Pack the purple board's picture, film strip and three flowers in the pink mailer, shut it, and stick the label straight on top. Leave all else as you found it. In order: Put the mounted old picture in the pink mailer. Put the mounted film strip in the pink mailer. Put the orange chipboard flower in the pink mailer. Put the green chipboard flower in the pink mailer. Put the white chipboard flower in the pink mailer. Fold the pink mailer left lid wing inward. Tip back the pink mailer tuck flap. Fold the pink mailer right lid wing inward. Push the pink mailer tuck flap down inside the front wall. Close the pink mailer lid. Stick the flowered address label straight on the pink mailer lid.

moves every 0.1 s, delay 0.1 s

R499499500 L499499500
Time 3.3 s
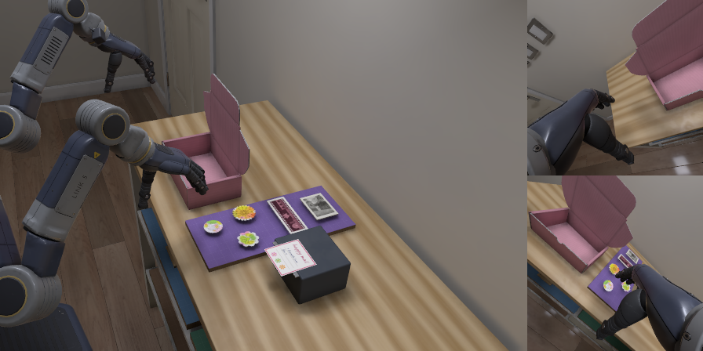C536 R458655447500600500583500556096t515488623i521606624m504606625r487607622l472604602e409655380 L420641541500600500417500444096t515512623i521394624m504394625r487393622l472396602e369641480

R499497500 L499497500
R498490500e500491500 L498491500e500491500
R498482501e500483500 L498483500e500483500
R498476501e501478500 L498476500e501478501
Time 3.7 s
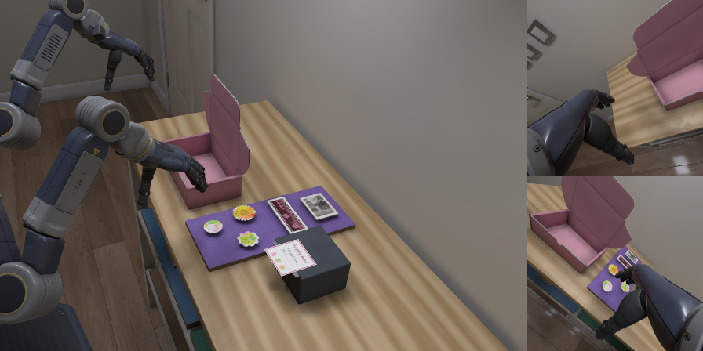C536 R458651447500600500583500556096t515488623i521606624m504606625r487607622l472604602e410651380 L420637541500600500417500444096t515512623i521394624m504394625r487393622l472396602e369637480

R498474500e503477501 L498474501e502477501
R499476500e502478501 L499476501e501478501
R499479500e500480500 L499480500e500480500
R499480500e500480500 L499481500e500481500
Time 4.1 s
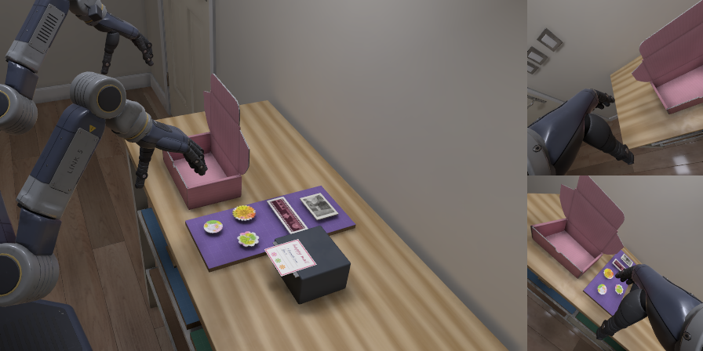C536 R458640447500600500583500556096t515488623i521606624m504606625r487607622l472604602e410641380 L420627541500600500417500444096t515512623i521394624m504394625r487393622l472396602e369627480

R499480500e500481500 L498480500e500481500
R499483501e498483501 L498483500e499483500
R498491501e496490501 L498491501e498489499
hold
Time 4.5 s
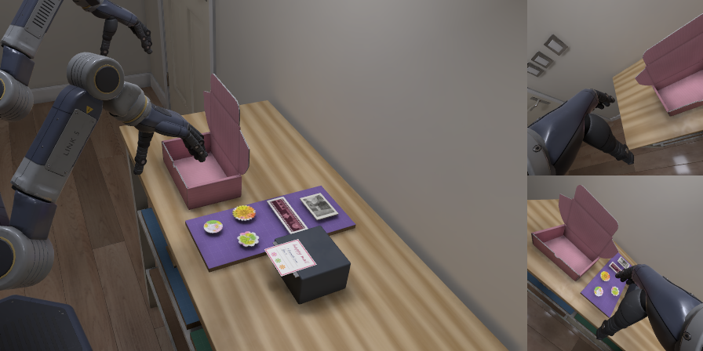C536 R458634447500600500583500556096t515488623i521606624m504606625r487607622l472604602e410634380 L420620541500600500417500444096t515512623i521394624m504394625r487393622l472396602e369620480

L499500500
hold
hold
hold
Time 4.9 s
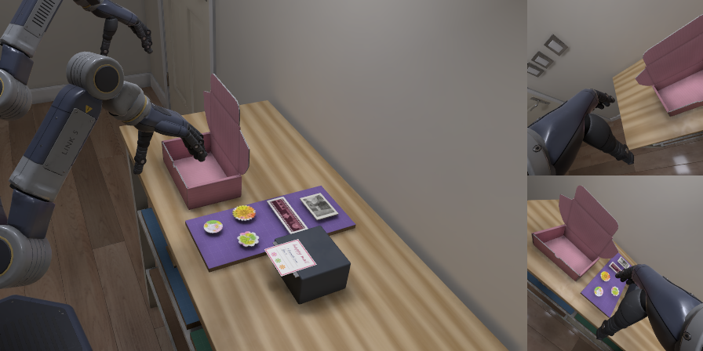C536 R458634447500600500583500556096t515488623i521606624m504606625r487607622l472604602e409634380 L420620541500600500417500444096t515512623i521394624m504394625r487393622l472396602e369620480

hold
Ri501500500r500487501l500497502
Ri502500500m501500500r500460494l502476507
R499499500m502500500r502439468l506444494
Ri502500500m502500500r503448451l507438465
Rr502474452l505460454
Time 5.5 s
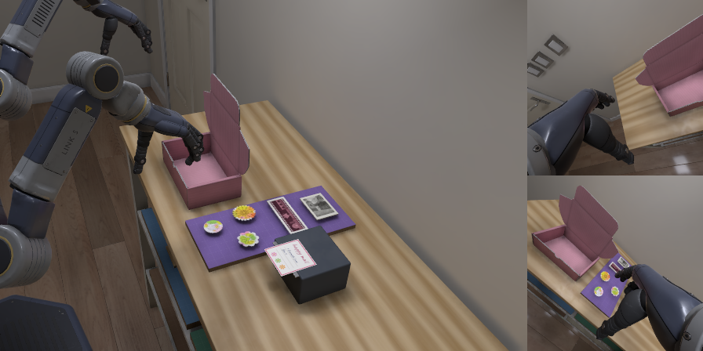C536 R458634447500600500583500556096t515488623i523605624m505606625r488553605l475563606e409634380 L420620541500600500417500444096t515512623i521394624m504394625r487393622l472396602e369620480

Rr501495473l502489463
Rr500500490l500501487
Rl501500497
Rr500500499l501500498
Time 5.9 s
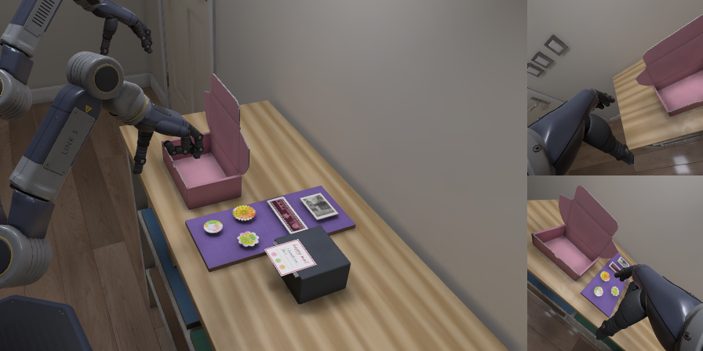C536 R458634447500600500583500556096t515488623i524605624m506606625r490540567l479538562e409634380 L420620541500600500417500444096t515512623i521394624m504394625r487393622l472396602e369620480

Rl500501497 Li501500500r500513502l500503502
Li502500500m501500500r500540494l502524507
Lm502500500r502562468l506556494
Li502500500r503552450l507562465
Lr502526453l504540454
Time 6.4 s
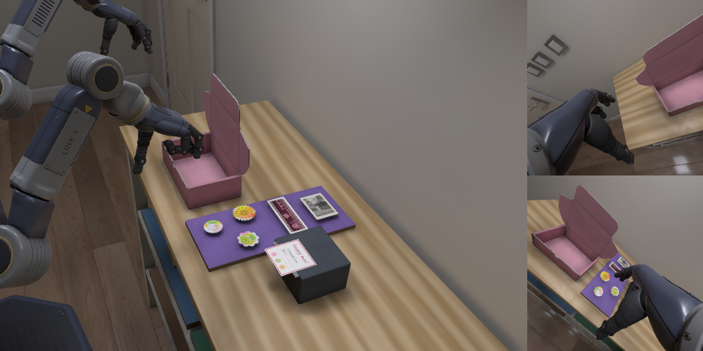C536 R458634447500600500583500556096t515488623i524605624m506606625r490540566l478539559e409634380 L420620541500600500417500444096t515512623i523394624m505394625r488447605l476437606e369620480

Lr501505473l502511463
Ll501500487
Ll500499496
Lr500500499l500499498 B504495498
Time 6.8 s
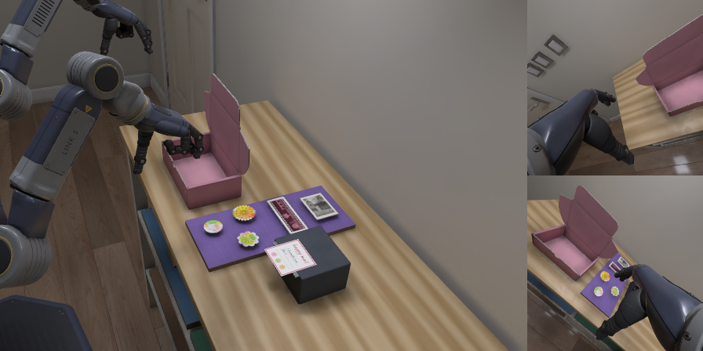C536 R458634447500600500583500556096t515488623i524605624m506606625r490540566l478539559e409634380 L420620541500600500417500444096t515512623i524395624m506394625r490460567l479462562e369620480

B512484494
B520471489
B526462485
B528460484
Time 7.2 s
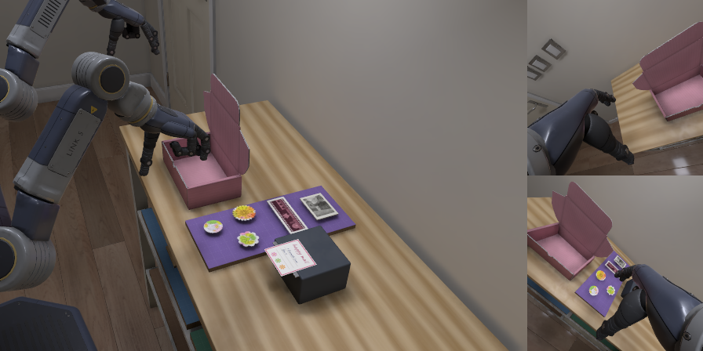C536 R466633441501600499584500554096t515488623i524605624m506606625r490540566l478539559e420634373 L431620536500600500416500446096t515512623i524395624m506394625r490460566l478461560e382620474

B525465486
B518475490
B508489495
hold
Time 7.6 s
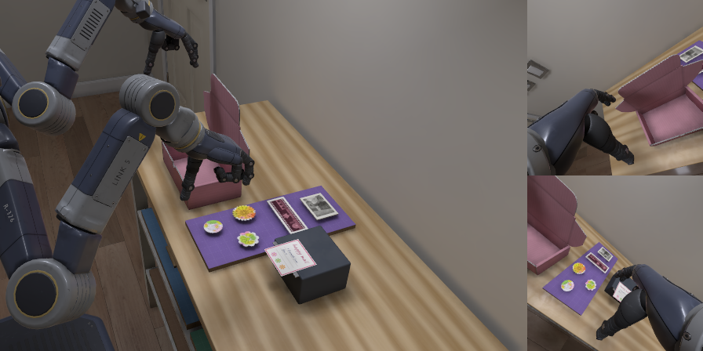C536 R484635427499600500586500551096t515488623i524605624m506606625r490540566l478539559e430634364 L452621524499600500414499449096t515512623i524395624m506394625r490460566l478461560e396620467

hold
hold
hold
hold
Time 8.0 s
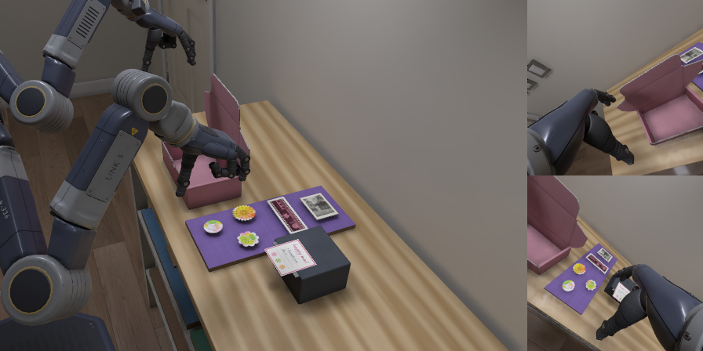C536 R481633429500600500586500551096t515488623i524605624m506606625r490540566l478539559e429634365 L449620525500600500414500449096t515512623i524395624m506394625r490460566l478461560e395620467

hold
hold
hold
hold
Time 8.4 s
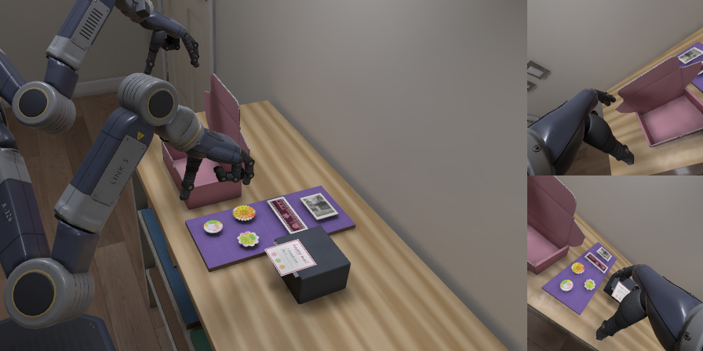C536 R482634428500600500586500551096t515488623i524605624m506606625r490540566l478539559e430634365 L450620525500600500414500449096t515512623i524395624m506394625r490460566l478461560e395620467

R508505508t500503501i500494501m500497500 L492505511501504498500t500497501i500506501m500503500
R519512516500501500500t500511501i500485501m500488500 L485511523502507495500t500489501i500515501m500512500
R527516524500502500500t500512501i500486501m500488500 L479516534502510493500t500488501i500514501
R532518529500502499500t500513500i500490500m500488500 L474518541502513493500t500487500i500511500m500512500
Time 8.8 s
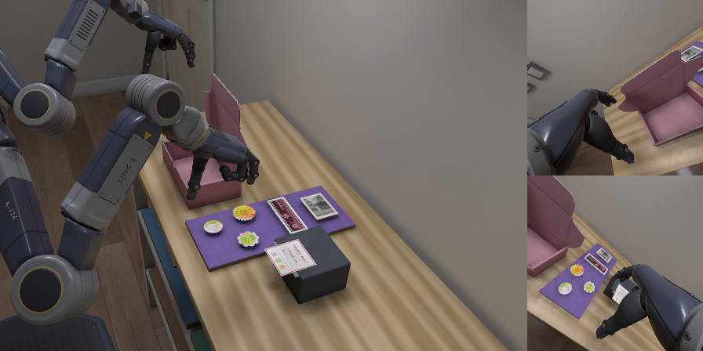C536 R488638433500600500586500550088t515494625i524595626m506599625r490540566l478539559e434634369 L446623531505600502410505456088t515506625i524405626m506401625r490460566l478461560e395625471

R534520531500502499500t500504500m500495500e518499519 L472519543502514492500t500489500i500511500m500512500e508509526
R535521530501502498500t500505500m500495500e518498520 L472520543502513492500t500487500i500511500m500512500e509507530
R535521529501502498500t500508500i500497500r500500499e517498522 L472519541503513492500t500486500i500511500m500512500e509507536
R535521530500502499500t500503500i500500499r501500500 L474518538503513492500t500488500i500505500m500512500e508506539
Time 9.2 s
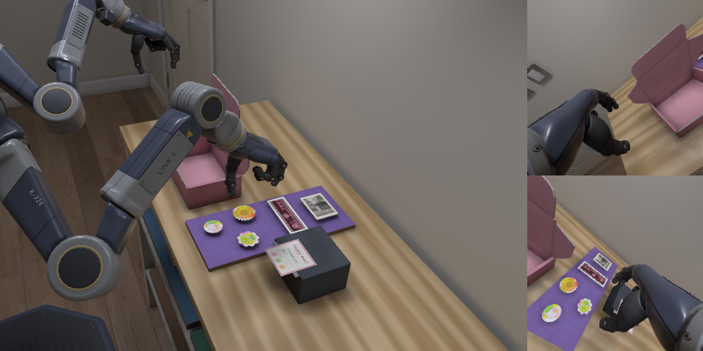C536 R504647446501600500588499548071t515503624i524589626m506590625r490540566l478539559e442633378 L435632550517599503405517475059t515491624i524419626m506416625r490460566l478461560e399628485

R536520531500503498500i500501500r501500500 L479515531502510494500t500497500i500505500m500505500e506504535
R536520531501503498500r500500501 L485511523501507496500t500498500m500505500e504503527
R535520530r499500500 L491505512501504498500m500501500
R535520529501502498500t500499500 Lt501488498i499506499m500507498r500500498l501500498
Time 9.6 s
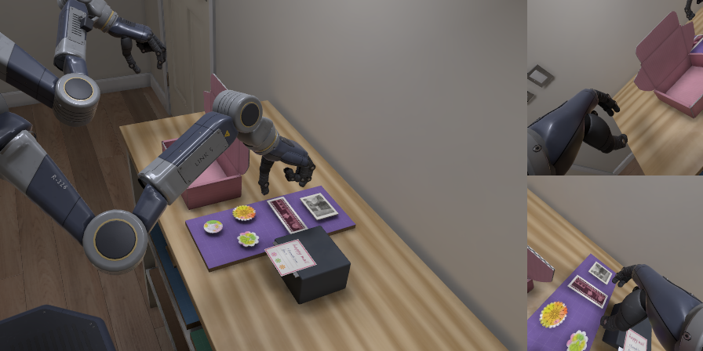C536 R520656460501600501589499545069t515506624i524589625m506589625r491540566l479539559e450631391 L428638562525597503404526489044t515483624i524425626m506424625r490460566l478461560e401630496

R535519529501503498500 Lt500497500i500502500m500502500r500500499l501500499
R533518528 Lt500489498i499506499m500506499r500500498l500500498
R528515524501502498500 Lt499504501i500497500m500497501r500500501l500500501
R521511518
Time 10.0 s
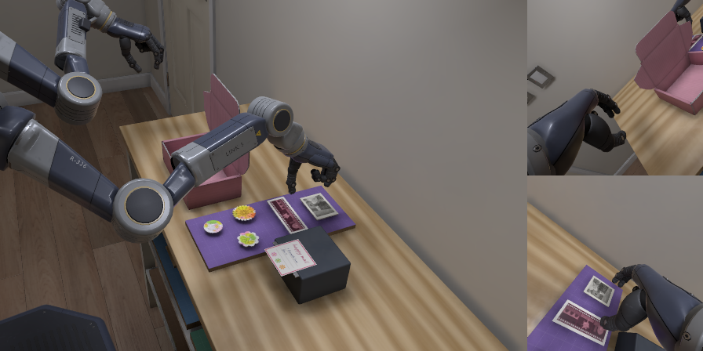C536 R535665472502600501590498543069t515505624i524589626m506589625r490540566l478539559e456627407 L427638562525597503404526490031t515475623i523429625m506429625r490460565l479461559e401630496

R511505509e505491515
hold
hold
hold
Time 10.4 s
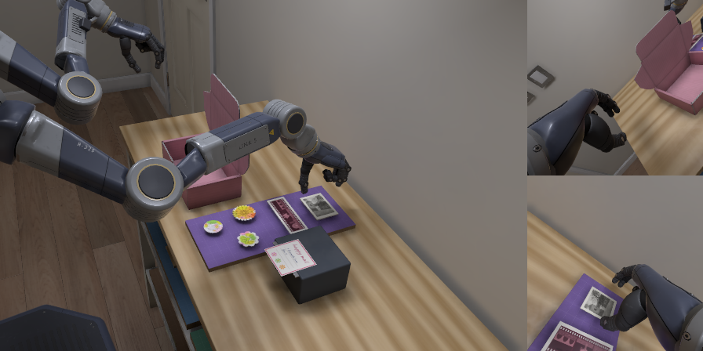C536 R539668476503600502591497542069t515505624i524589626m506589625r490540566l478539559e457625410 L427638562525597503404526489040t515480625i523426625m506425625r490460566l479461560e401630496

hold
R499499501
L499500501e496508505
Le488522512
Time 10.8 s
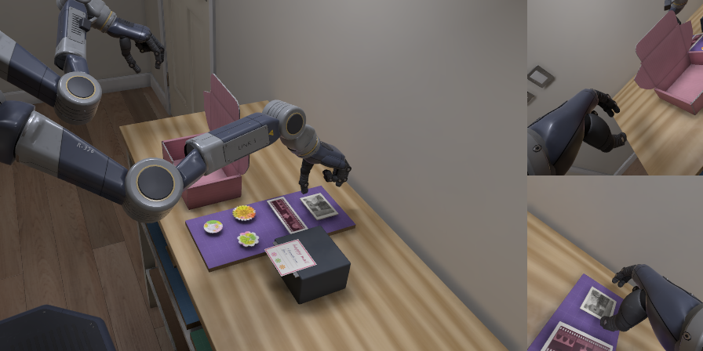C536 R540668476503600502591496541069t515505624i524589626m506589625r490540566l478539559e457625410 L427638563525597503404525489040t515480625i523425625m506425625r490460566l479461560e400631497

Le482531517
Le479531519
Le477528520
Le476525520
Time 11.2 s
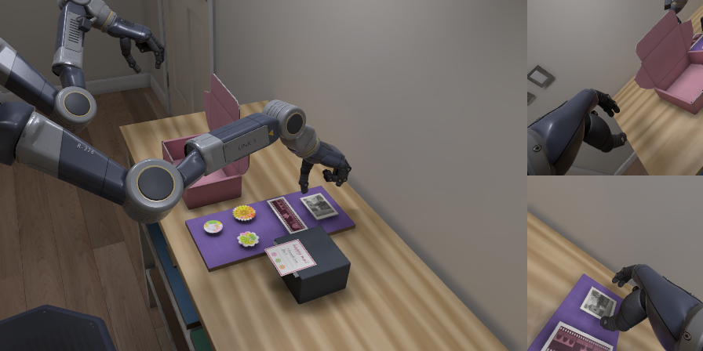C536 R540668476503600502591496541069t515505624i524589626m506589625r490540566l478539559e457625410 L427638563525597503404525489040t515480625i523425625m506425625r490460566l479461560e391644505

Le476522520
Le476520521
L499499500e476517521
Le477514520
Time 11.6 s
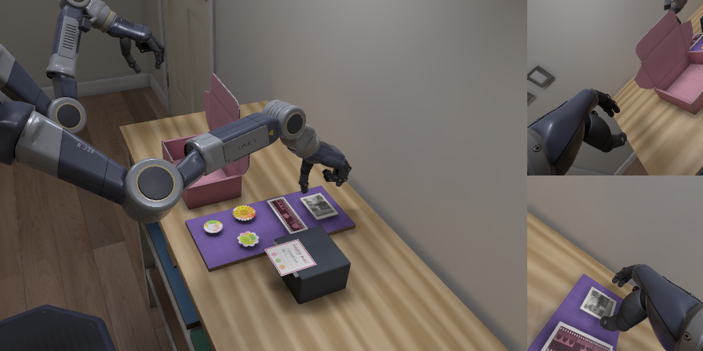C536 R540668476503600502591496541069t515505624i524589626m506589625r490540566l478539559e457625410 L427638563525597503404525489040t515480625i523425625m506425625r490460566l479461560e381653514

Le477512520
Le477511520
Le478509519
L499500500e482506516
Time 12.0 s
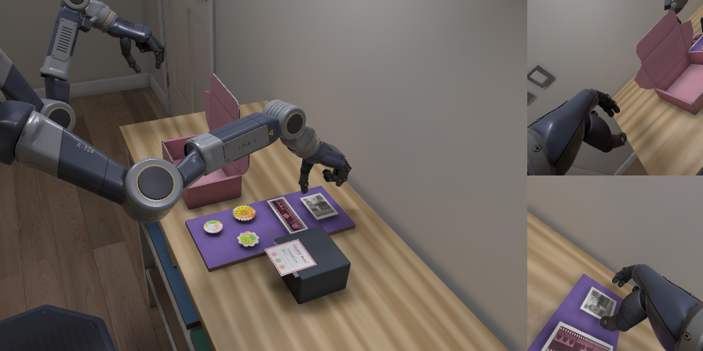C536 R539668476503600502591496541069t515505624i524589626m506589625r490540566l478539559e457625410 L427638563525597503404525489040t515480625i523425625m506425625r490460566l479461560e371658523

Le490503508
hold
hold
hold
R499506499
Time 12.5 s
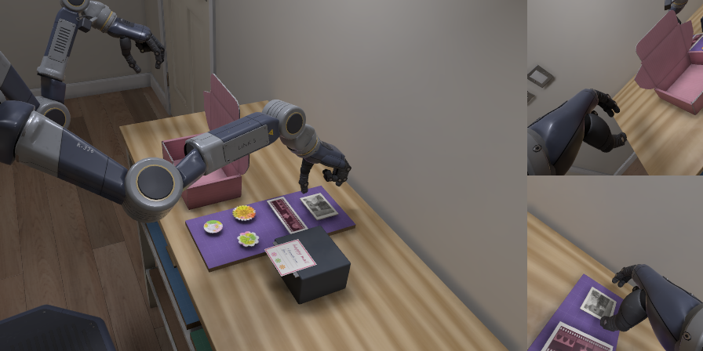C536 R540668476503600502591496541069t515505624i524589626m506589625r490540566l478539559e457625410 L427638563525597503404526489040t515480625i523425625m506425625r490460566l479461560e368658525

R499513499
R499519499
R499522499
R499521500
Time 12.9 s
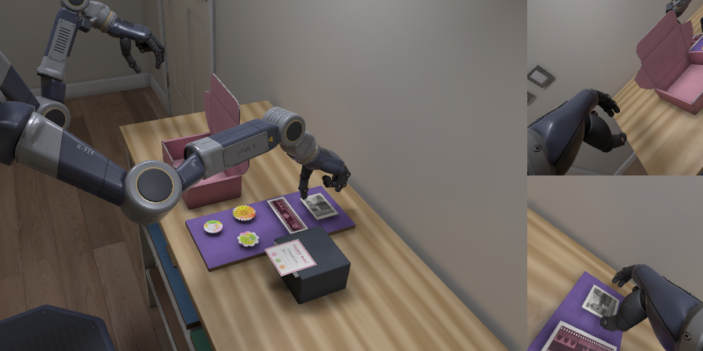C536 R540674476503600502591496541069t515505624i524589626m506589625r490540566l478539559e455628411 L427638563525597503404526489040t515480625i523425625m506425625r490460566l479461560e368658525

R499517500
R499513500
R499509499
R499504500
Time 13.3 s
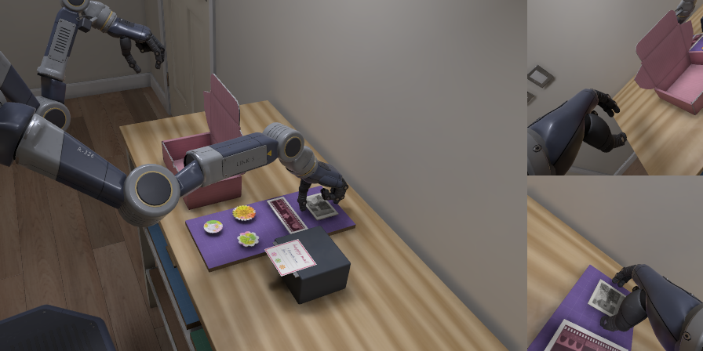C536 R540682476503600502591496541069t515505624i524589626m506589625r490540566l478539559e454630412 L427638563525597503404526489040t515480625i523425625m506425625r490460566l479461560e368658525

R498501500
hold
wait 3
R498499499
R498498499
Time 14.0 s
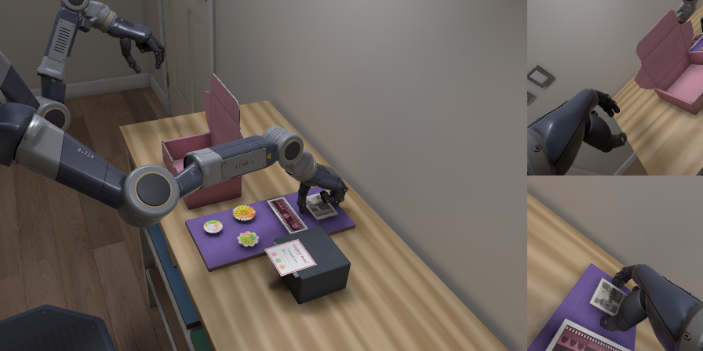C536 R540683476503600502591496541069t515505624i524589626m506589625r490540566l478539559e454630412 L427638563525597503404526489040t515480625i523425625m506425625r490460566l479461560e368658525

hold
hold
R499500499
R499501500
hold
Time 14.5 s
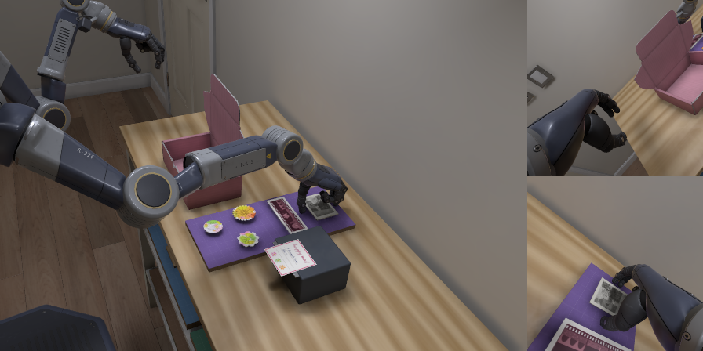C536 R540683475503600502591496541069t515505624i524589626m506589625r490540566l478539559e454630412 L427638563525597503404526489040t515480625i523425625m506425625r490460566l479461560e368658525

R498501500
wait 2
R499499499t500504500i500496500m500496500
R499498499t500512500i500489500m500488500
Rt500512500i500489500m500488500
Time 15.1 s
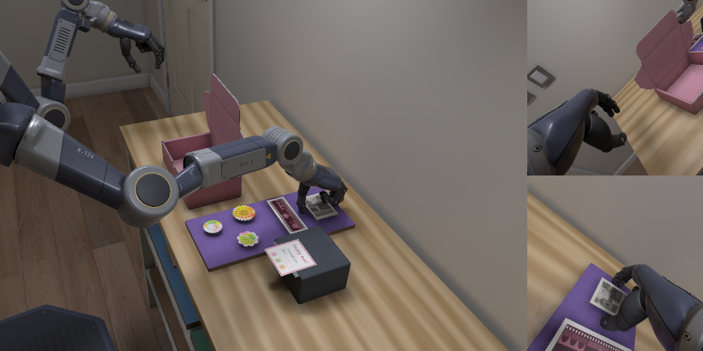C536 R539683476503600502591497541066t515506624i524587626m506587625r490540566l478539559e454630412 L427638563525597503404526489040t515480625i523425625m506425625r490460566l479461560e368658525

R499498500t500511500i500489500m500489500
Rt500503500i500501500m500500499r500500499
Rt501507500i499501500m500500499r500500497l501500497
Rt501508499
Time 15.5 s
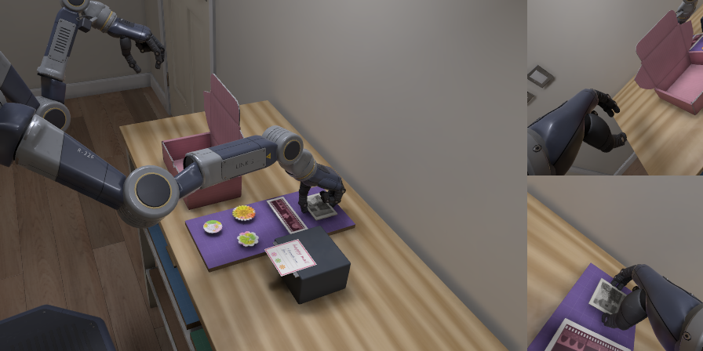C536 R540682476503600502591496541055t515511625i524581626m506581626r490540566l478539559e454630412 L427638563525597503404526489040t515480625i523425625m506425625r490460566l479461560e368658525

Rt500508499i499496499m500496499r500500497
Rm500495499r500500497l501500498
Rm500494499l500500498
R498498499i500496500m500495500r500500497l500500498
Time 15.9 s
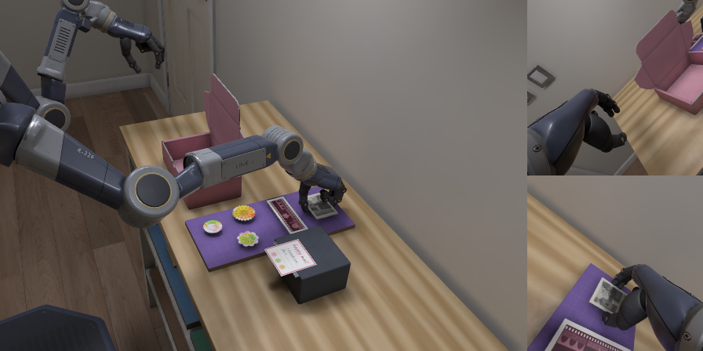C536 R540682476503600502591496541054t515512624i523582625m506582625r490540562l479539556e454630412 L427638563525597503404526489040t515480625i523425625m506425625r490460566l479461560e368658525

R498492499m500496500r500501497l500501498
R498484500
R497474500
R493468498r500501499l500501499e505490491
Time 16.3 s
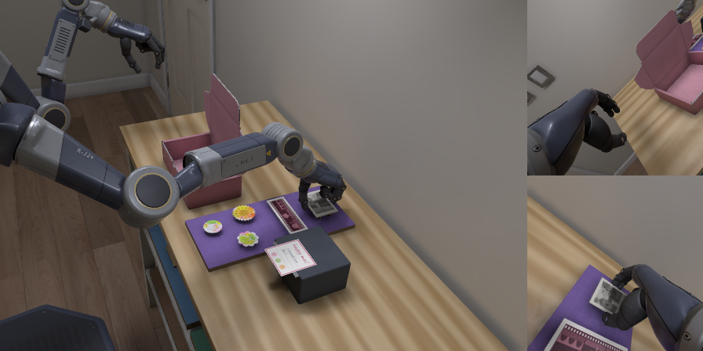C536 R539678476503600502591496541054t515512624i523581625m506581625r490541559l479540553e455629411 L428638563525597503404526489040t515480625i523425625m506425625r490460566l479461560e368658525

R479468494
R465474491
R455484489i500497500r500501499
R450492487e483518473
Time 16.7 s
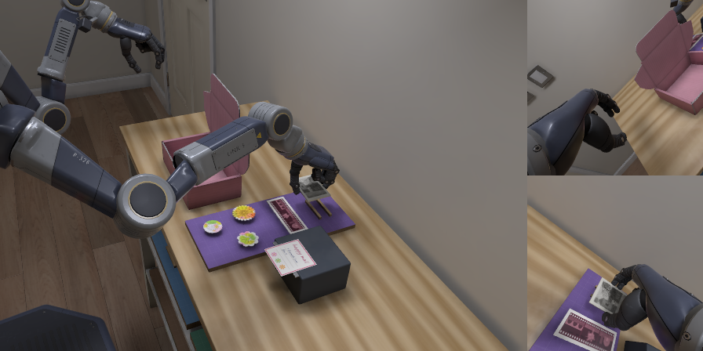C536 R529665473504600502591495541054t515512624i523581625m506581625r490541558l478541553e452632400 L427638563525597503404526489040t515480625i523425625m506425625r490460566l479461560e368658525

R449496487e480519474
R449497487e479519478
R448497488e478518482
R448497490e478517485
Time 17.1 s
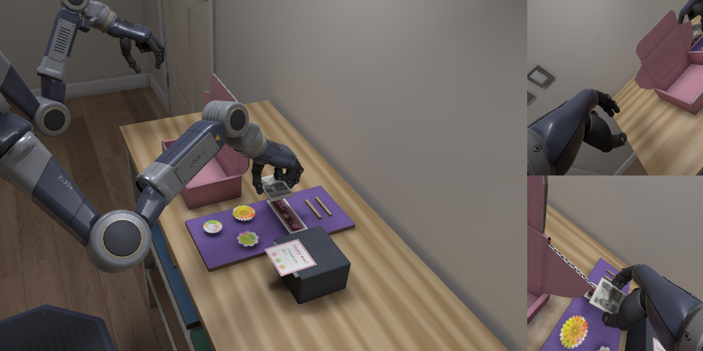C536 R507663467504600502591495541054t515512624i524582625m506581625r490542558l478541553e442640389 L427638563525597503404526489040t515480625i523425625m506425625r490460566l479461560e368658525

R448497496e481516491
R448497504e486513498
R452496516e497508509
R458497528499500501500e507503521
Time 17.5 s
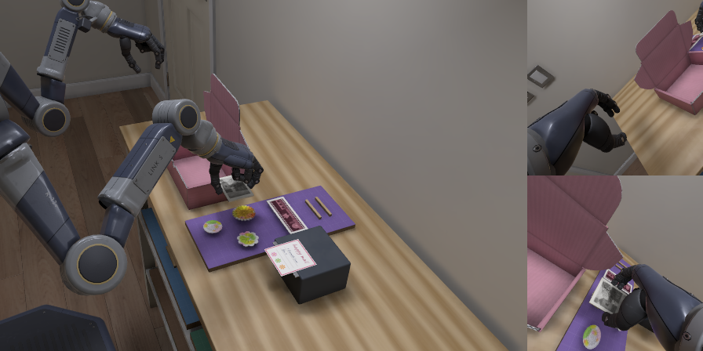C536 R485662466504600502591495541054t515512624i524582625m506581625r490542558l478541553e436646388 L427638563525597503404526489040t515480625i523425625m506425625r490460566l479461560e368658525

R467498540e516498532
R475498546499500501500e521493539
R480498548e521490543
R483498549500500501500e517489545
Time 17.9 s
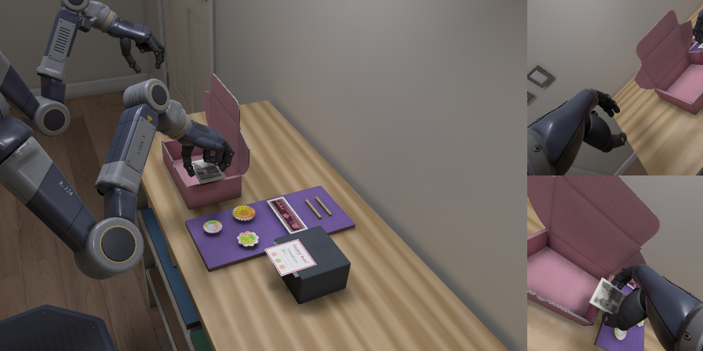C536 R471661484503600501591497541054t515512624i524582625m506581625r490542558l478541553e444644404 L428638563525597503404525489040t515480625i523425625m506425625r490460566l479461560e368658525

R483497549500500501500e513488546
R483498548500500501500e509488546
R484503547500500501500e504490544
R485511544e499493538
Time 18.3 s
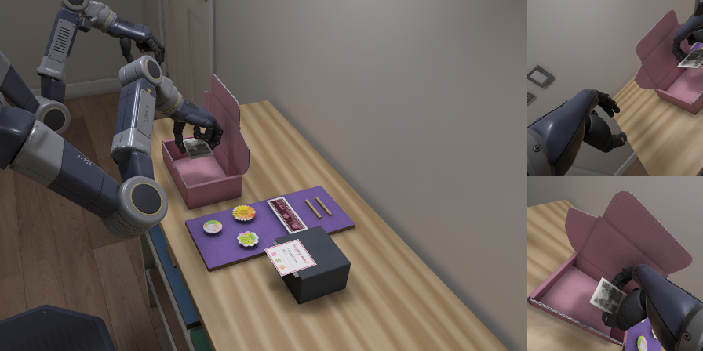C536 R464661506501600500591499541054t515512624i524582625m506581625r490542558l478541553e448639424 L427638563525597503404526489040t515480625i523425625m506425625r490460566l479461560e368658525

R490526529e493503520 L499499499
R495540512e489513503
R498542502e489516494
R499536499
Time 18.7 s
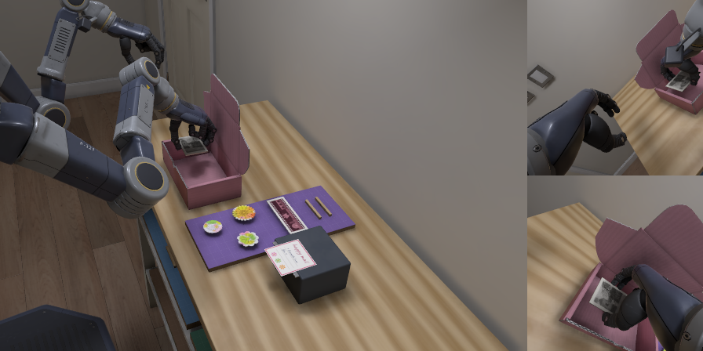C536 R460674517501600500591499541054t515512624i524582625m506581625r490542558l478541553e444642429 L427638563525597503404526489040t515480625i523425625m506425625r490460566l479461560e368658525

R499527498
R499518499
R500509499
hold
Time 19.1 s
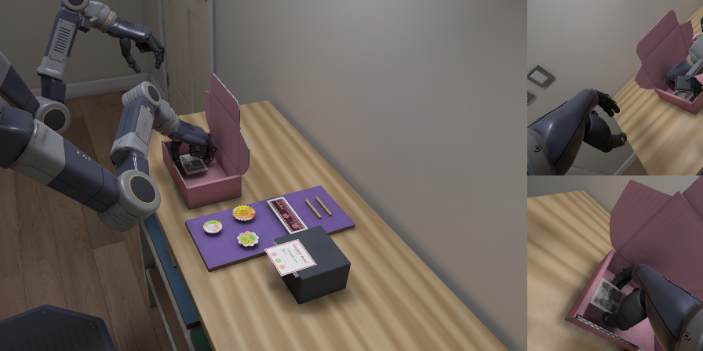C536 R461685517501600500591499541054t515512624i524582625m506581625r490542558l478541553e441646427 L427638563525597503404526489040t515480625i523425625m506425625r490460566l479461560e368658525

R499499499
hold
Rt500505500i500498500m500497499
Rt500502500i500499500m500499500
Rt500499500i500501500m500501500
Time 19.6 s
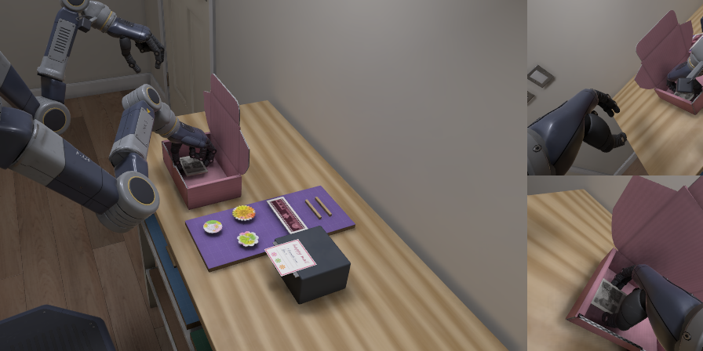C536 R460685517501600500591499541055t515512624i524582625m506581625r490542558l478541553e441646427 L427638563525597503404526489040t515480625i523425625m506425625r490460566l479461560e368658525

Rt500498500i500502500m500502500
R500497499
R500489499
R500478499r500499502l500499501
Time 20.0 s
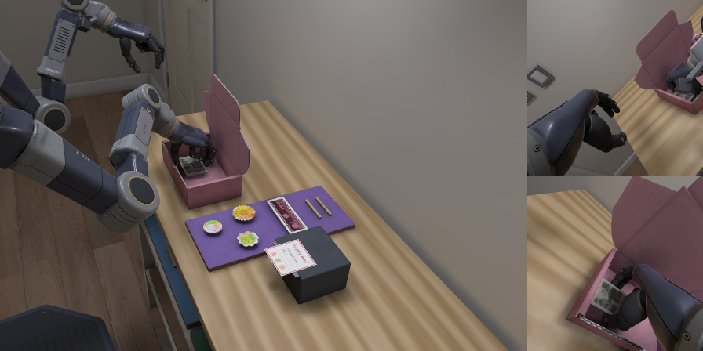C536 R461684517501600500591499541058t515510624i524583625m506583625r490542558l478541553e442645427 L427638563525597503404526489040t515480625i523425625m506425625r490460566l479461560e368658525

R499466500r500498503l500499504e510486506
R499457498r500497504l500499503e513482507
R502455489r500498503l500500503e513484501
R506460478r500500502
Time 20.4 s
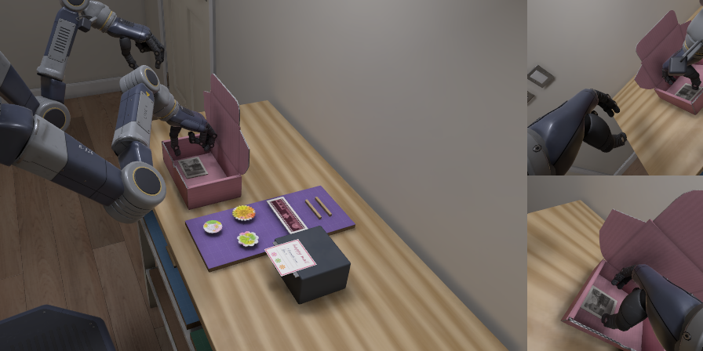C536 R461668516501600501591499541059t515510624i524583625m506583625r490540561l478540556e447639429 L427638563525597503404526489040t515480625i523425625m506425625r490460566l479461560e368658525

R511476464t500501500r500500502l500500502
R515492453500500499500r500500502
R516501448r500500502e494512452
R516502448r500501503l501499502e490511451
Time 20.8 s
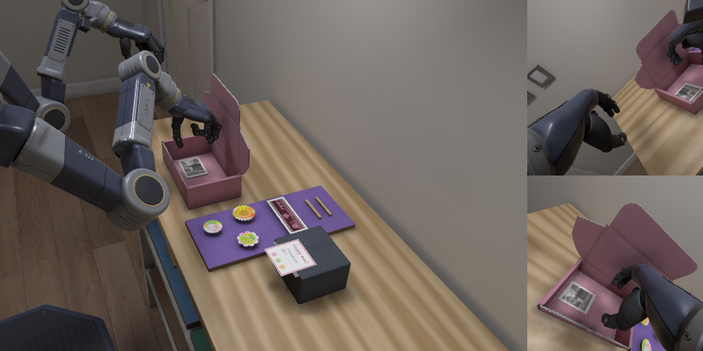C536 R466660499502600501591498541058t515510624i524583625m506583625r490539564l478540558e446642413 L427638563525597503404526489040t515480625i523425625m506425625r490460566l479461560e368658525

R515502449500500499500e484512453
R517502449e481511455
R522503452e480508459
R528504456500500500500e482504465
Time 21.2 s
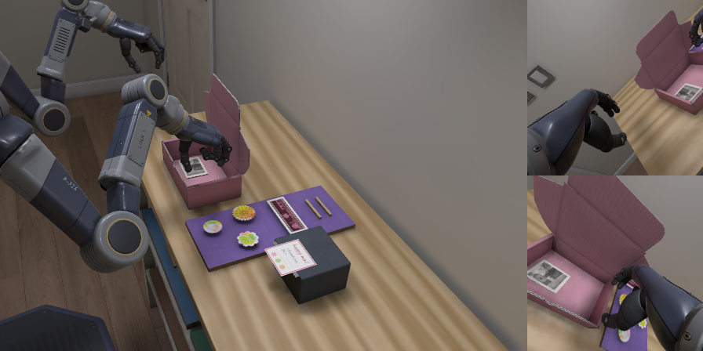C536 R474661477503600501591496541058t515510624i524583625m506583625r490540566l479539559e438646393 L427638563525597503404526489040t515480625i523425625m506425625r490460566l479461560e368658525

R537505466e490499475
R544506476e500494486
R549506488e510489497
R552506498e517486505
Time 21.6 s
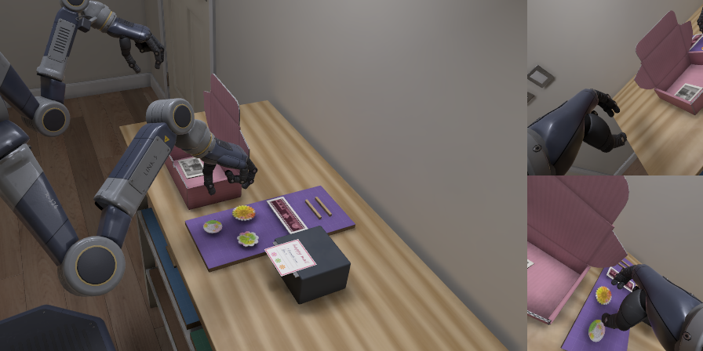C536 R492664463503600501591497541058t515510624i524583625m506583625r490540566l479539559e437644386 L427638563525597503404526489040t515480625i523425625m506425625r490460566l479461560e368658525

R551506505e521484512
R548506507e521484516
R540505507e518486516
R529503506e514489514
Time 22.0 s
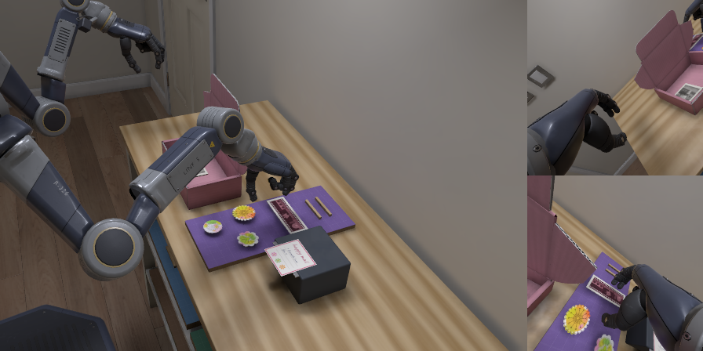C536 R514667465502600501591497541058t515510624i524583625m506583625r490540566l479539559e446637392 L428638563525597503404526489040t515480625i523425625m506425625r490460566l479461560e368658525

R515501504
R504499502
hold
hold
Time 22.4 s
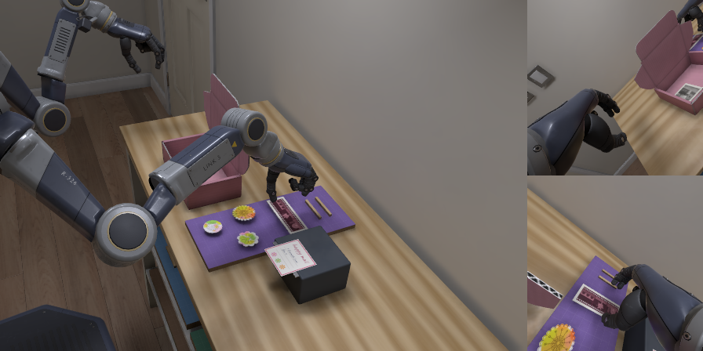C536 R520667467503600501591497541058t515510624i524583625m506583625r490540566l479539559e448636394 L427638563525597503404526489040t515480625i523425625m506425625r490460566l479461560e368658525

R499507500
R499514500
R499520500
R499522500
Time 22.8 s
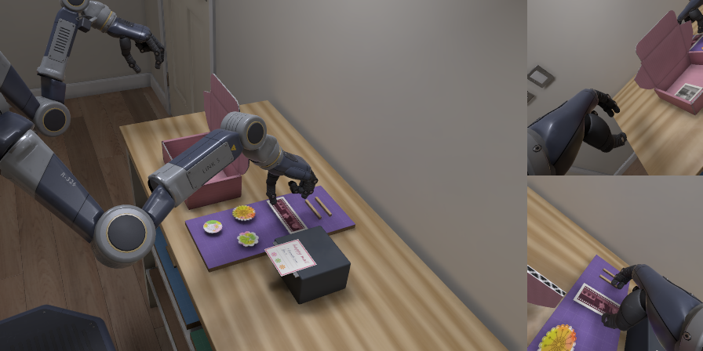C536 R520672467503600501591497541058t515510624i524583625m506583625r490540566l479539559e446638394 L427638563525597503404526489040t515480625i523425625m506425625r490460566l479461560e368658525

R499522499
R499519499
R498515500
R498510500
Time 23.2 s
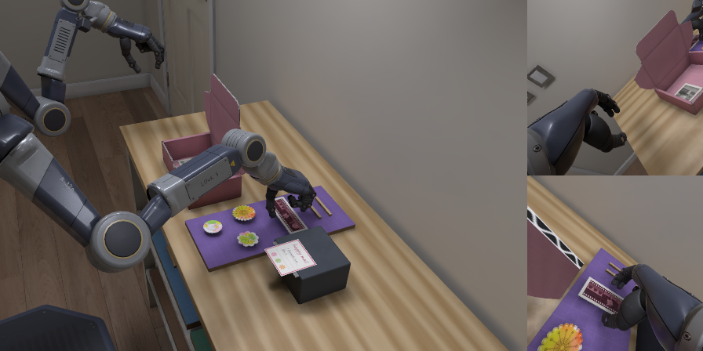C536 R520681467503600501591497541058t515510624i524583625m506583625r490540566l479539559e444641395 L427638563525597503404526489040t515480625i523425625m506425625r490460566l479461560e368658525

R499505500
hold
hold
hold
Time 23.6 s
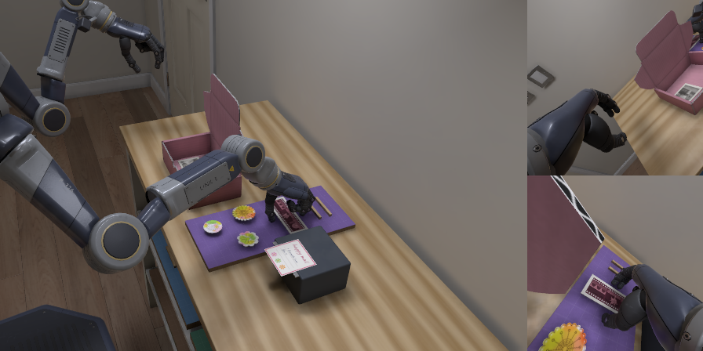C536 R520683467503600501591497541058t515510624i524583625m506583625r490540566l479539559e444642396 L427638563525597503404526489040t515480625i523425625m506425625r490460566l479461560e368658525

R499499500t500509500i500492500m500492500
R499498500t500512500i500488500m500488500
R499497500t500512500i500488500m500488500
Rt500503500i500499500m500499500
Rt501504499i500500499m500500499r500500499l500500499
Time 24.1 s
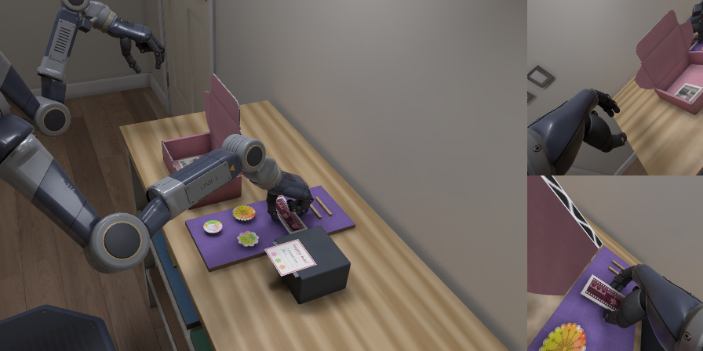C536 R520682467503600501591497541042t515517625i524574626m506574626r490540566l479539559e444642395 L427638563525597503404526489040t515480625i523425625m506425625r490460566l479461560e368658525

Rt501507499i499499500m500499499r500500497l500500497
Rt500506499i499497499m500497499l501500497
Rt500506499i499495499m500495499r500500497
Ri500495499r500500497l501501498
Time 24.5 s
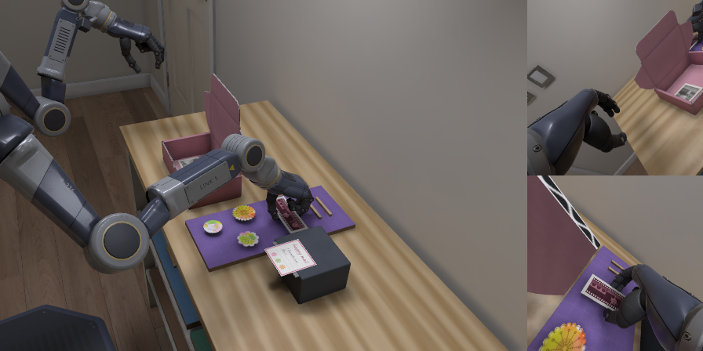C536 R520682467503600501591497541042t515519624i523575625m506575625r490540563l479539557e444642395 L427638563525597503404526489040t515480625i523425625m506425625r490460566l479461560e368658525

Rl500500498
R499498500t500507499r500500497l500500498
R499492500i500497500r500500497l500500498e504494498
R499484500
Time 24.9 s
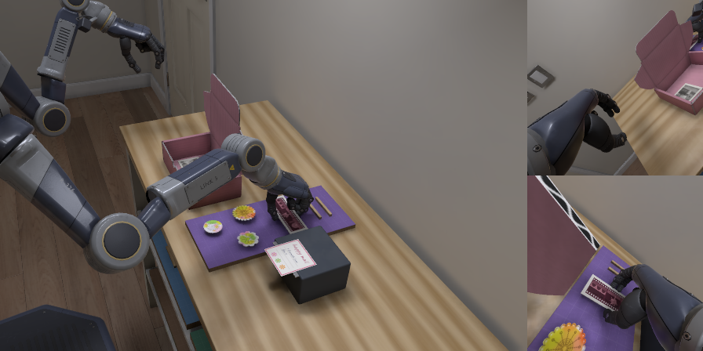C536 R520681467503600501591497541041t515518624i524574625m506574625r491540560l479539554e444641395 L427638563525597503404526489040t515480625i523425625m506425625r490460566l479461560e368658525

R497475498
R493469497r499501499l500501499
R481468492
R468471487e491502482
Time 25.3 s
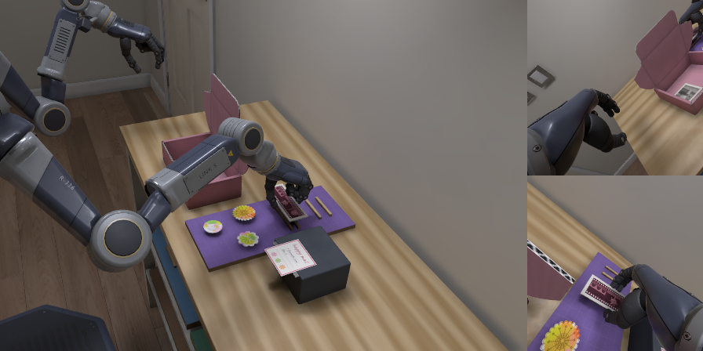C536 R517669465503600501591496541041t515518624i524574625m506574625r490541558l479540553e445639392 L428638563525597503404526489040t515480625i523425625m506425625r490460566l479461560e368658525

R458481483r500501499l500501499e483509478
R453490483500499500500e477514480
R450494491e478515487
R450494503e485512496
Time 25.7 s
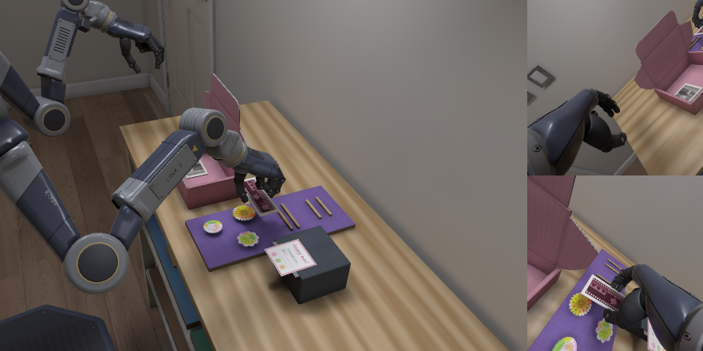C536 R497663459504600502591495542041t515518624i524574625m506574625r490541558l478541552e436644383 L427638562525597503404526489040t515480625i523425625m506425625r490460566l479461560e368658525

R455495519e497508509
R462496533e509502520
R469497542499500502500e519497529
R475497546e522493536
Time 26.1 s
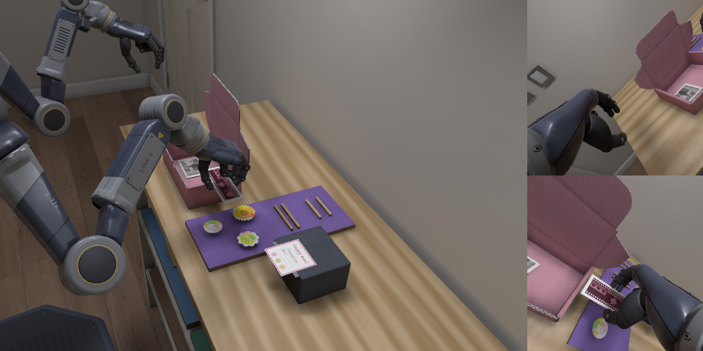C536 R480661471503600501591497542041t515518624i524574625m506574625r490541558l478541552e438646391 L427638563525597503404526489040t515480625i523425625m506425625r490460566l479461560e368658525

R478498547e521492540
R479499547500500501500e518491541
R480503546500500501500e514492542
R482509543500500501500e507495538
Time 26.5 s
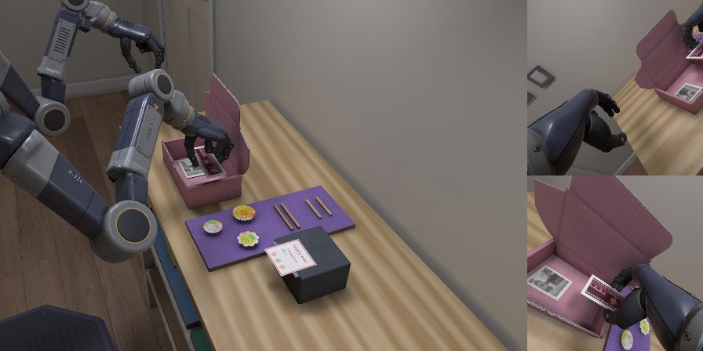C536 R471661492501600500591498541041t515518624i524574625m506574625r490541558l478541552e446642408 L427638563525597503404526489040t515480625i523425625m506425625r490460566l479461560e368658525

R487525528e496505521
R493540513e488514503
R497542503e486516495
R499535499e487513494
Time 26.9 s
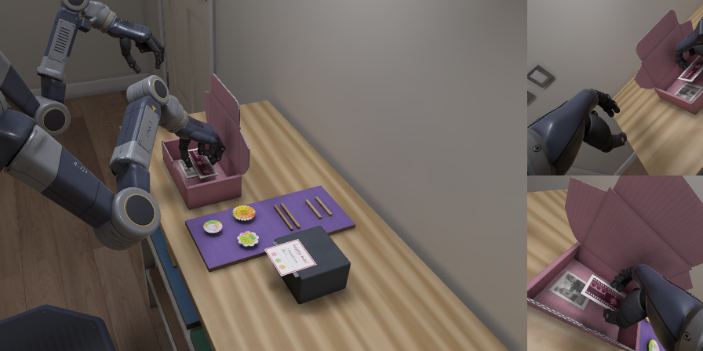C536 R468676501501600500591499541041t515518624i524574625m506574625r490541558l478541552e443646413 L427638563525597503404526489040t515480625i523425625m506425625r490460566l479461560e368658525

R500526498e490509495
R500518499
R499509499
hold
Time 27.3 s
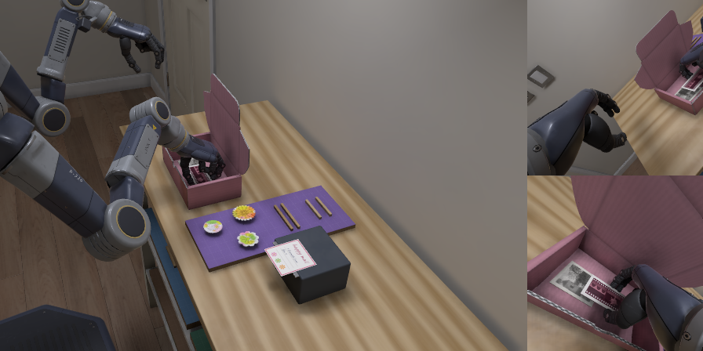C536 R468684500501600501591499541041t515518624i524574625m506574625r490541558l478541552e439649411 L427638563525597503404526489040t515480625i523425625m506425625r490460566l479461560e368658525

hold
Rt501506500m500497500r500501500
Rt500502500i500499500m500499500
Rt500499500i500501500m500501500r500499500
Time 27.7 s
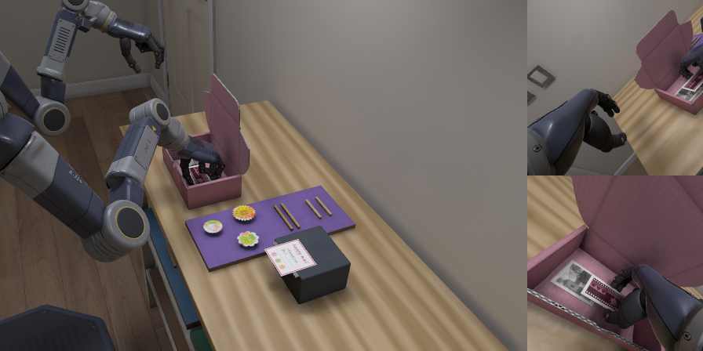C536 R468684500501600501591499541042t515518624i524575625m506575626r490542557l478541552e439649411 L427638563525597503404526489040t515480625i523425625m506425625r490460566l479461560e368658525

Rt500498500i500502500m500502500r500499500
Rt500497500i500504500m500504500
R499500500t500496500i500505500m500505500
Rt500491500i500510500m500510500r500500502l500500502
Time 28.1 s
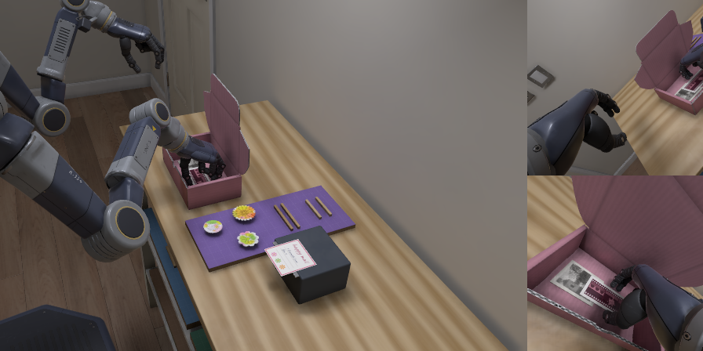C536 R468684500501600501591499541049t515515624i524578625m506579626r490541558l478541552e439649411 L427638563525597503404526489040t515480625i523425625m506425625r490460566l479461560e368658525

Rr500501504l500500503
Rr500499506l500499504
Rr500500504l501498505
Rl501498503
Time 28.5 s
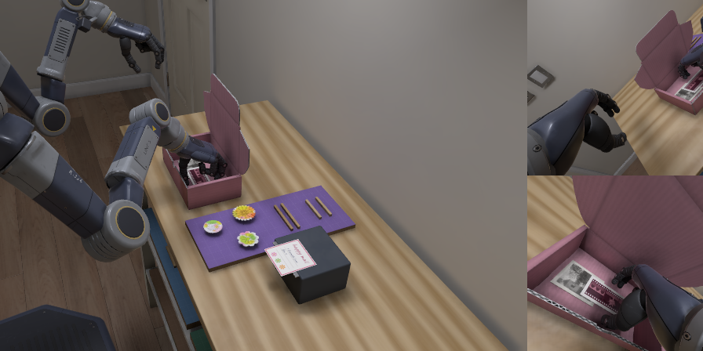C536 R468685500501600501591499541064t515507624i524586625m506586625r490541563l478540556e439649411 L427638563525597503404526489040t515480625i523425625m506425625r490460566l479461560e368658525

Rr500500502l501499503
R500498499l500500502
R500490499r500500502
R499480499r500500501l500500501
R499469500
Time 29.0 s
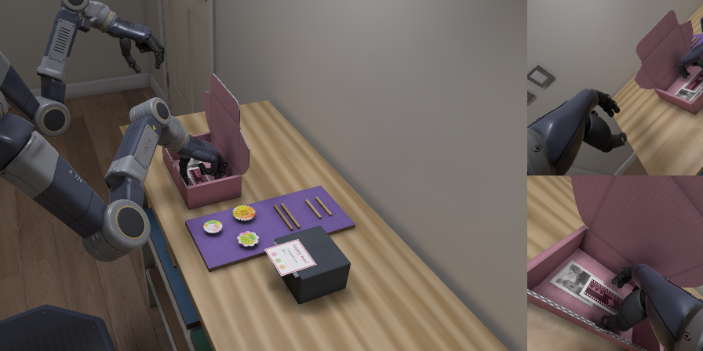C536 R468682500501600501591499541065t515507624i524586625m506587625r490541565l479539559e440648412 L427638563525597503404526489040t515480625i523425625m506425625r490460566l479461560e368658525

R500461499e516484508
R501457493e517482504
R503458485
R507473470
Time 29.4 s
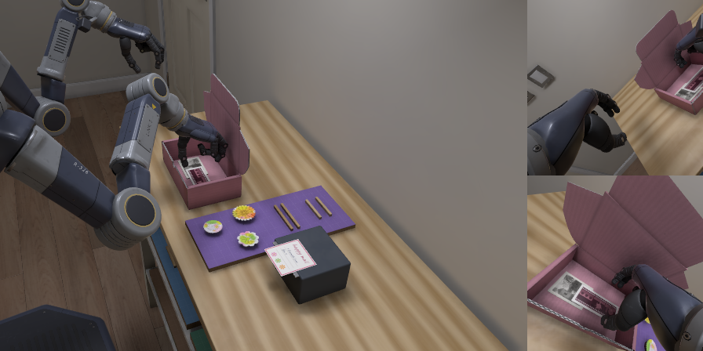C536 R469665498501600501591499541065t515507624i524586625m506587625r490541566l479539560e446642413 L427638563525597503404526489040t515480625i523425625m506425625r490460566l479461560e368658525

R511490457500500499500
R512499452e485509458
R514502452501500499500e481508458
R518505455e479508462
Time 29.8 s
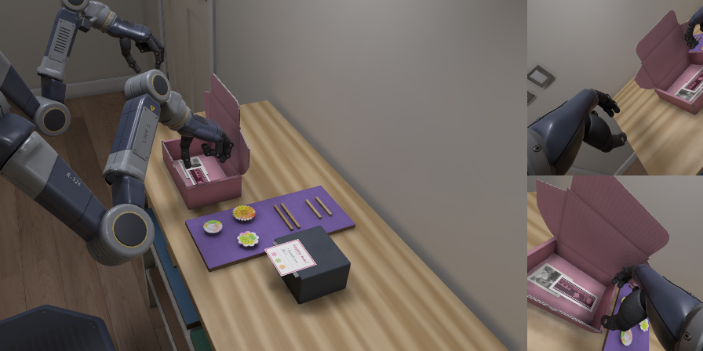C536 R474660480502600501591497541065t515507624i524586625m506587625r490541566l479539560e440645396 L427638563525597503404526489040t515480625i523425625m506425625r490460566l479461560e368658525

R524508460500500499500e480506469
R532510474
R537512488
R534511500
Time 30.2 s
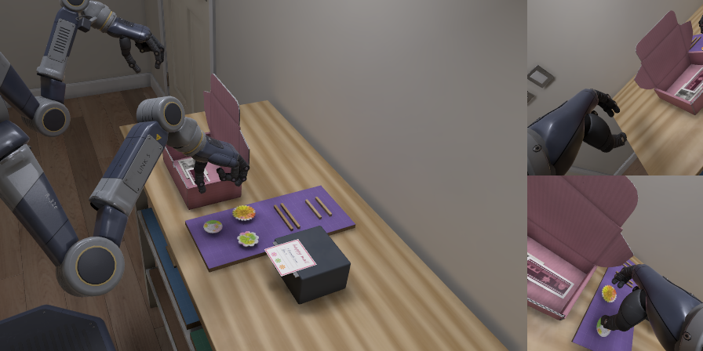C536 R486664466503600502591496541065t515507624i524586625m506587625r490541566l479539560e435646387 L427638563525597503404526489040t515480625i523425625m506425625r490460566l479461560e368658525

R525508506
R512503506
R503500502
hold
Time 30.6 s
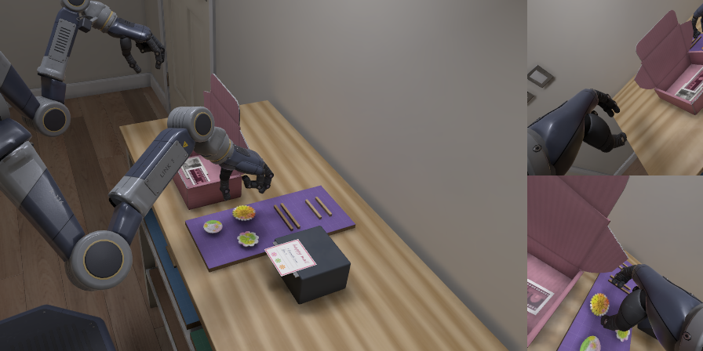C536 R496667468503600501591497542065t515507624i524586625m506587625r490541566l479539560e438645389 L428638563525597503404526489040t515480625i523425625m506425625r490460566l479461560e368658525

hold
R499507499
R499515499e495504498
R499520499
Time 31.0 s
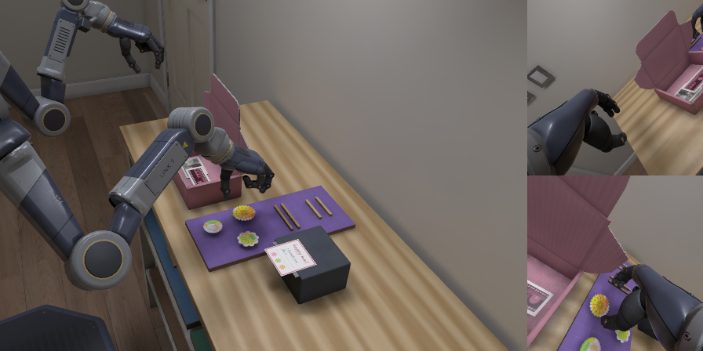C536 R496670467503600502591496541065t515507624i524586625m506587625r490541566l479539560e437646388 L427638563525597503404526489040t515480625i523425625m506425625r490460566l479461560e368658525

R499522499
R498521499
R499519499
R499515500
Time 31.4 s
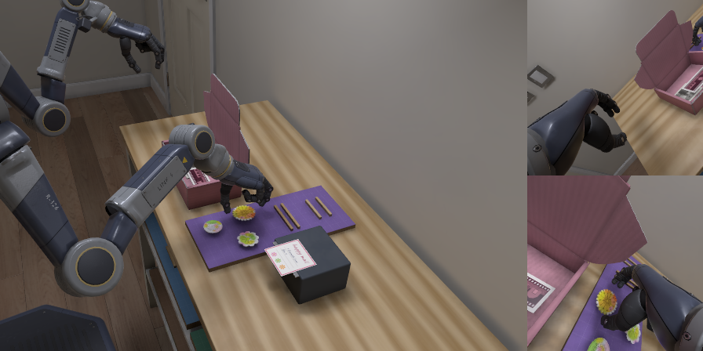C536 R496679467503600502591496541065t515507624i524586625m506587625r490541566l479539560e432650389 L427638563525597503404526489040t515480625i523425625m506425625r490460566l479461560e368658525

R499510500
R499504499
R499501499
hold
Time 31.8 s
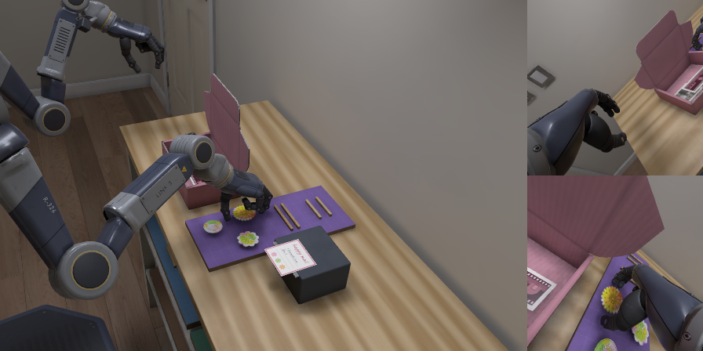C536 R496683467503600502591496541065t515507624i524586625m506587625r490541566l479539560e431651389 L427638563525597503404526489040t515480625i523425625m506425625r490460566l479461560e368658525

hold
R499499500t500504500i500496500m500496500
R499498500t500512500i500488500m500488500
Ri500488500m500488500
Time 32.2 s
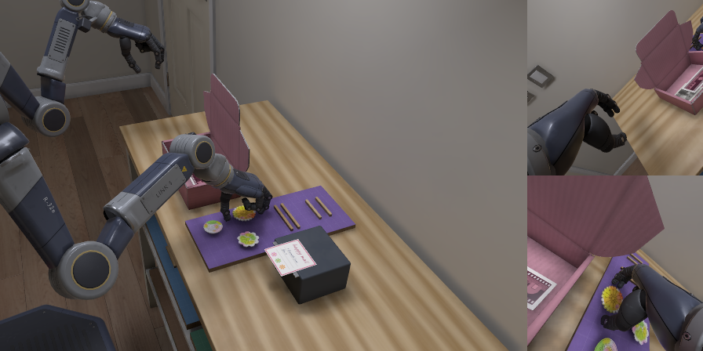C536 R496683467503600501591497541057t515510624i524582625m506582626r490541566l479539560e431651389 L427638563525597503404526489040t515480625i523425625m506425625r490460566l479461560e368658525

Rt500511500i500493500m500493500
R499498500t500503500i499501500m500500499l500500499
Rr500500498l500500497
Rm500499499r500500497
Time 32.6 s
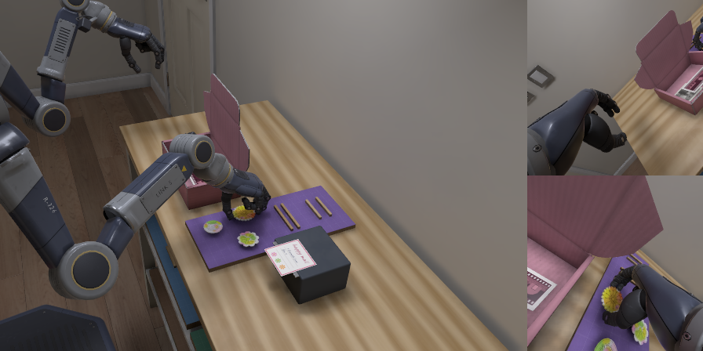C536 R496682467503600502591496541050t515514625i524579626m506579625r490541565l479539559e431651389 L427638563525597503404526489040t515480625i523425625m506425625r490460566l479461560e368658525

Rt501504499i500497499m500496499
Rr500500497l500501498
hold
R499498499
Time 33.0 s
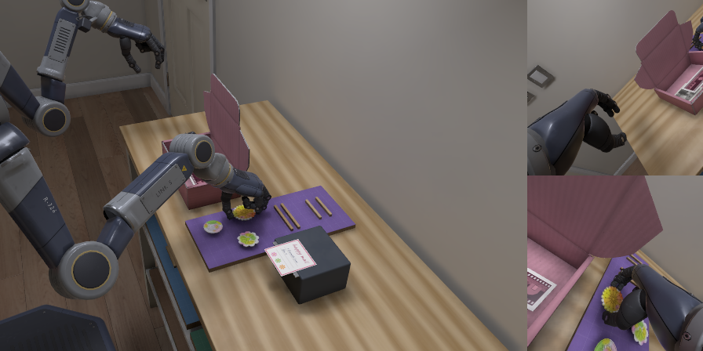C536 R496682467503600502591496541049t515514624i524578625m506578625r490541561l478540556e431651389 L427638563525597503404526489040t515480625i523425625m506425625r490460566l479461560e368658525

R499493499
R499485500e509493499
R498476500e512489498
R495470498t499505500m500498500
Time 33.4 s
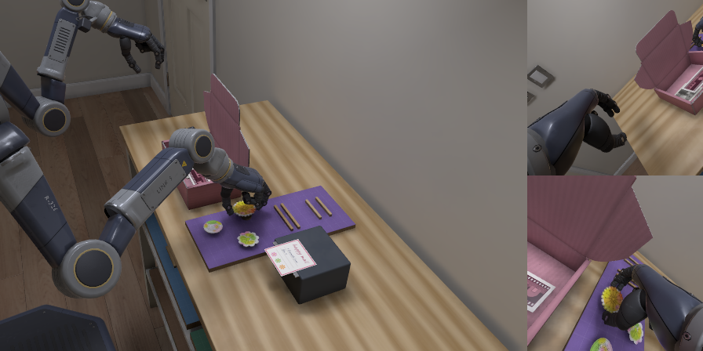C536 R495676467503600502591496541049t515514624i524578625m506578625r490541561l478540555e434648388 L427638563525597503404526489040t515480625i523425625m506425625r490460566l479461560e368658525

R485467493
R474468491
R465476498
R460486509e501502505
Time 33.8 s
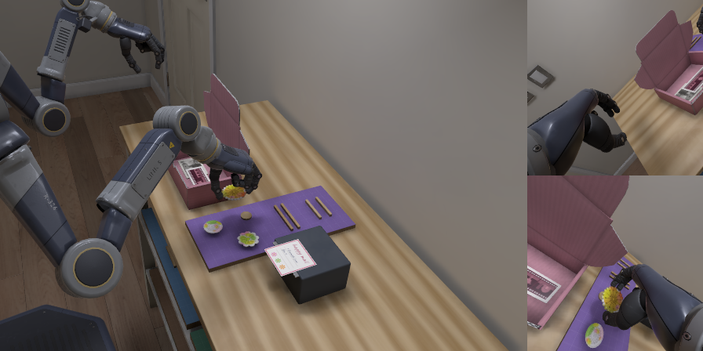C536 R486663465504600502591496541049t514514624i524578625m506579625r490541561l478540555e434647386 L427638563525597503404526489040t515480625i523425625m506425625r490460566l479461560e368658525

R465493526e511499517
R474495539499500501500e520494530
R480496545e523491538
R483498547e522490541
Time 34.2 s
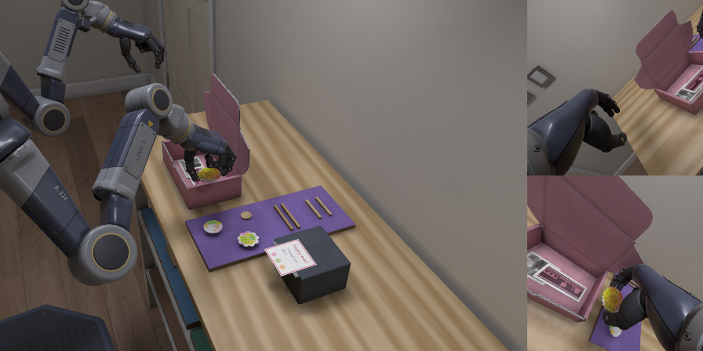C536 R473661480503600501591497541049t514514624i524578625m506579625r490541561l478540555e441645398 L427638563525597503404526489040t515480625i523425625m506425625r490460566l479461560e368658525

R484498548500500501500e519489544
R485498547500500501500e514489545
R485503546500500501500e508490542
R486510541500500501500e503494537
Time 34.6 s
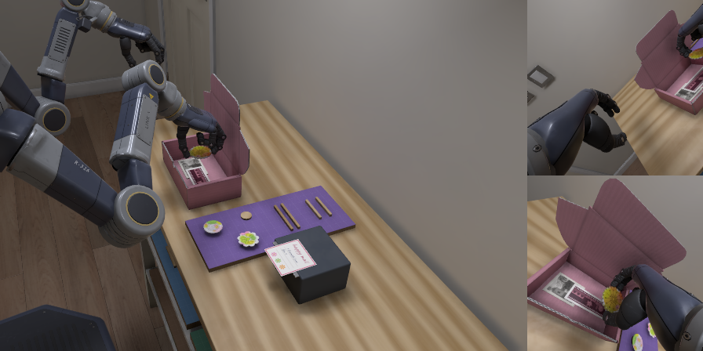C536 R467661501501600500591499541049t514514624i524578625m506579625r490541561l478540555e447641417 L427638563525597503404526489040t515480625i523425625m506425625r490460566l479461560e368658525

R490525527e495504520
R495538513e489513503
R498539503e488514495
R499533499e490512493
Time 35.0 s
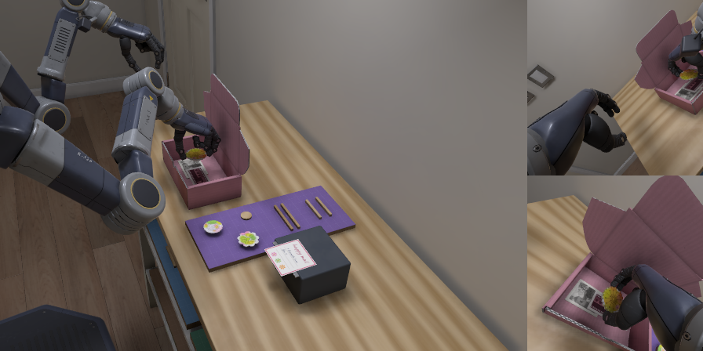C536 R464675509501600500591499541049t514514624i524578625m506579625r490541561l478540555e444644421 L427638563525597503404526489040t515480625i523425625m506425625r490460566l479461560e368658525

R500525498
R499517499
R499508499
hold
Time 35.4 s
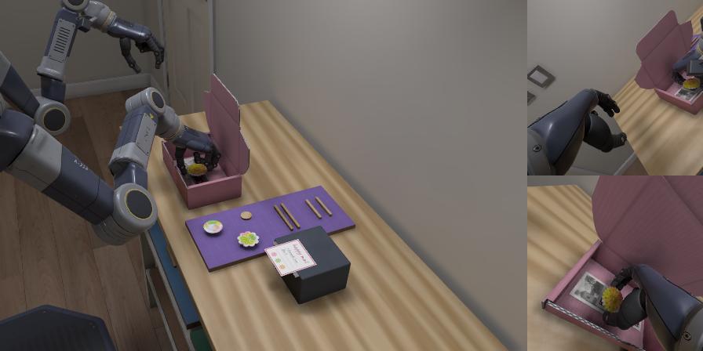C536 R464683509501600500591499541049t514514624i524578625m506579625r490541561l478540555e441647420 L427638563525597503404526489040t515480625i523425625m506425625r490460566l479461560e368658525

hold
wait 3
R500500500
Rt501505500
R500499499
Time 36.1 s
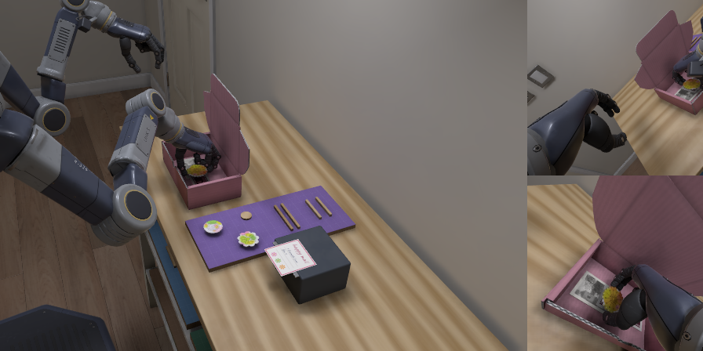C536 R464684509501600500591499541049t515514624i524578625m506579625r490541561l478540555e441647419 L427638563525597503404526489040t515480625i523425625m506425625r490460566l479461560e368658525

hold
hold
Rt501503500i500499501
Rt500501500i500499500m500499500
Rt500499500i500501500m500501500
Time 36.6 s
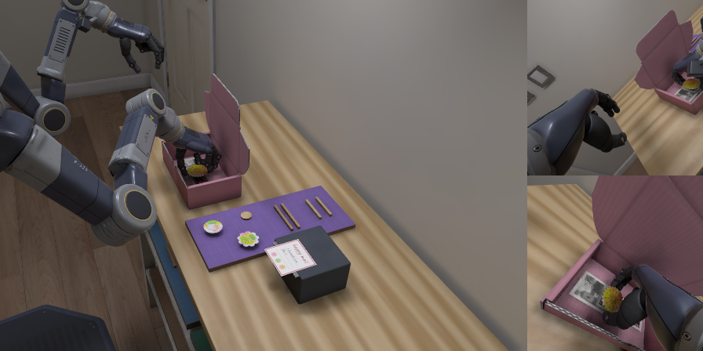C536 R464683509501600500591499541049t515514625i524578625m506579625r490541561l478540555e441647419 L427638563525597503404526489040t515480625i523425625m506425625r490460566l479461560e368658525

Rt500498500i500502499m500502500
Rt500497500i500504500m500504500
Rt500497500m500504500
Ri500503500r500500502l500500501
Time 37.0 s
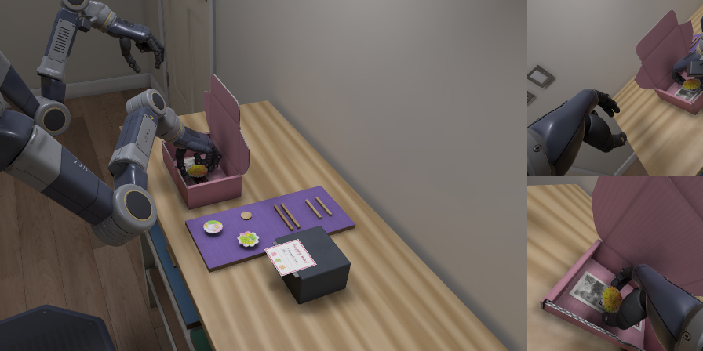C536 R464683509501600500591499541055t515512625i524581625m506581625r490541561l478540555e441647419 L427638563525597503404526489040t515480625i523425625m506425625r490460566l479461560e368658525

Ri500502500l500499502
R499498499l501499503
R499489499r500500502
R500478500r500500502
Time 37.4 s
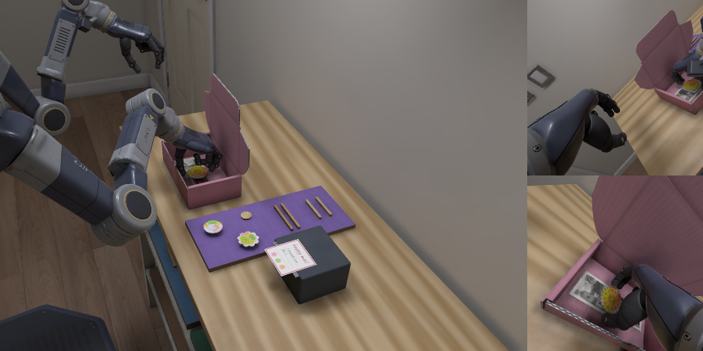C536 R464682509501600500591499541058t515510625i524583625m506583625r490541563l479539558e442647420 L427638563525597503404526489040t515480625i523425625m506425625r490460566l479461560e368658525

R499466500l500500501
R500457498r500500502l500500501e514483507
R504457487e514483498
R510464474e510490486
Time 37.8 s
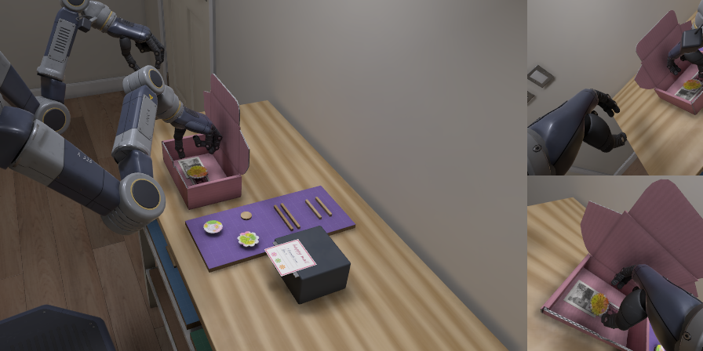C536 R465665507501600500591499541058t515510625i524583625m506584625r490540566l479539559e447641421 L427638563525597503404526489040t515480625i523425625m506425625r490460566l479461560e368658525

R515480461500500499500e502500471
R518494453e494508459
R519502450501500499500e487511455
R520503450e483511456
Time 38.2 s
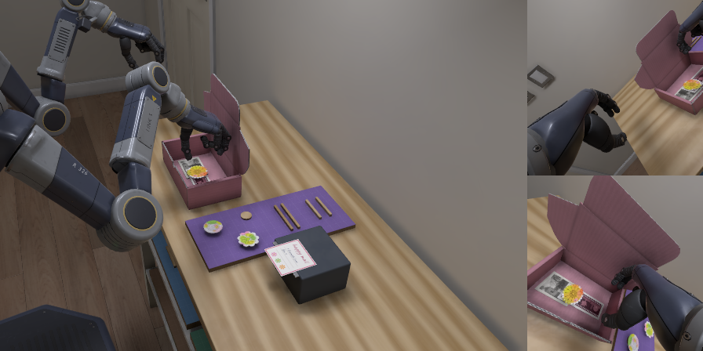C536 R473660488502600501591497541058t515510625i524583625m506584625r490540566l479539559e445643404 L427638563525597503404526489040t515480625i523425625m506425625r490460566l479461560e368658525

R521503450e481509459
R522504451500500499500e479507462
R523506453e478506466
R526507454e479504471
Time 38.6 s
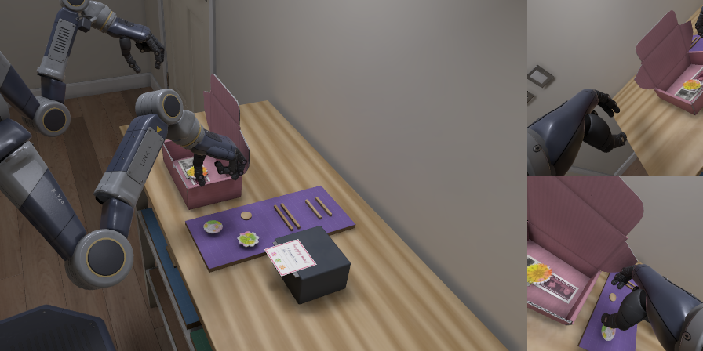C536 R483662466504600502591496541058t515510625i524583625m506584625r490540566l479539559e435647387 L427638563525597503404526489040t515480625i523425625m506425625r490460566l479461560e368658525

R528509457e482502476
R528509460e486499481
R524508467
R519507476
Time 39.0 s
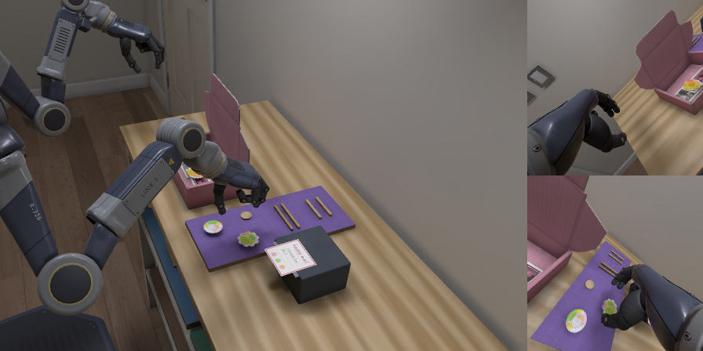C536 R496666449503600502591496541058t515510625i524583625m506584625r490540566l479539559e428647378 L427638563525597503404526489040t515480625i523425625m506425625r490460566l479461560e368658525

R510504487
R503500496
hold
hold
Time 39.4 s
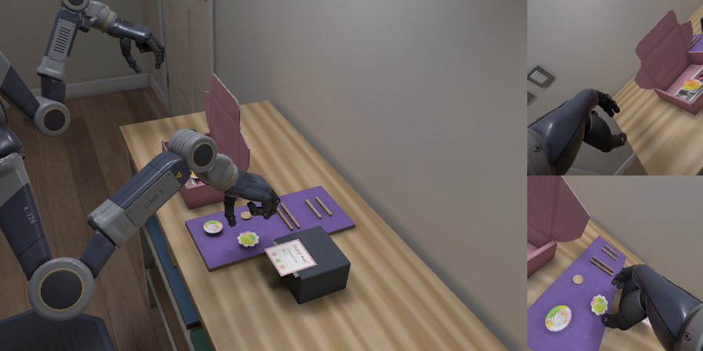C536 R499667446503600502591496541058t515510625i524583625m506584625r490540566l479539559e427647377 L427638563525597503404526489040t515480625i523425625m506425625r490460566l479461560e368658525

hold
hold
R498500501
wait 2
R498499500
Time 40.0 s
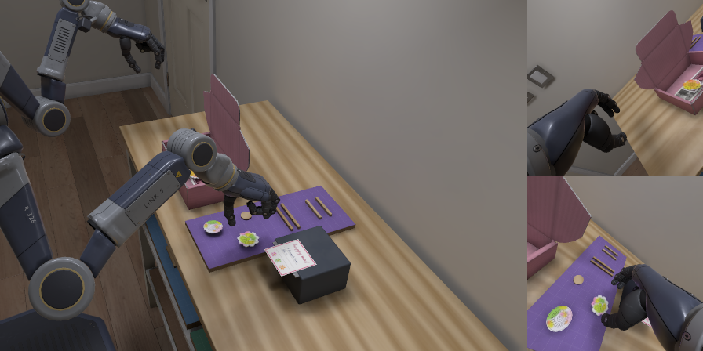C536 R498668446503600502591496541058t515510625i524583625m506584625r490540566l479539559e427647377 L427638563525597503404526489040t515480625i523425625m506425625r490460566l479461560e368658525

hold
hold
R499506500
R499514500
R499520499
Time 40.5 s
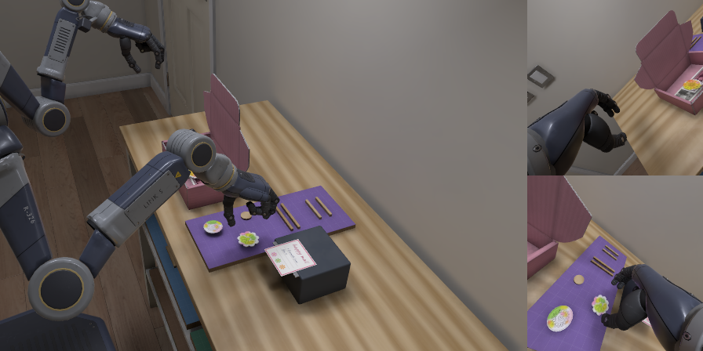C536 R498670446503600502591496541058t515510625i524583625m506584625r490540566l479539559e426649378 L427638563525597503404526489040t515480625i523425625m506425625r490460566l479461560e368658525

R499522499
R499521499e492505501
R500519499
R499515500
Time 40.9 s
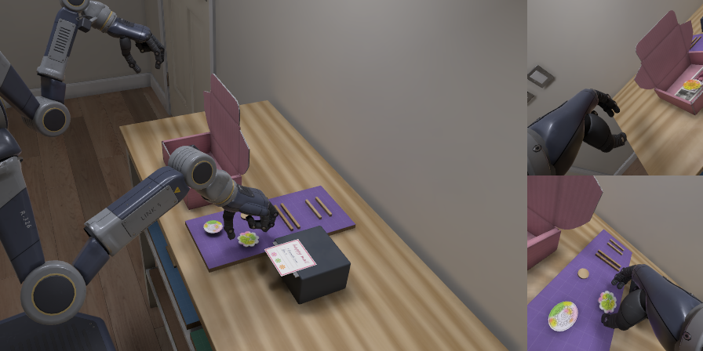C536 R498679446503600502591496541058t515510625i524583625m506584625r490540566l479539559e421652378 L427638563525597503404526489040t515480625i523425625m506425625r490460566l479461560e368658525

R499510500
R499505500
hold
hold
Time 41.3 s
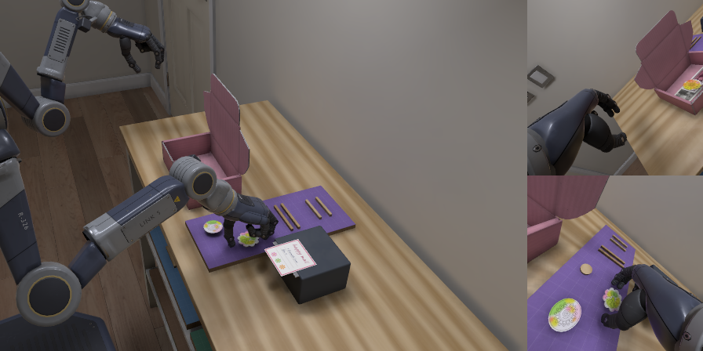C536 R498683446503600502591496541058t515510625i524583625m506584625r490540566l479539559e420653379 L427638563525597503404526489040t515480625i523425625m506425625r490460566l479461560e368658525

hold
R499500500500500500500t500508500i500491500m500492500
R499498499t500512500i500487500m500488500
Ri500488500m500488500
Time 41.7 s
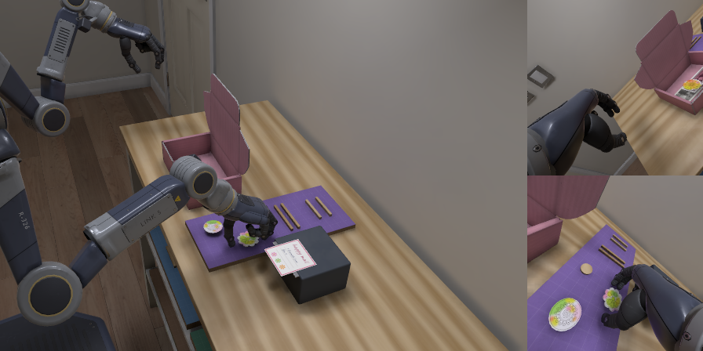C536 R498682446503600501591497541047t515515625i524576625m506577625r490540566l479539559e421652379 L427638563525597503404526489040t515480625i523425625m506425625r490460566l479461560e368658525

R499498500t500509500i500495500m500495500
Rt500502499i499500500m500499499
Rt500503499r500500497l500500498
hold
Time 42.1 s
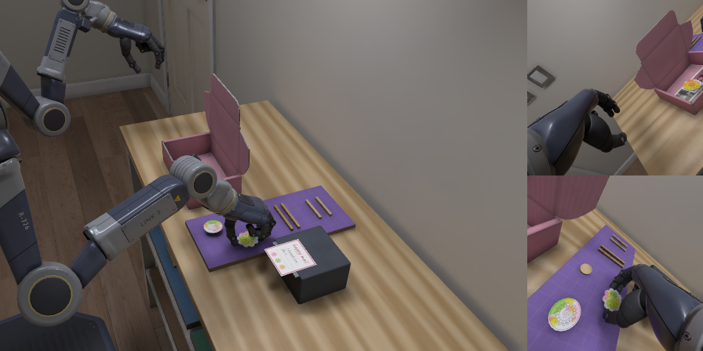C536 R498682446503600502591496541043t515516625i524574626m506575625r490540566l479539559e420653379 L427638563525597503404526489040t515480625i523425625m506425625r490460566l479461560e368658525

Rt501506499i500497499m500497499l500500497
Rr499500497
hold
R499498500t500505500i500498500m500497500r500501498l500501499
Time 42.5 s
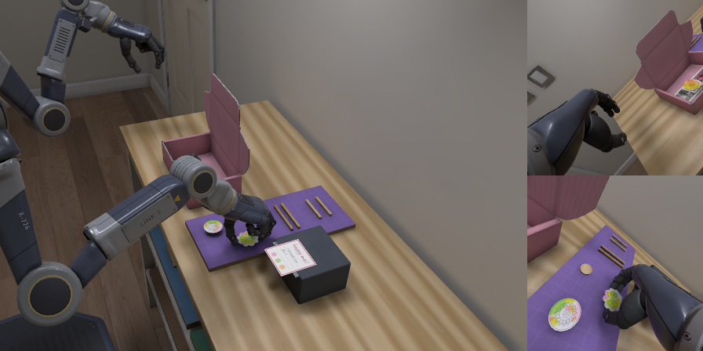C536 R498682446503600502591496541043t515517624i524574625m506575625r490540562l479539556e420653379 L427638563525597503404526489040t515480625i523425625m506425625r490460566l479461560e368658525

R499492500
R499484500
R497474501
R494467505
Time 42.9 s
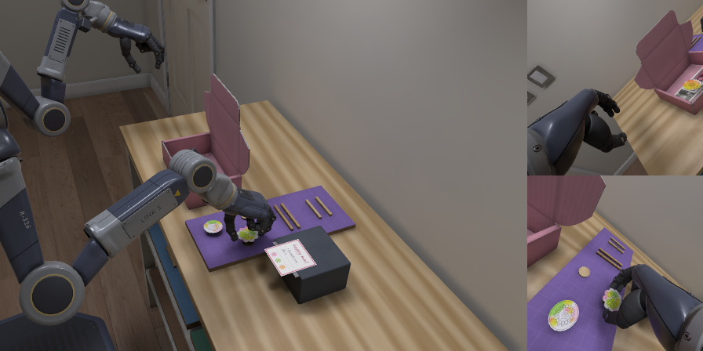C536 R498676446503600502591496541043t515517625i524574625m506575626r490541561l478540555e423651378 L427638563525597503404526489040t515480625i523425625m506425625r490460566l479461560e368658525

R485467516e519489502
R477470527e520491507
R471479535e519495515
R469488541e518498521
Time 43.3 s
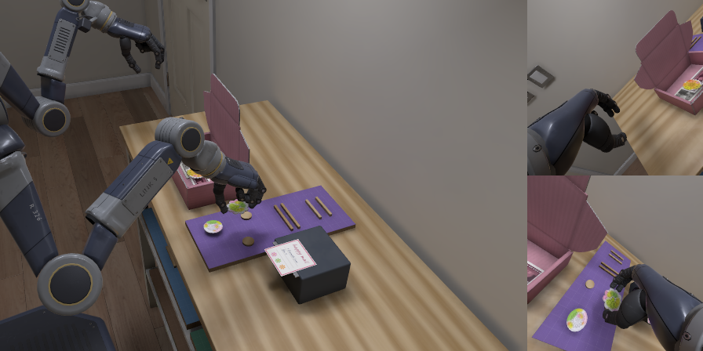C536 R489663457503600502591496541043t515517625i524574625m506575626r490541561l478540555e431647382 L427638563525597503404526489040t515480625i523425625m506425625r490460566l479461560e368658525

R471493545e521497527
R475494546e523494532
R477495547499500501500e524492537
R478497548e522491541
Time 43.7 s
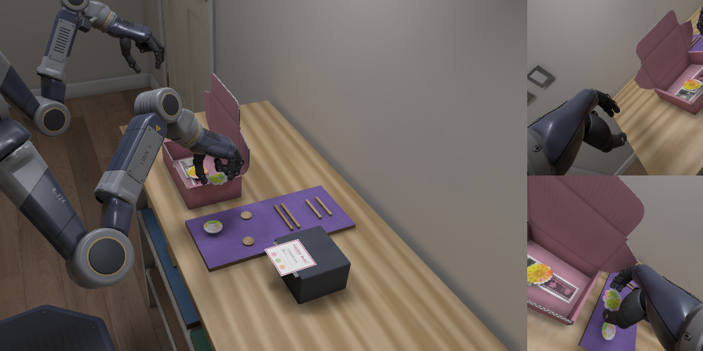C536 R478661477503600501591497541043t515517625i524574625m506575626r490541561l478540555e440645395 L427638563525597503404526489040t515480625i523425625m506425625r490460566l479461560e368658525

R479500549500500501500e518492542
R481506546500500501500e512494540
R486522533e500503525
R492538517500499501500e490512508
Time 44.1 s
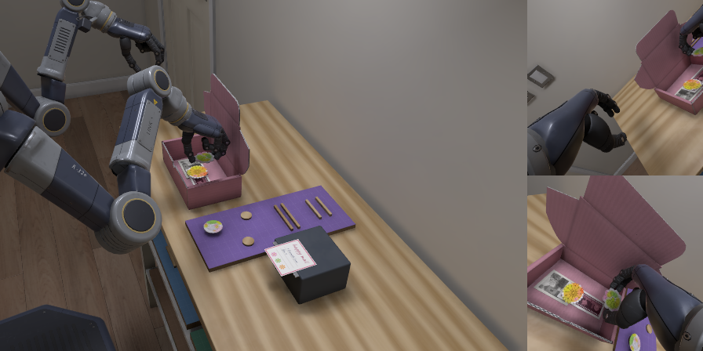C536 R470665496501600500591499541043t515517625i524574625m506575626r490541561l478540555e445643411 L427638563525597503404526489040t515480625i523425625m506425625r490460566l479461560e368658525

R496542506e486515497
R499537500501500500500e486513494
R500527498
R499518499
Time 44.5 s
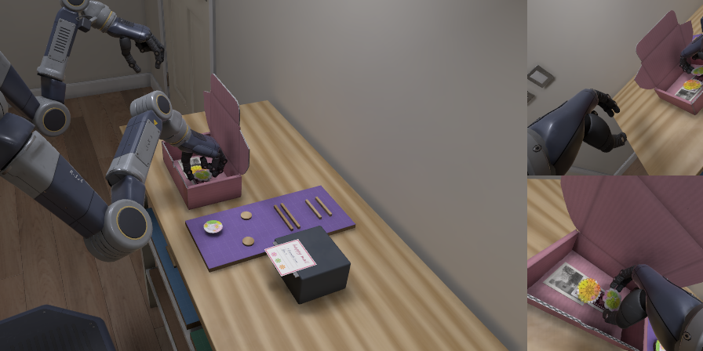C536 R469681497500600500591499541043t515517625i524574625m506575626r490541561l478540555e439649409 L427638563525597503404526489040t515480625i523425625m506425625r490460566l479461560e368658525

R499509500
hold
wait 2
R499499499
hold
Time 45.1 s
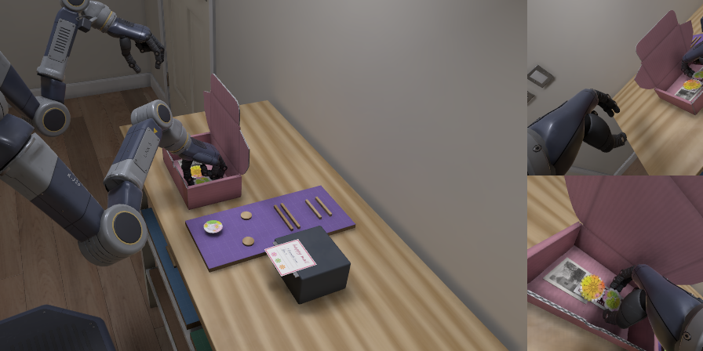C536 R469684498501600501591499541043t515517625i524574625m506575626r490541561l478540555e438650409 L427638563525597503404526489040t515480625i523425625m506425625r490460566l479461560e368658525

R500499498
hold
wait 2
Rt500502500i500499500m500498500
Rt499500500i500499500m500499500
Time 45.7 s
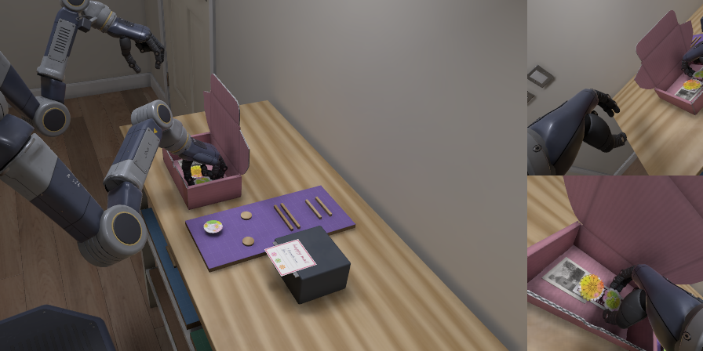C536 R469684497501600501591499541043t515517625i524574625m506575626r490541561l478540555e438650409 L427638563525597503404526489040t515480625i523425625m506425625r490460566l479461560e368658525

Rt500499500i500502500m500502500
Rt500497500i500503500m500503500
Rt500496500i500505500m500505500
Rt500494500i500507500m500507500r500500501l500500501
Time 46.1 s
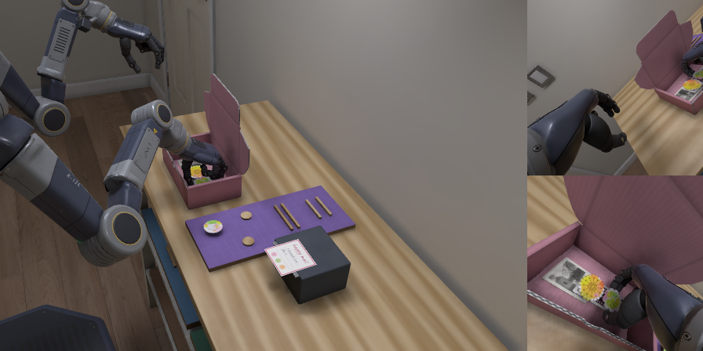C536 R469684497501600501591499541047t515514625i524576625m506577626r490541561l478540555e438650409 L427638563525597503404526489040t515480625i523425625m506425625r490460566l479461560e368658525

Rt500496500i500506500r500500502l500500502
Rt500498500
Rr500500502l500500502
Rr500500502
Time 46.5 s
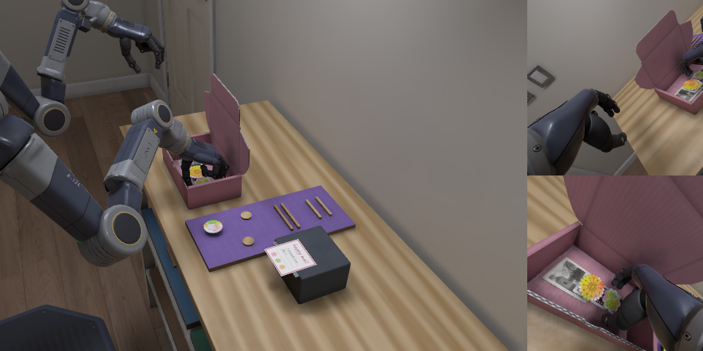C536 R469684497501600501591499541058t515510625i524583625m507583626r490541563l478540557e438650409 L427638563525597503404526489040t515480625i523425625m506425625r490460566l479461560e368658525

R499495499
R499486499r500500502l501500501
R499474500r500499501
R499464500r500499501e515486508
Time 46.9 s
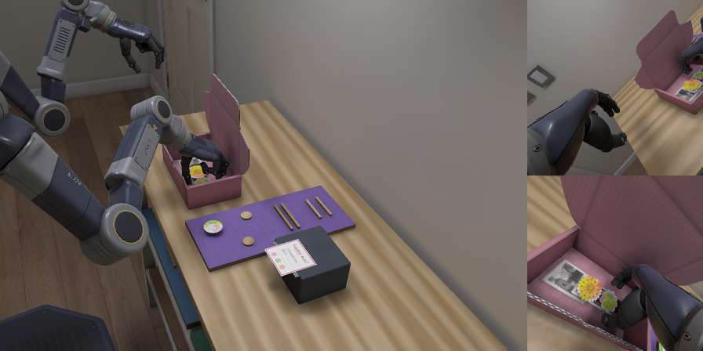C536 R469678497501600501591499541058t515510625i524583625m507583626r490541565l479540559e440648410 L427638563525597503404526489040t515480625i523425625m506425625r490460566l479461560e368658525

R501459495r500499501l500499501e517483505
R502458486e513485498
R505470473e504494485
R508490460500500499500e491505469
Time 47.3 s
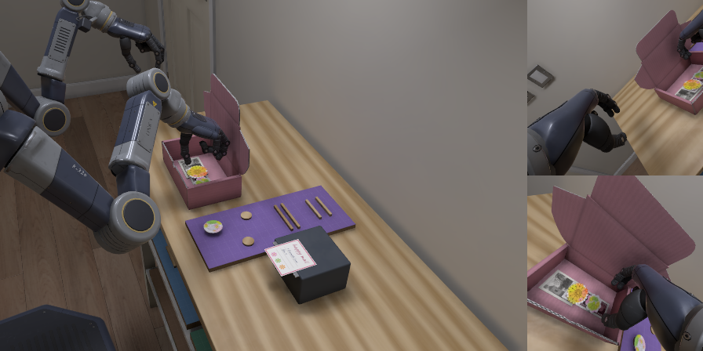C536 R471661491501600501591499541058t515510625i524583625m507583626r490540566l479539560e445643408 L427638563525597503404526489040t515480625i523425625m506425625r490460566l479461560e368658525

R509504452e480512459
R509509450e474513458
R509510451500500499500e470513461
R509509454e468511465
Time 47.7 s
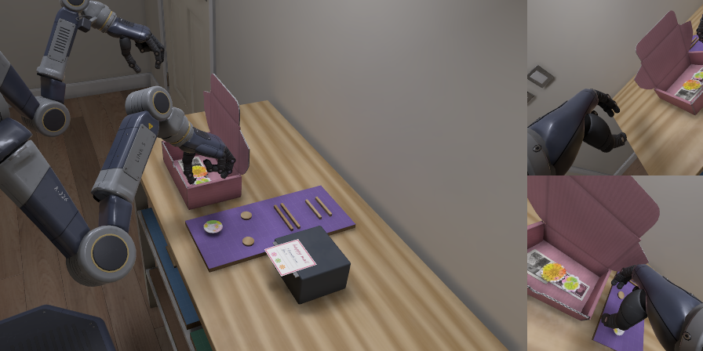C536 R475665470502600501591497541058t515510625i524583625m507583626r490540566l479539560e434649389 L427638563525597503404526489040t515480625i523425625m506425625r490460566l479461560e368658525

R508507459e471508472
R506506467500500500500e476506479
R504504478e484503487
Re494501494
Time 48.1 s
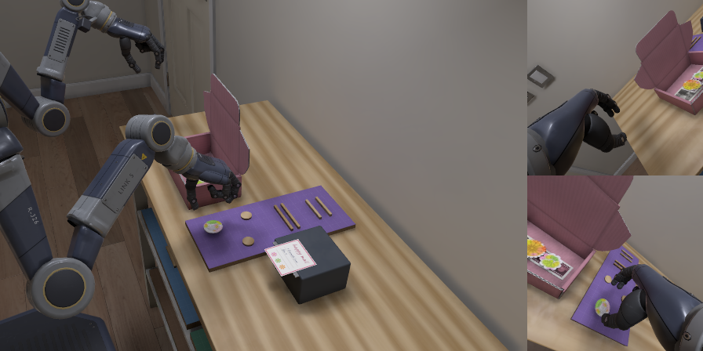C536 R479667455503600502591497541058t515510625i524583625m507583626r490540566l479539560e423652380 L427638563525597503404526489040t515480625i523425625m506425625r490460566l479461560e368658525

R500500498
R499500500
hold
R499503499
R499510499
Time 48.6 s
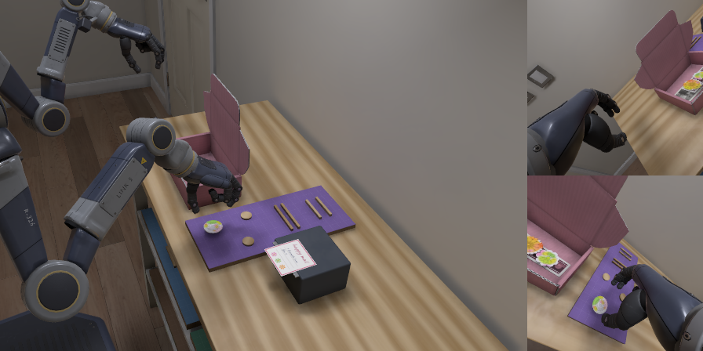C536 R479668455503600501591497541058t515510625i524583625m507583626r490540566l479539560e422652380 L427638563525597503404526489040t515480625i523425625m506425625r490460566l479461560e368658524

R499516499
R499521499
R499522499e486507499
R499520499e488506499
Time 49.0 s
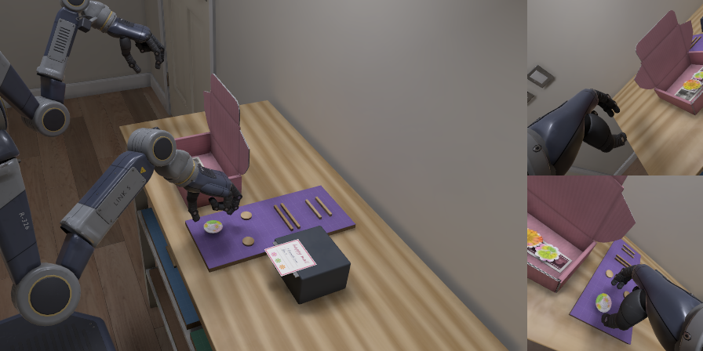C536 R479676455502600501591497541058t515510625i524583625m507583626r490540566l479539560e416655380 L427638563525597503404526489040t515480625i523425625m506425625r490460566l479461560e368658525

R499517499e490505500
R499513500e492504500
R499507500e496502500
hold
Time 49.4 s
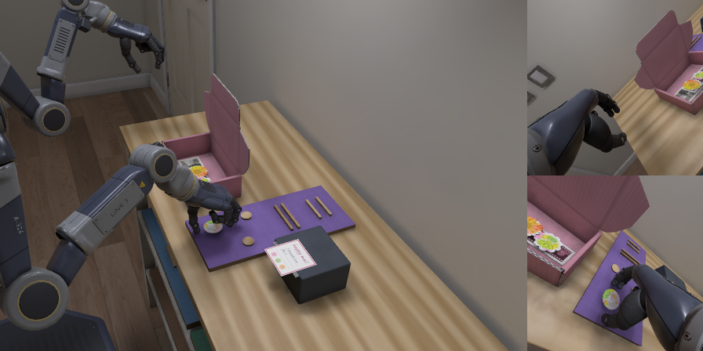C536 R479683454503600501591497541058t515510625i524583625m507583626r490540566l479539560e413657380 L427638563525597503404526489040t515480625i523425625m506425625r490460566l479461560e368658525

Rt500501500
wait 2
R499499500t500507500i500491500m500491500
R499498500t500511500i500488500m500488500
Rt500511500i500488500m500487500
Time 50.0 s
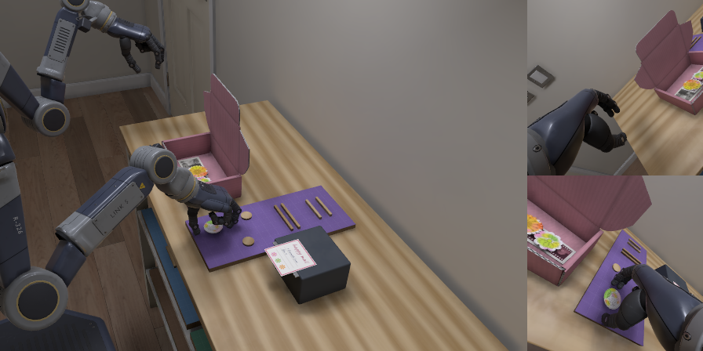C536 R479683454502600501591497541051t515513625i524578625m507579626r490540566l479539560e413657380 L427638563525597503404526489040t515480625i523425625m506425625r490460566l479461560e368658525

R500498499t500511500i500495500m500494500
Rt500498500i500495500m500499500
Rt500503499i499498500m500497499r500500499l500500499
Ri499498499m500496498r500500497l500500498
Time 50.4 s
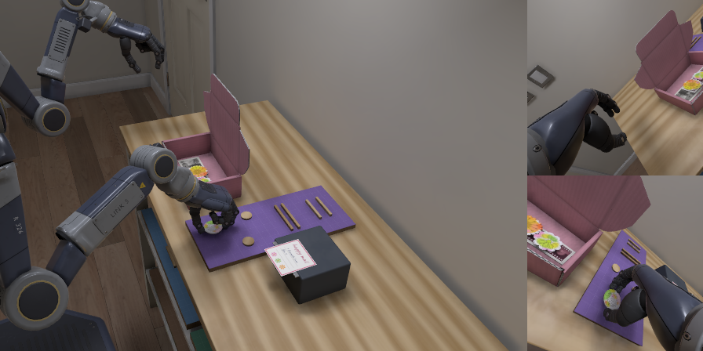C536 R479682454503600501591497541038t515518625i524571626m507572626r490540566l479539560e413656380 L427638563525597503404526489040t515480625i523425625m506425625r490460566l479461560e368658525

Rt501508499i499498500m500495499l501500497
Rt501507499i500497499m500496499r500500497
Rl501501498
Rt500506499r499501498
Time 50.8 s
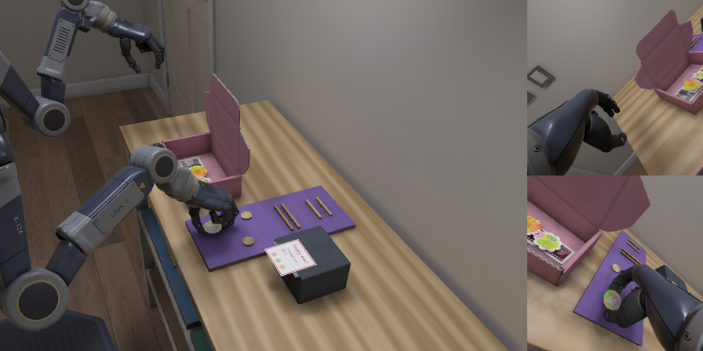C536 R479682454503600501591497541037t515519625i524570626m507571626r491540563l479539557e413656380 L427638563525597503404526489040t515480625i523425625m506425625r490460566l479461560e368658525

Rl500501499
hold
R499500501
hold
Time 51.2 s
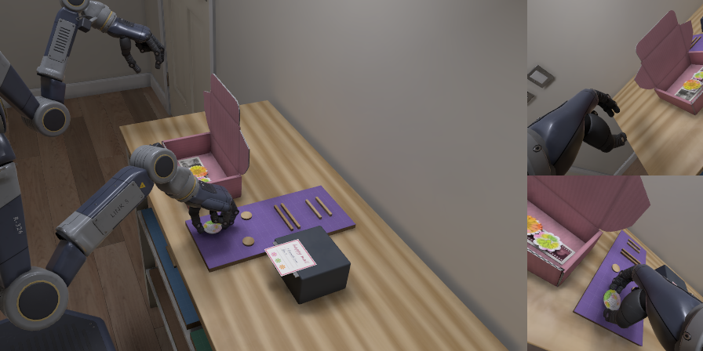C536 R479682454503600501591497541037t515519624i524570625m507571626r490541561l479540556e413656380 L427638563525597503404526489040t515480625i523425625m506425625r490460566l479461560e368658525

hold
hold
R499492499
R499484500
R498475502
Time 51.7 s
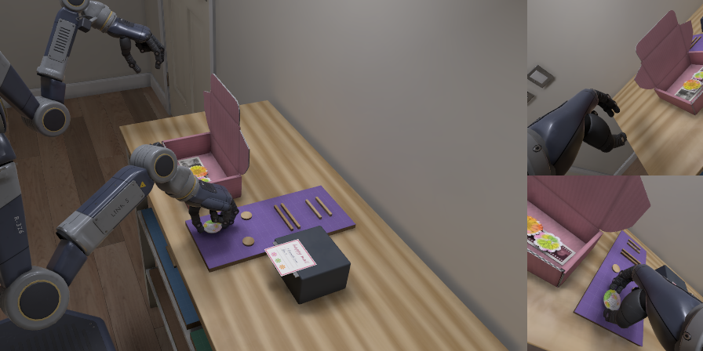C536 R479680454503600501591497541037t515519624i524570625m507571626r490541561l479540556e415656380 L427638563525597503404526489040t515480625i523425625m506425625r490460566l479461560e368658525

R497469506
R494469519e532488510
R490473533e539487519
R486482542e537489529
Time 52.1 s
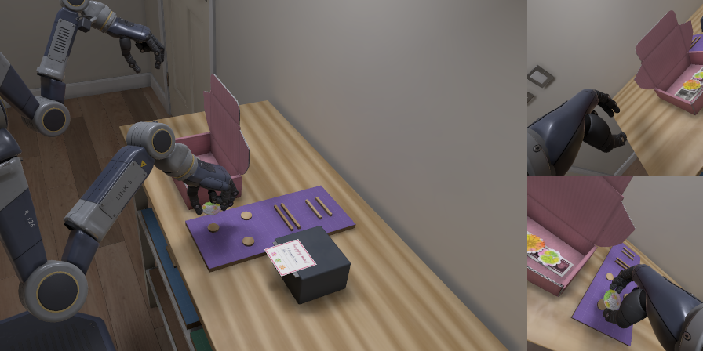C536 R477668460503600501591497541037t515519624i524570625m507571626r490541561l479540556e428651385 L427638563525597503404526489040t515480625i523425625m506425625r490460566l479461560e368658525

R485490547e532491535
R485494549e529490540
R485495549500500500500e525489542
R484495549500500501500e521488544
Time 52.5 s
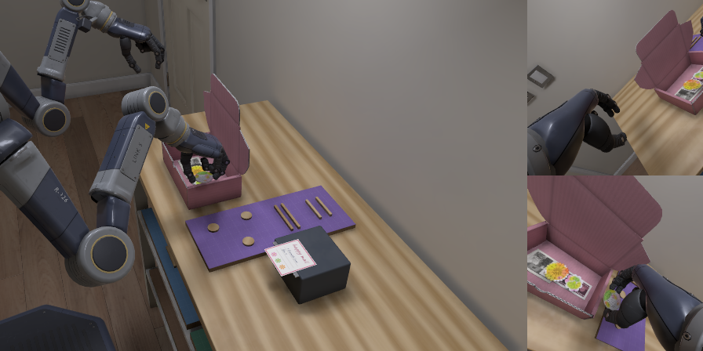C536 R471663481502600501591497541037t515519624i524570625m507571626r490541561l479540556e441647401 L427638563525597503404526489040t515480625i523425625m506425625r490460566l479461560e368658525

R484495549e517487546
R484495549e513486546
R484495548e509486546
R485499548500500500500e504487545
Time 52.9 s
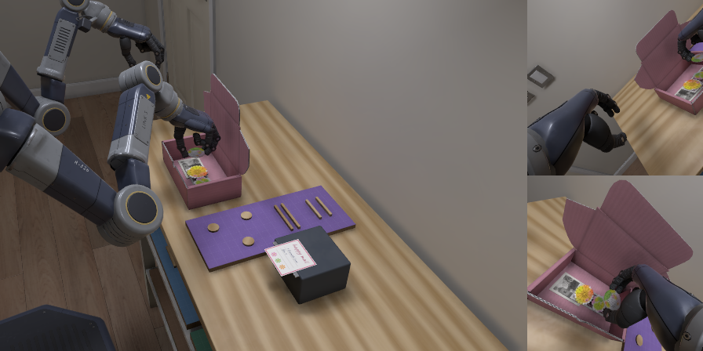C536 R464661503501600500591499541037t515519624i524570625m507571626r490541561l479540556e447640422 L427638563525597503404526489040t515480625i523425625m506425625r490460566l479461560e368658525

R486506544e499490540
R490523530e493501522
R495538514e489512504
R497542504e489515495
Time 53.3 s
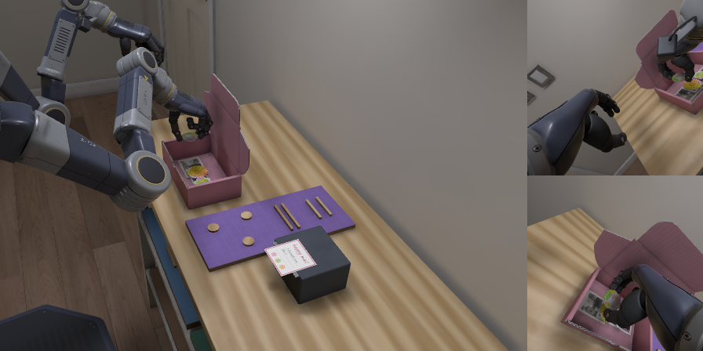C536 R459668520501600500591499541037t515519624i524570625m507571626r490541561l479540556e444640433 L427638563525597503404526489040t515480625i523425625m506425625r490460566l479461560e368658525

R499536499
R500526498
R500517499
R499509499
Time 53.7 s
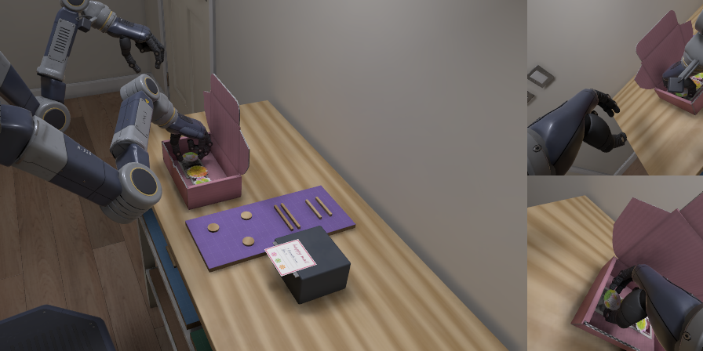C536 R459682520501600500591499541037t515519624i524570625m507571626r490541561l479540556e441645431 L427638563525597503404526489040t515480625i523425625m506425625r490460566l479461560e368658525

hold
hold
hold
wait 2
Rt500503500i500499500m500498500 L506500498494499499500
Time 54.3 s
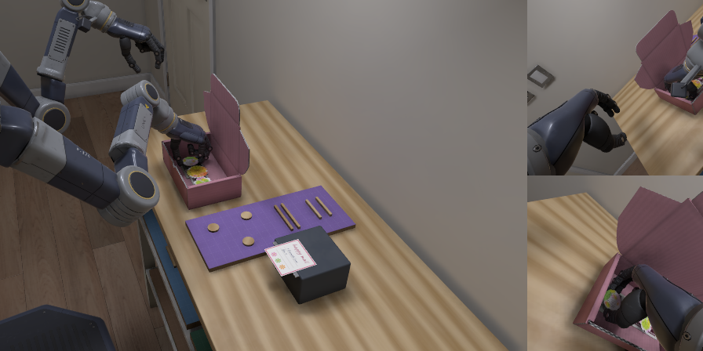C536 R459684520501600500591499541037t515519624i524570625m507571626r490541561l479540556e441645431 L427638563525597503404526489040t515480625i523425625m506425625r490460566l479461560e368658525

R500498499t499500500i500499500m500499500 L513501498489498499500
R500490499t500498500i500502500m500502500 L516501498488498500500
R500480499t500497500i500503500m500503500 L516501498487498500500
R499469500t500496500i500505500m500504500e509488506 L516501497487498500500
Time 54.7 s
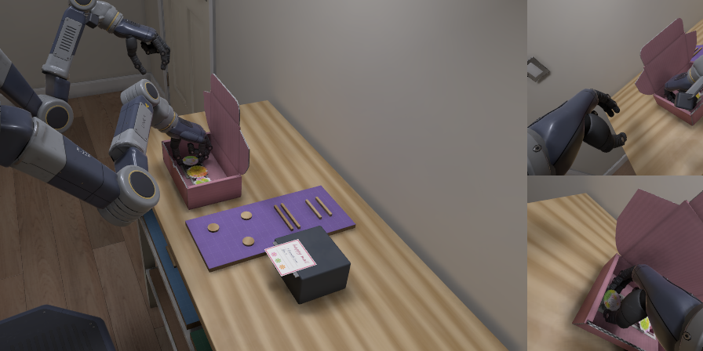C536 R459681520501600500591499541039t514517625i524571625m507572626r490541561l479540556e442644431 L433639562526596488404524483040t515480625i523425625m506425625r490460566l479461560e372656525

R499460500t500494500i500509500m500509500r500500501l500500501e512483508 L516501497487498499500
R499453498t500497500r500500502l500500502e512481510 L516501497487498499500
R500450496m500505499r500499503l500499503e512480510 L515501498487497500500
R501450493500500501500t501500500r500500502e512479508 L515501497488497500500
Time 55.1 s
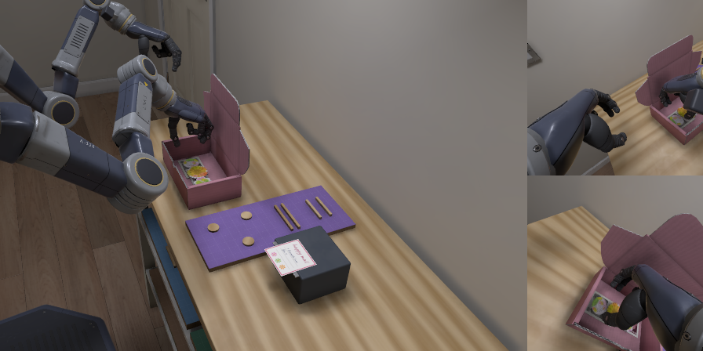C536 R459663520501600501591498541053t514512625i524579625m507581626r490541563l478540557e447636435 L441640560527591470405520476040t515480625i523425625m506425625r490460566l479461560e376653526

R502451489r500500502l501499502e512479505 L515501497488498499500
R502451486r500500502e512478504 L515502497487498499500
R503451484 L516502497487498499500
R503451484 L516502497488498500500
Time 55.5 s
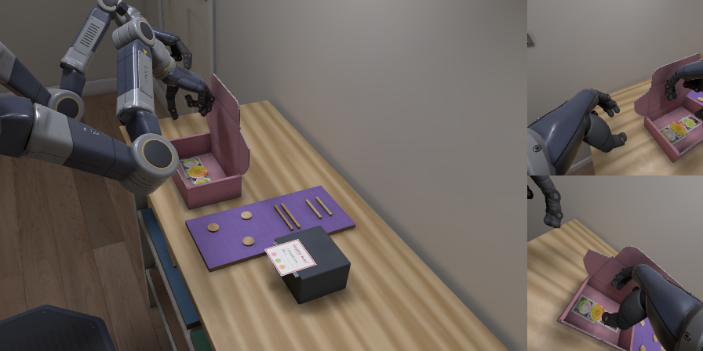C536 R460641515501600501591499541053t515512625i524580625m507581625r490540565l479539559e452627436 L448640559529584453406515469040t515480625i523425625m506425625r490460566l479461560e379651526

R504452485 L515502497488497500500
R512455488 L515502497487497499500
R522461491499500501500e510472500 L515502497487498499500
R533475497e509478495 L515502497488498500500
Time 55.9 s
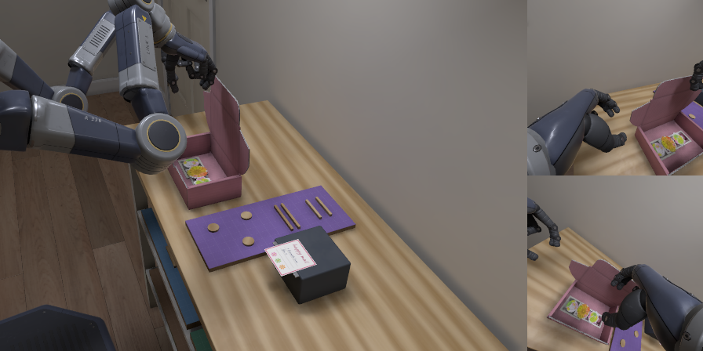C536 R465621509500600501591499541053t515512625i524580625m507581625r490540566l479539559e456615438 L455641557531573439407509463040t515480625i523425625m506425625r490460566l479461560e382649525

R540490503 L516502497488498500500
R537498505 L515502497488498500500
R529500504 L512502498489498500500
R515501502 L506500499494498499500
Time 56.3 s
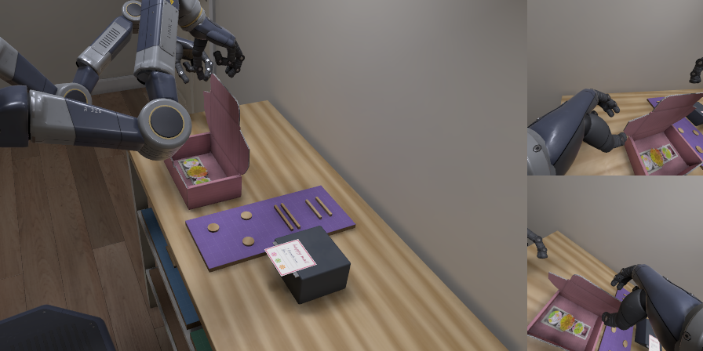C536 R481617511499600499591501541053t515512625i524580625m507581625r490540566l479539559e458611436 L462642556532560427408501460040t515480625i523425625m506425625r490460566l479461560e384647526

L501500499
hold
L499499499500500500500
hold
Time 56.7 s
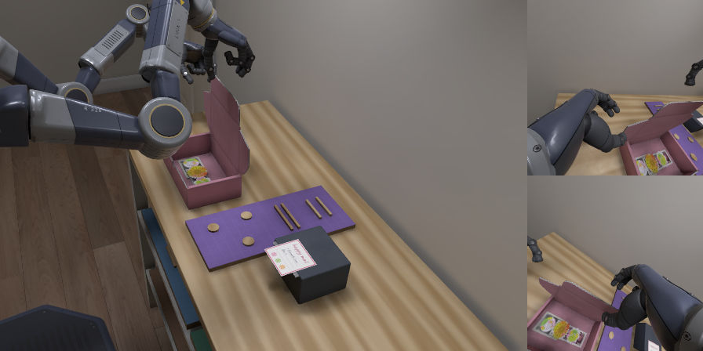C536 R483617511500600500591500541053t515512625i524580625m507581625r490540566l479539559e458611436 L463642556534557425409500459040t515480625i523425625m506425625r490460566l479461560e384647525

Le496501505
Le490504510
R499499499 Le488505512
Le488504512
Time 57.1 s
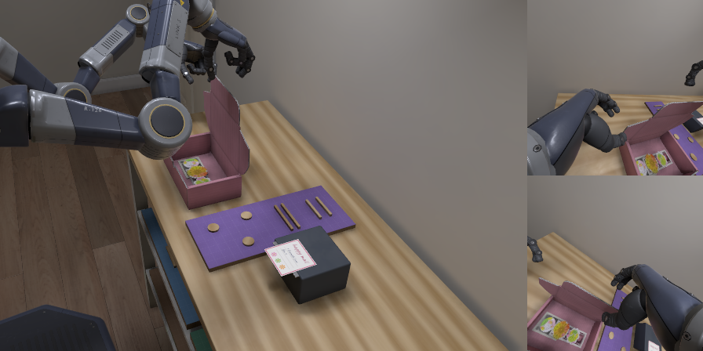C536 R483617511500600500591500541053t515512625i524580625m507581625r490540566l479539559e458611436 L464642556534557425409500459040t515480625i523425625m506425625r490460566l479461560e381649528

Le490503511
hold
hold
hold
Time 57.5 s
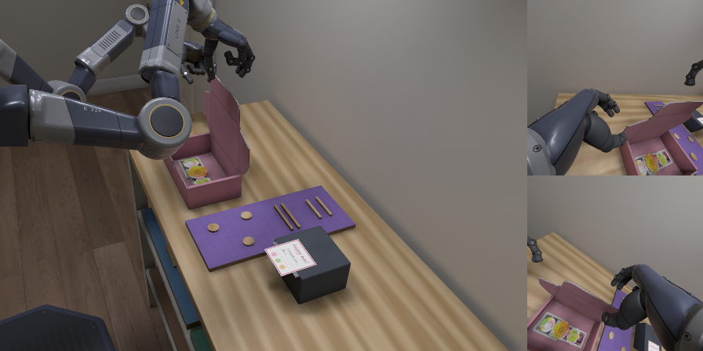C536 R483617511500600500591500541053t515512625i524580625m507581625r490540566l479539559e458611436 L463642556534557425409500459040t515480625i523425625m506425625r490460566l479461560e378650531

R500504499t500505500i500495500m500495500 L502504494t500494500i500504500m500505500
R501510499 L506509489
R501512499t500505500i500495500 L507511486t500494500i500504500m500505500
R500511499t500504500i500495500m500495500 L506511485t500495500i500504500m500505500
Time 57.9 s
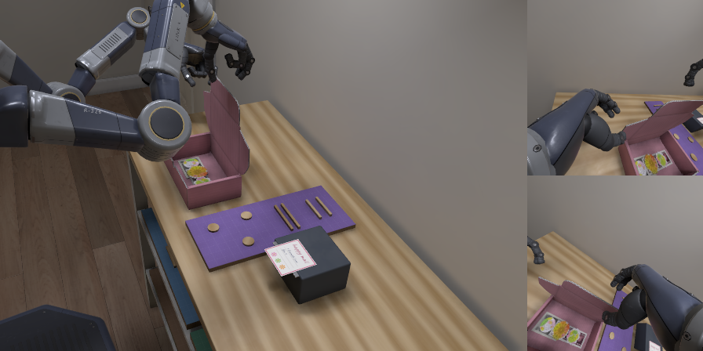C536 R484620511500600500591501541045t515516625i524576625m507577625r490540566l479539559e458614435 L465645553534557425409500459032t515476625i523429625m506430625r490460566l479461560e377651529

R500512499t500504500i500495500m500495500 L505510485t500495500i500504500m500505500
R499513499t500504500i500495500 L505509486t500495500i500504500m500505500
R499512499t500505500i500495500m500495500 L504507488t500496500i500504500m500505500
R499510500t500505500i500495500m500495500 L502505492t500496500i500504500m500505500
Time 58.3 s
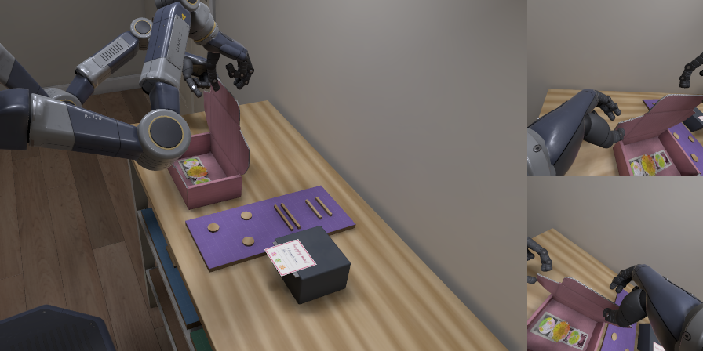C536 R484626511500600500591500541036t515520625i524570625m507572625r490540566l479539559e457617434 L468649547534557425409500459021t515470625i523433625m506435625r490460566l479461560e376653525

R499507500t500505500i500495500 L501503495t500495500i500504500m500505500
R499505499t500505500i500495500m500495500 L500500498t500495500i500504500m500505500
Rt500505500i500495500m500495500 Lt500495500i500504500m501505500
R499500499t500506500i500495500 Lt500495500i500504500m501505500
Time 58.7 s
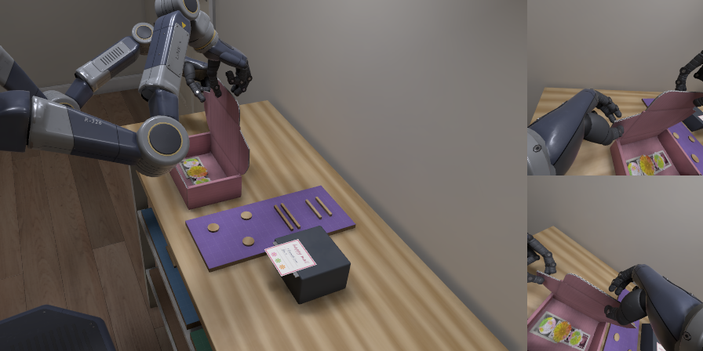C536 R484629511500600500591500541024t516526625i524564625m507566625r490540566l479539559e456619433 L469651545534557425409500459010t515465625i523438625m506441625r490460566l479461560e376654524

Rt499506500i500495500m500495500 Lt500495500i500504500m500505500
Rt499505500i500495500m500495500 Lt500494500i500505500m500506500
Rt500506500i500495500m500495500 Lt500499500i500505500
Rt500506500i500495500m500495500 Li500505500m500500499
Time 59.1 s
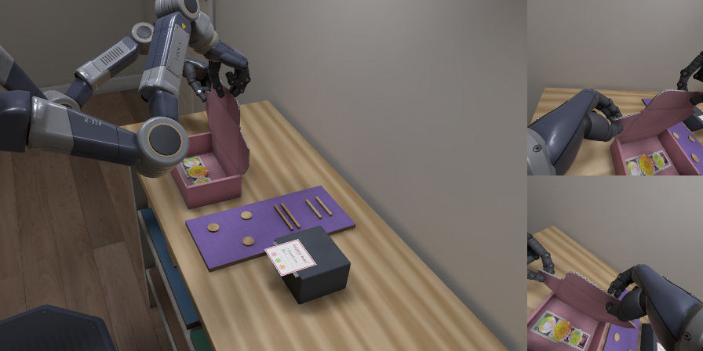C536 R484629511500600500591500541011t515533625i524558625m507560625r490540566l479539559e456619433 L469651545534557425409500459002t515461625i523443625m507446626r490460566l479461560e376654524

Rt500506500i499495500m500495500 Li500505500
R498500499501500498500t500506500i499494500m500495500 Lt500493498i500501499m499504498
R494500497503500492500m500495500e500507490 Lt501486495i499503498m499508497r500500498l500500498
R490501495506500486500t500505498i500498499m499499499e499512484 Lt502480493i498506497m499511496r500500497l501500497
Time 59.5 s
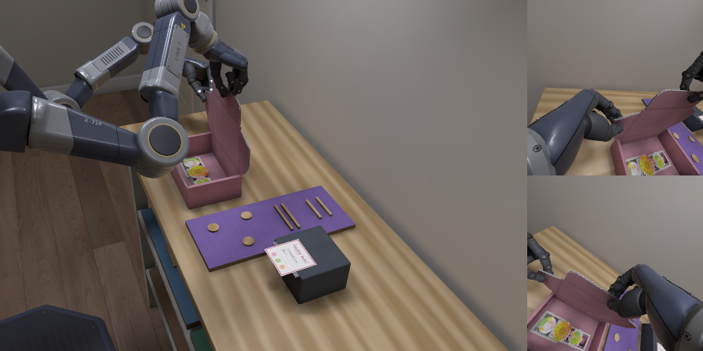C536 R484629511503600501591497541001t515538625i524553626m507554625r490540566l479539559e456620432 L469651545534557425409500459000t515462625i524446625m506447625r490460566l479461560e376654524

R487502494507500484500t501511495i499495497m499497497r500501498l500500498 Lt502480492i498507497
R487504494507499484500t502517493i498492496m499494496r500500497 Lm499511495r500500497l501499497
R488505494508499483500i497490495m500493496l501500497 Lr500500497
R488506494508500483500r500500497 Li499505498l500500498
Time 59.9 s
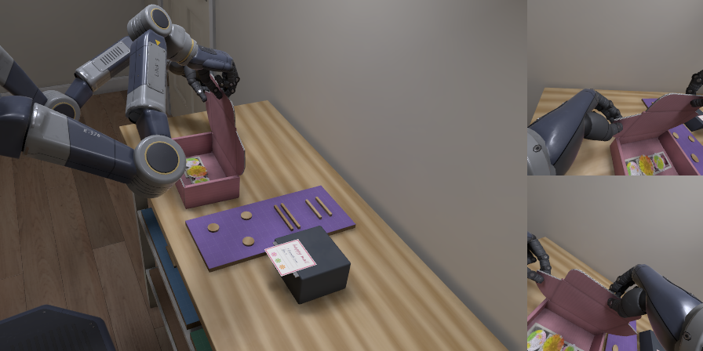C536 R480629509527596512587471540000t515541624i524554626m506554625r490540564l479539558e454628424 L469651545534557425409500459000t515460625i523448625m506447626r490460562l479460556e376654524

R488509494507500483500r500500497l501501497 Lr500500497l500500498
R490511495507500483500e491518482
R491513495507500484500t501513495i498488496m499492497r500500497l500500498e490517482 Lm499512494r500499497l500499498
R492516496507500484500m498491496l500500498e488518482
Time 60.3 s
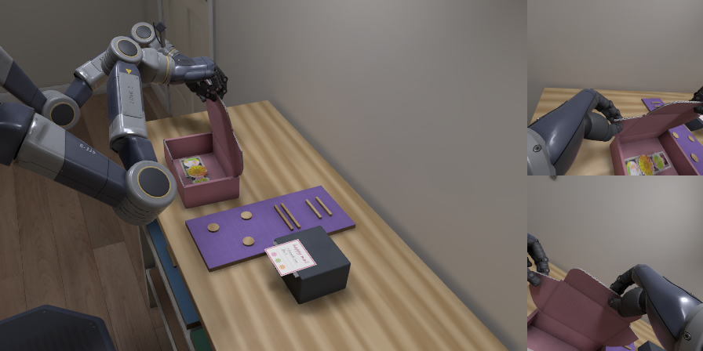C536 R476631507551583523575444534000t516543623i524556626m507555625r490540561l479540555e450636416 L468650545534557425409500459000t514461625i522448624m506447626r490460559l479460554e376654524

R494518496507500484500 Li500503499r500499498l500499498
R495520497506500485500t500509497i496485494m499489495r500501498l500501498
R497522498506501485500t501512495i496488495m500490495r500501498
R498523498506501484500e490510487 Lr500499499l500499499
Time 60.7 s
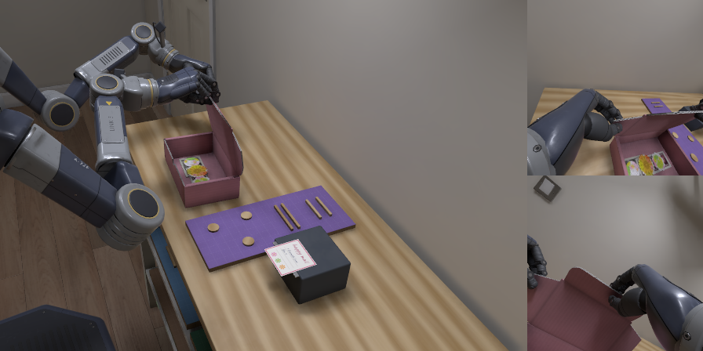C536 R473634506570564532558423526000t516544623i525557627m507556626r490541558l479540553e445643409 L468650545534557425409500459000t514461625i523448624m504447626r490459557l478459552e376654524

R499521499506500484500e494506490
R500519499507500484500m499491496r500501499l500501499e495505494
R501518499507500484500 Li499505498m501512494r499499499
R502517500506501484500i498490496
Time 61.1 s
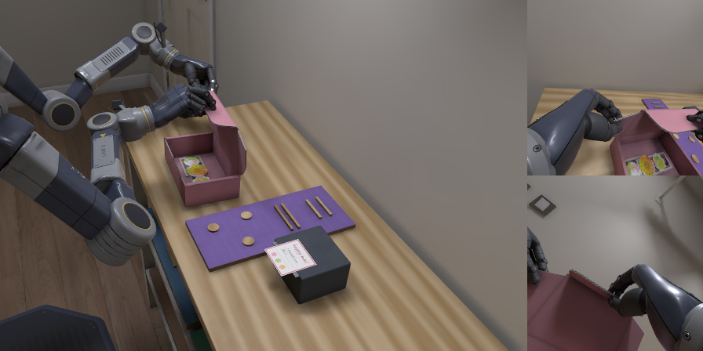C536 R472640506583540539537408516000t516542623i524556626m507556625r490541557l478541552e443646406 L469650545534557425409500459000t515460625i523447625m505448626r490458556l478458551e376654524

R504517501506501484500t501515494r499501499
R504517501506500485500
R503512500504500491500
hold
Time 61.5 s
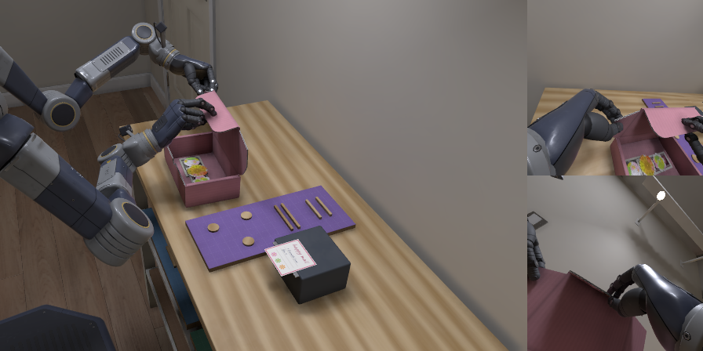C536 R473644506590515541514401506000t516542624i524557626m507558625r490542556l478542551e442647409 L469651545534557425409500459000t516460625i524447625m508448626r490458556l478458551e376654524

hold
R502504500
Ri498491497r500501500
R502503500498500502500t501507498i499496499m499495499
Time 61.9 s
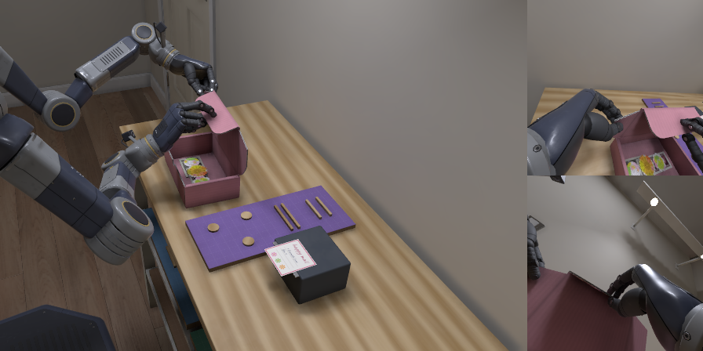C536 R473644506590513541512401505000t516542624i525557626m507558625r490542556l478542551e442647409 L469651545534557425409500459000t516460625i524447625m508448626r490458556l478458551e376654524

R501500499497500503500t500499500i500501500m500500501r500499500
R500497499497500504500t500498500i500501500m500502500r500499500
R499496499498500505500t500497500i500502500m500503500
R499495499498501505500t500496500i500503499m500504499
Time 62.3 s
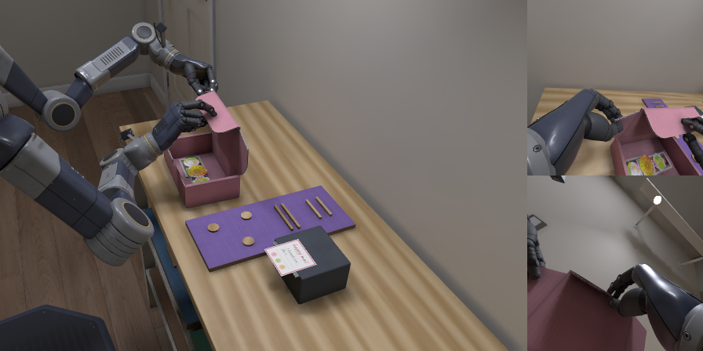C536 R473643506589518541516402507004t516540624i525559626m507559626r490542556l478542551e442647407 L469651545534557425409500459000t516461625i524447625m508448626r490458556l478458551e376654524

R499495499497501505500t500490500i500507499m500508499r500499502l500499501
R496495497498500504500t500482501i499514499m500516499r500499504l500499503
R493494495499500503500t500483500i499516498m499518498l500499503
R486493492499500503500i498513498m499512499r500499506l501499506e500499496 Lt501481493m497512493r500499500
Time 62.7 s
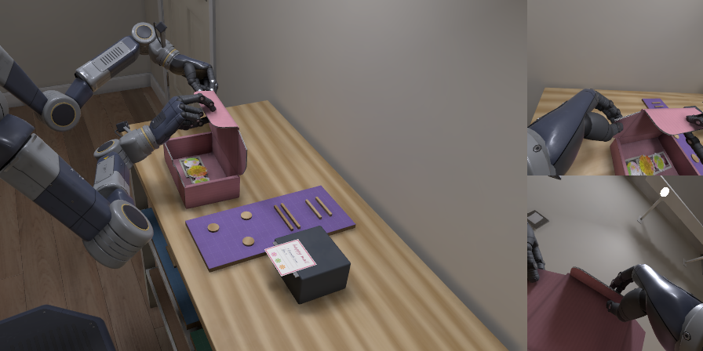C536 R471641505588525541523403510029t515527624i525571626m507572625r490541559l478541553e441647406 L469651545534557425409500459000t516461625i524447625m508448626r490458556l478458551e376654524

R479490488499500504500i498508498m499501500l500500503
R480489481499498508500i498503499m500495501r500500504l500500503
R486491475500495513500i500497501r500500502l500500502
R495494472502494516500i501494502r500500502
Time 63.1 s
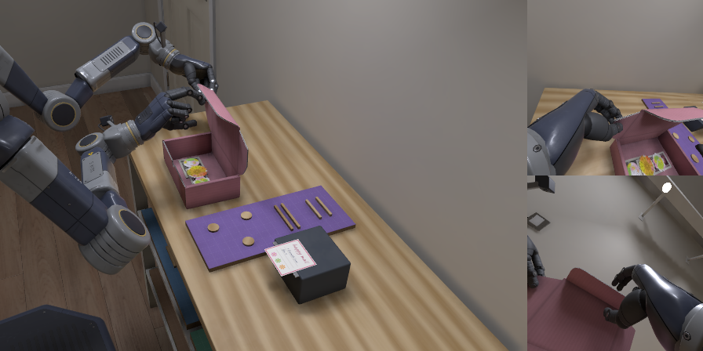C536 R464638499584534542532406512044t515520624i522581624m506576625r490540564l478540557e440646398 L469650545534557425409500459000t515461625i523447625m504448626r490457556l478458551e376654524

R503497474503493517500
R508499476503493517500i501496500
R510501476503493517500i500498500l501499501e499476459
R510501476504493517500e496472458
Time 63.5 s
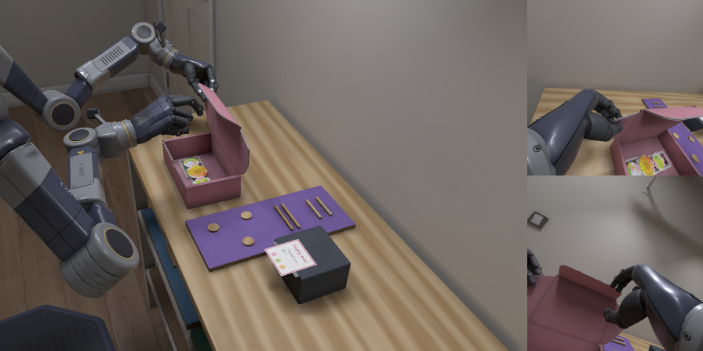C536 R465637488568552552554417513040t515519624i524575625m506574625r490540566l478540559e439638380 L469650545534557425409500459000t514461625i523447625m504448625r490457556l478458551e376654525

R510501476504493516500e492470458
R510501476503493516500e489467459
R511501476503493517500e486463461
R512501478503493517500e485461466
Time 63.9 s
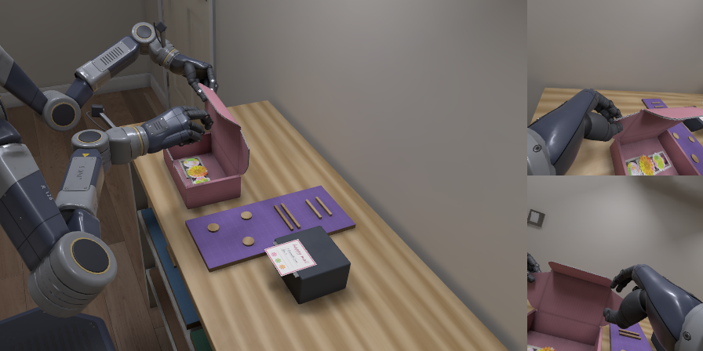C536 R469639478546564562572432516040t515519624i523574625m506574625r490540566l479539560e434624362 L469650545534557425409500459000t514461625i523447625m504448625r490457556l478458551e376654525

R514502480503493516500e487460472
R516502484503493516500e492459479
R518502487503493517500e498456487
R521502491504493517500e505456496
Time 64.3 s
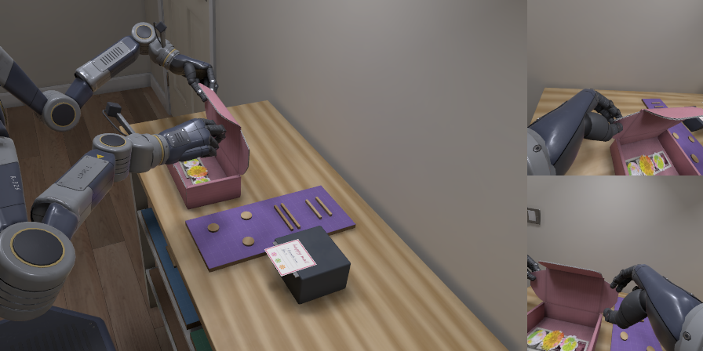C536 R475640470522570568585451522040t515519624i523574625m506574625r490540566l479539560e430605352 L469650545534557425409500459000t514461625i523447625m504448625r490457556l478458551e376654525

R524501495504493516500e511460504 Lm501513492
R527501499503493516500
R529502503503493516500
R530502504504493517500
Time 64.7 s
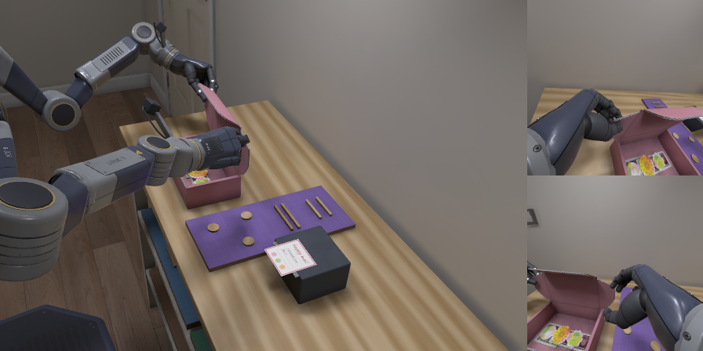C536 R486641469497568573592473529040t515519624i523574625m506574625r490540566l479539560e437588356 L469650545534557425409500459000t514461625i523447625m503449625r490457556l478458551e376654525

R530502504504493517500
R529502504503493515500
R528501504503493514500e523489531
R519500503502495511500 Lt501481493
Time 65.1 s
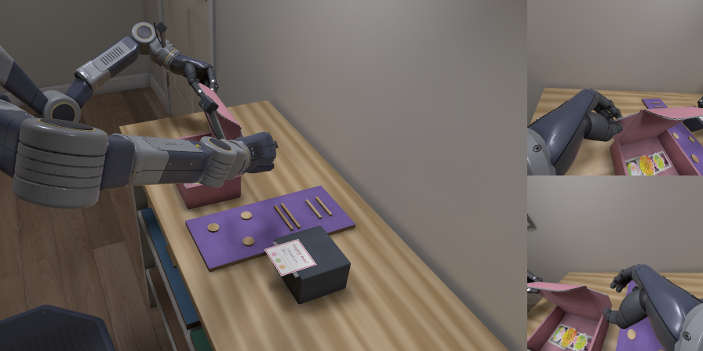C536 R499642471473560575592494539040t515519624i523574625m506574625r490540566l479539560e447578370 L469650545534557425409500459000t514461625i523447625m503449625r490457556l478458551e376654524

R507501501
hold
hold
hold
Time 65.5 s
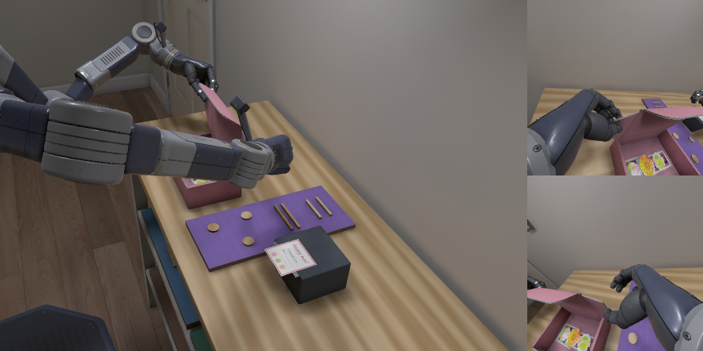C536 R502642471466557575591500541040t515519624i523574625m506574625r490540566l479539560e449577372 L469650545534557425409500459000t514461625i523447625m503449625r490457556l478458551e376654524

hold
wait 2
R498499501
hold
hold
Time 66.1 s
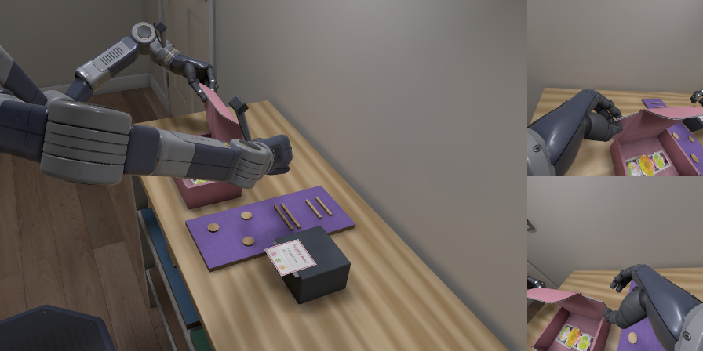C536 R502643471466557575591500541040t515519624i523574625m506574625r490540566l479539560e449577372 L469650545534557425409500459000t514461625i523447625m503449625r490457556l478458551e376654524

R498500501i500499500
R496503504500501500500t500504500i500495500m500496500
R493507509
R492509513500501500500i500495500m500496500 Lt500481493m502512493
R492510514t499503500i500495500m500496500
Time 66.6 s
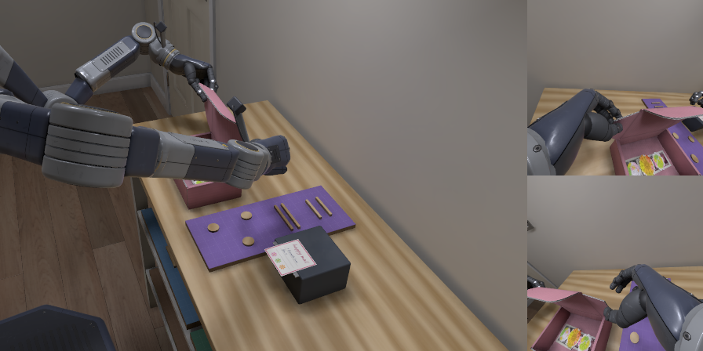C536 R500645474467557575591500540033t516522624i523570625m506571625r490540566l479539560e450580373 L469650545534557425409500459000t514461625i523447625m503449625r490457556l478458551e376654524

R493510514t499503500i500495500m500496500
R494509513i500495500m500496500
R494507511t500503500i500495500m500496500 Li498506497
R495505508t500503500i500495500m500496500
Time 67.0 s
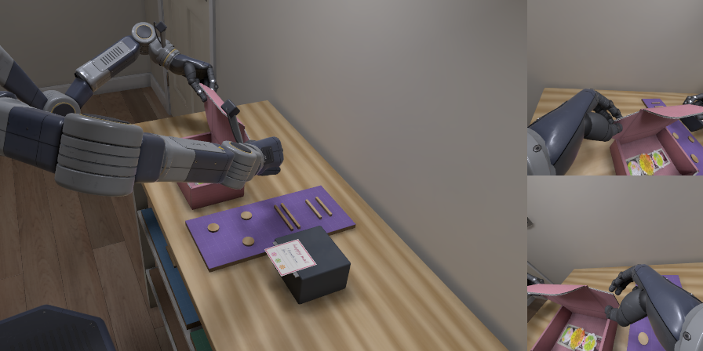C536 R498649480467557575592500540025t515525624i523564625m506566625r490540566l479539560e452584375 L469650545534557425409500459000t514461625i523447625m502449625r490457556l478458551e376654524

Rt500503500i500495500m500496500
R498500502t500504500i500495500m500496500
Ri500494500m500496500 Li499505498
Rt500504500i500494500m500495500
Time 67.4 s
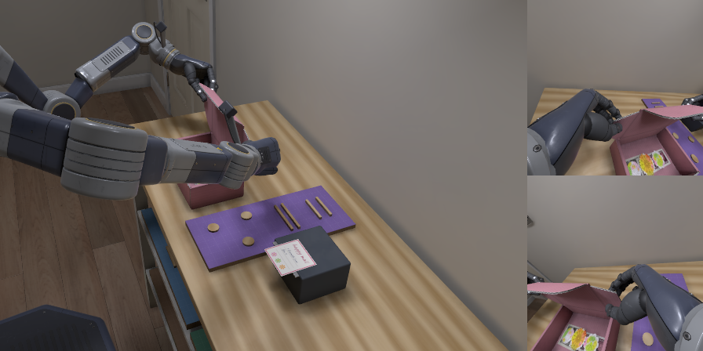C536 R497650481467557575592500540016t515529624i524558626m506562625r490540566l479539560e453585375 L469650545534557425409500459000t513461625i522448624m502449625r490457556l478458551e376654524

Rt500504500i500494499m500495500
R498499500500501500500t500504500i500495499m500495500 L498500500500499500500
R495500498501506499500t500504500m500495500 L497501499500494499500
R491500497501512497500t500504500i500498500m500495500 L494501497501489498500
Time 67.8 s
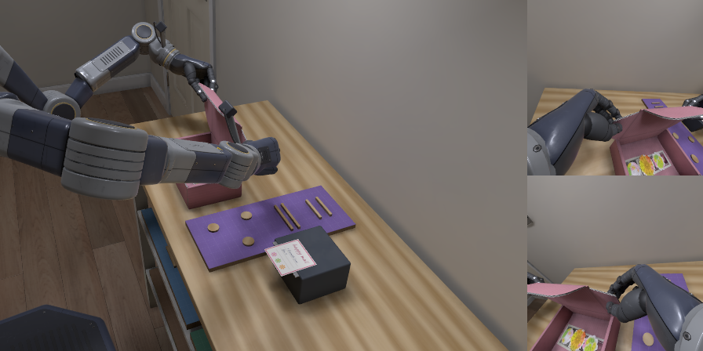C536 R497650481469557576592500538005t515533624i524552625m506556625r490540566l479539560e452586373 L469650545535557426410501457000t513461625i522448624m502449625r490457556l478458551e375655523

R488500496501517497500t500504500m500495500 L490501495501485497500
R486500496502519497500t500504500i500501500m500497500 L488502493501482497500
R485501497502519497500t500502499i499498499m500499499 L488502492501480497500
R486501499503518497500t501508497i499495498m499496497r500501498l500500498e481555490 L489503492500480496500
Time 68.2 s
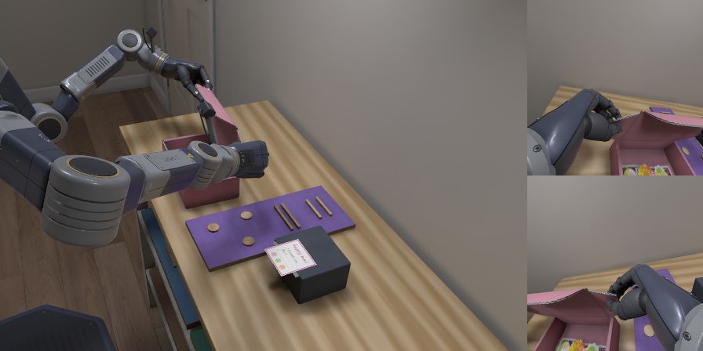C536 R493651480492556582599495513001t515536624i524552625m507553626r490540566l479539560e444604364 L466650543554556438422505437000t513461625i522448624m502448625r490457556l478458551e364663514

R486502500503518497500t502514495i498492497m499492495r500500497e482555499 L490503491499481496500
R486502501503519497500t502515494m499490495l501500497e482556507 L490504490499481496500
R486502503503519497500r500500497e483555515 L491504490499481496500
R485503504504519497500t503514495r500500497l501501497e484552521 L491505489499481496500
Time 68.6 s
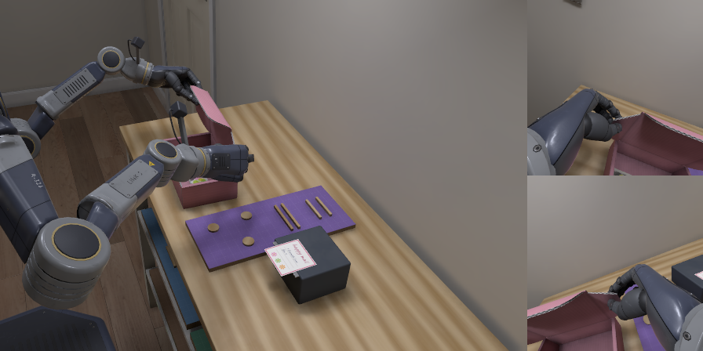C536 R489651478518552583598490484000t514538623i524550625m506553625r490540563l479539557e436627365 L462651541573552457444509417000t512461625i522448624m502448625r490457556l478458551e350668505

R482505506505518497500 L491506486499481494500
R479506510505517496500r500500497l500500498 L491507482499482494500
R480505514505517498500t503513496i498493497m499489494l500500498 L495506480499483496500
R483504517504517500500 L500504480497483497500t499482493i499507498m503511494
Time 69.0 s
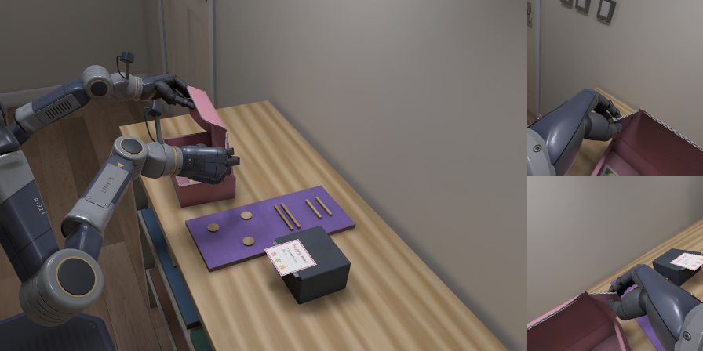C536 R483652479544545578589487457000t514539623i524551625m506553626r490540560l479540554e428647378 L459652536586546479471512405000t514460625i522446625m502449624r490457556l478458551e339669502

R487502519503517501500r500501498l500501498e495529550 L504503479496483498500
R488502519503516501500t503513495m499492496r500501498e497522549 L505502479497484498500t497482493i499510497m502510495
R488505512502509501500 L501502483498490498500m500510495
R488507506t501516494m499495498r500501499l500501499 L496504488
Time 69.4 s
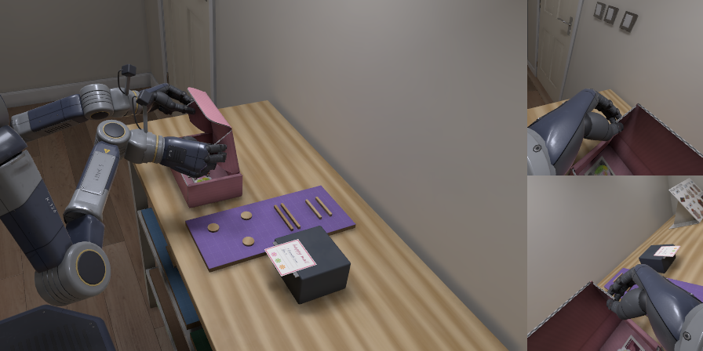C536 R480653484562542566575492434000t517537624i524553626m506550624r490541558l479540552e425657395 L460653531591542501497509400000t516461625i523445626m506448625r490457556l478458551e342669501

R488507503500497500500 L493507490500501500500
R488509503500496500500 L491509490500500500500t495481493m498509496
R490512503500495500500t499515494i497489496r499501499l500501499 L490510489499500500500
R490514502499494500500 L490513489499500500500
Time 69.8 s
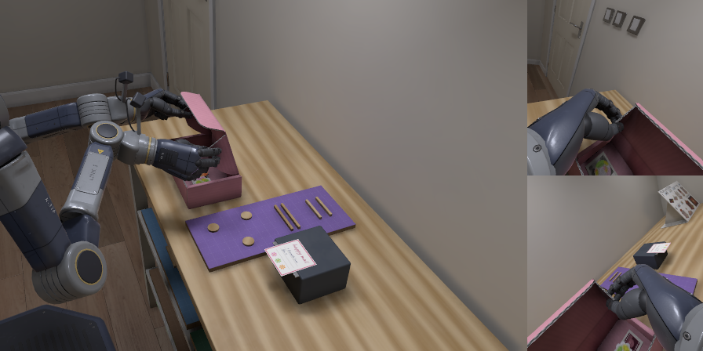C536 R476655483563541566575492434000t517537624i524554626m505550625r490542557l478541551e422658392 L456656529591542504501509400000t516461625i523445626m508447626r490457556l478458551e337669502

R491516502 L491516489t496482493i498509496m498511494
R492518502499495501500 L492517490500500501500
R493518503499495501500 L493517491500499501500t498483493m497512493
R494518502499495501500 L494517491499500501500
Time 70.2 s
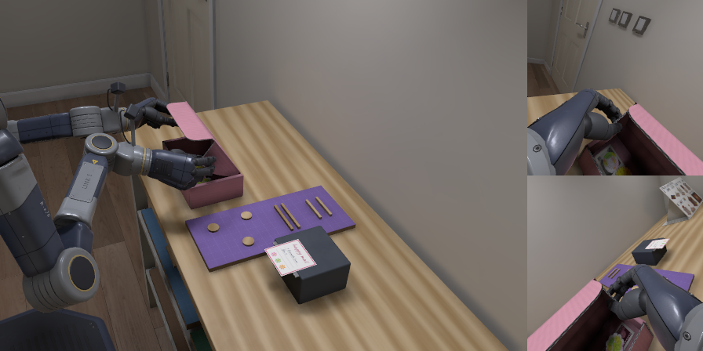C536 R474661481560541568577491437000t516537624i524554626m505550625r490542556l478542551e421656388 L452661526591541507504509401000t513460625i523444625m509445627r490457556l478458551e333669504

R495518502499495501500 L494517493499500501500
R497517501499495501500 L494516495499499501500t500483494m499513493
R499512500499495501500 L495512496
R500508500499495501500 L496507498500500501500
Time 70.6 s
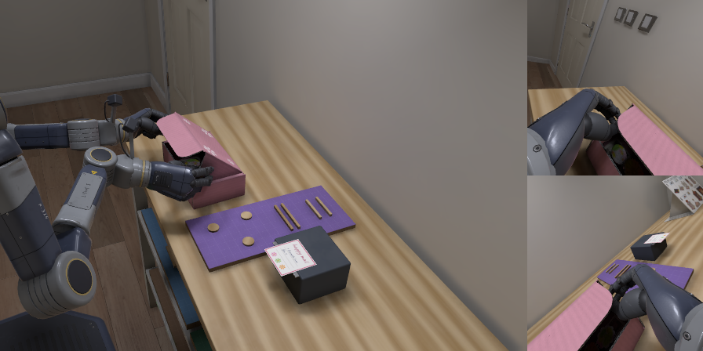C536 R473667480558541570579491440000t516537624i524554626m505550625r490542556l478542551e422654384 L449667525591541510507509401000t513461625i523444625m505447626r490457556l478458551e330669505

Rt499515495i497488495m500496498r500501500 L497503498500500501500
hold
Lt501482493i498510497
hold
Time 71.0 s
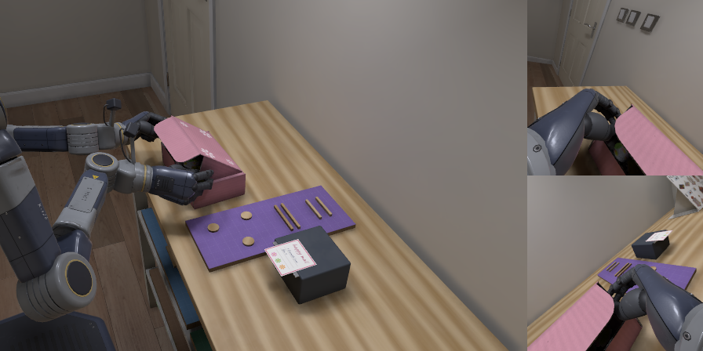C536 R473668480556542572581492442000t516536624i525553626m505550624r490543556l478542551e423653383 L448668525590542511508509401000t513461625i523445625m505448625r490457556l478458551e330669505

Rt499512496i497491497m500498499
Rt500504499i499497499m500499500
Rt500499500i500501500m500501500e496502500
R499502502t500498500i500502500m500502500
Rt500497500i500503500m500504500
Rt500496500i500504500m500505500
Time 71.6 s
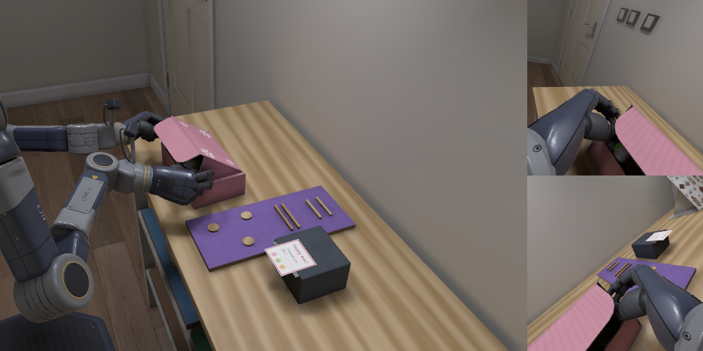C536 R473668480555542572581492442004t516534624i525555626m506551625r490543556l478542551e421654383 L448668525590542511508509401000t513462625i523445625m505448625r490457556l478458551e330669505

Rt499489500i500514499m500515501r500498503l500498503
Rt499481500i501526499m500520501r500497504l500499503
Rt499476500i499527499m500522501r500499505l501498506
Rt500484500i499518500m501520500r500500503l501499503
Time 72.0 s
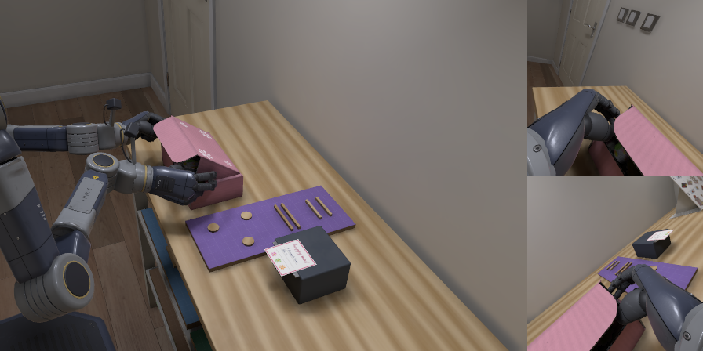C536 R473668481555542572582492443036t515520625i525574626m506568626r490540559l478541553e422654383 L448668525590542511507509401000t513461625i522446625m505449625r490457556l478458551e330669505

Ri499506500r500500502
Rr500500502l500500502 Lt502481493
Rr500500502
Rm500501500r500500502
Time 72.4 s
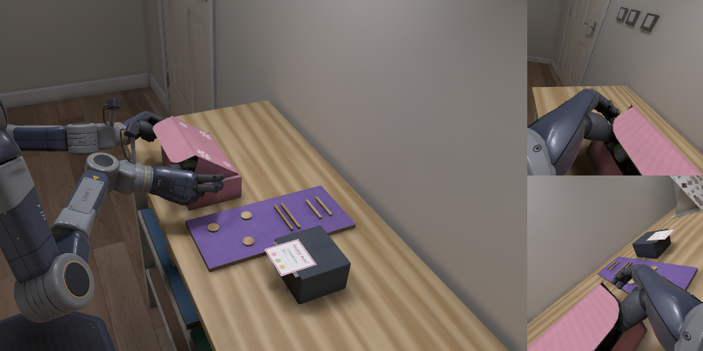C536 R473668481555542572582492443061t515508625i524585626m507584625r490541562l478540557e422654383 L448668524590542510507509401000t513461625i522446625m505449625r490457556l478458551e330669505

Rr500500502l500500502
Rr500500502e495503500
hold
R498499500r500499501l501499501e495503500
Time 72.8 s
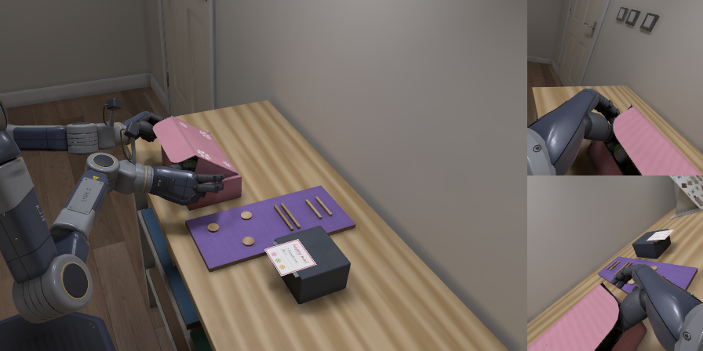C536 R473668480555542572582492443062t515508625i524585626m507585625r490541565l478540559e420655383 L448668524590542510507509401000t514461625i522446625m505449625r490457556l478458551e330669505

hold
hold
R499499499
R498499498
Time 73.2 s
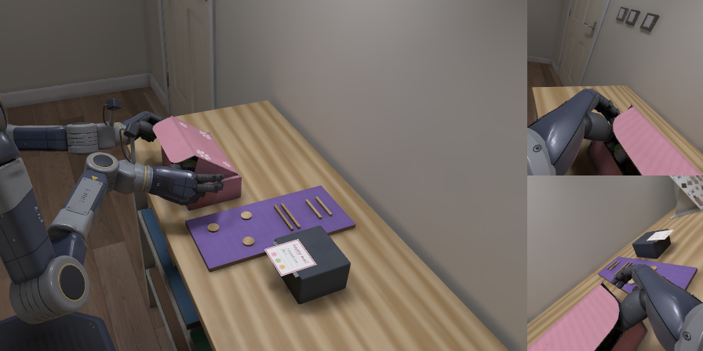C536 R473668480555542572582492443062t515508625i524585626m507585625r490540566l479539560e419655383 L448668524590542510507509401000t514461625i522446625m505449625r490457556l478458551e330669505

R496498495
R491493489
R488487482499499500500
R498478477496497500500
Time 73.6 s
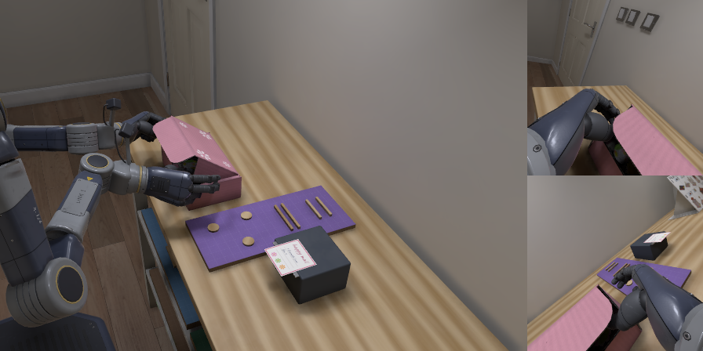C536 R470665476554543572582491444062t515508625i524585626m507585625r490540566l479539560e420652378 L448668524590542510507509401000t514461625i522446625m505449625r490457556l478458551e330669505

R512471477492494501500
R522469484488491502500
R525471493486489502500e526465484
R518475500486489502500e530464491
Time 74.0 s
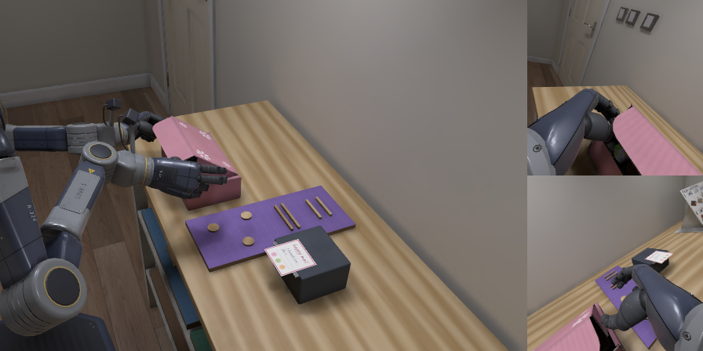C536 R478653468544556570589485456062t515508625i524585626m507585625r490540566l479539560e428639367 L448668524590542510507509401000t514461625i522446625m505449625r490457556l478458551e330669505

R509479504486489502500e528466497
R502481507486489502500e527468500
R498483508486489502500e527466503
R496485509486489502500e525466506
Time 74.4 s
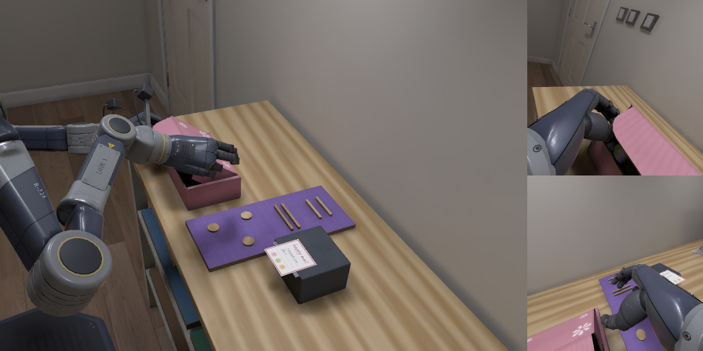C536 R479646471531572563595480476062t515508625i524585626m507585625r490540566l479539560e440624367 L448668524590542510507509401000t514461625i522446625m505449625r490457556l478458551e330669505

R495486510486489502500e523465508
R494487511486489502500e522465511
R493489512486489502500
R492493514486489502500
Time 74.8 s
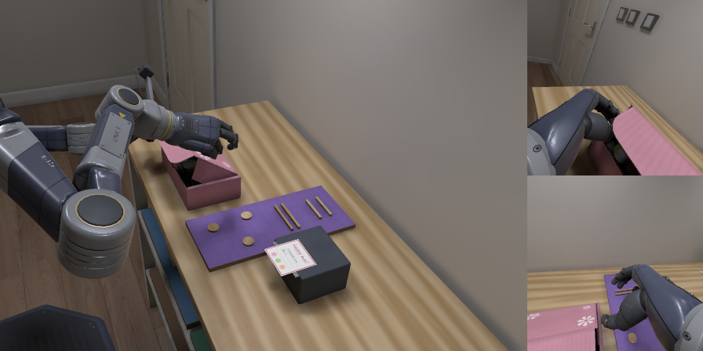C536 R477641475519585550598480497062t515508625i524585626m507585625r490540566l479539560e449609372 L448668524590542510507509401000t514461625i522446625m505449625r490457556l478458551e330669505

R490496516486488502500
R488500518486488502500
R487504519486489501500e516479529
R486506521486489501500e516479532
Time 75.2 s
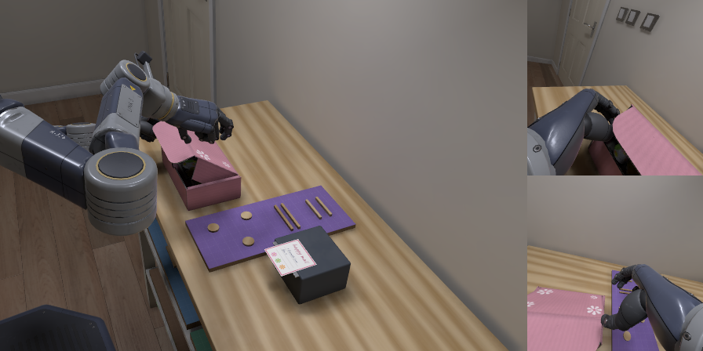C536 R472641482509594533597484519062t515508625i524585626m507585625r490540566l479539560e457598383 L448668524590542510507509401000t514461625i522446625m505449625r490457556l478458551e330669505

R485506521486489502500 Le501502500
R485506521486489502500
R486506521486489502500
R486508521486489502500 L499501500
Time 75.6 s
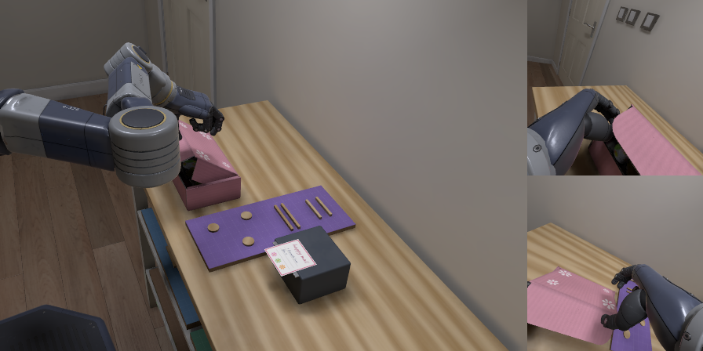C536 R465645490502599512593494537062t515508625i524585626m507585625r490540566l479539560e462592398 L448668524590542510507509401000t514461625i522446625m505449625r490457556l478458551e330669505

R486506519487490501500
R491503511492494501500
Lt502482494i499509496m500510495
hold
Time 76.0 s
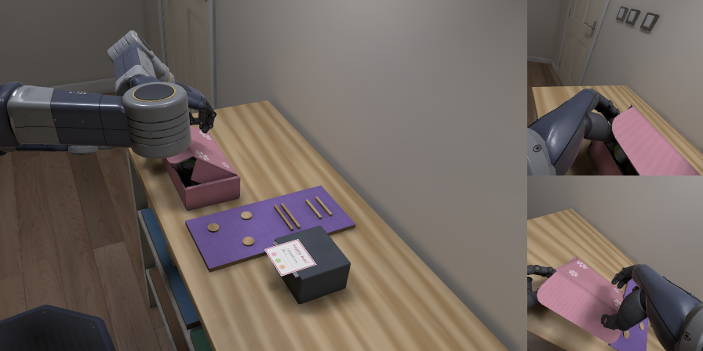C536 R462646495500600500589500546062t515508625i524585626m507585625r490540566l479539560e463590408 L448668525590542510507509401000t514461625i523446625m505449625r490457556l478458551e330669505

R499500499
R498501500 Lt501486495i499507497m500507496
R496506499500502500500 Lt500495499i499502500m500502499
R495511498500504500500 Lt500501500i500499500m500499500
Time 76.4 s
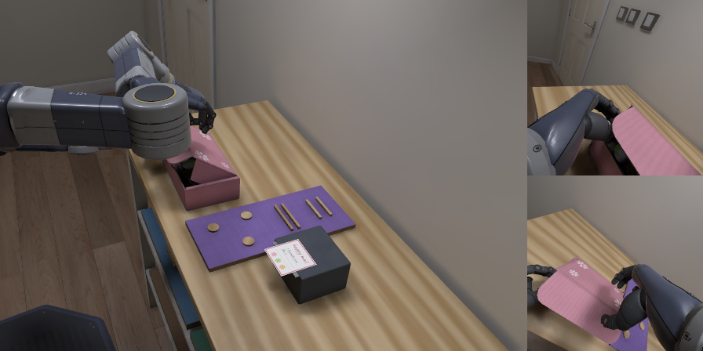C536 R461648495500600500589500545062t515508625i524585626m507585625r490540566l479539560e463591408 L448669524590542510507509401000t515462625i523446625m507449625r490457556l478458551e330669505

R495512498500504499500 Lt499502500i500498500m500498500
R495511498500503499500 Lt500503500i500497500m500497500
R496507498500502500500e500501503 Lt499504500i500496500m500496500
R497505498500502500500 Lt500511499i500488500m499487500r500502503l501502502
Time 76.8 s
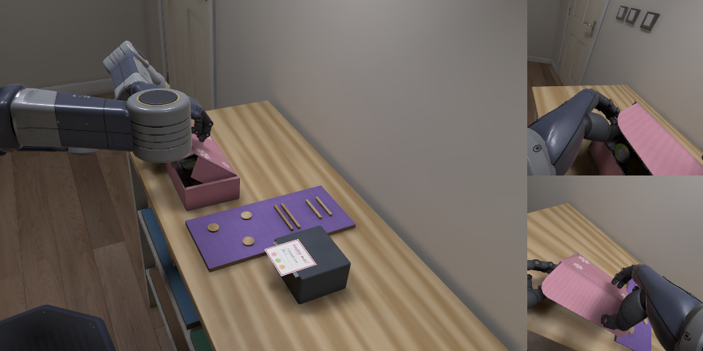C536 R460652494500600500591500541062t515508625i524585626m507585625r490540566l479539560e463593410 L448669524590542510507509401006t514465625i523443625m506446625r490457556l478458551e330669505

L497498499t501511499i500488500m500485500r500503504l500501503
L493496499r500501505l501502505
L485492499r500501503l500501503
Rt500501500 L479487502500501501500r500500502l501502503
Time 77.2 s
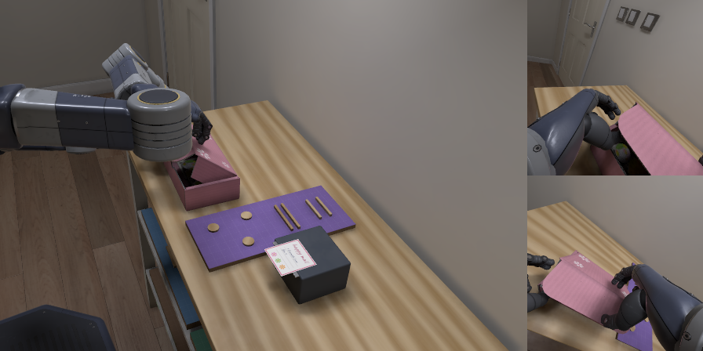C536 R459653494500600500592500540061t515508625i524585626m507585625r490540566l479539560e463593410 L445667524590542510507509401030t515476624i523431625m506431625r490459561l478460556e327669506

L487482515501506504500r500500502l501501503
L500478529502512506500r500500502
L514479537502514507500r500500502
L524482538502515508500r500500502l500500501
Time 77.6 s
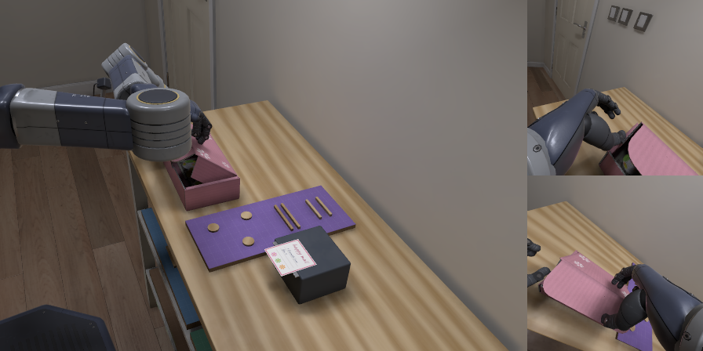C536 R459653494500600500592500540061t515509625i524585626m507585625r490540566l479539560e463593410 L445659534587550497491510401031t515476624i523431625m506431625r490460563l479461558e326669505

R500500500 L528486531503516508500r500500502l500500501
L528490522504516507500r500500502
L527495513504516508500
L526498507503516509500
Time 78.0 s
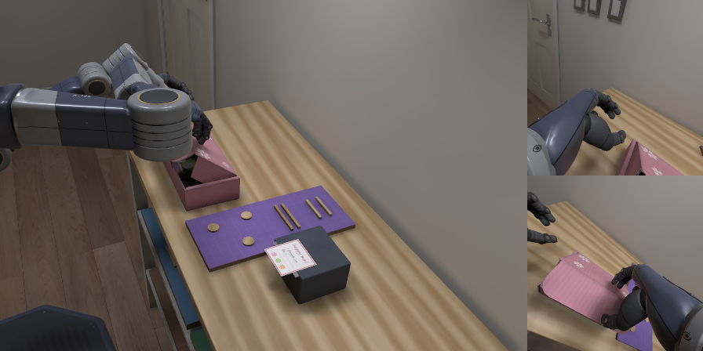C536 R459653494500600500592500540061t515509624i524585626m507585625r490540566l479539560e463593410 L457655544577560480466512407031t515476624i523431625m506431625r490460566l479461559e346668501

L525500502503516508500
L525502498503517508500
L525503497503517509500
L525502497503516509500
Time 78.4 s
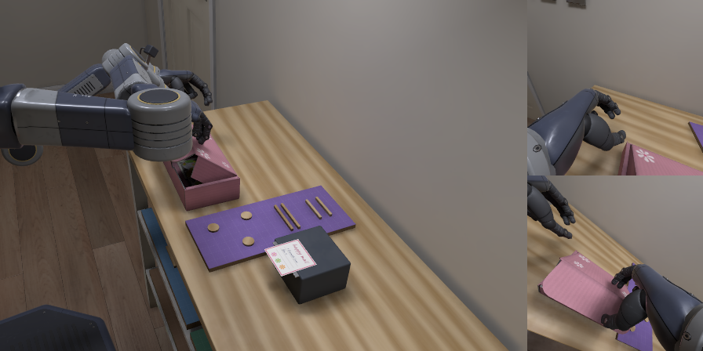C536 R459653494500600500592500540061t515509624i524585626m507585625r490540566l479539560e463593410 L468657544562570465442510419031t515476624i523431625m506431625r490460566l479461559e363664505

L524502496503516508500
L524502496503516508500
L524504494503516508500
Rt500500499 L523507492503516508500
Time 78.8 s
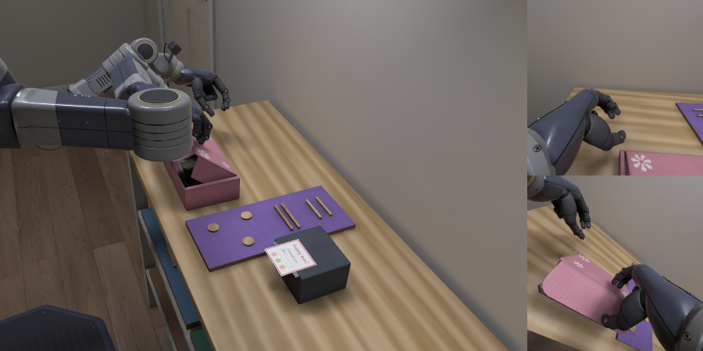C536 R459653494500600500592500540061t515509624i524585626m507585625r490540566l479539560e464593410 L479658541542579455423504436031t515476624i523431625m506431625r490460566l479461559e378656511

L522514486503515508500
L521520480503515508500
L517526473503513507500
L512529470502511505500
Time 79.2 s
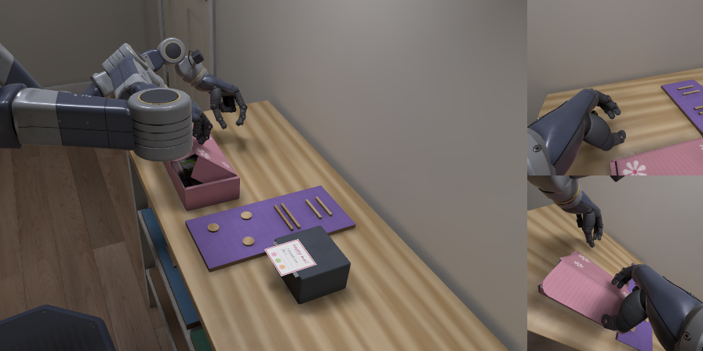C536 R460653494500600500592500540062t515508624i524585626m507585625r490540566l479539560e464593410 L487667533521585451411496455031t515476624i523431625m506431625r490460566l479461559e386648515

Rt500501501 L508527473502508504500
L505520480501506503500
L502510489
L500503497
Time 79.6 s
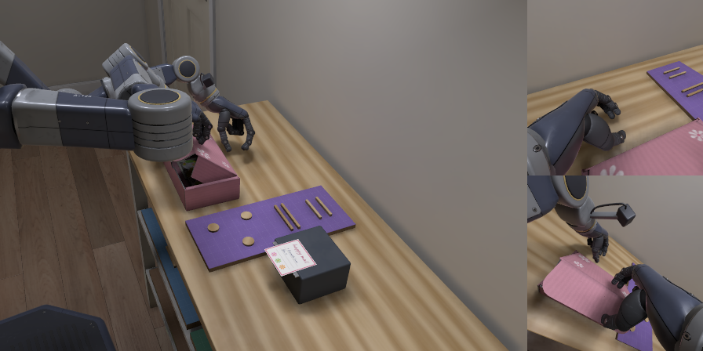C536 R459653494500600500592500540061t515509624i524585626m507585625r490540566l479539560e464593410 L490677524512586451407492464031t515476624i523431625m506431625r490460566l479461559e388647513

hold
hold
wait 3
L498498500
hold
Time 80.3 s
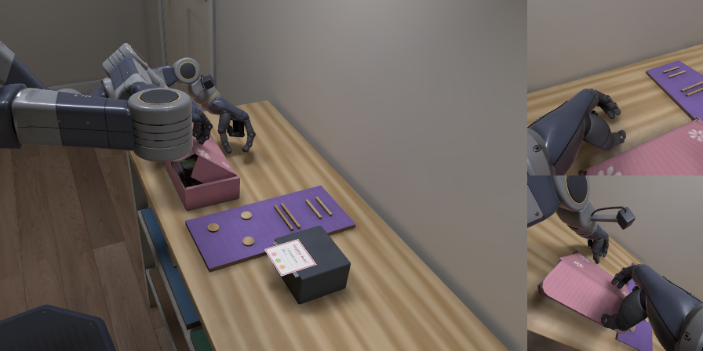C536 R459653494500600500592500540061t515509624i524585626m507585625r490540566l479539560e463593410 L490677524512586451407492464031t515476624i523431625m506431625r490460566l479461559e387647513

hold
hold
R499501500 L496499498500501500500
R500503500 L494499496
R501505501 L493499496
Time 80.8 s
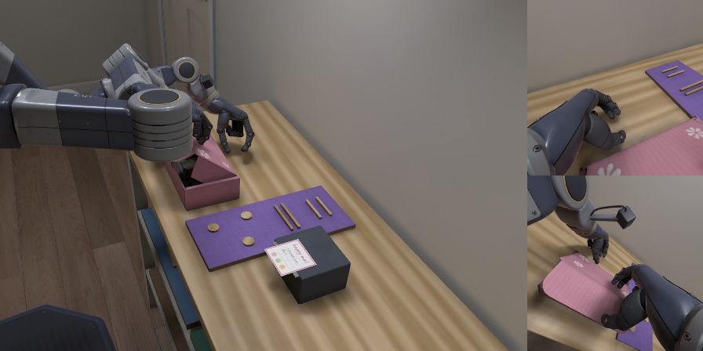C536 R460654494500600500592500540061t515509624i524585626m507585625r490540566l479539560e463593410 L489677523512586450407492464031t515476624i523431625m506431625r490460566l479461559e387648513

R502506501 L494499497
R503509501500500499500
R504511502501500497500
R505512503502500496500
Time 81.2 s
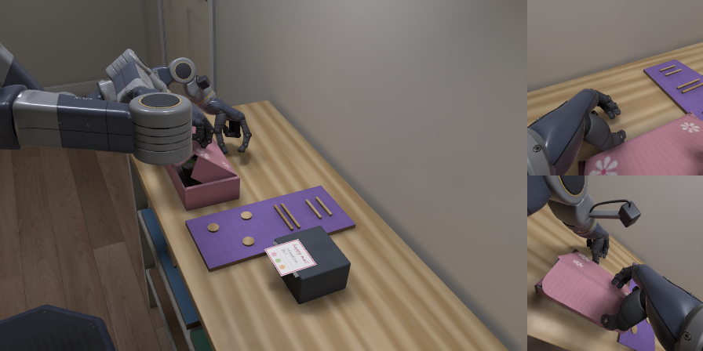C536 R461657495502600501592498540063t515507624i524585626m507585625r490540566l479539560e464595410 L487676523512586450407492465030t515476624i523431625m506431625r490460566l479461559e386649512

R506512503
R507511503t500505500i500499500m500498500
R508511503t501510500i499497500m500496500r500501498l500501498e500504501
R506511502500500499500e500501503
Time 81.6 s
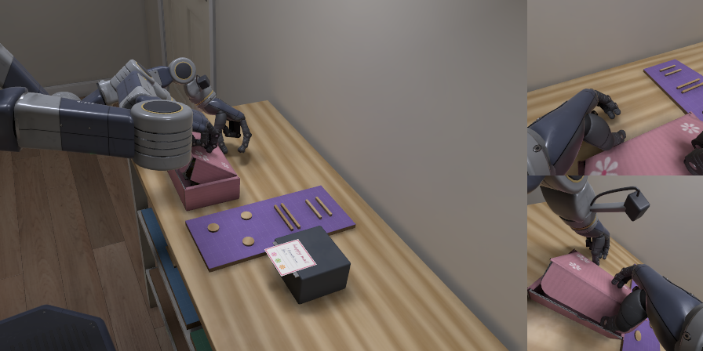C536 R465662496504600502592496540065t515505624i524584626m507585625r490540565l479539559e463598411 L487676523512586450407492465030t515476624i523431625m506431625r490460566l479461559e386649513

R503510501501501498500t501511500i500498500r500500497l500500497e500504502 L499500500
R500510499501501497500r500500497l500500498
R497510498501500496500t500509500i500499500l500500498
R495510497502500495500r500501498l500501498
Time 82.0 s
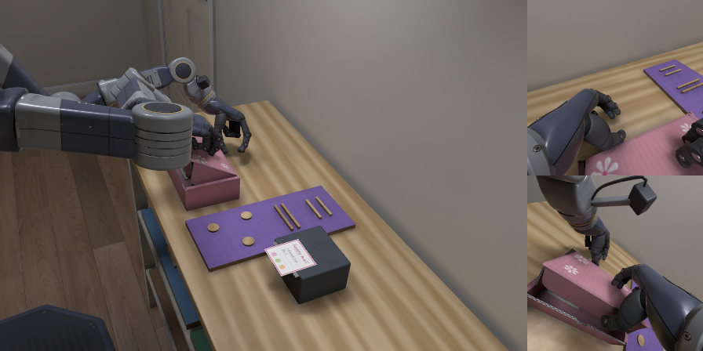C536 R465664496510599504591489540061t515507624i524583625m507584625r490540562l478539556e463599412 L487676523512586450407492465030t515475624i523431625m506431625r490460566l479461559e386649513

R493510496503500494500r500501498l501501498
R492509496502500496500t500506500r500501498l501501498
R491507496t500504500i500499500m499498500
R491506496t500505500m499496500
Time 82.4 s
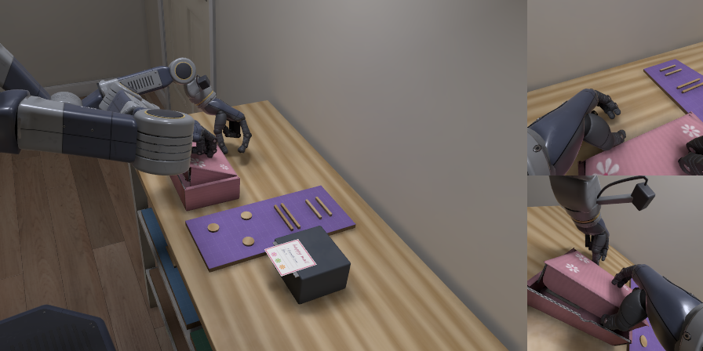C536 R463666496518598508590480539064t515508625i524586625m507588625r490541560l479541554e463602412 L487677523512586450407492465030t515476624i523431625m506431625r490460566l479461559e386649513

R492505496498500503500t500507500i500496500m499493500
R494504498i500495500
R496503499499500503500r500500501l500500501
hold
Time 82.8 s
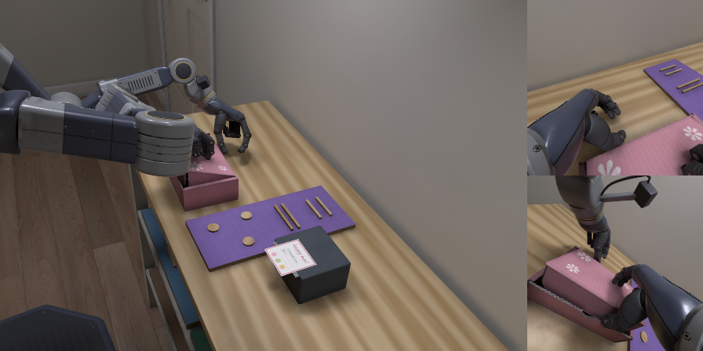C536 R462667495517598507590482539065t515508625i524586625m506590625r490541560l479541554e463603412 L487677523512586450407492465030t515476624i523431625m506431625r490460566l479461559e386649512

Rl500499501
Rt500509499i500494500m500491499
R498502499498501504500t500508500i500495500
R498501498496501508500t500503500i500499500m500496500r500500502l500500502e501494498
R497501498496501511500t500496500i500504500m500501500l501499503
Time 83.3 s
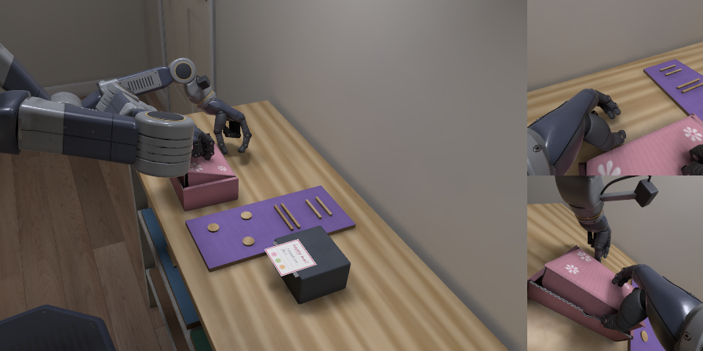C536 R462667495514599506591485539065t515508624i524586625m507590625r490541561l479540555e463602412 L487677523512586450407492465030t515476624i523431625m506431625r490460566l479461559e386649512

R497503498497501509500t500494500i500506500m500502500
R497504498497501507500t500493500m500502500r500500502l500499503
R497504498497500507500t500496500i500504500l500500502
R497505499497500507500i500501500m499500501r500500502
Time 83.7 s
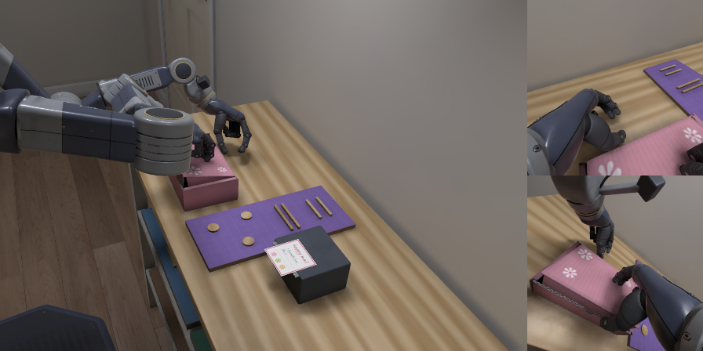C536 R460667494503600501592497539076t515502625i524592625m507594625r490541563l479539559e463601411 L487677523512586450407492465030t515476624i523431625m506431625r490460566l479461559e386649512

R498506499498500505500r500500502
R498506499499500504500m499498501
R499506499r500499501
R499505499m499497501
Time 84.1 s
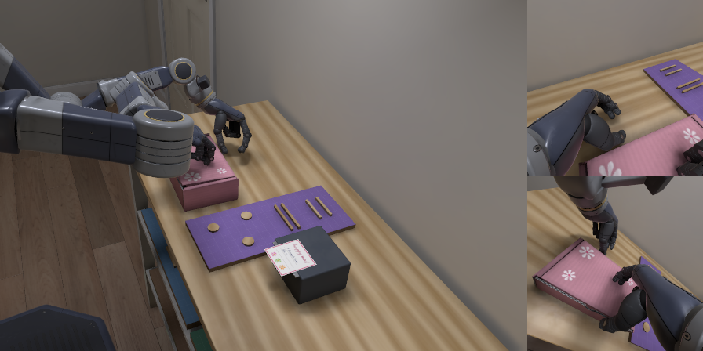C536 R460669494498600499592502539077t515501625i524593625m506594625r490541565l479539560e463602411 L487677523512586450407492465030t515476624i523431625m506431625r490460566l479461559e386649512

R498505499499501501500
Rm499497501
hold
hold
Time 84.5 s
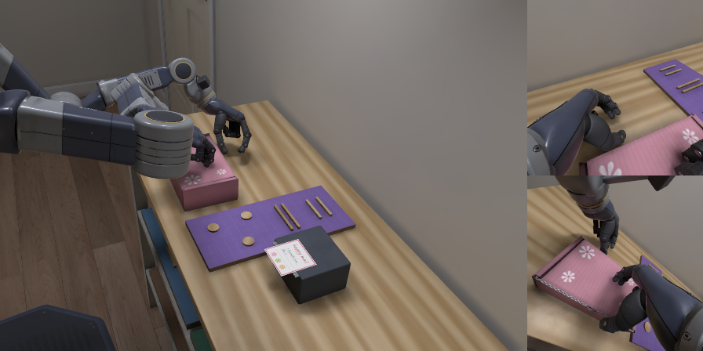C536 R460670494498600499592502539077t515501625i524593625m506593625r490540566l479539560e463602411 L487677523512586450407492465030t515476624i523431625m506431625r490460566l479461559e386649512

R498493498t500507500i500492500m500492500e501492499 L499490501502501500500t500498500i500501500m500501500
R499482496500500501500t500511500i500488500m500488500 L499479504503501500500t500492498i500503499m500503499r500500499l500499499
R504473488501500497500t500511500i500488500m501488500 L498468506504501500500t500497500i500501500m500501500r500500501l500499500
R509472478503500494500t500510500i500488500m500488500 L495463507507503500500t500492498i500504499m500504499r500500499l500500499
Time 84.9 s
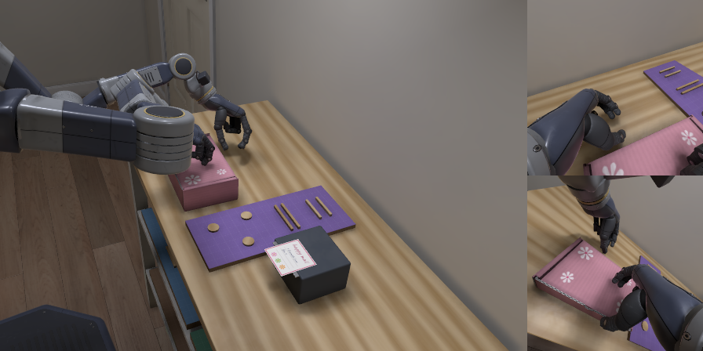C536 R460665493498600499592502539060t515509625i524584625m506584625r490540566l479539559e463598408 L487671524511588453406493465025t515472624i523432625m506432625r490460565l478461559e387647513

R515482466504500491500t500510500i500488500m500488500e495488458 L491464508511505500500t500501500i500499500m500500501r500500501l501500501
R518494458505499488500t500509500i500493500m500493500e490493450 L486471509514506501500t500494498i500503499m500504499r500500498l501500499e504495504
R520500455506499487500t500509500i500495500m500495500e485498447 L484479509515506501500t500502500i500499500m500500501r500500501l500500501
R520502455506500486500t500501500e479502445 L483485508515506501500t500495499i500503500m500503499r500500498l500500499e501499502
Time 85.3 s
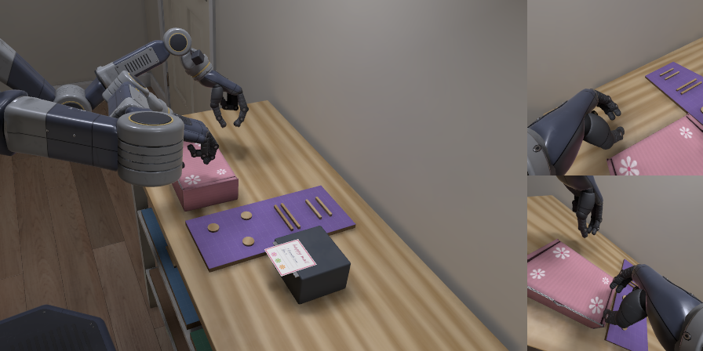C536 R468659478513599506591485539037t515520625i524572625m506572625r490540566l479539559e459594387 L483657528508595469404498471019t515468623i523434624m506435625r490460565l479461559e389646515

R519502455505500486500t501506499i499494499m500494499r500500498l500500499e473504446 L482489508515506501500t501491498i500505499m500504498r500500497l500500497e495502504
R519502455505500487500t500502500i500499500m500499500r499500500l501500500e466506446 L481491507515506501500t501489498m500505498r500500497l501500497
R520503455506500487500t501508498i499496499m500497499r500500499l500500499e461507448 L481493507515506501500t499508502i500498501m500497501r500500502l500500502e498503503
R520502455506500486500t499500500i500501500m500501500r500500501l500500501e455509452 L484493506513506501500t499512503r500500502l500500502e495503503
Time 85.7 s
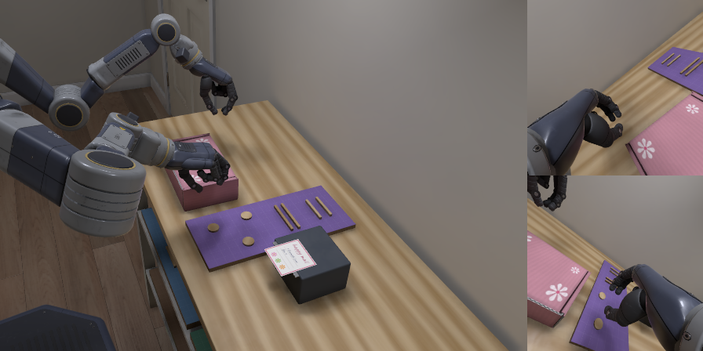C536 R479660458533593515586464536028t515525624i524568625m506568625r490540565l479539559e444597363 L475653532504599491402503480006t516460621i523439624m506439623r490460563l479461556e387648516

R520502455506499486500t500499500i500501500r500500501e449512456 L490495503508504501500r500500502
R520502455506499486500e444518462 Lr500500501l500500501
R520502455505500486500e441525469
R520502456505500486500e440531478
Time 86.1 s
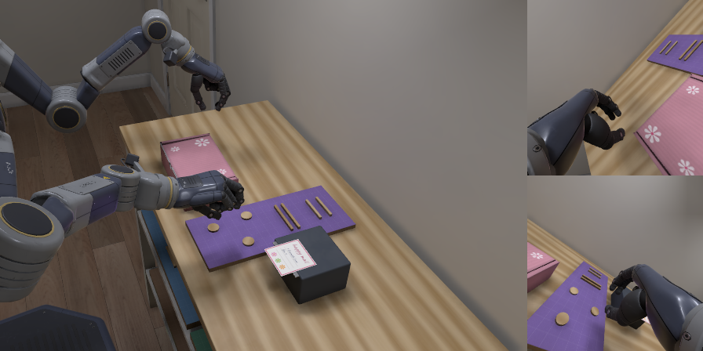C536 R489661438551583523576444533029t515525624i524569625m506569625r490540566l479539560e420604346 L472651534503600501401503485024t515473624i523434625m506434625r490460565l478461559e386648517

R520502457505500487500e449527487
R519503458505500487500e465516493
R518503459505500487500e487501497
R517503462505499488500e502493499
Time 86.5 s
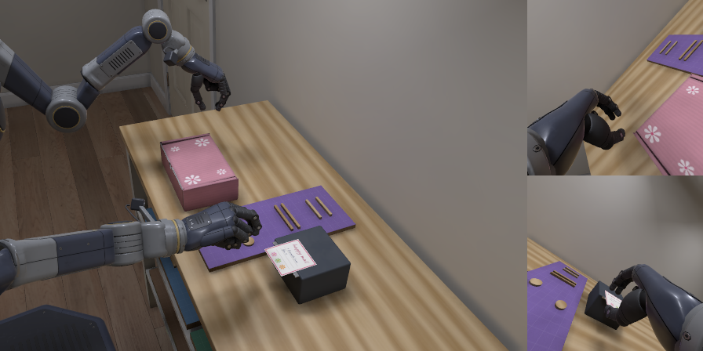C536 R498662419566569529563428527029t515525624i524569625m506569625r490540566l479539560e404611342 L472651534503600501401503485024t515473624i523434625m506434625r490460566l478461559e386648517

R514501469504499490500
R510500477504499492500
R505499488
R501498497
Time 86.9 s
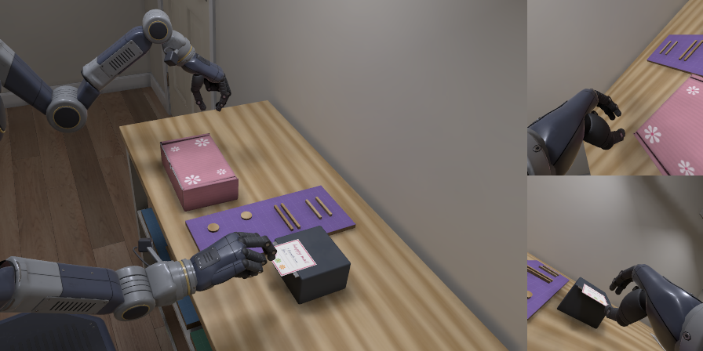C536 R505663407574558534553418524029t515525624i524569625m506569625r490540566l479539560e406609342 L472651534503600501401503485024t515473624i523434625m506434625r490460566l478461559e386648517

hold
hold
R499499500
hold
R500501502
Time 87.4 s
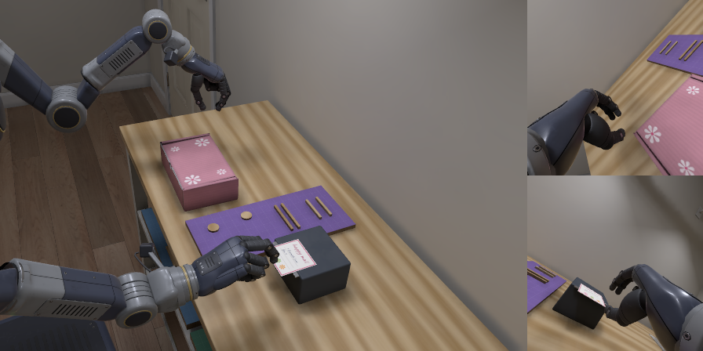C536 R505662406574558534553418523029t515525624i524569625m506569625r490540566l479539560e406609342 L472651534503600501401503485024t515473624i523434625m506434625r490460566l478461559e386648517

R503505506
R507509508
R510511507
R511511506
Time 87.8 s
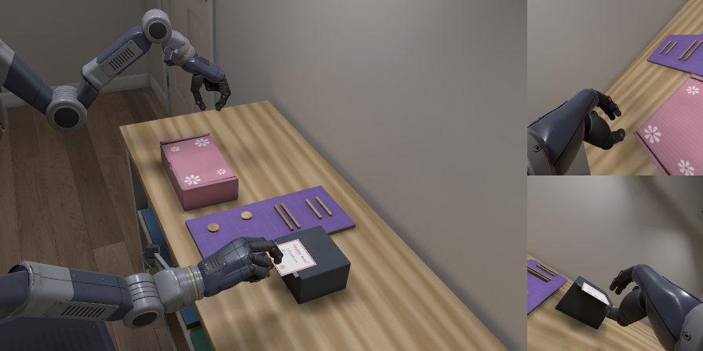C536 R508666409574558534553418523029t515525624i524569625m506569625r490540566l479539560e410613344 L472651534503600500401503485024t515473624i523434625m506434625r490460566l478461559e386648517

R510508506
R508505505
R507502504
R506500503
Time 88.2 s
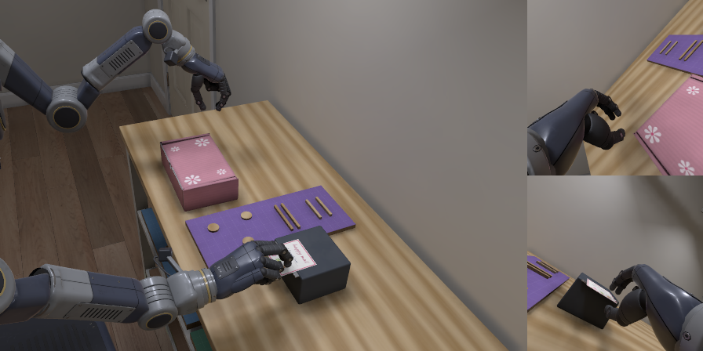C536 R513669411574558534553418523029t515525624i524569625m506569625r490540566l479539560e414616346 L472651534503600501401503485024t515473624i523434625m506434625r490460566l478461559e386648517

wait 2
R499499501
hold
Rt500504500i500496500m500496500
hold
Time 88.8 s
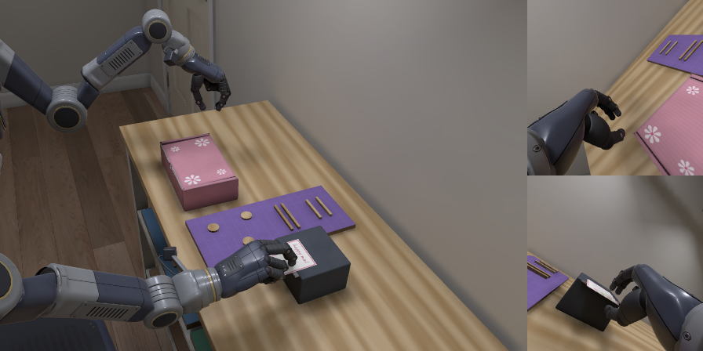C536 R514669412574558534553418523029t515525624i524569625m506569625r490540566l479539560e415616347 L472651534503600501401503485024t515473624i523434625m506434625r490460566l478461559e386648517

Rt500504500i500496500m500496500
R498499500t500504500i500496500m500496500
Ri500496500m500496500
Rt500503500i500496500m500496500
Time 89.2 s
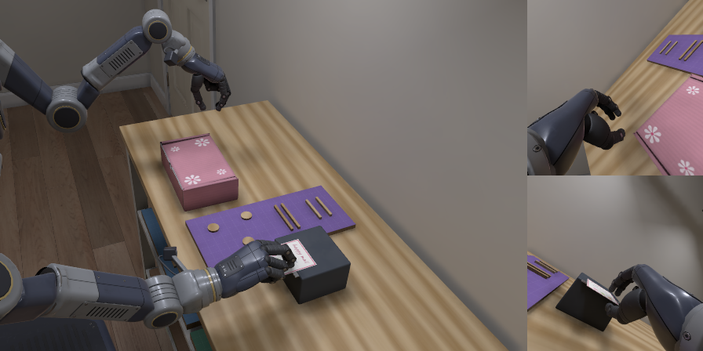C536 R514669411574558534553418523019t515530624i524564625m506563625r490540566l479539560e415616347 L472651534503600500401503485024t515473624i523434625m506434625r490460566l478461559e386648517

Rt500503500i500496500m500496500
Rt500503500i500496500m500496500
Rt499504500i500496500m500496500
Rt499504500i500496500m500496500
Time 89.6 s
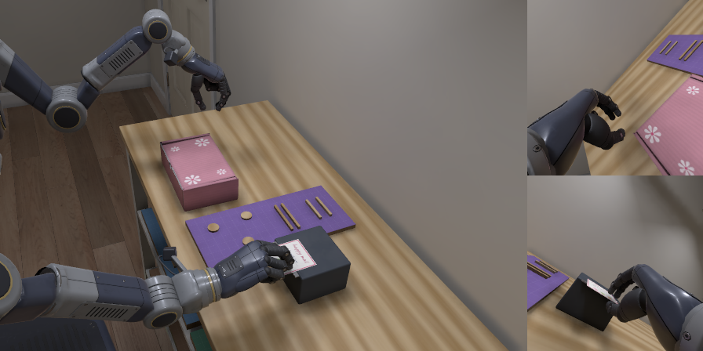C536 R514669411574558534553418523010t516533624i524559625m506558625r490540566l479539560e415616347 L472651534503600500401503485024t515473624i523434625m506434625r490460566l478461559e386648517

Rt500504500i500496500m500496500
Rt500504500i500495500m500496500
Rt500504500i500495500m500496500
Rt500504500i500497500m500501500
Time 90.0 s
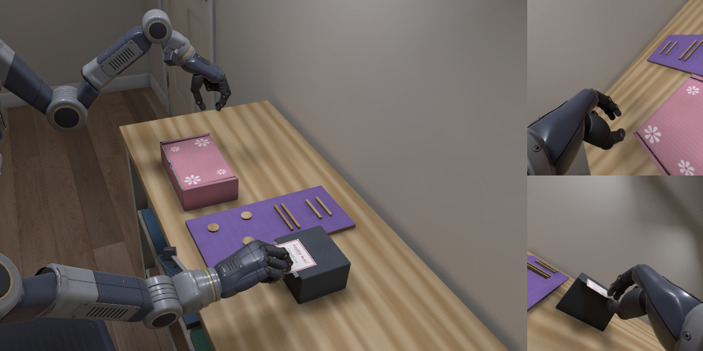C536 R514669411574558534553418523002t515537624i524554626m506554625r490540566l479539560e415616347 L472651534503600501401503485024t515473624i523434625m506434625r490460566l478461559e386648517

Rt501507497i499497498m500497498r500500499l500500499
Rt502517493i498492496m499492495r500500497l501500497
Rt503524488i497487494m499487493
Rt503521490r500500497
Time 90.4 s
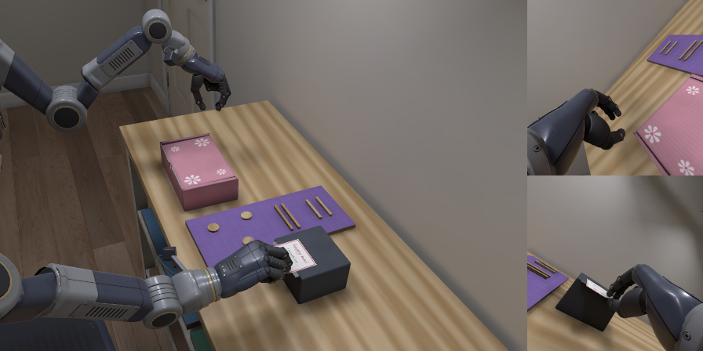C536 R514669411575557534553418523000t515541623i524554625m506554625r490540564l479539558e415616347 L472651534503600500401503485024t515473624i523434625m506434625r490460566l478461559e386648517

R498499500i496486494r500500497l501500497
R498497501
R498494501r500500497
R498491501m498488494r500501497l500500498
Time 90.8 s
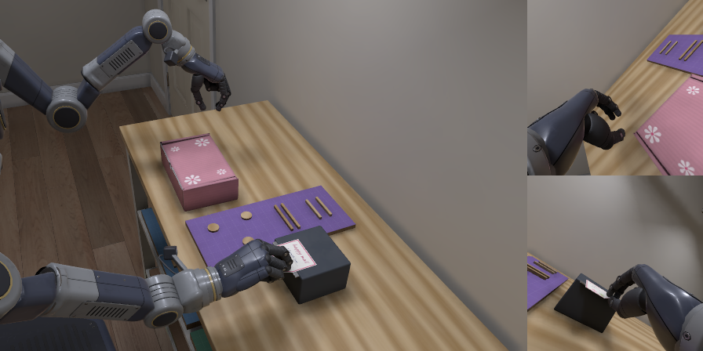C536 R514668412575558534553418523000t515543623i524553625m507553624r490540561l479539555e415616347 L472651534503600501401503485024t515473624i523434625m506434625r490460566l478461559e386648517

R498490502
R497489502i497488495r500501497l500501498
R497488502
R497488503
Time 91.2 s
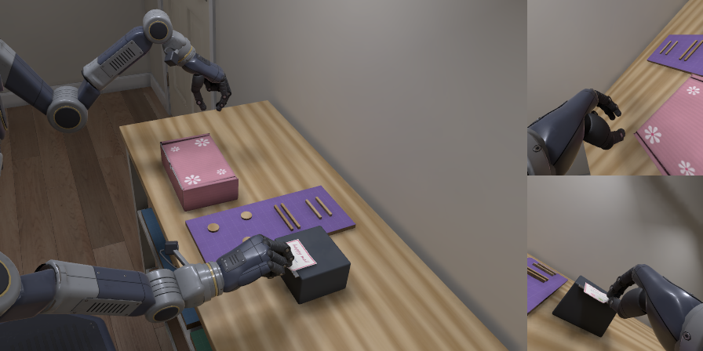C536 R515666413574558533553419524000t515541623i523550624m507552625r490541558l479540553e415614346 L472651534503600501401503485024t515473624i523434625m506434625r490460566l478461559e386648517

R496487503t503522490i498492496r499501499l500501499
R496486503
R496484503
R496482503t505525489i498494497r500501499l500501499
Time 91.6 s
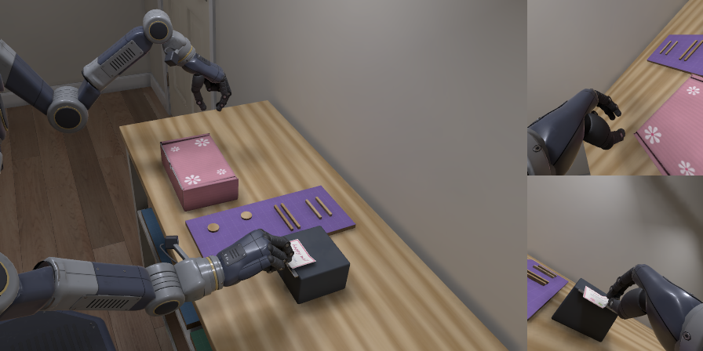C536 R514664414574559533554419524000t514539624i523549624m507552625r490542557l478541552e414614346 L472651534503600501401503485024t515473624i523434625m506434625r490460566l478461559e386648517

R496481503
R496476503
R496477502t505527488i499492497m498489494r500501500
R496482501
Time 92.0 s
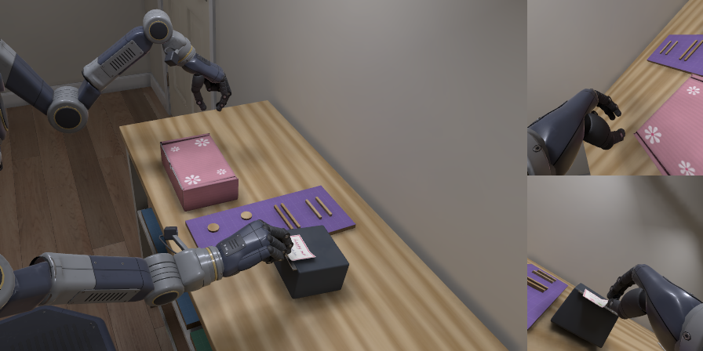C536 R514659416574559534554419524000t514539624i522549624m507551624r490542556l478542551e413612345 L473651534503600500401503485024t515473624i523434625m506434625r490460566l478461559e386648517

R496494499t503522490i497489495m498487493
R500501500
hold
R500496502t504519492i499490496m499490494
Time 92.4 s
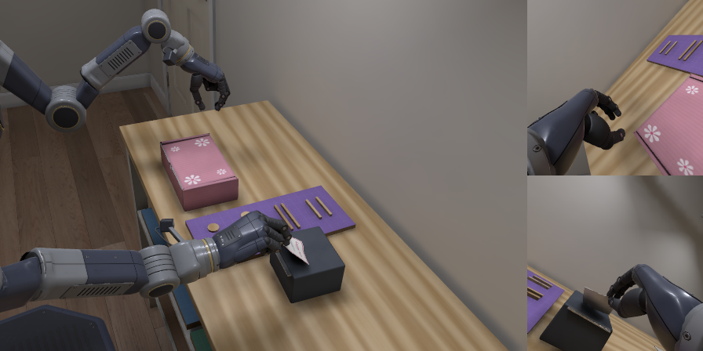C536 R513656416574558533553418523000t514542623i522552625m506551625r490543556l478542551e413612345 L472651534503600500401503485024t515473624i523434625m506434625r490460566l478461559e386648517

R496483505t503515495i500492497m500493496
R491477512t503512496i500493498m500494497
R484484525t502511496i499495498m500495497
R479493536500501499500t501509497
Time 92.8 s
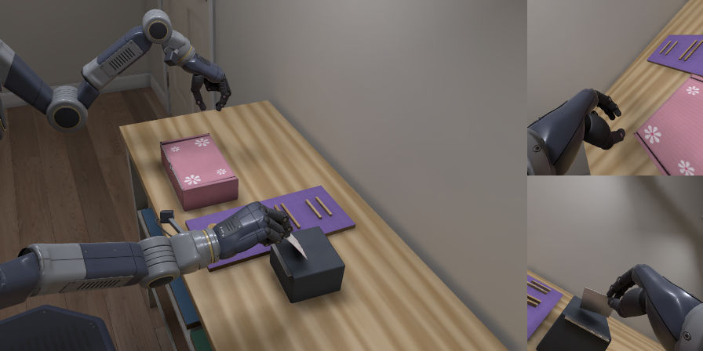C536 R511650420575558533553418523000t515541624i524552625m506551625r490543556l478542551e411612344 L472651534503600501401503485024t515473624i523434625m506434625r490460566l478461559e386648517

R477497541m500495497e510516508
R476499541t501508497i499496498e515513510
R475499541m500496498e516516512
R475499541t501507498e517519514
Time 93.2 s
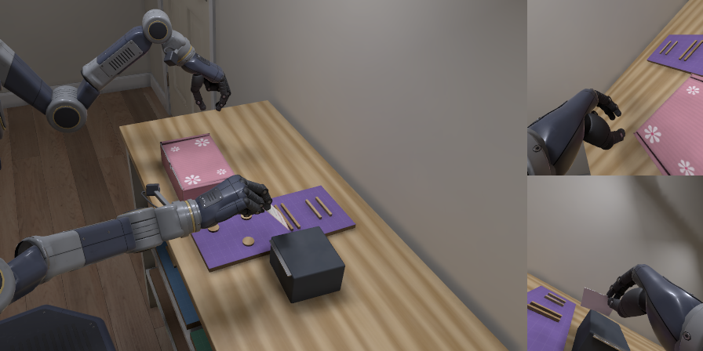C536 R501649437575557533553418523000t515541624i523552625m506552625r490543556l478542551e416619348 L472651534503600500401503485024t515473624i523434625m506434625r490460566l478461559e386648517

R476499540i499496499e519521518
R476500540e519523522
R475500541e519526526
R475499541e518527530
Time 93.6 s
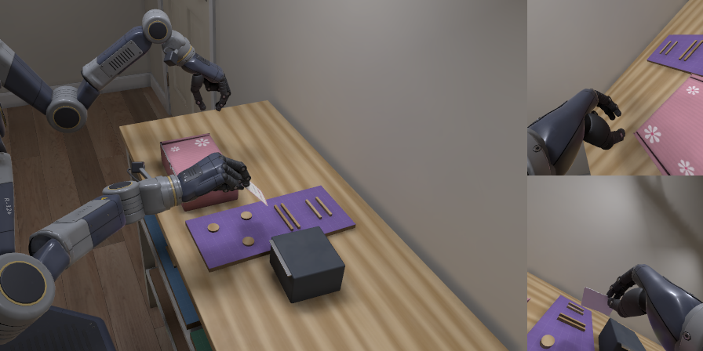C536 R491649455575557533553418523000t515540624i523552625m506552625r490543556l478542551e424629358 L472651534503600501401503485024t515473624i523434625m506434625r490460566l478461559e386648517

R476499541e516528533
R476499540e512529537
R476500540500501500500e509530540
R476499540e506530543
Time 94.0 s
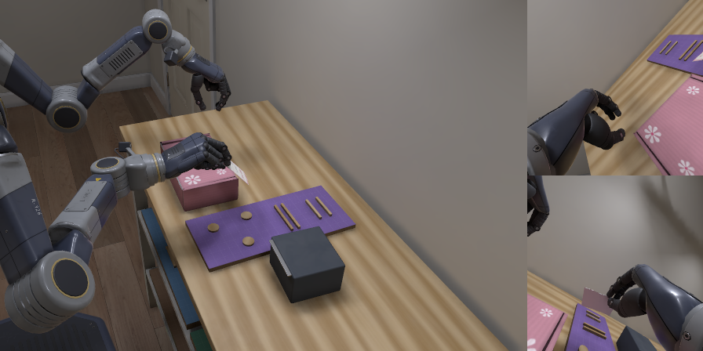C536 R481649473575557532553418523000t515540624i523552625m506552625r490543556l478542551e430642373 L472651534503600501401503485024t515473624i523434625m506434625r490460566l478461559e386648517

R475499541e502528544
R476500540e499526544
R477501538e495522543
R480505531e493517535
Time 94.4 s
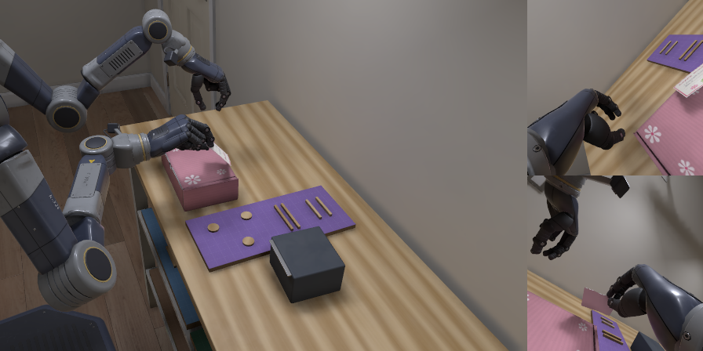C536 R471650491575558532553418522000t515540624i523552625m506552625r490543556l478542551e429654393 L472651534503600501401503485024t515473624i523434625m506434625r490460566l478461559e386648517

R487512520e494510521
R493513509e497505509
R497507503e499501503
hold
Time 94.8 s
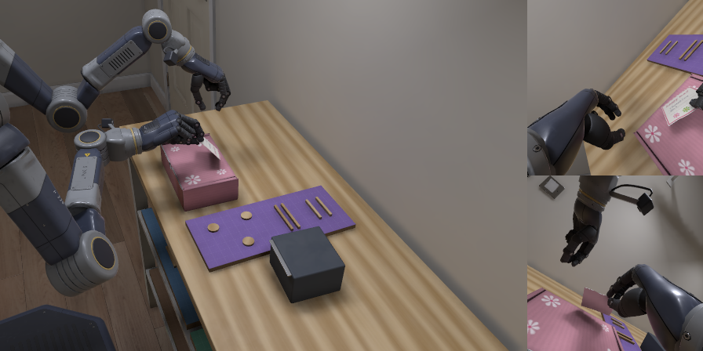C536 R466654498575557532553418522000t515540624i523552625m506552625r490543556l478542551e427657399 L472651534503600500401503485024t515473624i523434625m506434625r490460566l478461559e386648517

hold
hold
hold
hold
R500499499
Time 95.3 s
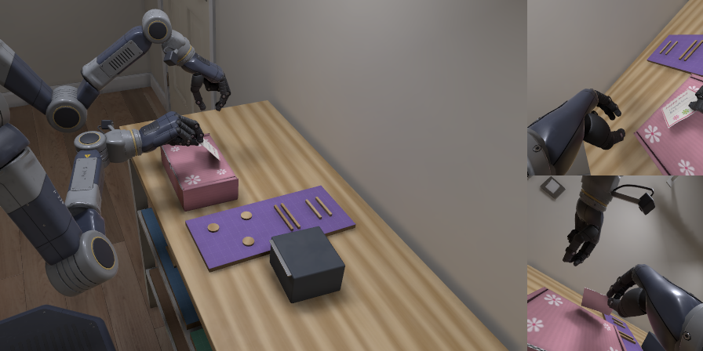C536 R466654498575557532553418522000t515540624i523552625m506552625r490543556l478542551e427657398 L472651534503600500401503485024t515473624i523434625m506434625r490460566l478461559e386648517

Rt500507498i500497499m500497499
R499499499
hold
hold
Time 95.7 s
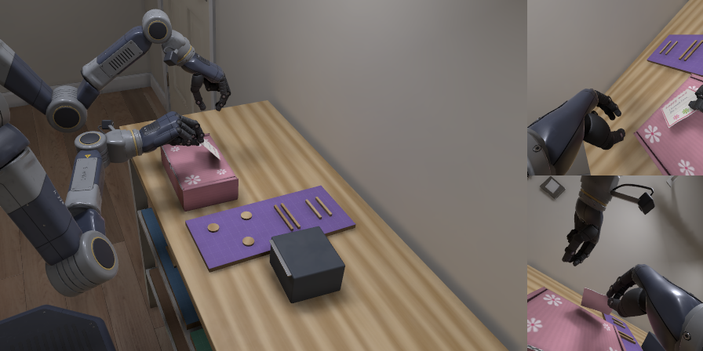C536 R466654498575557532553418522000t515540624i524552625m506552625r490543556l478542551e427656398 L472651534503600500401503485024t515473624i523434625m506434625r490460566l478461559e386648517

R498503498504497503500
R497507496509493506500
R497508494511492507500
R496508495510492507500
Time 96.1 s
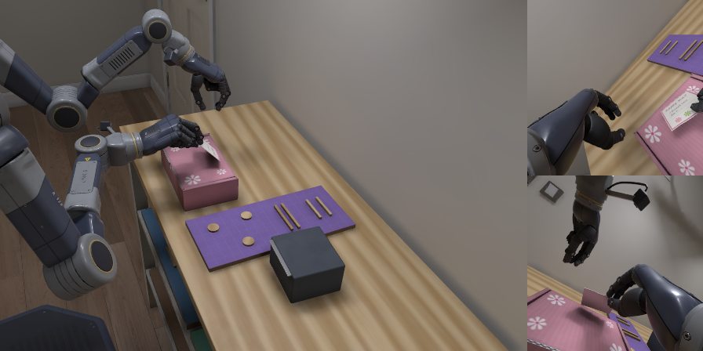C536 R465656497569558542556420519000t515540624i524552625m506552625r490543556l478542551e428654392 L472651534503600500401503485024t515473624i523434625m506434625r490460566l478461559e386648517

R494510495508493507500
R493512495506495505500
R492511496503497502500
R492510497501499501500
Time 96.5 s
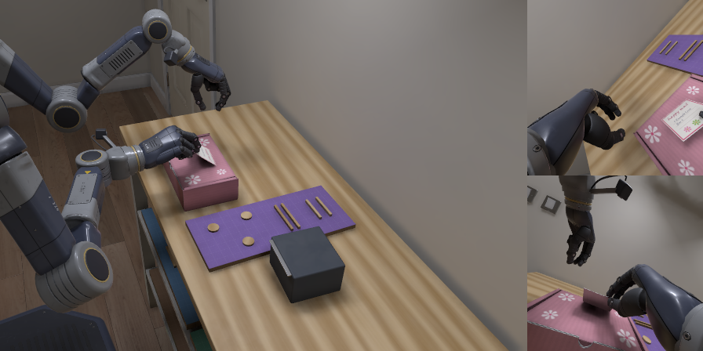C536 R463661496560558555561423515000t515540624i524552625m506552625r490543556l478542551e428651386 L472651534503600500401503485024t515473624i523434625m506434625r490460566l478461559e386648517

hold
R498501500
hold
hold
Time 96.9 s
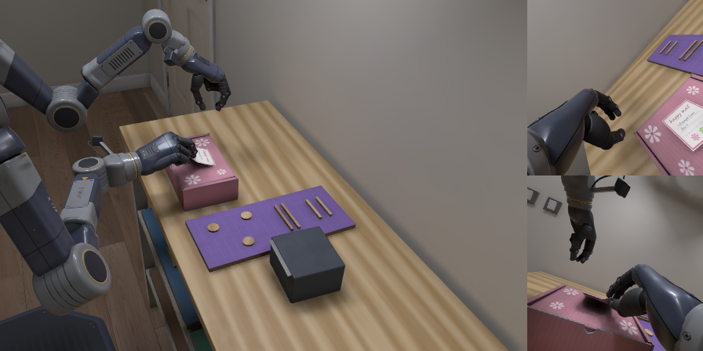C536 R461663495559559555562423515000t515540624i524552625m506552625r490543556l478542551e428652385 L472651534503600500401503485024t515473624i523434625m506434625r490460566l478461559e386648517

R499501500500498500500
R498503499500495500500
R498504499
R497505499
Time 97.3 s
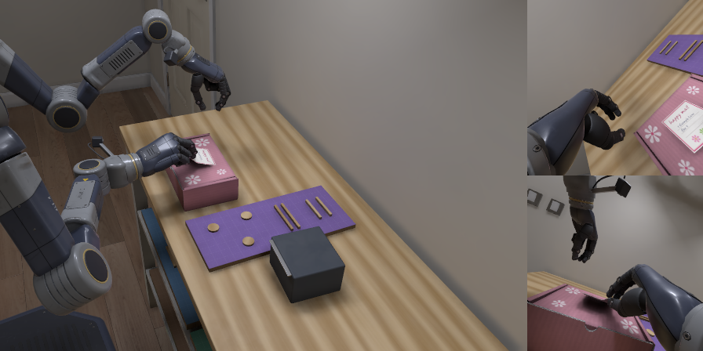C536 R461664495557559558561423518000t515540624i524552625m506552625r490543556l478542551e429650384 L472651534503600500401503485024t515473624i523434625m506434625r490460566l478461559e386648517

R496506499
R497505499
R498504499
R498504499
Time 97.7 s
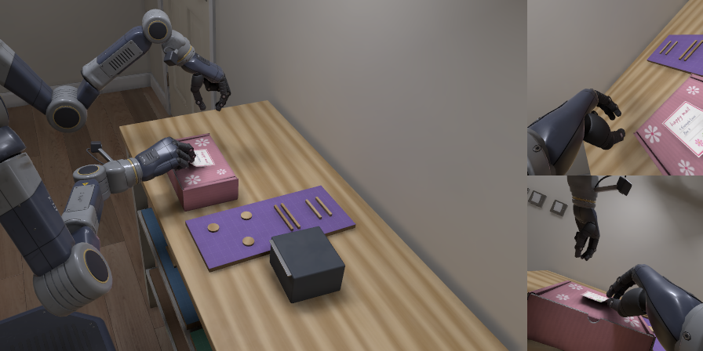C536 R460667495557559558561423518000t515540624i524552625m506552625r490543556l478542551e429650384 L472651534503600500401503485024t515473624i523434625m506434625r490460566l478461559e386648517

hold
hold
hold
L495504491500498500500
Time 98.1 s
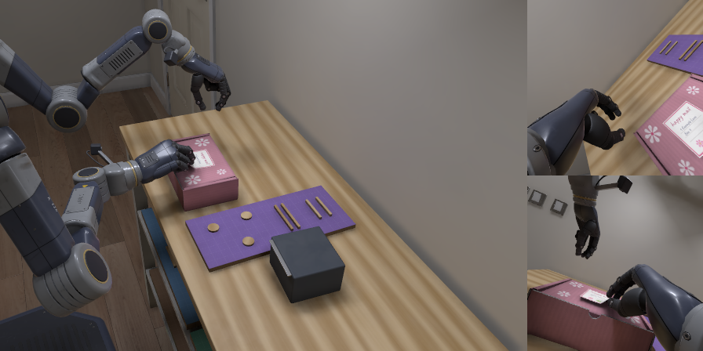C536 R460668495557559558561423518000t515540624i524552625m506552625r490543556l478542551e429650384 L472651534503600500401503485024t515473624i523434625m506434625r490460566l478461559e386648517

L490509480500497500500
R499499500m500496497 L486513470500495500500
L485515464500494500500
L484517462500494500500
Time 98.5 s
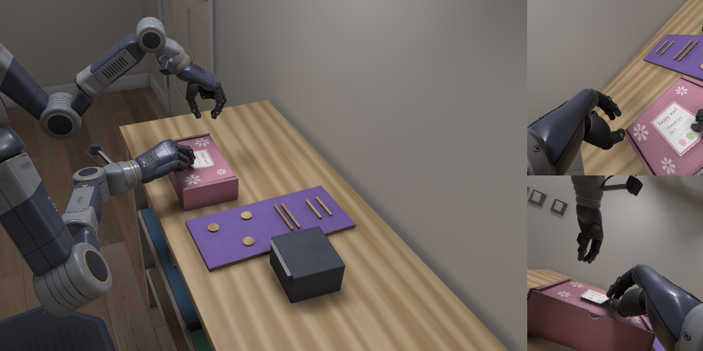C536 R460668495557559558561423518000t515540624i524552625m507552625r490543556l478542551e429650384 L468656524503600500402503479024t515473624i523434625m506434625r490460566l478461559e380654511

L484519463500494500500
L488523472500496501500
L493526483500498501500
L497523491
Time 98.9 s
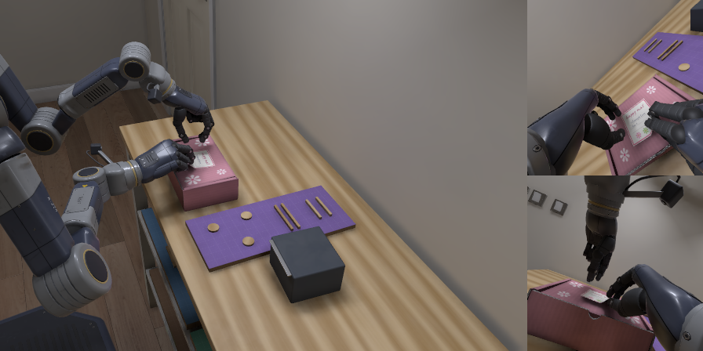C536 R460668495557559558561423518000t515540624i524552625m507552625r490543556l478542551e429650384 L463665510503600501404503472024t515473624i523434625m506434625r490460566l478461559e372660506

L499517496
L499508499
hold
Li501499500
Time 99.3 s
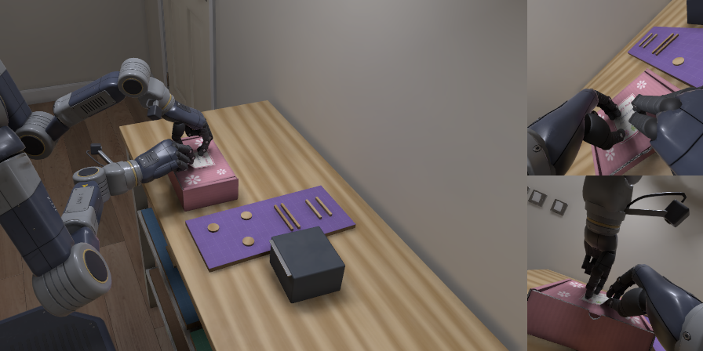C536 R460668495557559558561423518000t515540624i524552625m507552625r490543556l478542551e429650384 L462670509503600501404503472024t515473624i523435625m506434625r490460566l478461559e370661506

hold
Rt500505498m499497499 Lt500499500i501498500
Rt500502500i500499500m500499500
Rt500499500i500501500m500501500 L499504500i501498501
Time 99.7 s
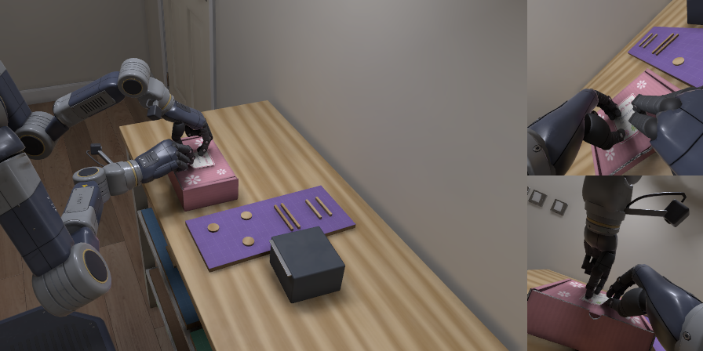C536 R460668495557559558561423518000t515540624i524552625m507552625r490543556l478542551e429650384 L462670509503600501404503472024t515473624i524434625m506434625r490460566l478461559e370661506

Rt500498500i500502500m500502500
Rt500497500i500505500m500504500 Li500498501
Rt500496500i500505500m500505500
Rt500492500i500508500m500508500r500498503l500498504
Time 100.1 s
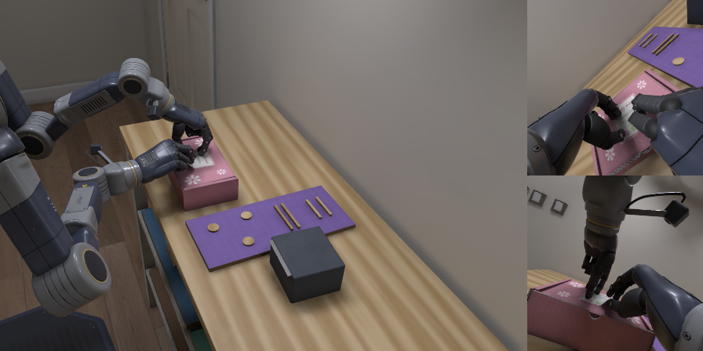C536 R460668495557559558561423518003t515537625i524555626m507555625r490543556l478542551e429650384 L462670509503600501404503472024t515473624i524435625m506434625r490460566l478461559e370661506

Rt500492499r500497504l500499503 Lt501498500
Rt500493499r500498506l501498506 Li501497501
Rt500496499l501500503
Rl500500503
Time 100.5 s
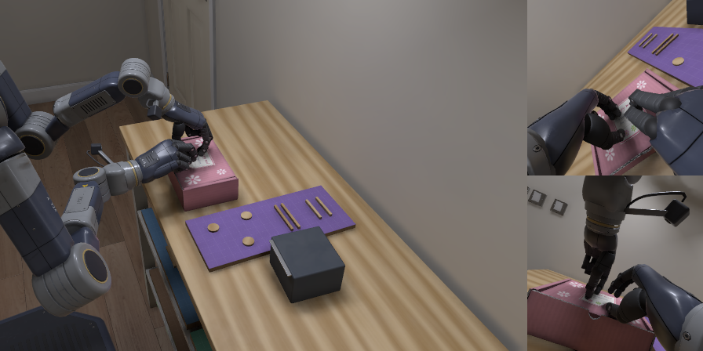C536 R460668495557559558561423518017t515530624i524562625m507562625r490540561l478540556e429650384 L462670509503600501404503472024t515473624i524435625m506434625r490460566l478461559e370661506

R499499500r500500502l500500502 Li500496501
R499498500r500500502
R500497500r500500502
R501497500t500500501r500500502l501500501
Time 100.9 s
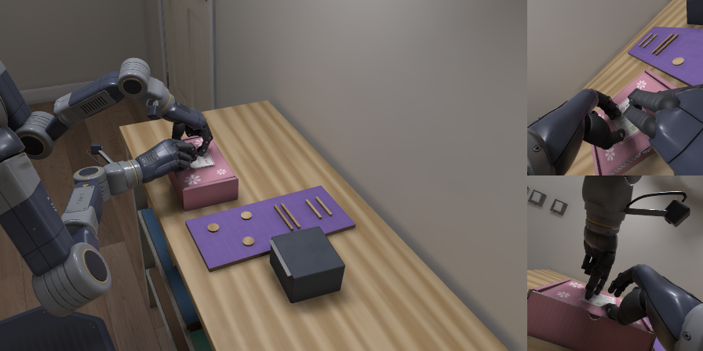C536 R460667495557559558561423518019t515528624i524562625m507562625r490540564l478540558e429650384 L462670509503600501404503472024t515473624i524435625m506434625r490460566l478461559e370661506

R502497500r500500502
R502497500t500502501
R501497500l500499501 Li501496501
R500497498t500502500
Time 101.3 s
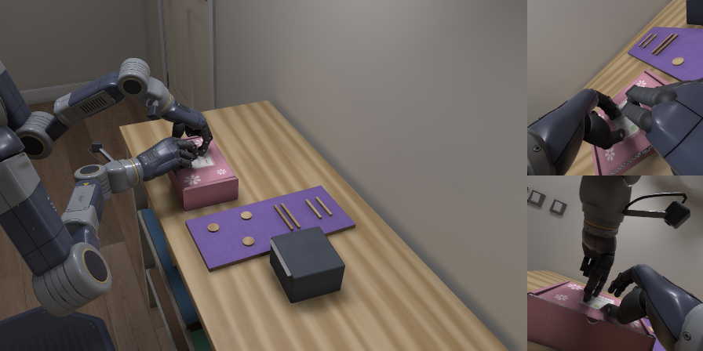C536 R461666495557559558561423518018t515529625i524562625m507562625r490540566l479540559e429650384 L462670508503600501404503472024t515473624i523434625m506434625r490460566l478461559e370661506

R499497495
R497496492t500503500 Li501495501
R496493489 Lt501498500
R495492486t499505499 Li500495501
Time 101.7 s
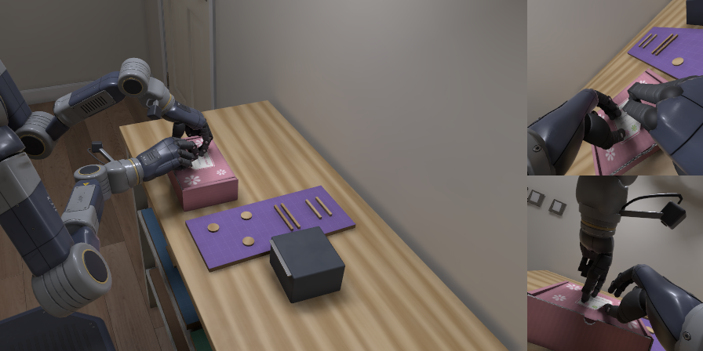C536 R461665493557559558561423518020t516527625i524562625m507562625r490540566l479539560e430648381 L463670508503600501404503472025t516473625i524434625m506434625r490460566l478461559e370661506

R495492484 Lt499498500
R495492483499500500500
R500490480496501501500t500500499 Li500497501
R504486476493503502500t500499500 L499503502t499499500
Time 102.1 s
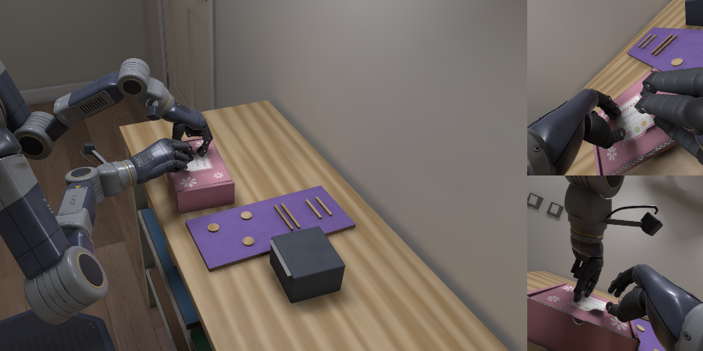C536 R459662485557559557561423519015t515532624i524562625m507562625r490540566l479539560e430642374 L462670508503600501404503472024t516472625i524433626m506434625r490460566l478461559e370661506

R507483471491505503500t500499500 L499498502t498499500
R508481468490506503500 L499493501t498500500
R509479465489506503500 L503492493t499501500i500499500
R508479464488506503500e501469478 L506495485i500503499
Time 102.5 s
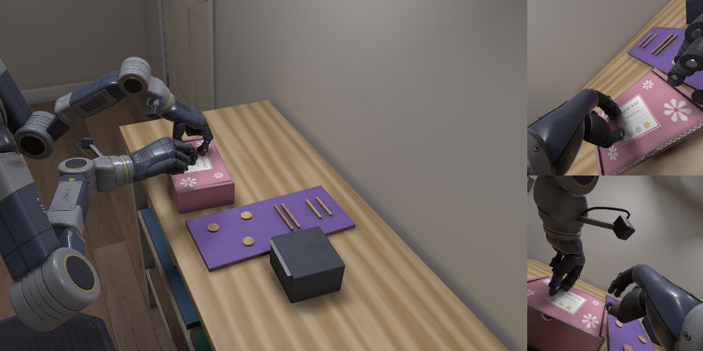C536 R463655472558569544566429524016t515531624i524562625m507562625r490540566l479539560e430632364 L463669508502600501404502472025t515471625i524430626m506434625r490460566l478461559e371660506

R507480467489506503500e502470480 L506501484
R507483471491505503500 L504504489t501501500
R505486478493504502500 L502506494
R503489484494503501500 L500507499
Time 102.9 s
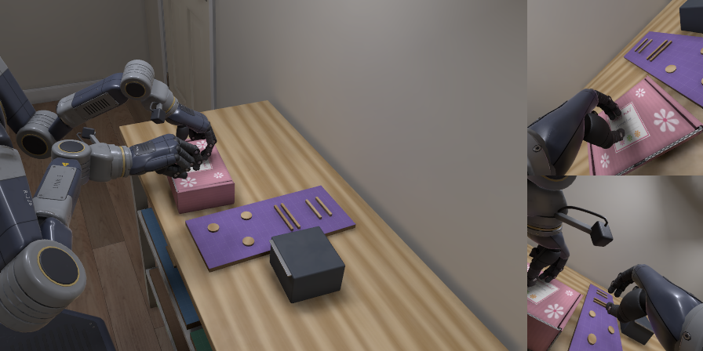C536 R467647457557577528572436529016t515531624i524562625m507562625r490540566l479539560e429620356 L466669502502600501404502472024t515472625i524433626m506434625r490460566l478461559e373659504

R501494491 L498505501
R500499497499501500500 L498504501
L498498501
L498493500i499501500
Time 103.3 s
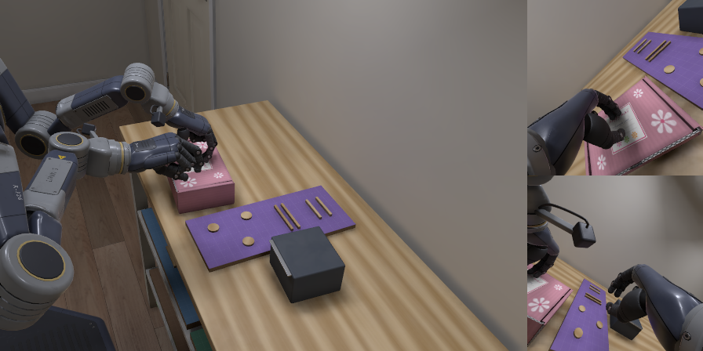C536 R467645453557579524573438530016t515531624i524562625m507562625r490540566l479539560e429618355 L466670502503600501404503472024t515473624i524433625m506434625r490460566l478461559e373659504

R499499501 L497492495
L494496491
L494501491
L496504493
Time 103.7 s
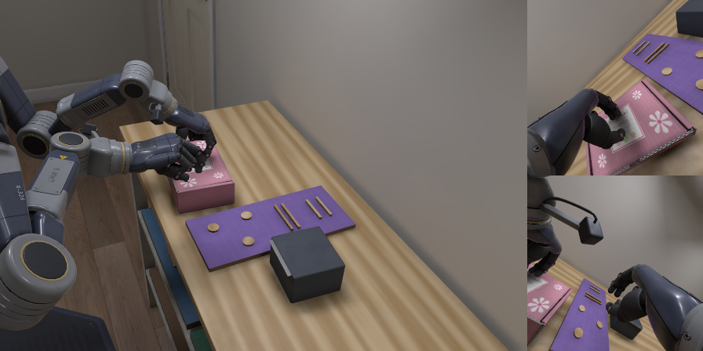C536 R467645453557579523573438530016t515531624i524562625m507562625r490540566l479539560e429618355 L464668499502600501404502472024t515473625i523434625m506434625r490460566l478461559e373659503

L498506496i501500500
L498508499
hold
L498503501i500499500
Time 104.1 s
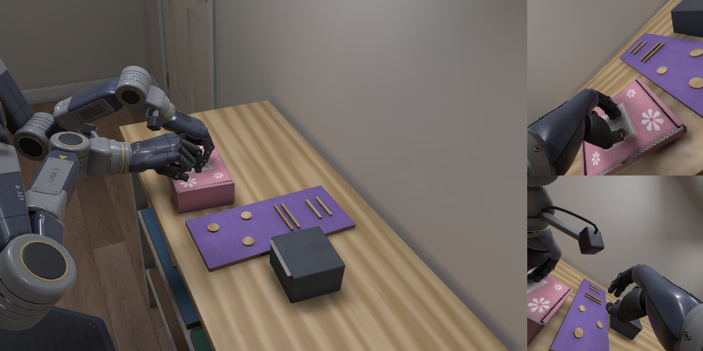C536 R467645453557579524573438530016t515531624i524562625m507562625r490540566l479539560e429618355 L464670498503600501404503472024t515473624i524434625m506434625r490460566l478461559e371660503

L499498501
L498493502
L493492510
L489495518
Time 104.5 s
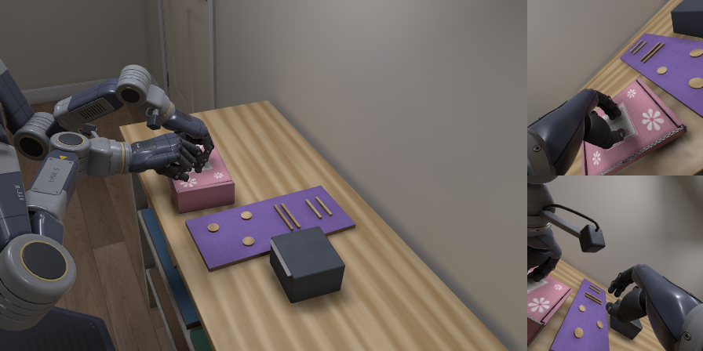C536 R468645453557579524573438530016t515531624i524562625m507562625r490540566l479539560e429618355 L464669498502600501404502472024t515473625i524434625m506434625r490460566l478461559e372660504

L488501518
L491504514
L495506507
L498508502
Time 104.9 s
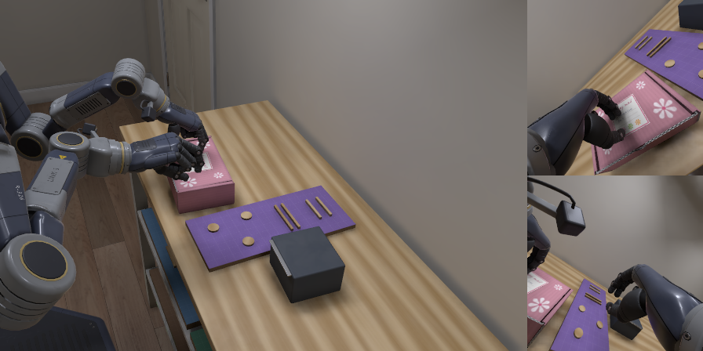C536 R467645453557579524573438530016t515531624i524562625m507562625r490540566l479539560e429618355 L460669505502600501404502472024t515473625i524434625m506434625r490460566l478461559e368662505

hold
hold
L499504501
hold
hold
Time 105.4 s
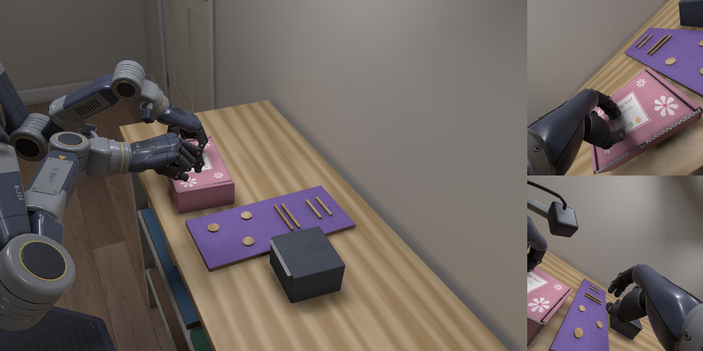C536 R467645453557579524573438530016t515531624i524562625m507562625r490540566l479539560e429618355 L460670505503600501404503472025t515473625i524434625m506434625r490460566l478461559e368662505

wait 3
R500500501 Lt500499500
hold
R499499501
hold
Rt500496500i500505500m500505500 L498502501t500503499i500495500m500496500
Rt500488500i500512500m500512500 L498494501t500508499i500490500m500492500
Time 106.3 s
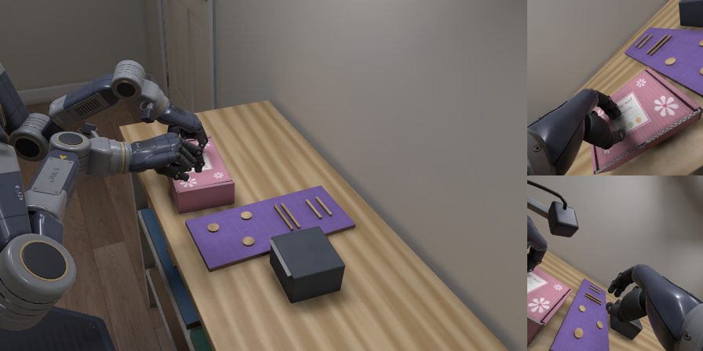C536 R468645454557579524573438530016t515531624i524562625m507562625r490540566l479539560e429618355 L460670505503600501404503472025t515473624i524434625m506434625r490460566l478461559e368662505

L498484502t500510499i500489500m500492500
L497473506500500498500t500506500i500494500
R498499500500500500500 L494468513500502497500t500502501i500500501
L490473525501504495500t500499501i500502500
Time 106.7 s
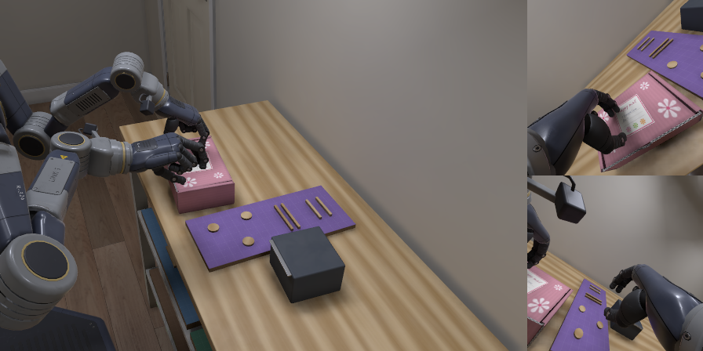C536 R468645454557579524573438530039t515520624i524574626m507574625r490540566l479539560e429618355 L459662507504600501404504472043t515482624i524423625m506425625r490460566l478461559e371660506

L486481536502505493500
L484485541502505492500
L484486541501505491500
L486488538501505492500
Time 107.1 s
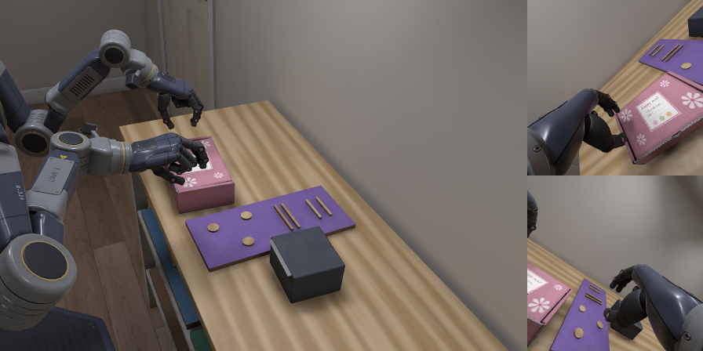C536 R468645454557579524573438530040t515519624i524574626m507574625r490540566l479539560e429618355 L454654523515599503403515480041t515481625i524426625m506425625r490460566l478461559e366662511

L487489534502505493500
L489490527502504494500
L492493520501503496500
L495497510
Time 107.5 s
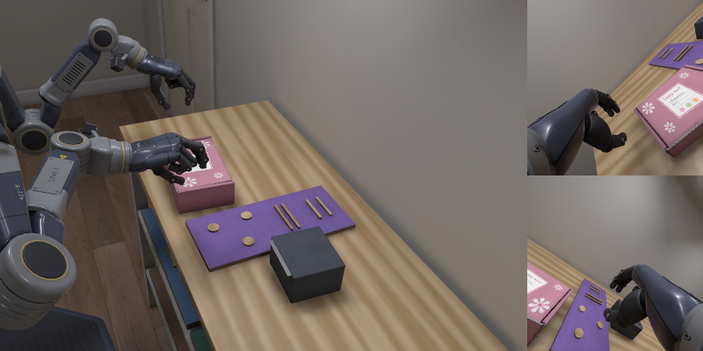C536 R468645454557579524573438530040t515519624i524574626m507574625r490540566l479539560e429618355 L449649536525597504404525487040t515481625i524426625m506425625r490460566l478461559e364663514

L498499503
hold
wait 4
R498499500
hold
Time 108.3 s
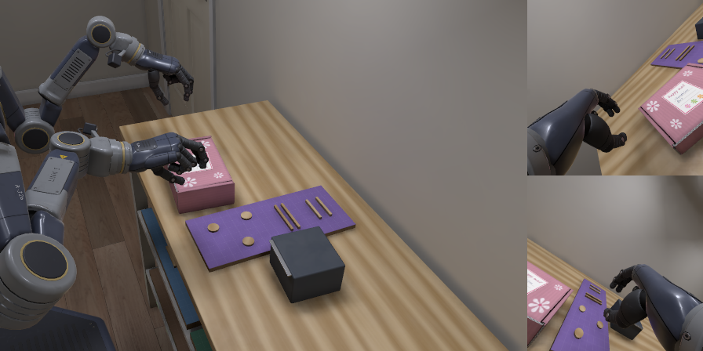C536 R467645454557579524573438530040t515519624i524574626m507574625r490540566l479539560e429618355 L449649538525597503404526487040t515481625i524426625m506425625r490460566l478461559e364663514

hold
hold
L503503489500500502500t500495500i500504500m500505500
L507507476499499504500
R499500500 L510511464499499505500t500495500i500504500
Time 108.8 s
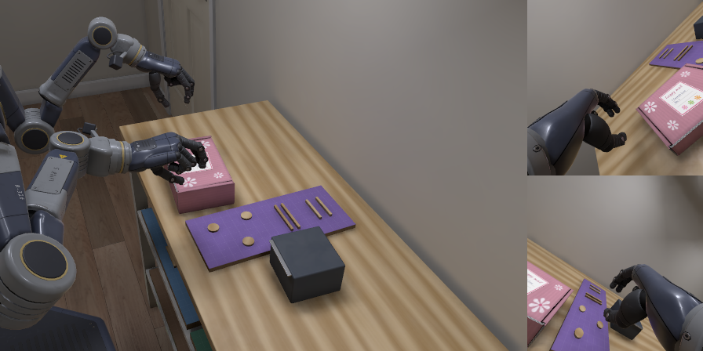C536 R467645454557579523573438530040t515519624i524574626m507574625r490540566l479539560e429618355 L451650533522597503404523487034t515477625i524428625m506429625r490460566l478461559e364663513

L513513458499499506500t500495500i500504500m500505500
L514514455499499507500i500504500
L514514454499499507500t500496499i500501500m500502500
L514515454499499507500t500499500i500502500m500501500
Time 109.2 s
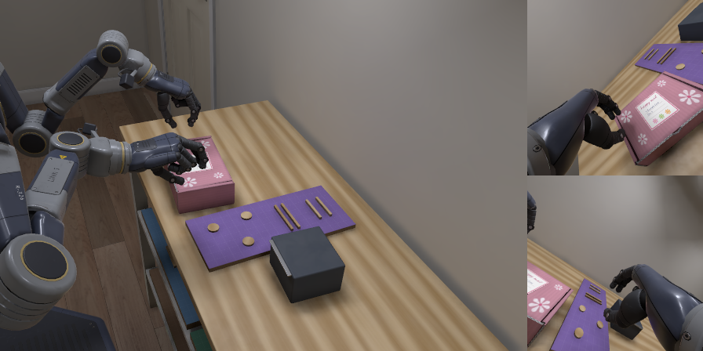C536 R467645454557579523573438530040t515519624i524574626m507574625r490540566l479539560e429618355 L457657513512599502402512485025t515473624i524432625m506433625r490460566l478461559e368661509

L514516456499499507500t500495499i500502500m500502500
L511520464499500506500t500501500i500502500m500501500
L507525474499500504500
L502524487m500499500
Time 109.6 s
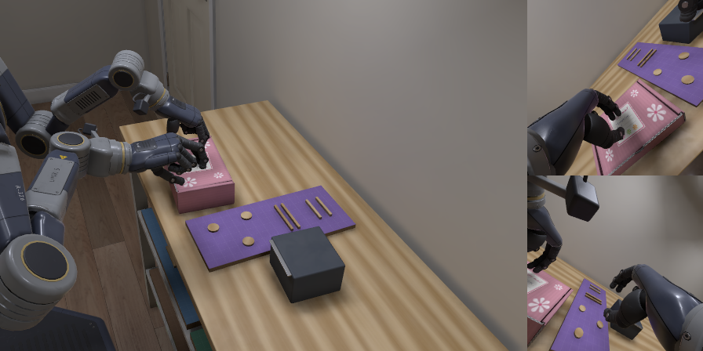C536 R468645453557579524573438530040t515519624i524574626m507574625r490540566l479539560e429619355 L462666497503600501401503484022t515471624i524434625m506434625r490460566l478461559e371660505

L499518496
L499509500
hold
Li500499500
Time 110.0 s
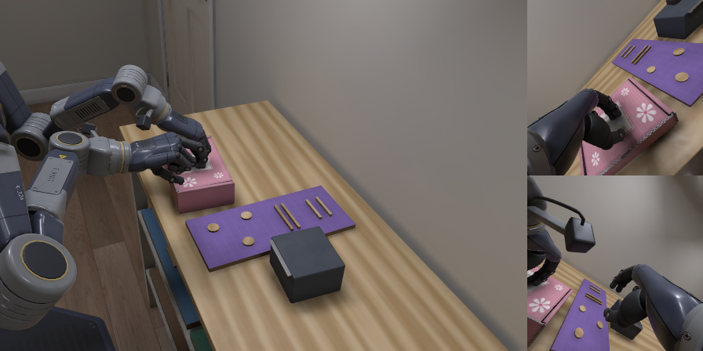C536 R467645454557579524573438530040t515519624i524574626m507574625r490540566l479539560e429619355 L462670496503600501401503484024t515473624i524435625m506434625r490460566l478461559e369661504

hold
L498503501t500500501i500498501
hold
L498502501t500505501i500493501m500494501
L499494501t500510500i500488500m500492500
L498483502t500512500i500487500m500493500
L497471508500500498500t500506500i500494500
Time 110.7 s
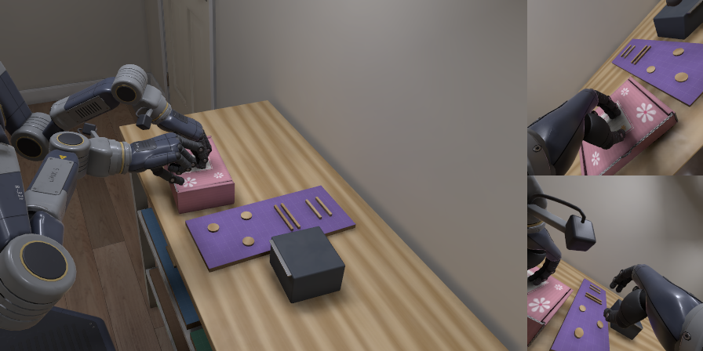C536 R468645454557579524573438530040t515519624i524574626m507574625r490540566l479539560e429619355 L462669496502600500401502484037t515478625i523426626m506428625r490460566l478461559e371660504

L493467517500501497500t500501500i500501500
L489473529501502495500
L487481539501503493500t500498500i500503500
L485486543501504492500
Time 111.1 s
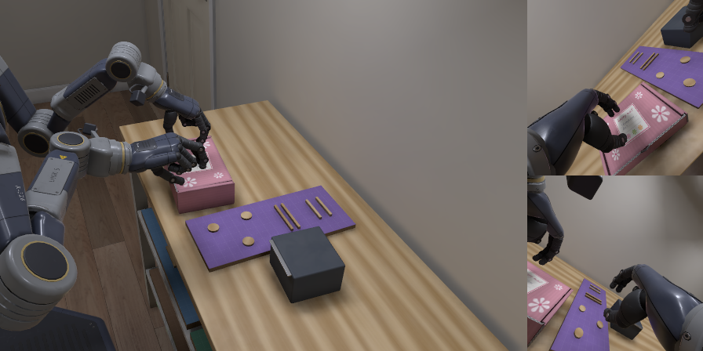C536 R467645453557579524573438530040t515519624i524574626m507574625r490540566l479539560e429619355 L459657505509600501401509486042t515482625i523425626m506426625r490460566l478461559e371660508

L485487543501503491500
L486488540501503492500
L488488537501503493500
L490491530500502495500
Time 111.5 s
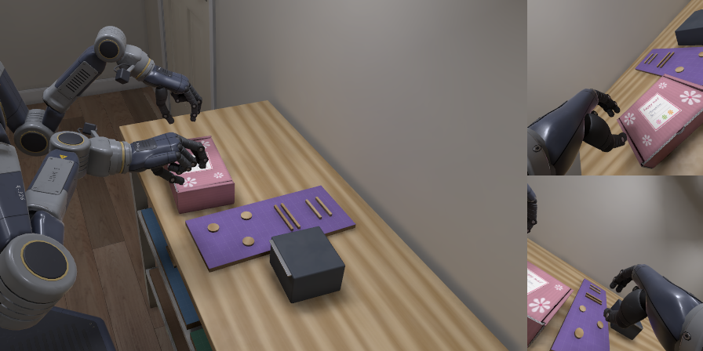C536 R467645454557579524573438530040t515519624i524574626m507574625r490540566l479539560e429618355 L454651524521598502403521491040t515481625i523426626m506426625r490460566l478461559e366662512

L492494521500501496500
L495496511
hold
hold
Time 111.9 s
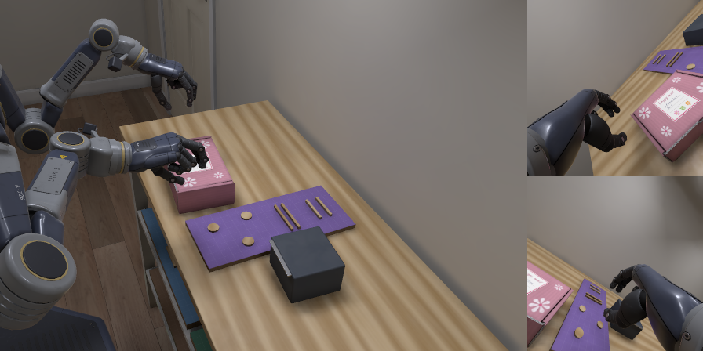C536 R467645454557579523573438530040t515519624i524574626m507574625r490540566l479539560e429618355 L452649531526597502404526493040t515481625i523426626m506426625r490460566l478461559e364662514

hold
hold
hold
L499499501
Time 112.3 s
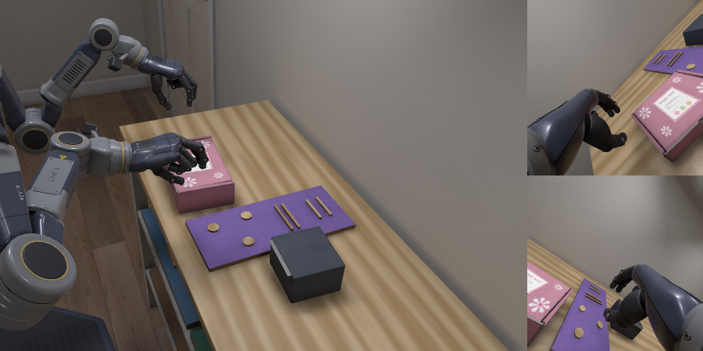C536 R467645454557579524573438530040t515519624i524574626m507574625r490540566l479539560e429618355 L452649531526597502404526493040t515481625i523426626m506426625r490460566l478461559e364662514

hold
hold
hold
hold
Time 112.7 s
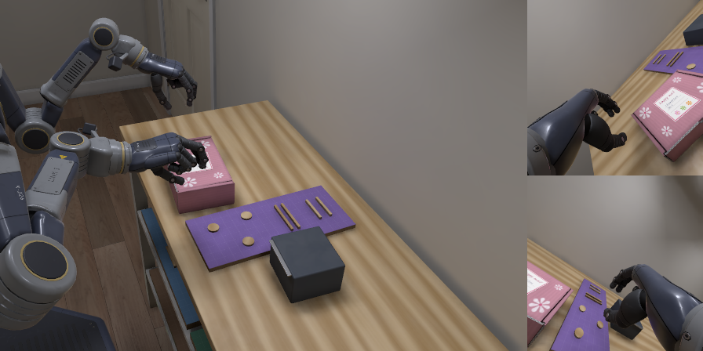C536 R467645454557579524573438530040t515519624i524574626m507574625r490540566l479539560e429618355 L452649532526597502404526493040t515481625i523426626m506426625r490460566l478461559e365662514

hold
hold
hold
hold
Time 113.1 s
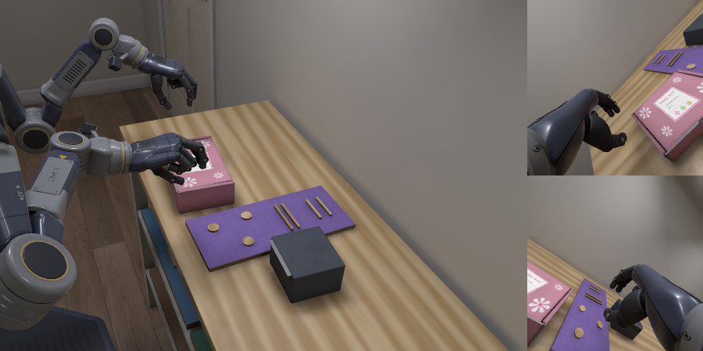C536 R467645454557579524573438530040t515519624i524574626m507574625r490540566l479539560e429618355 L452649532526597502404526493040t515481625i523426626m506426625r490460566l478461559e365662514

done
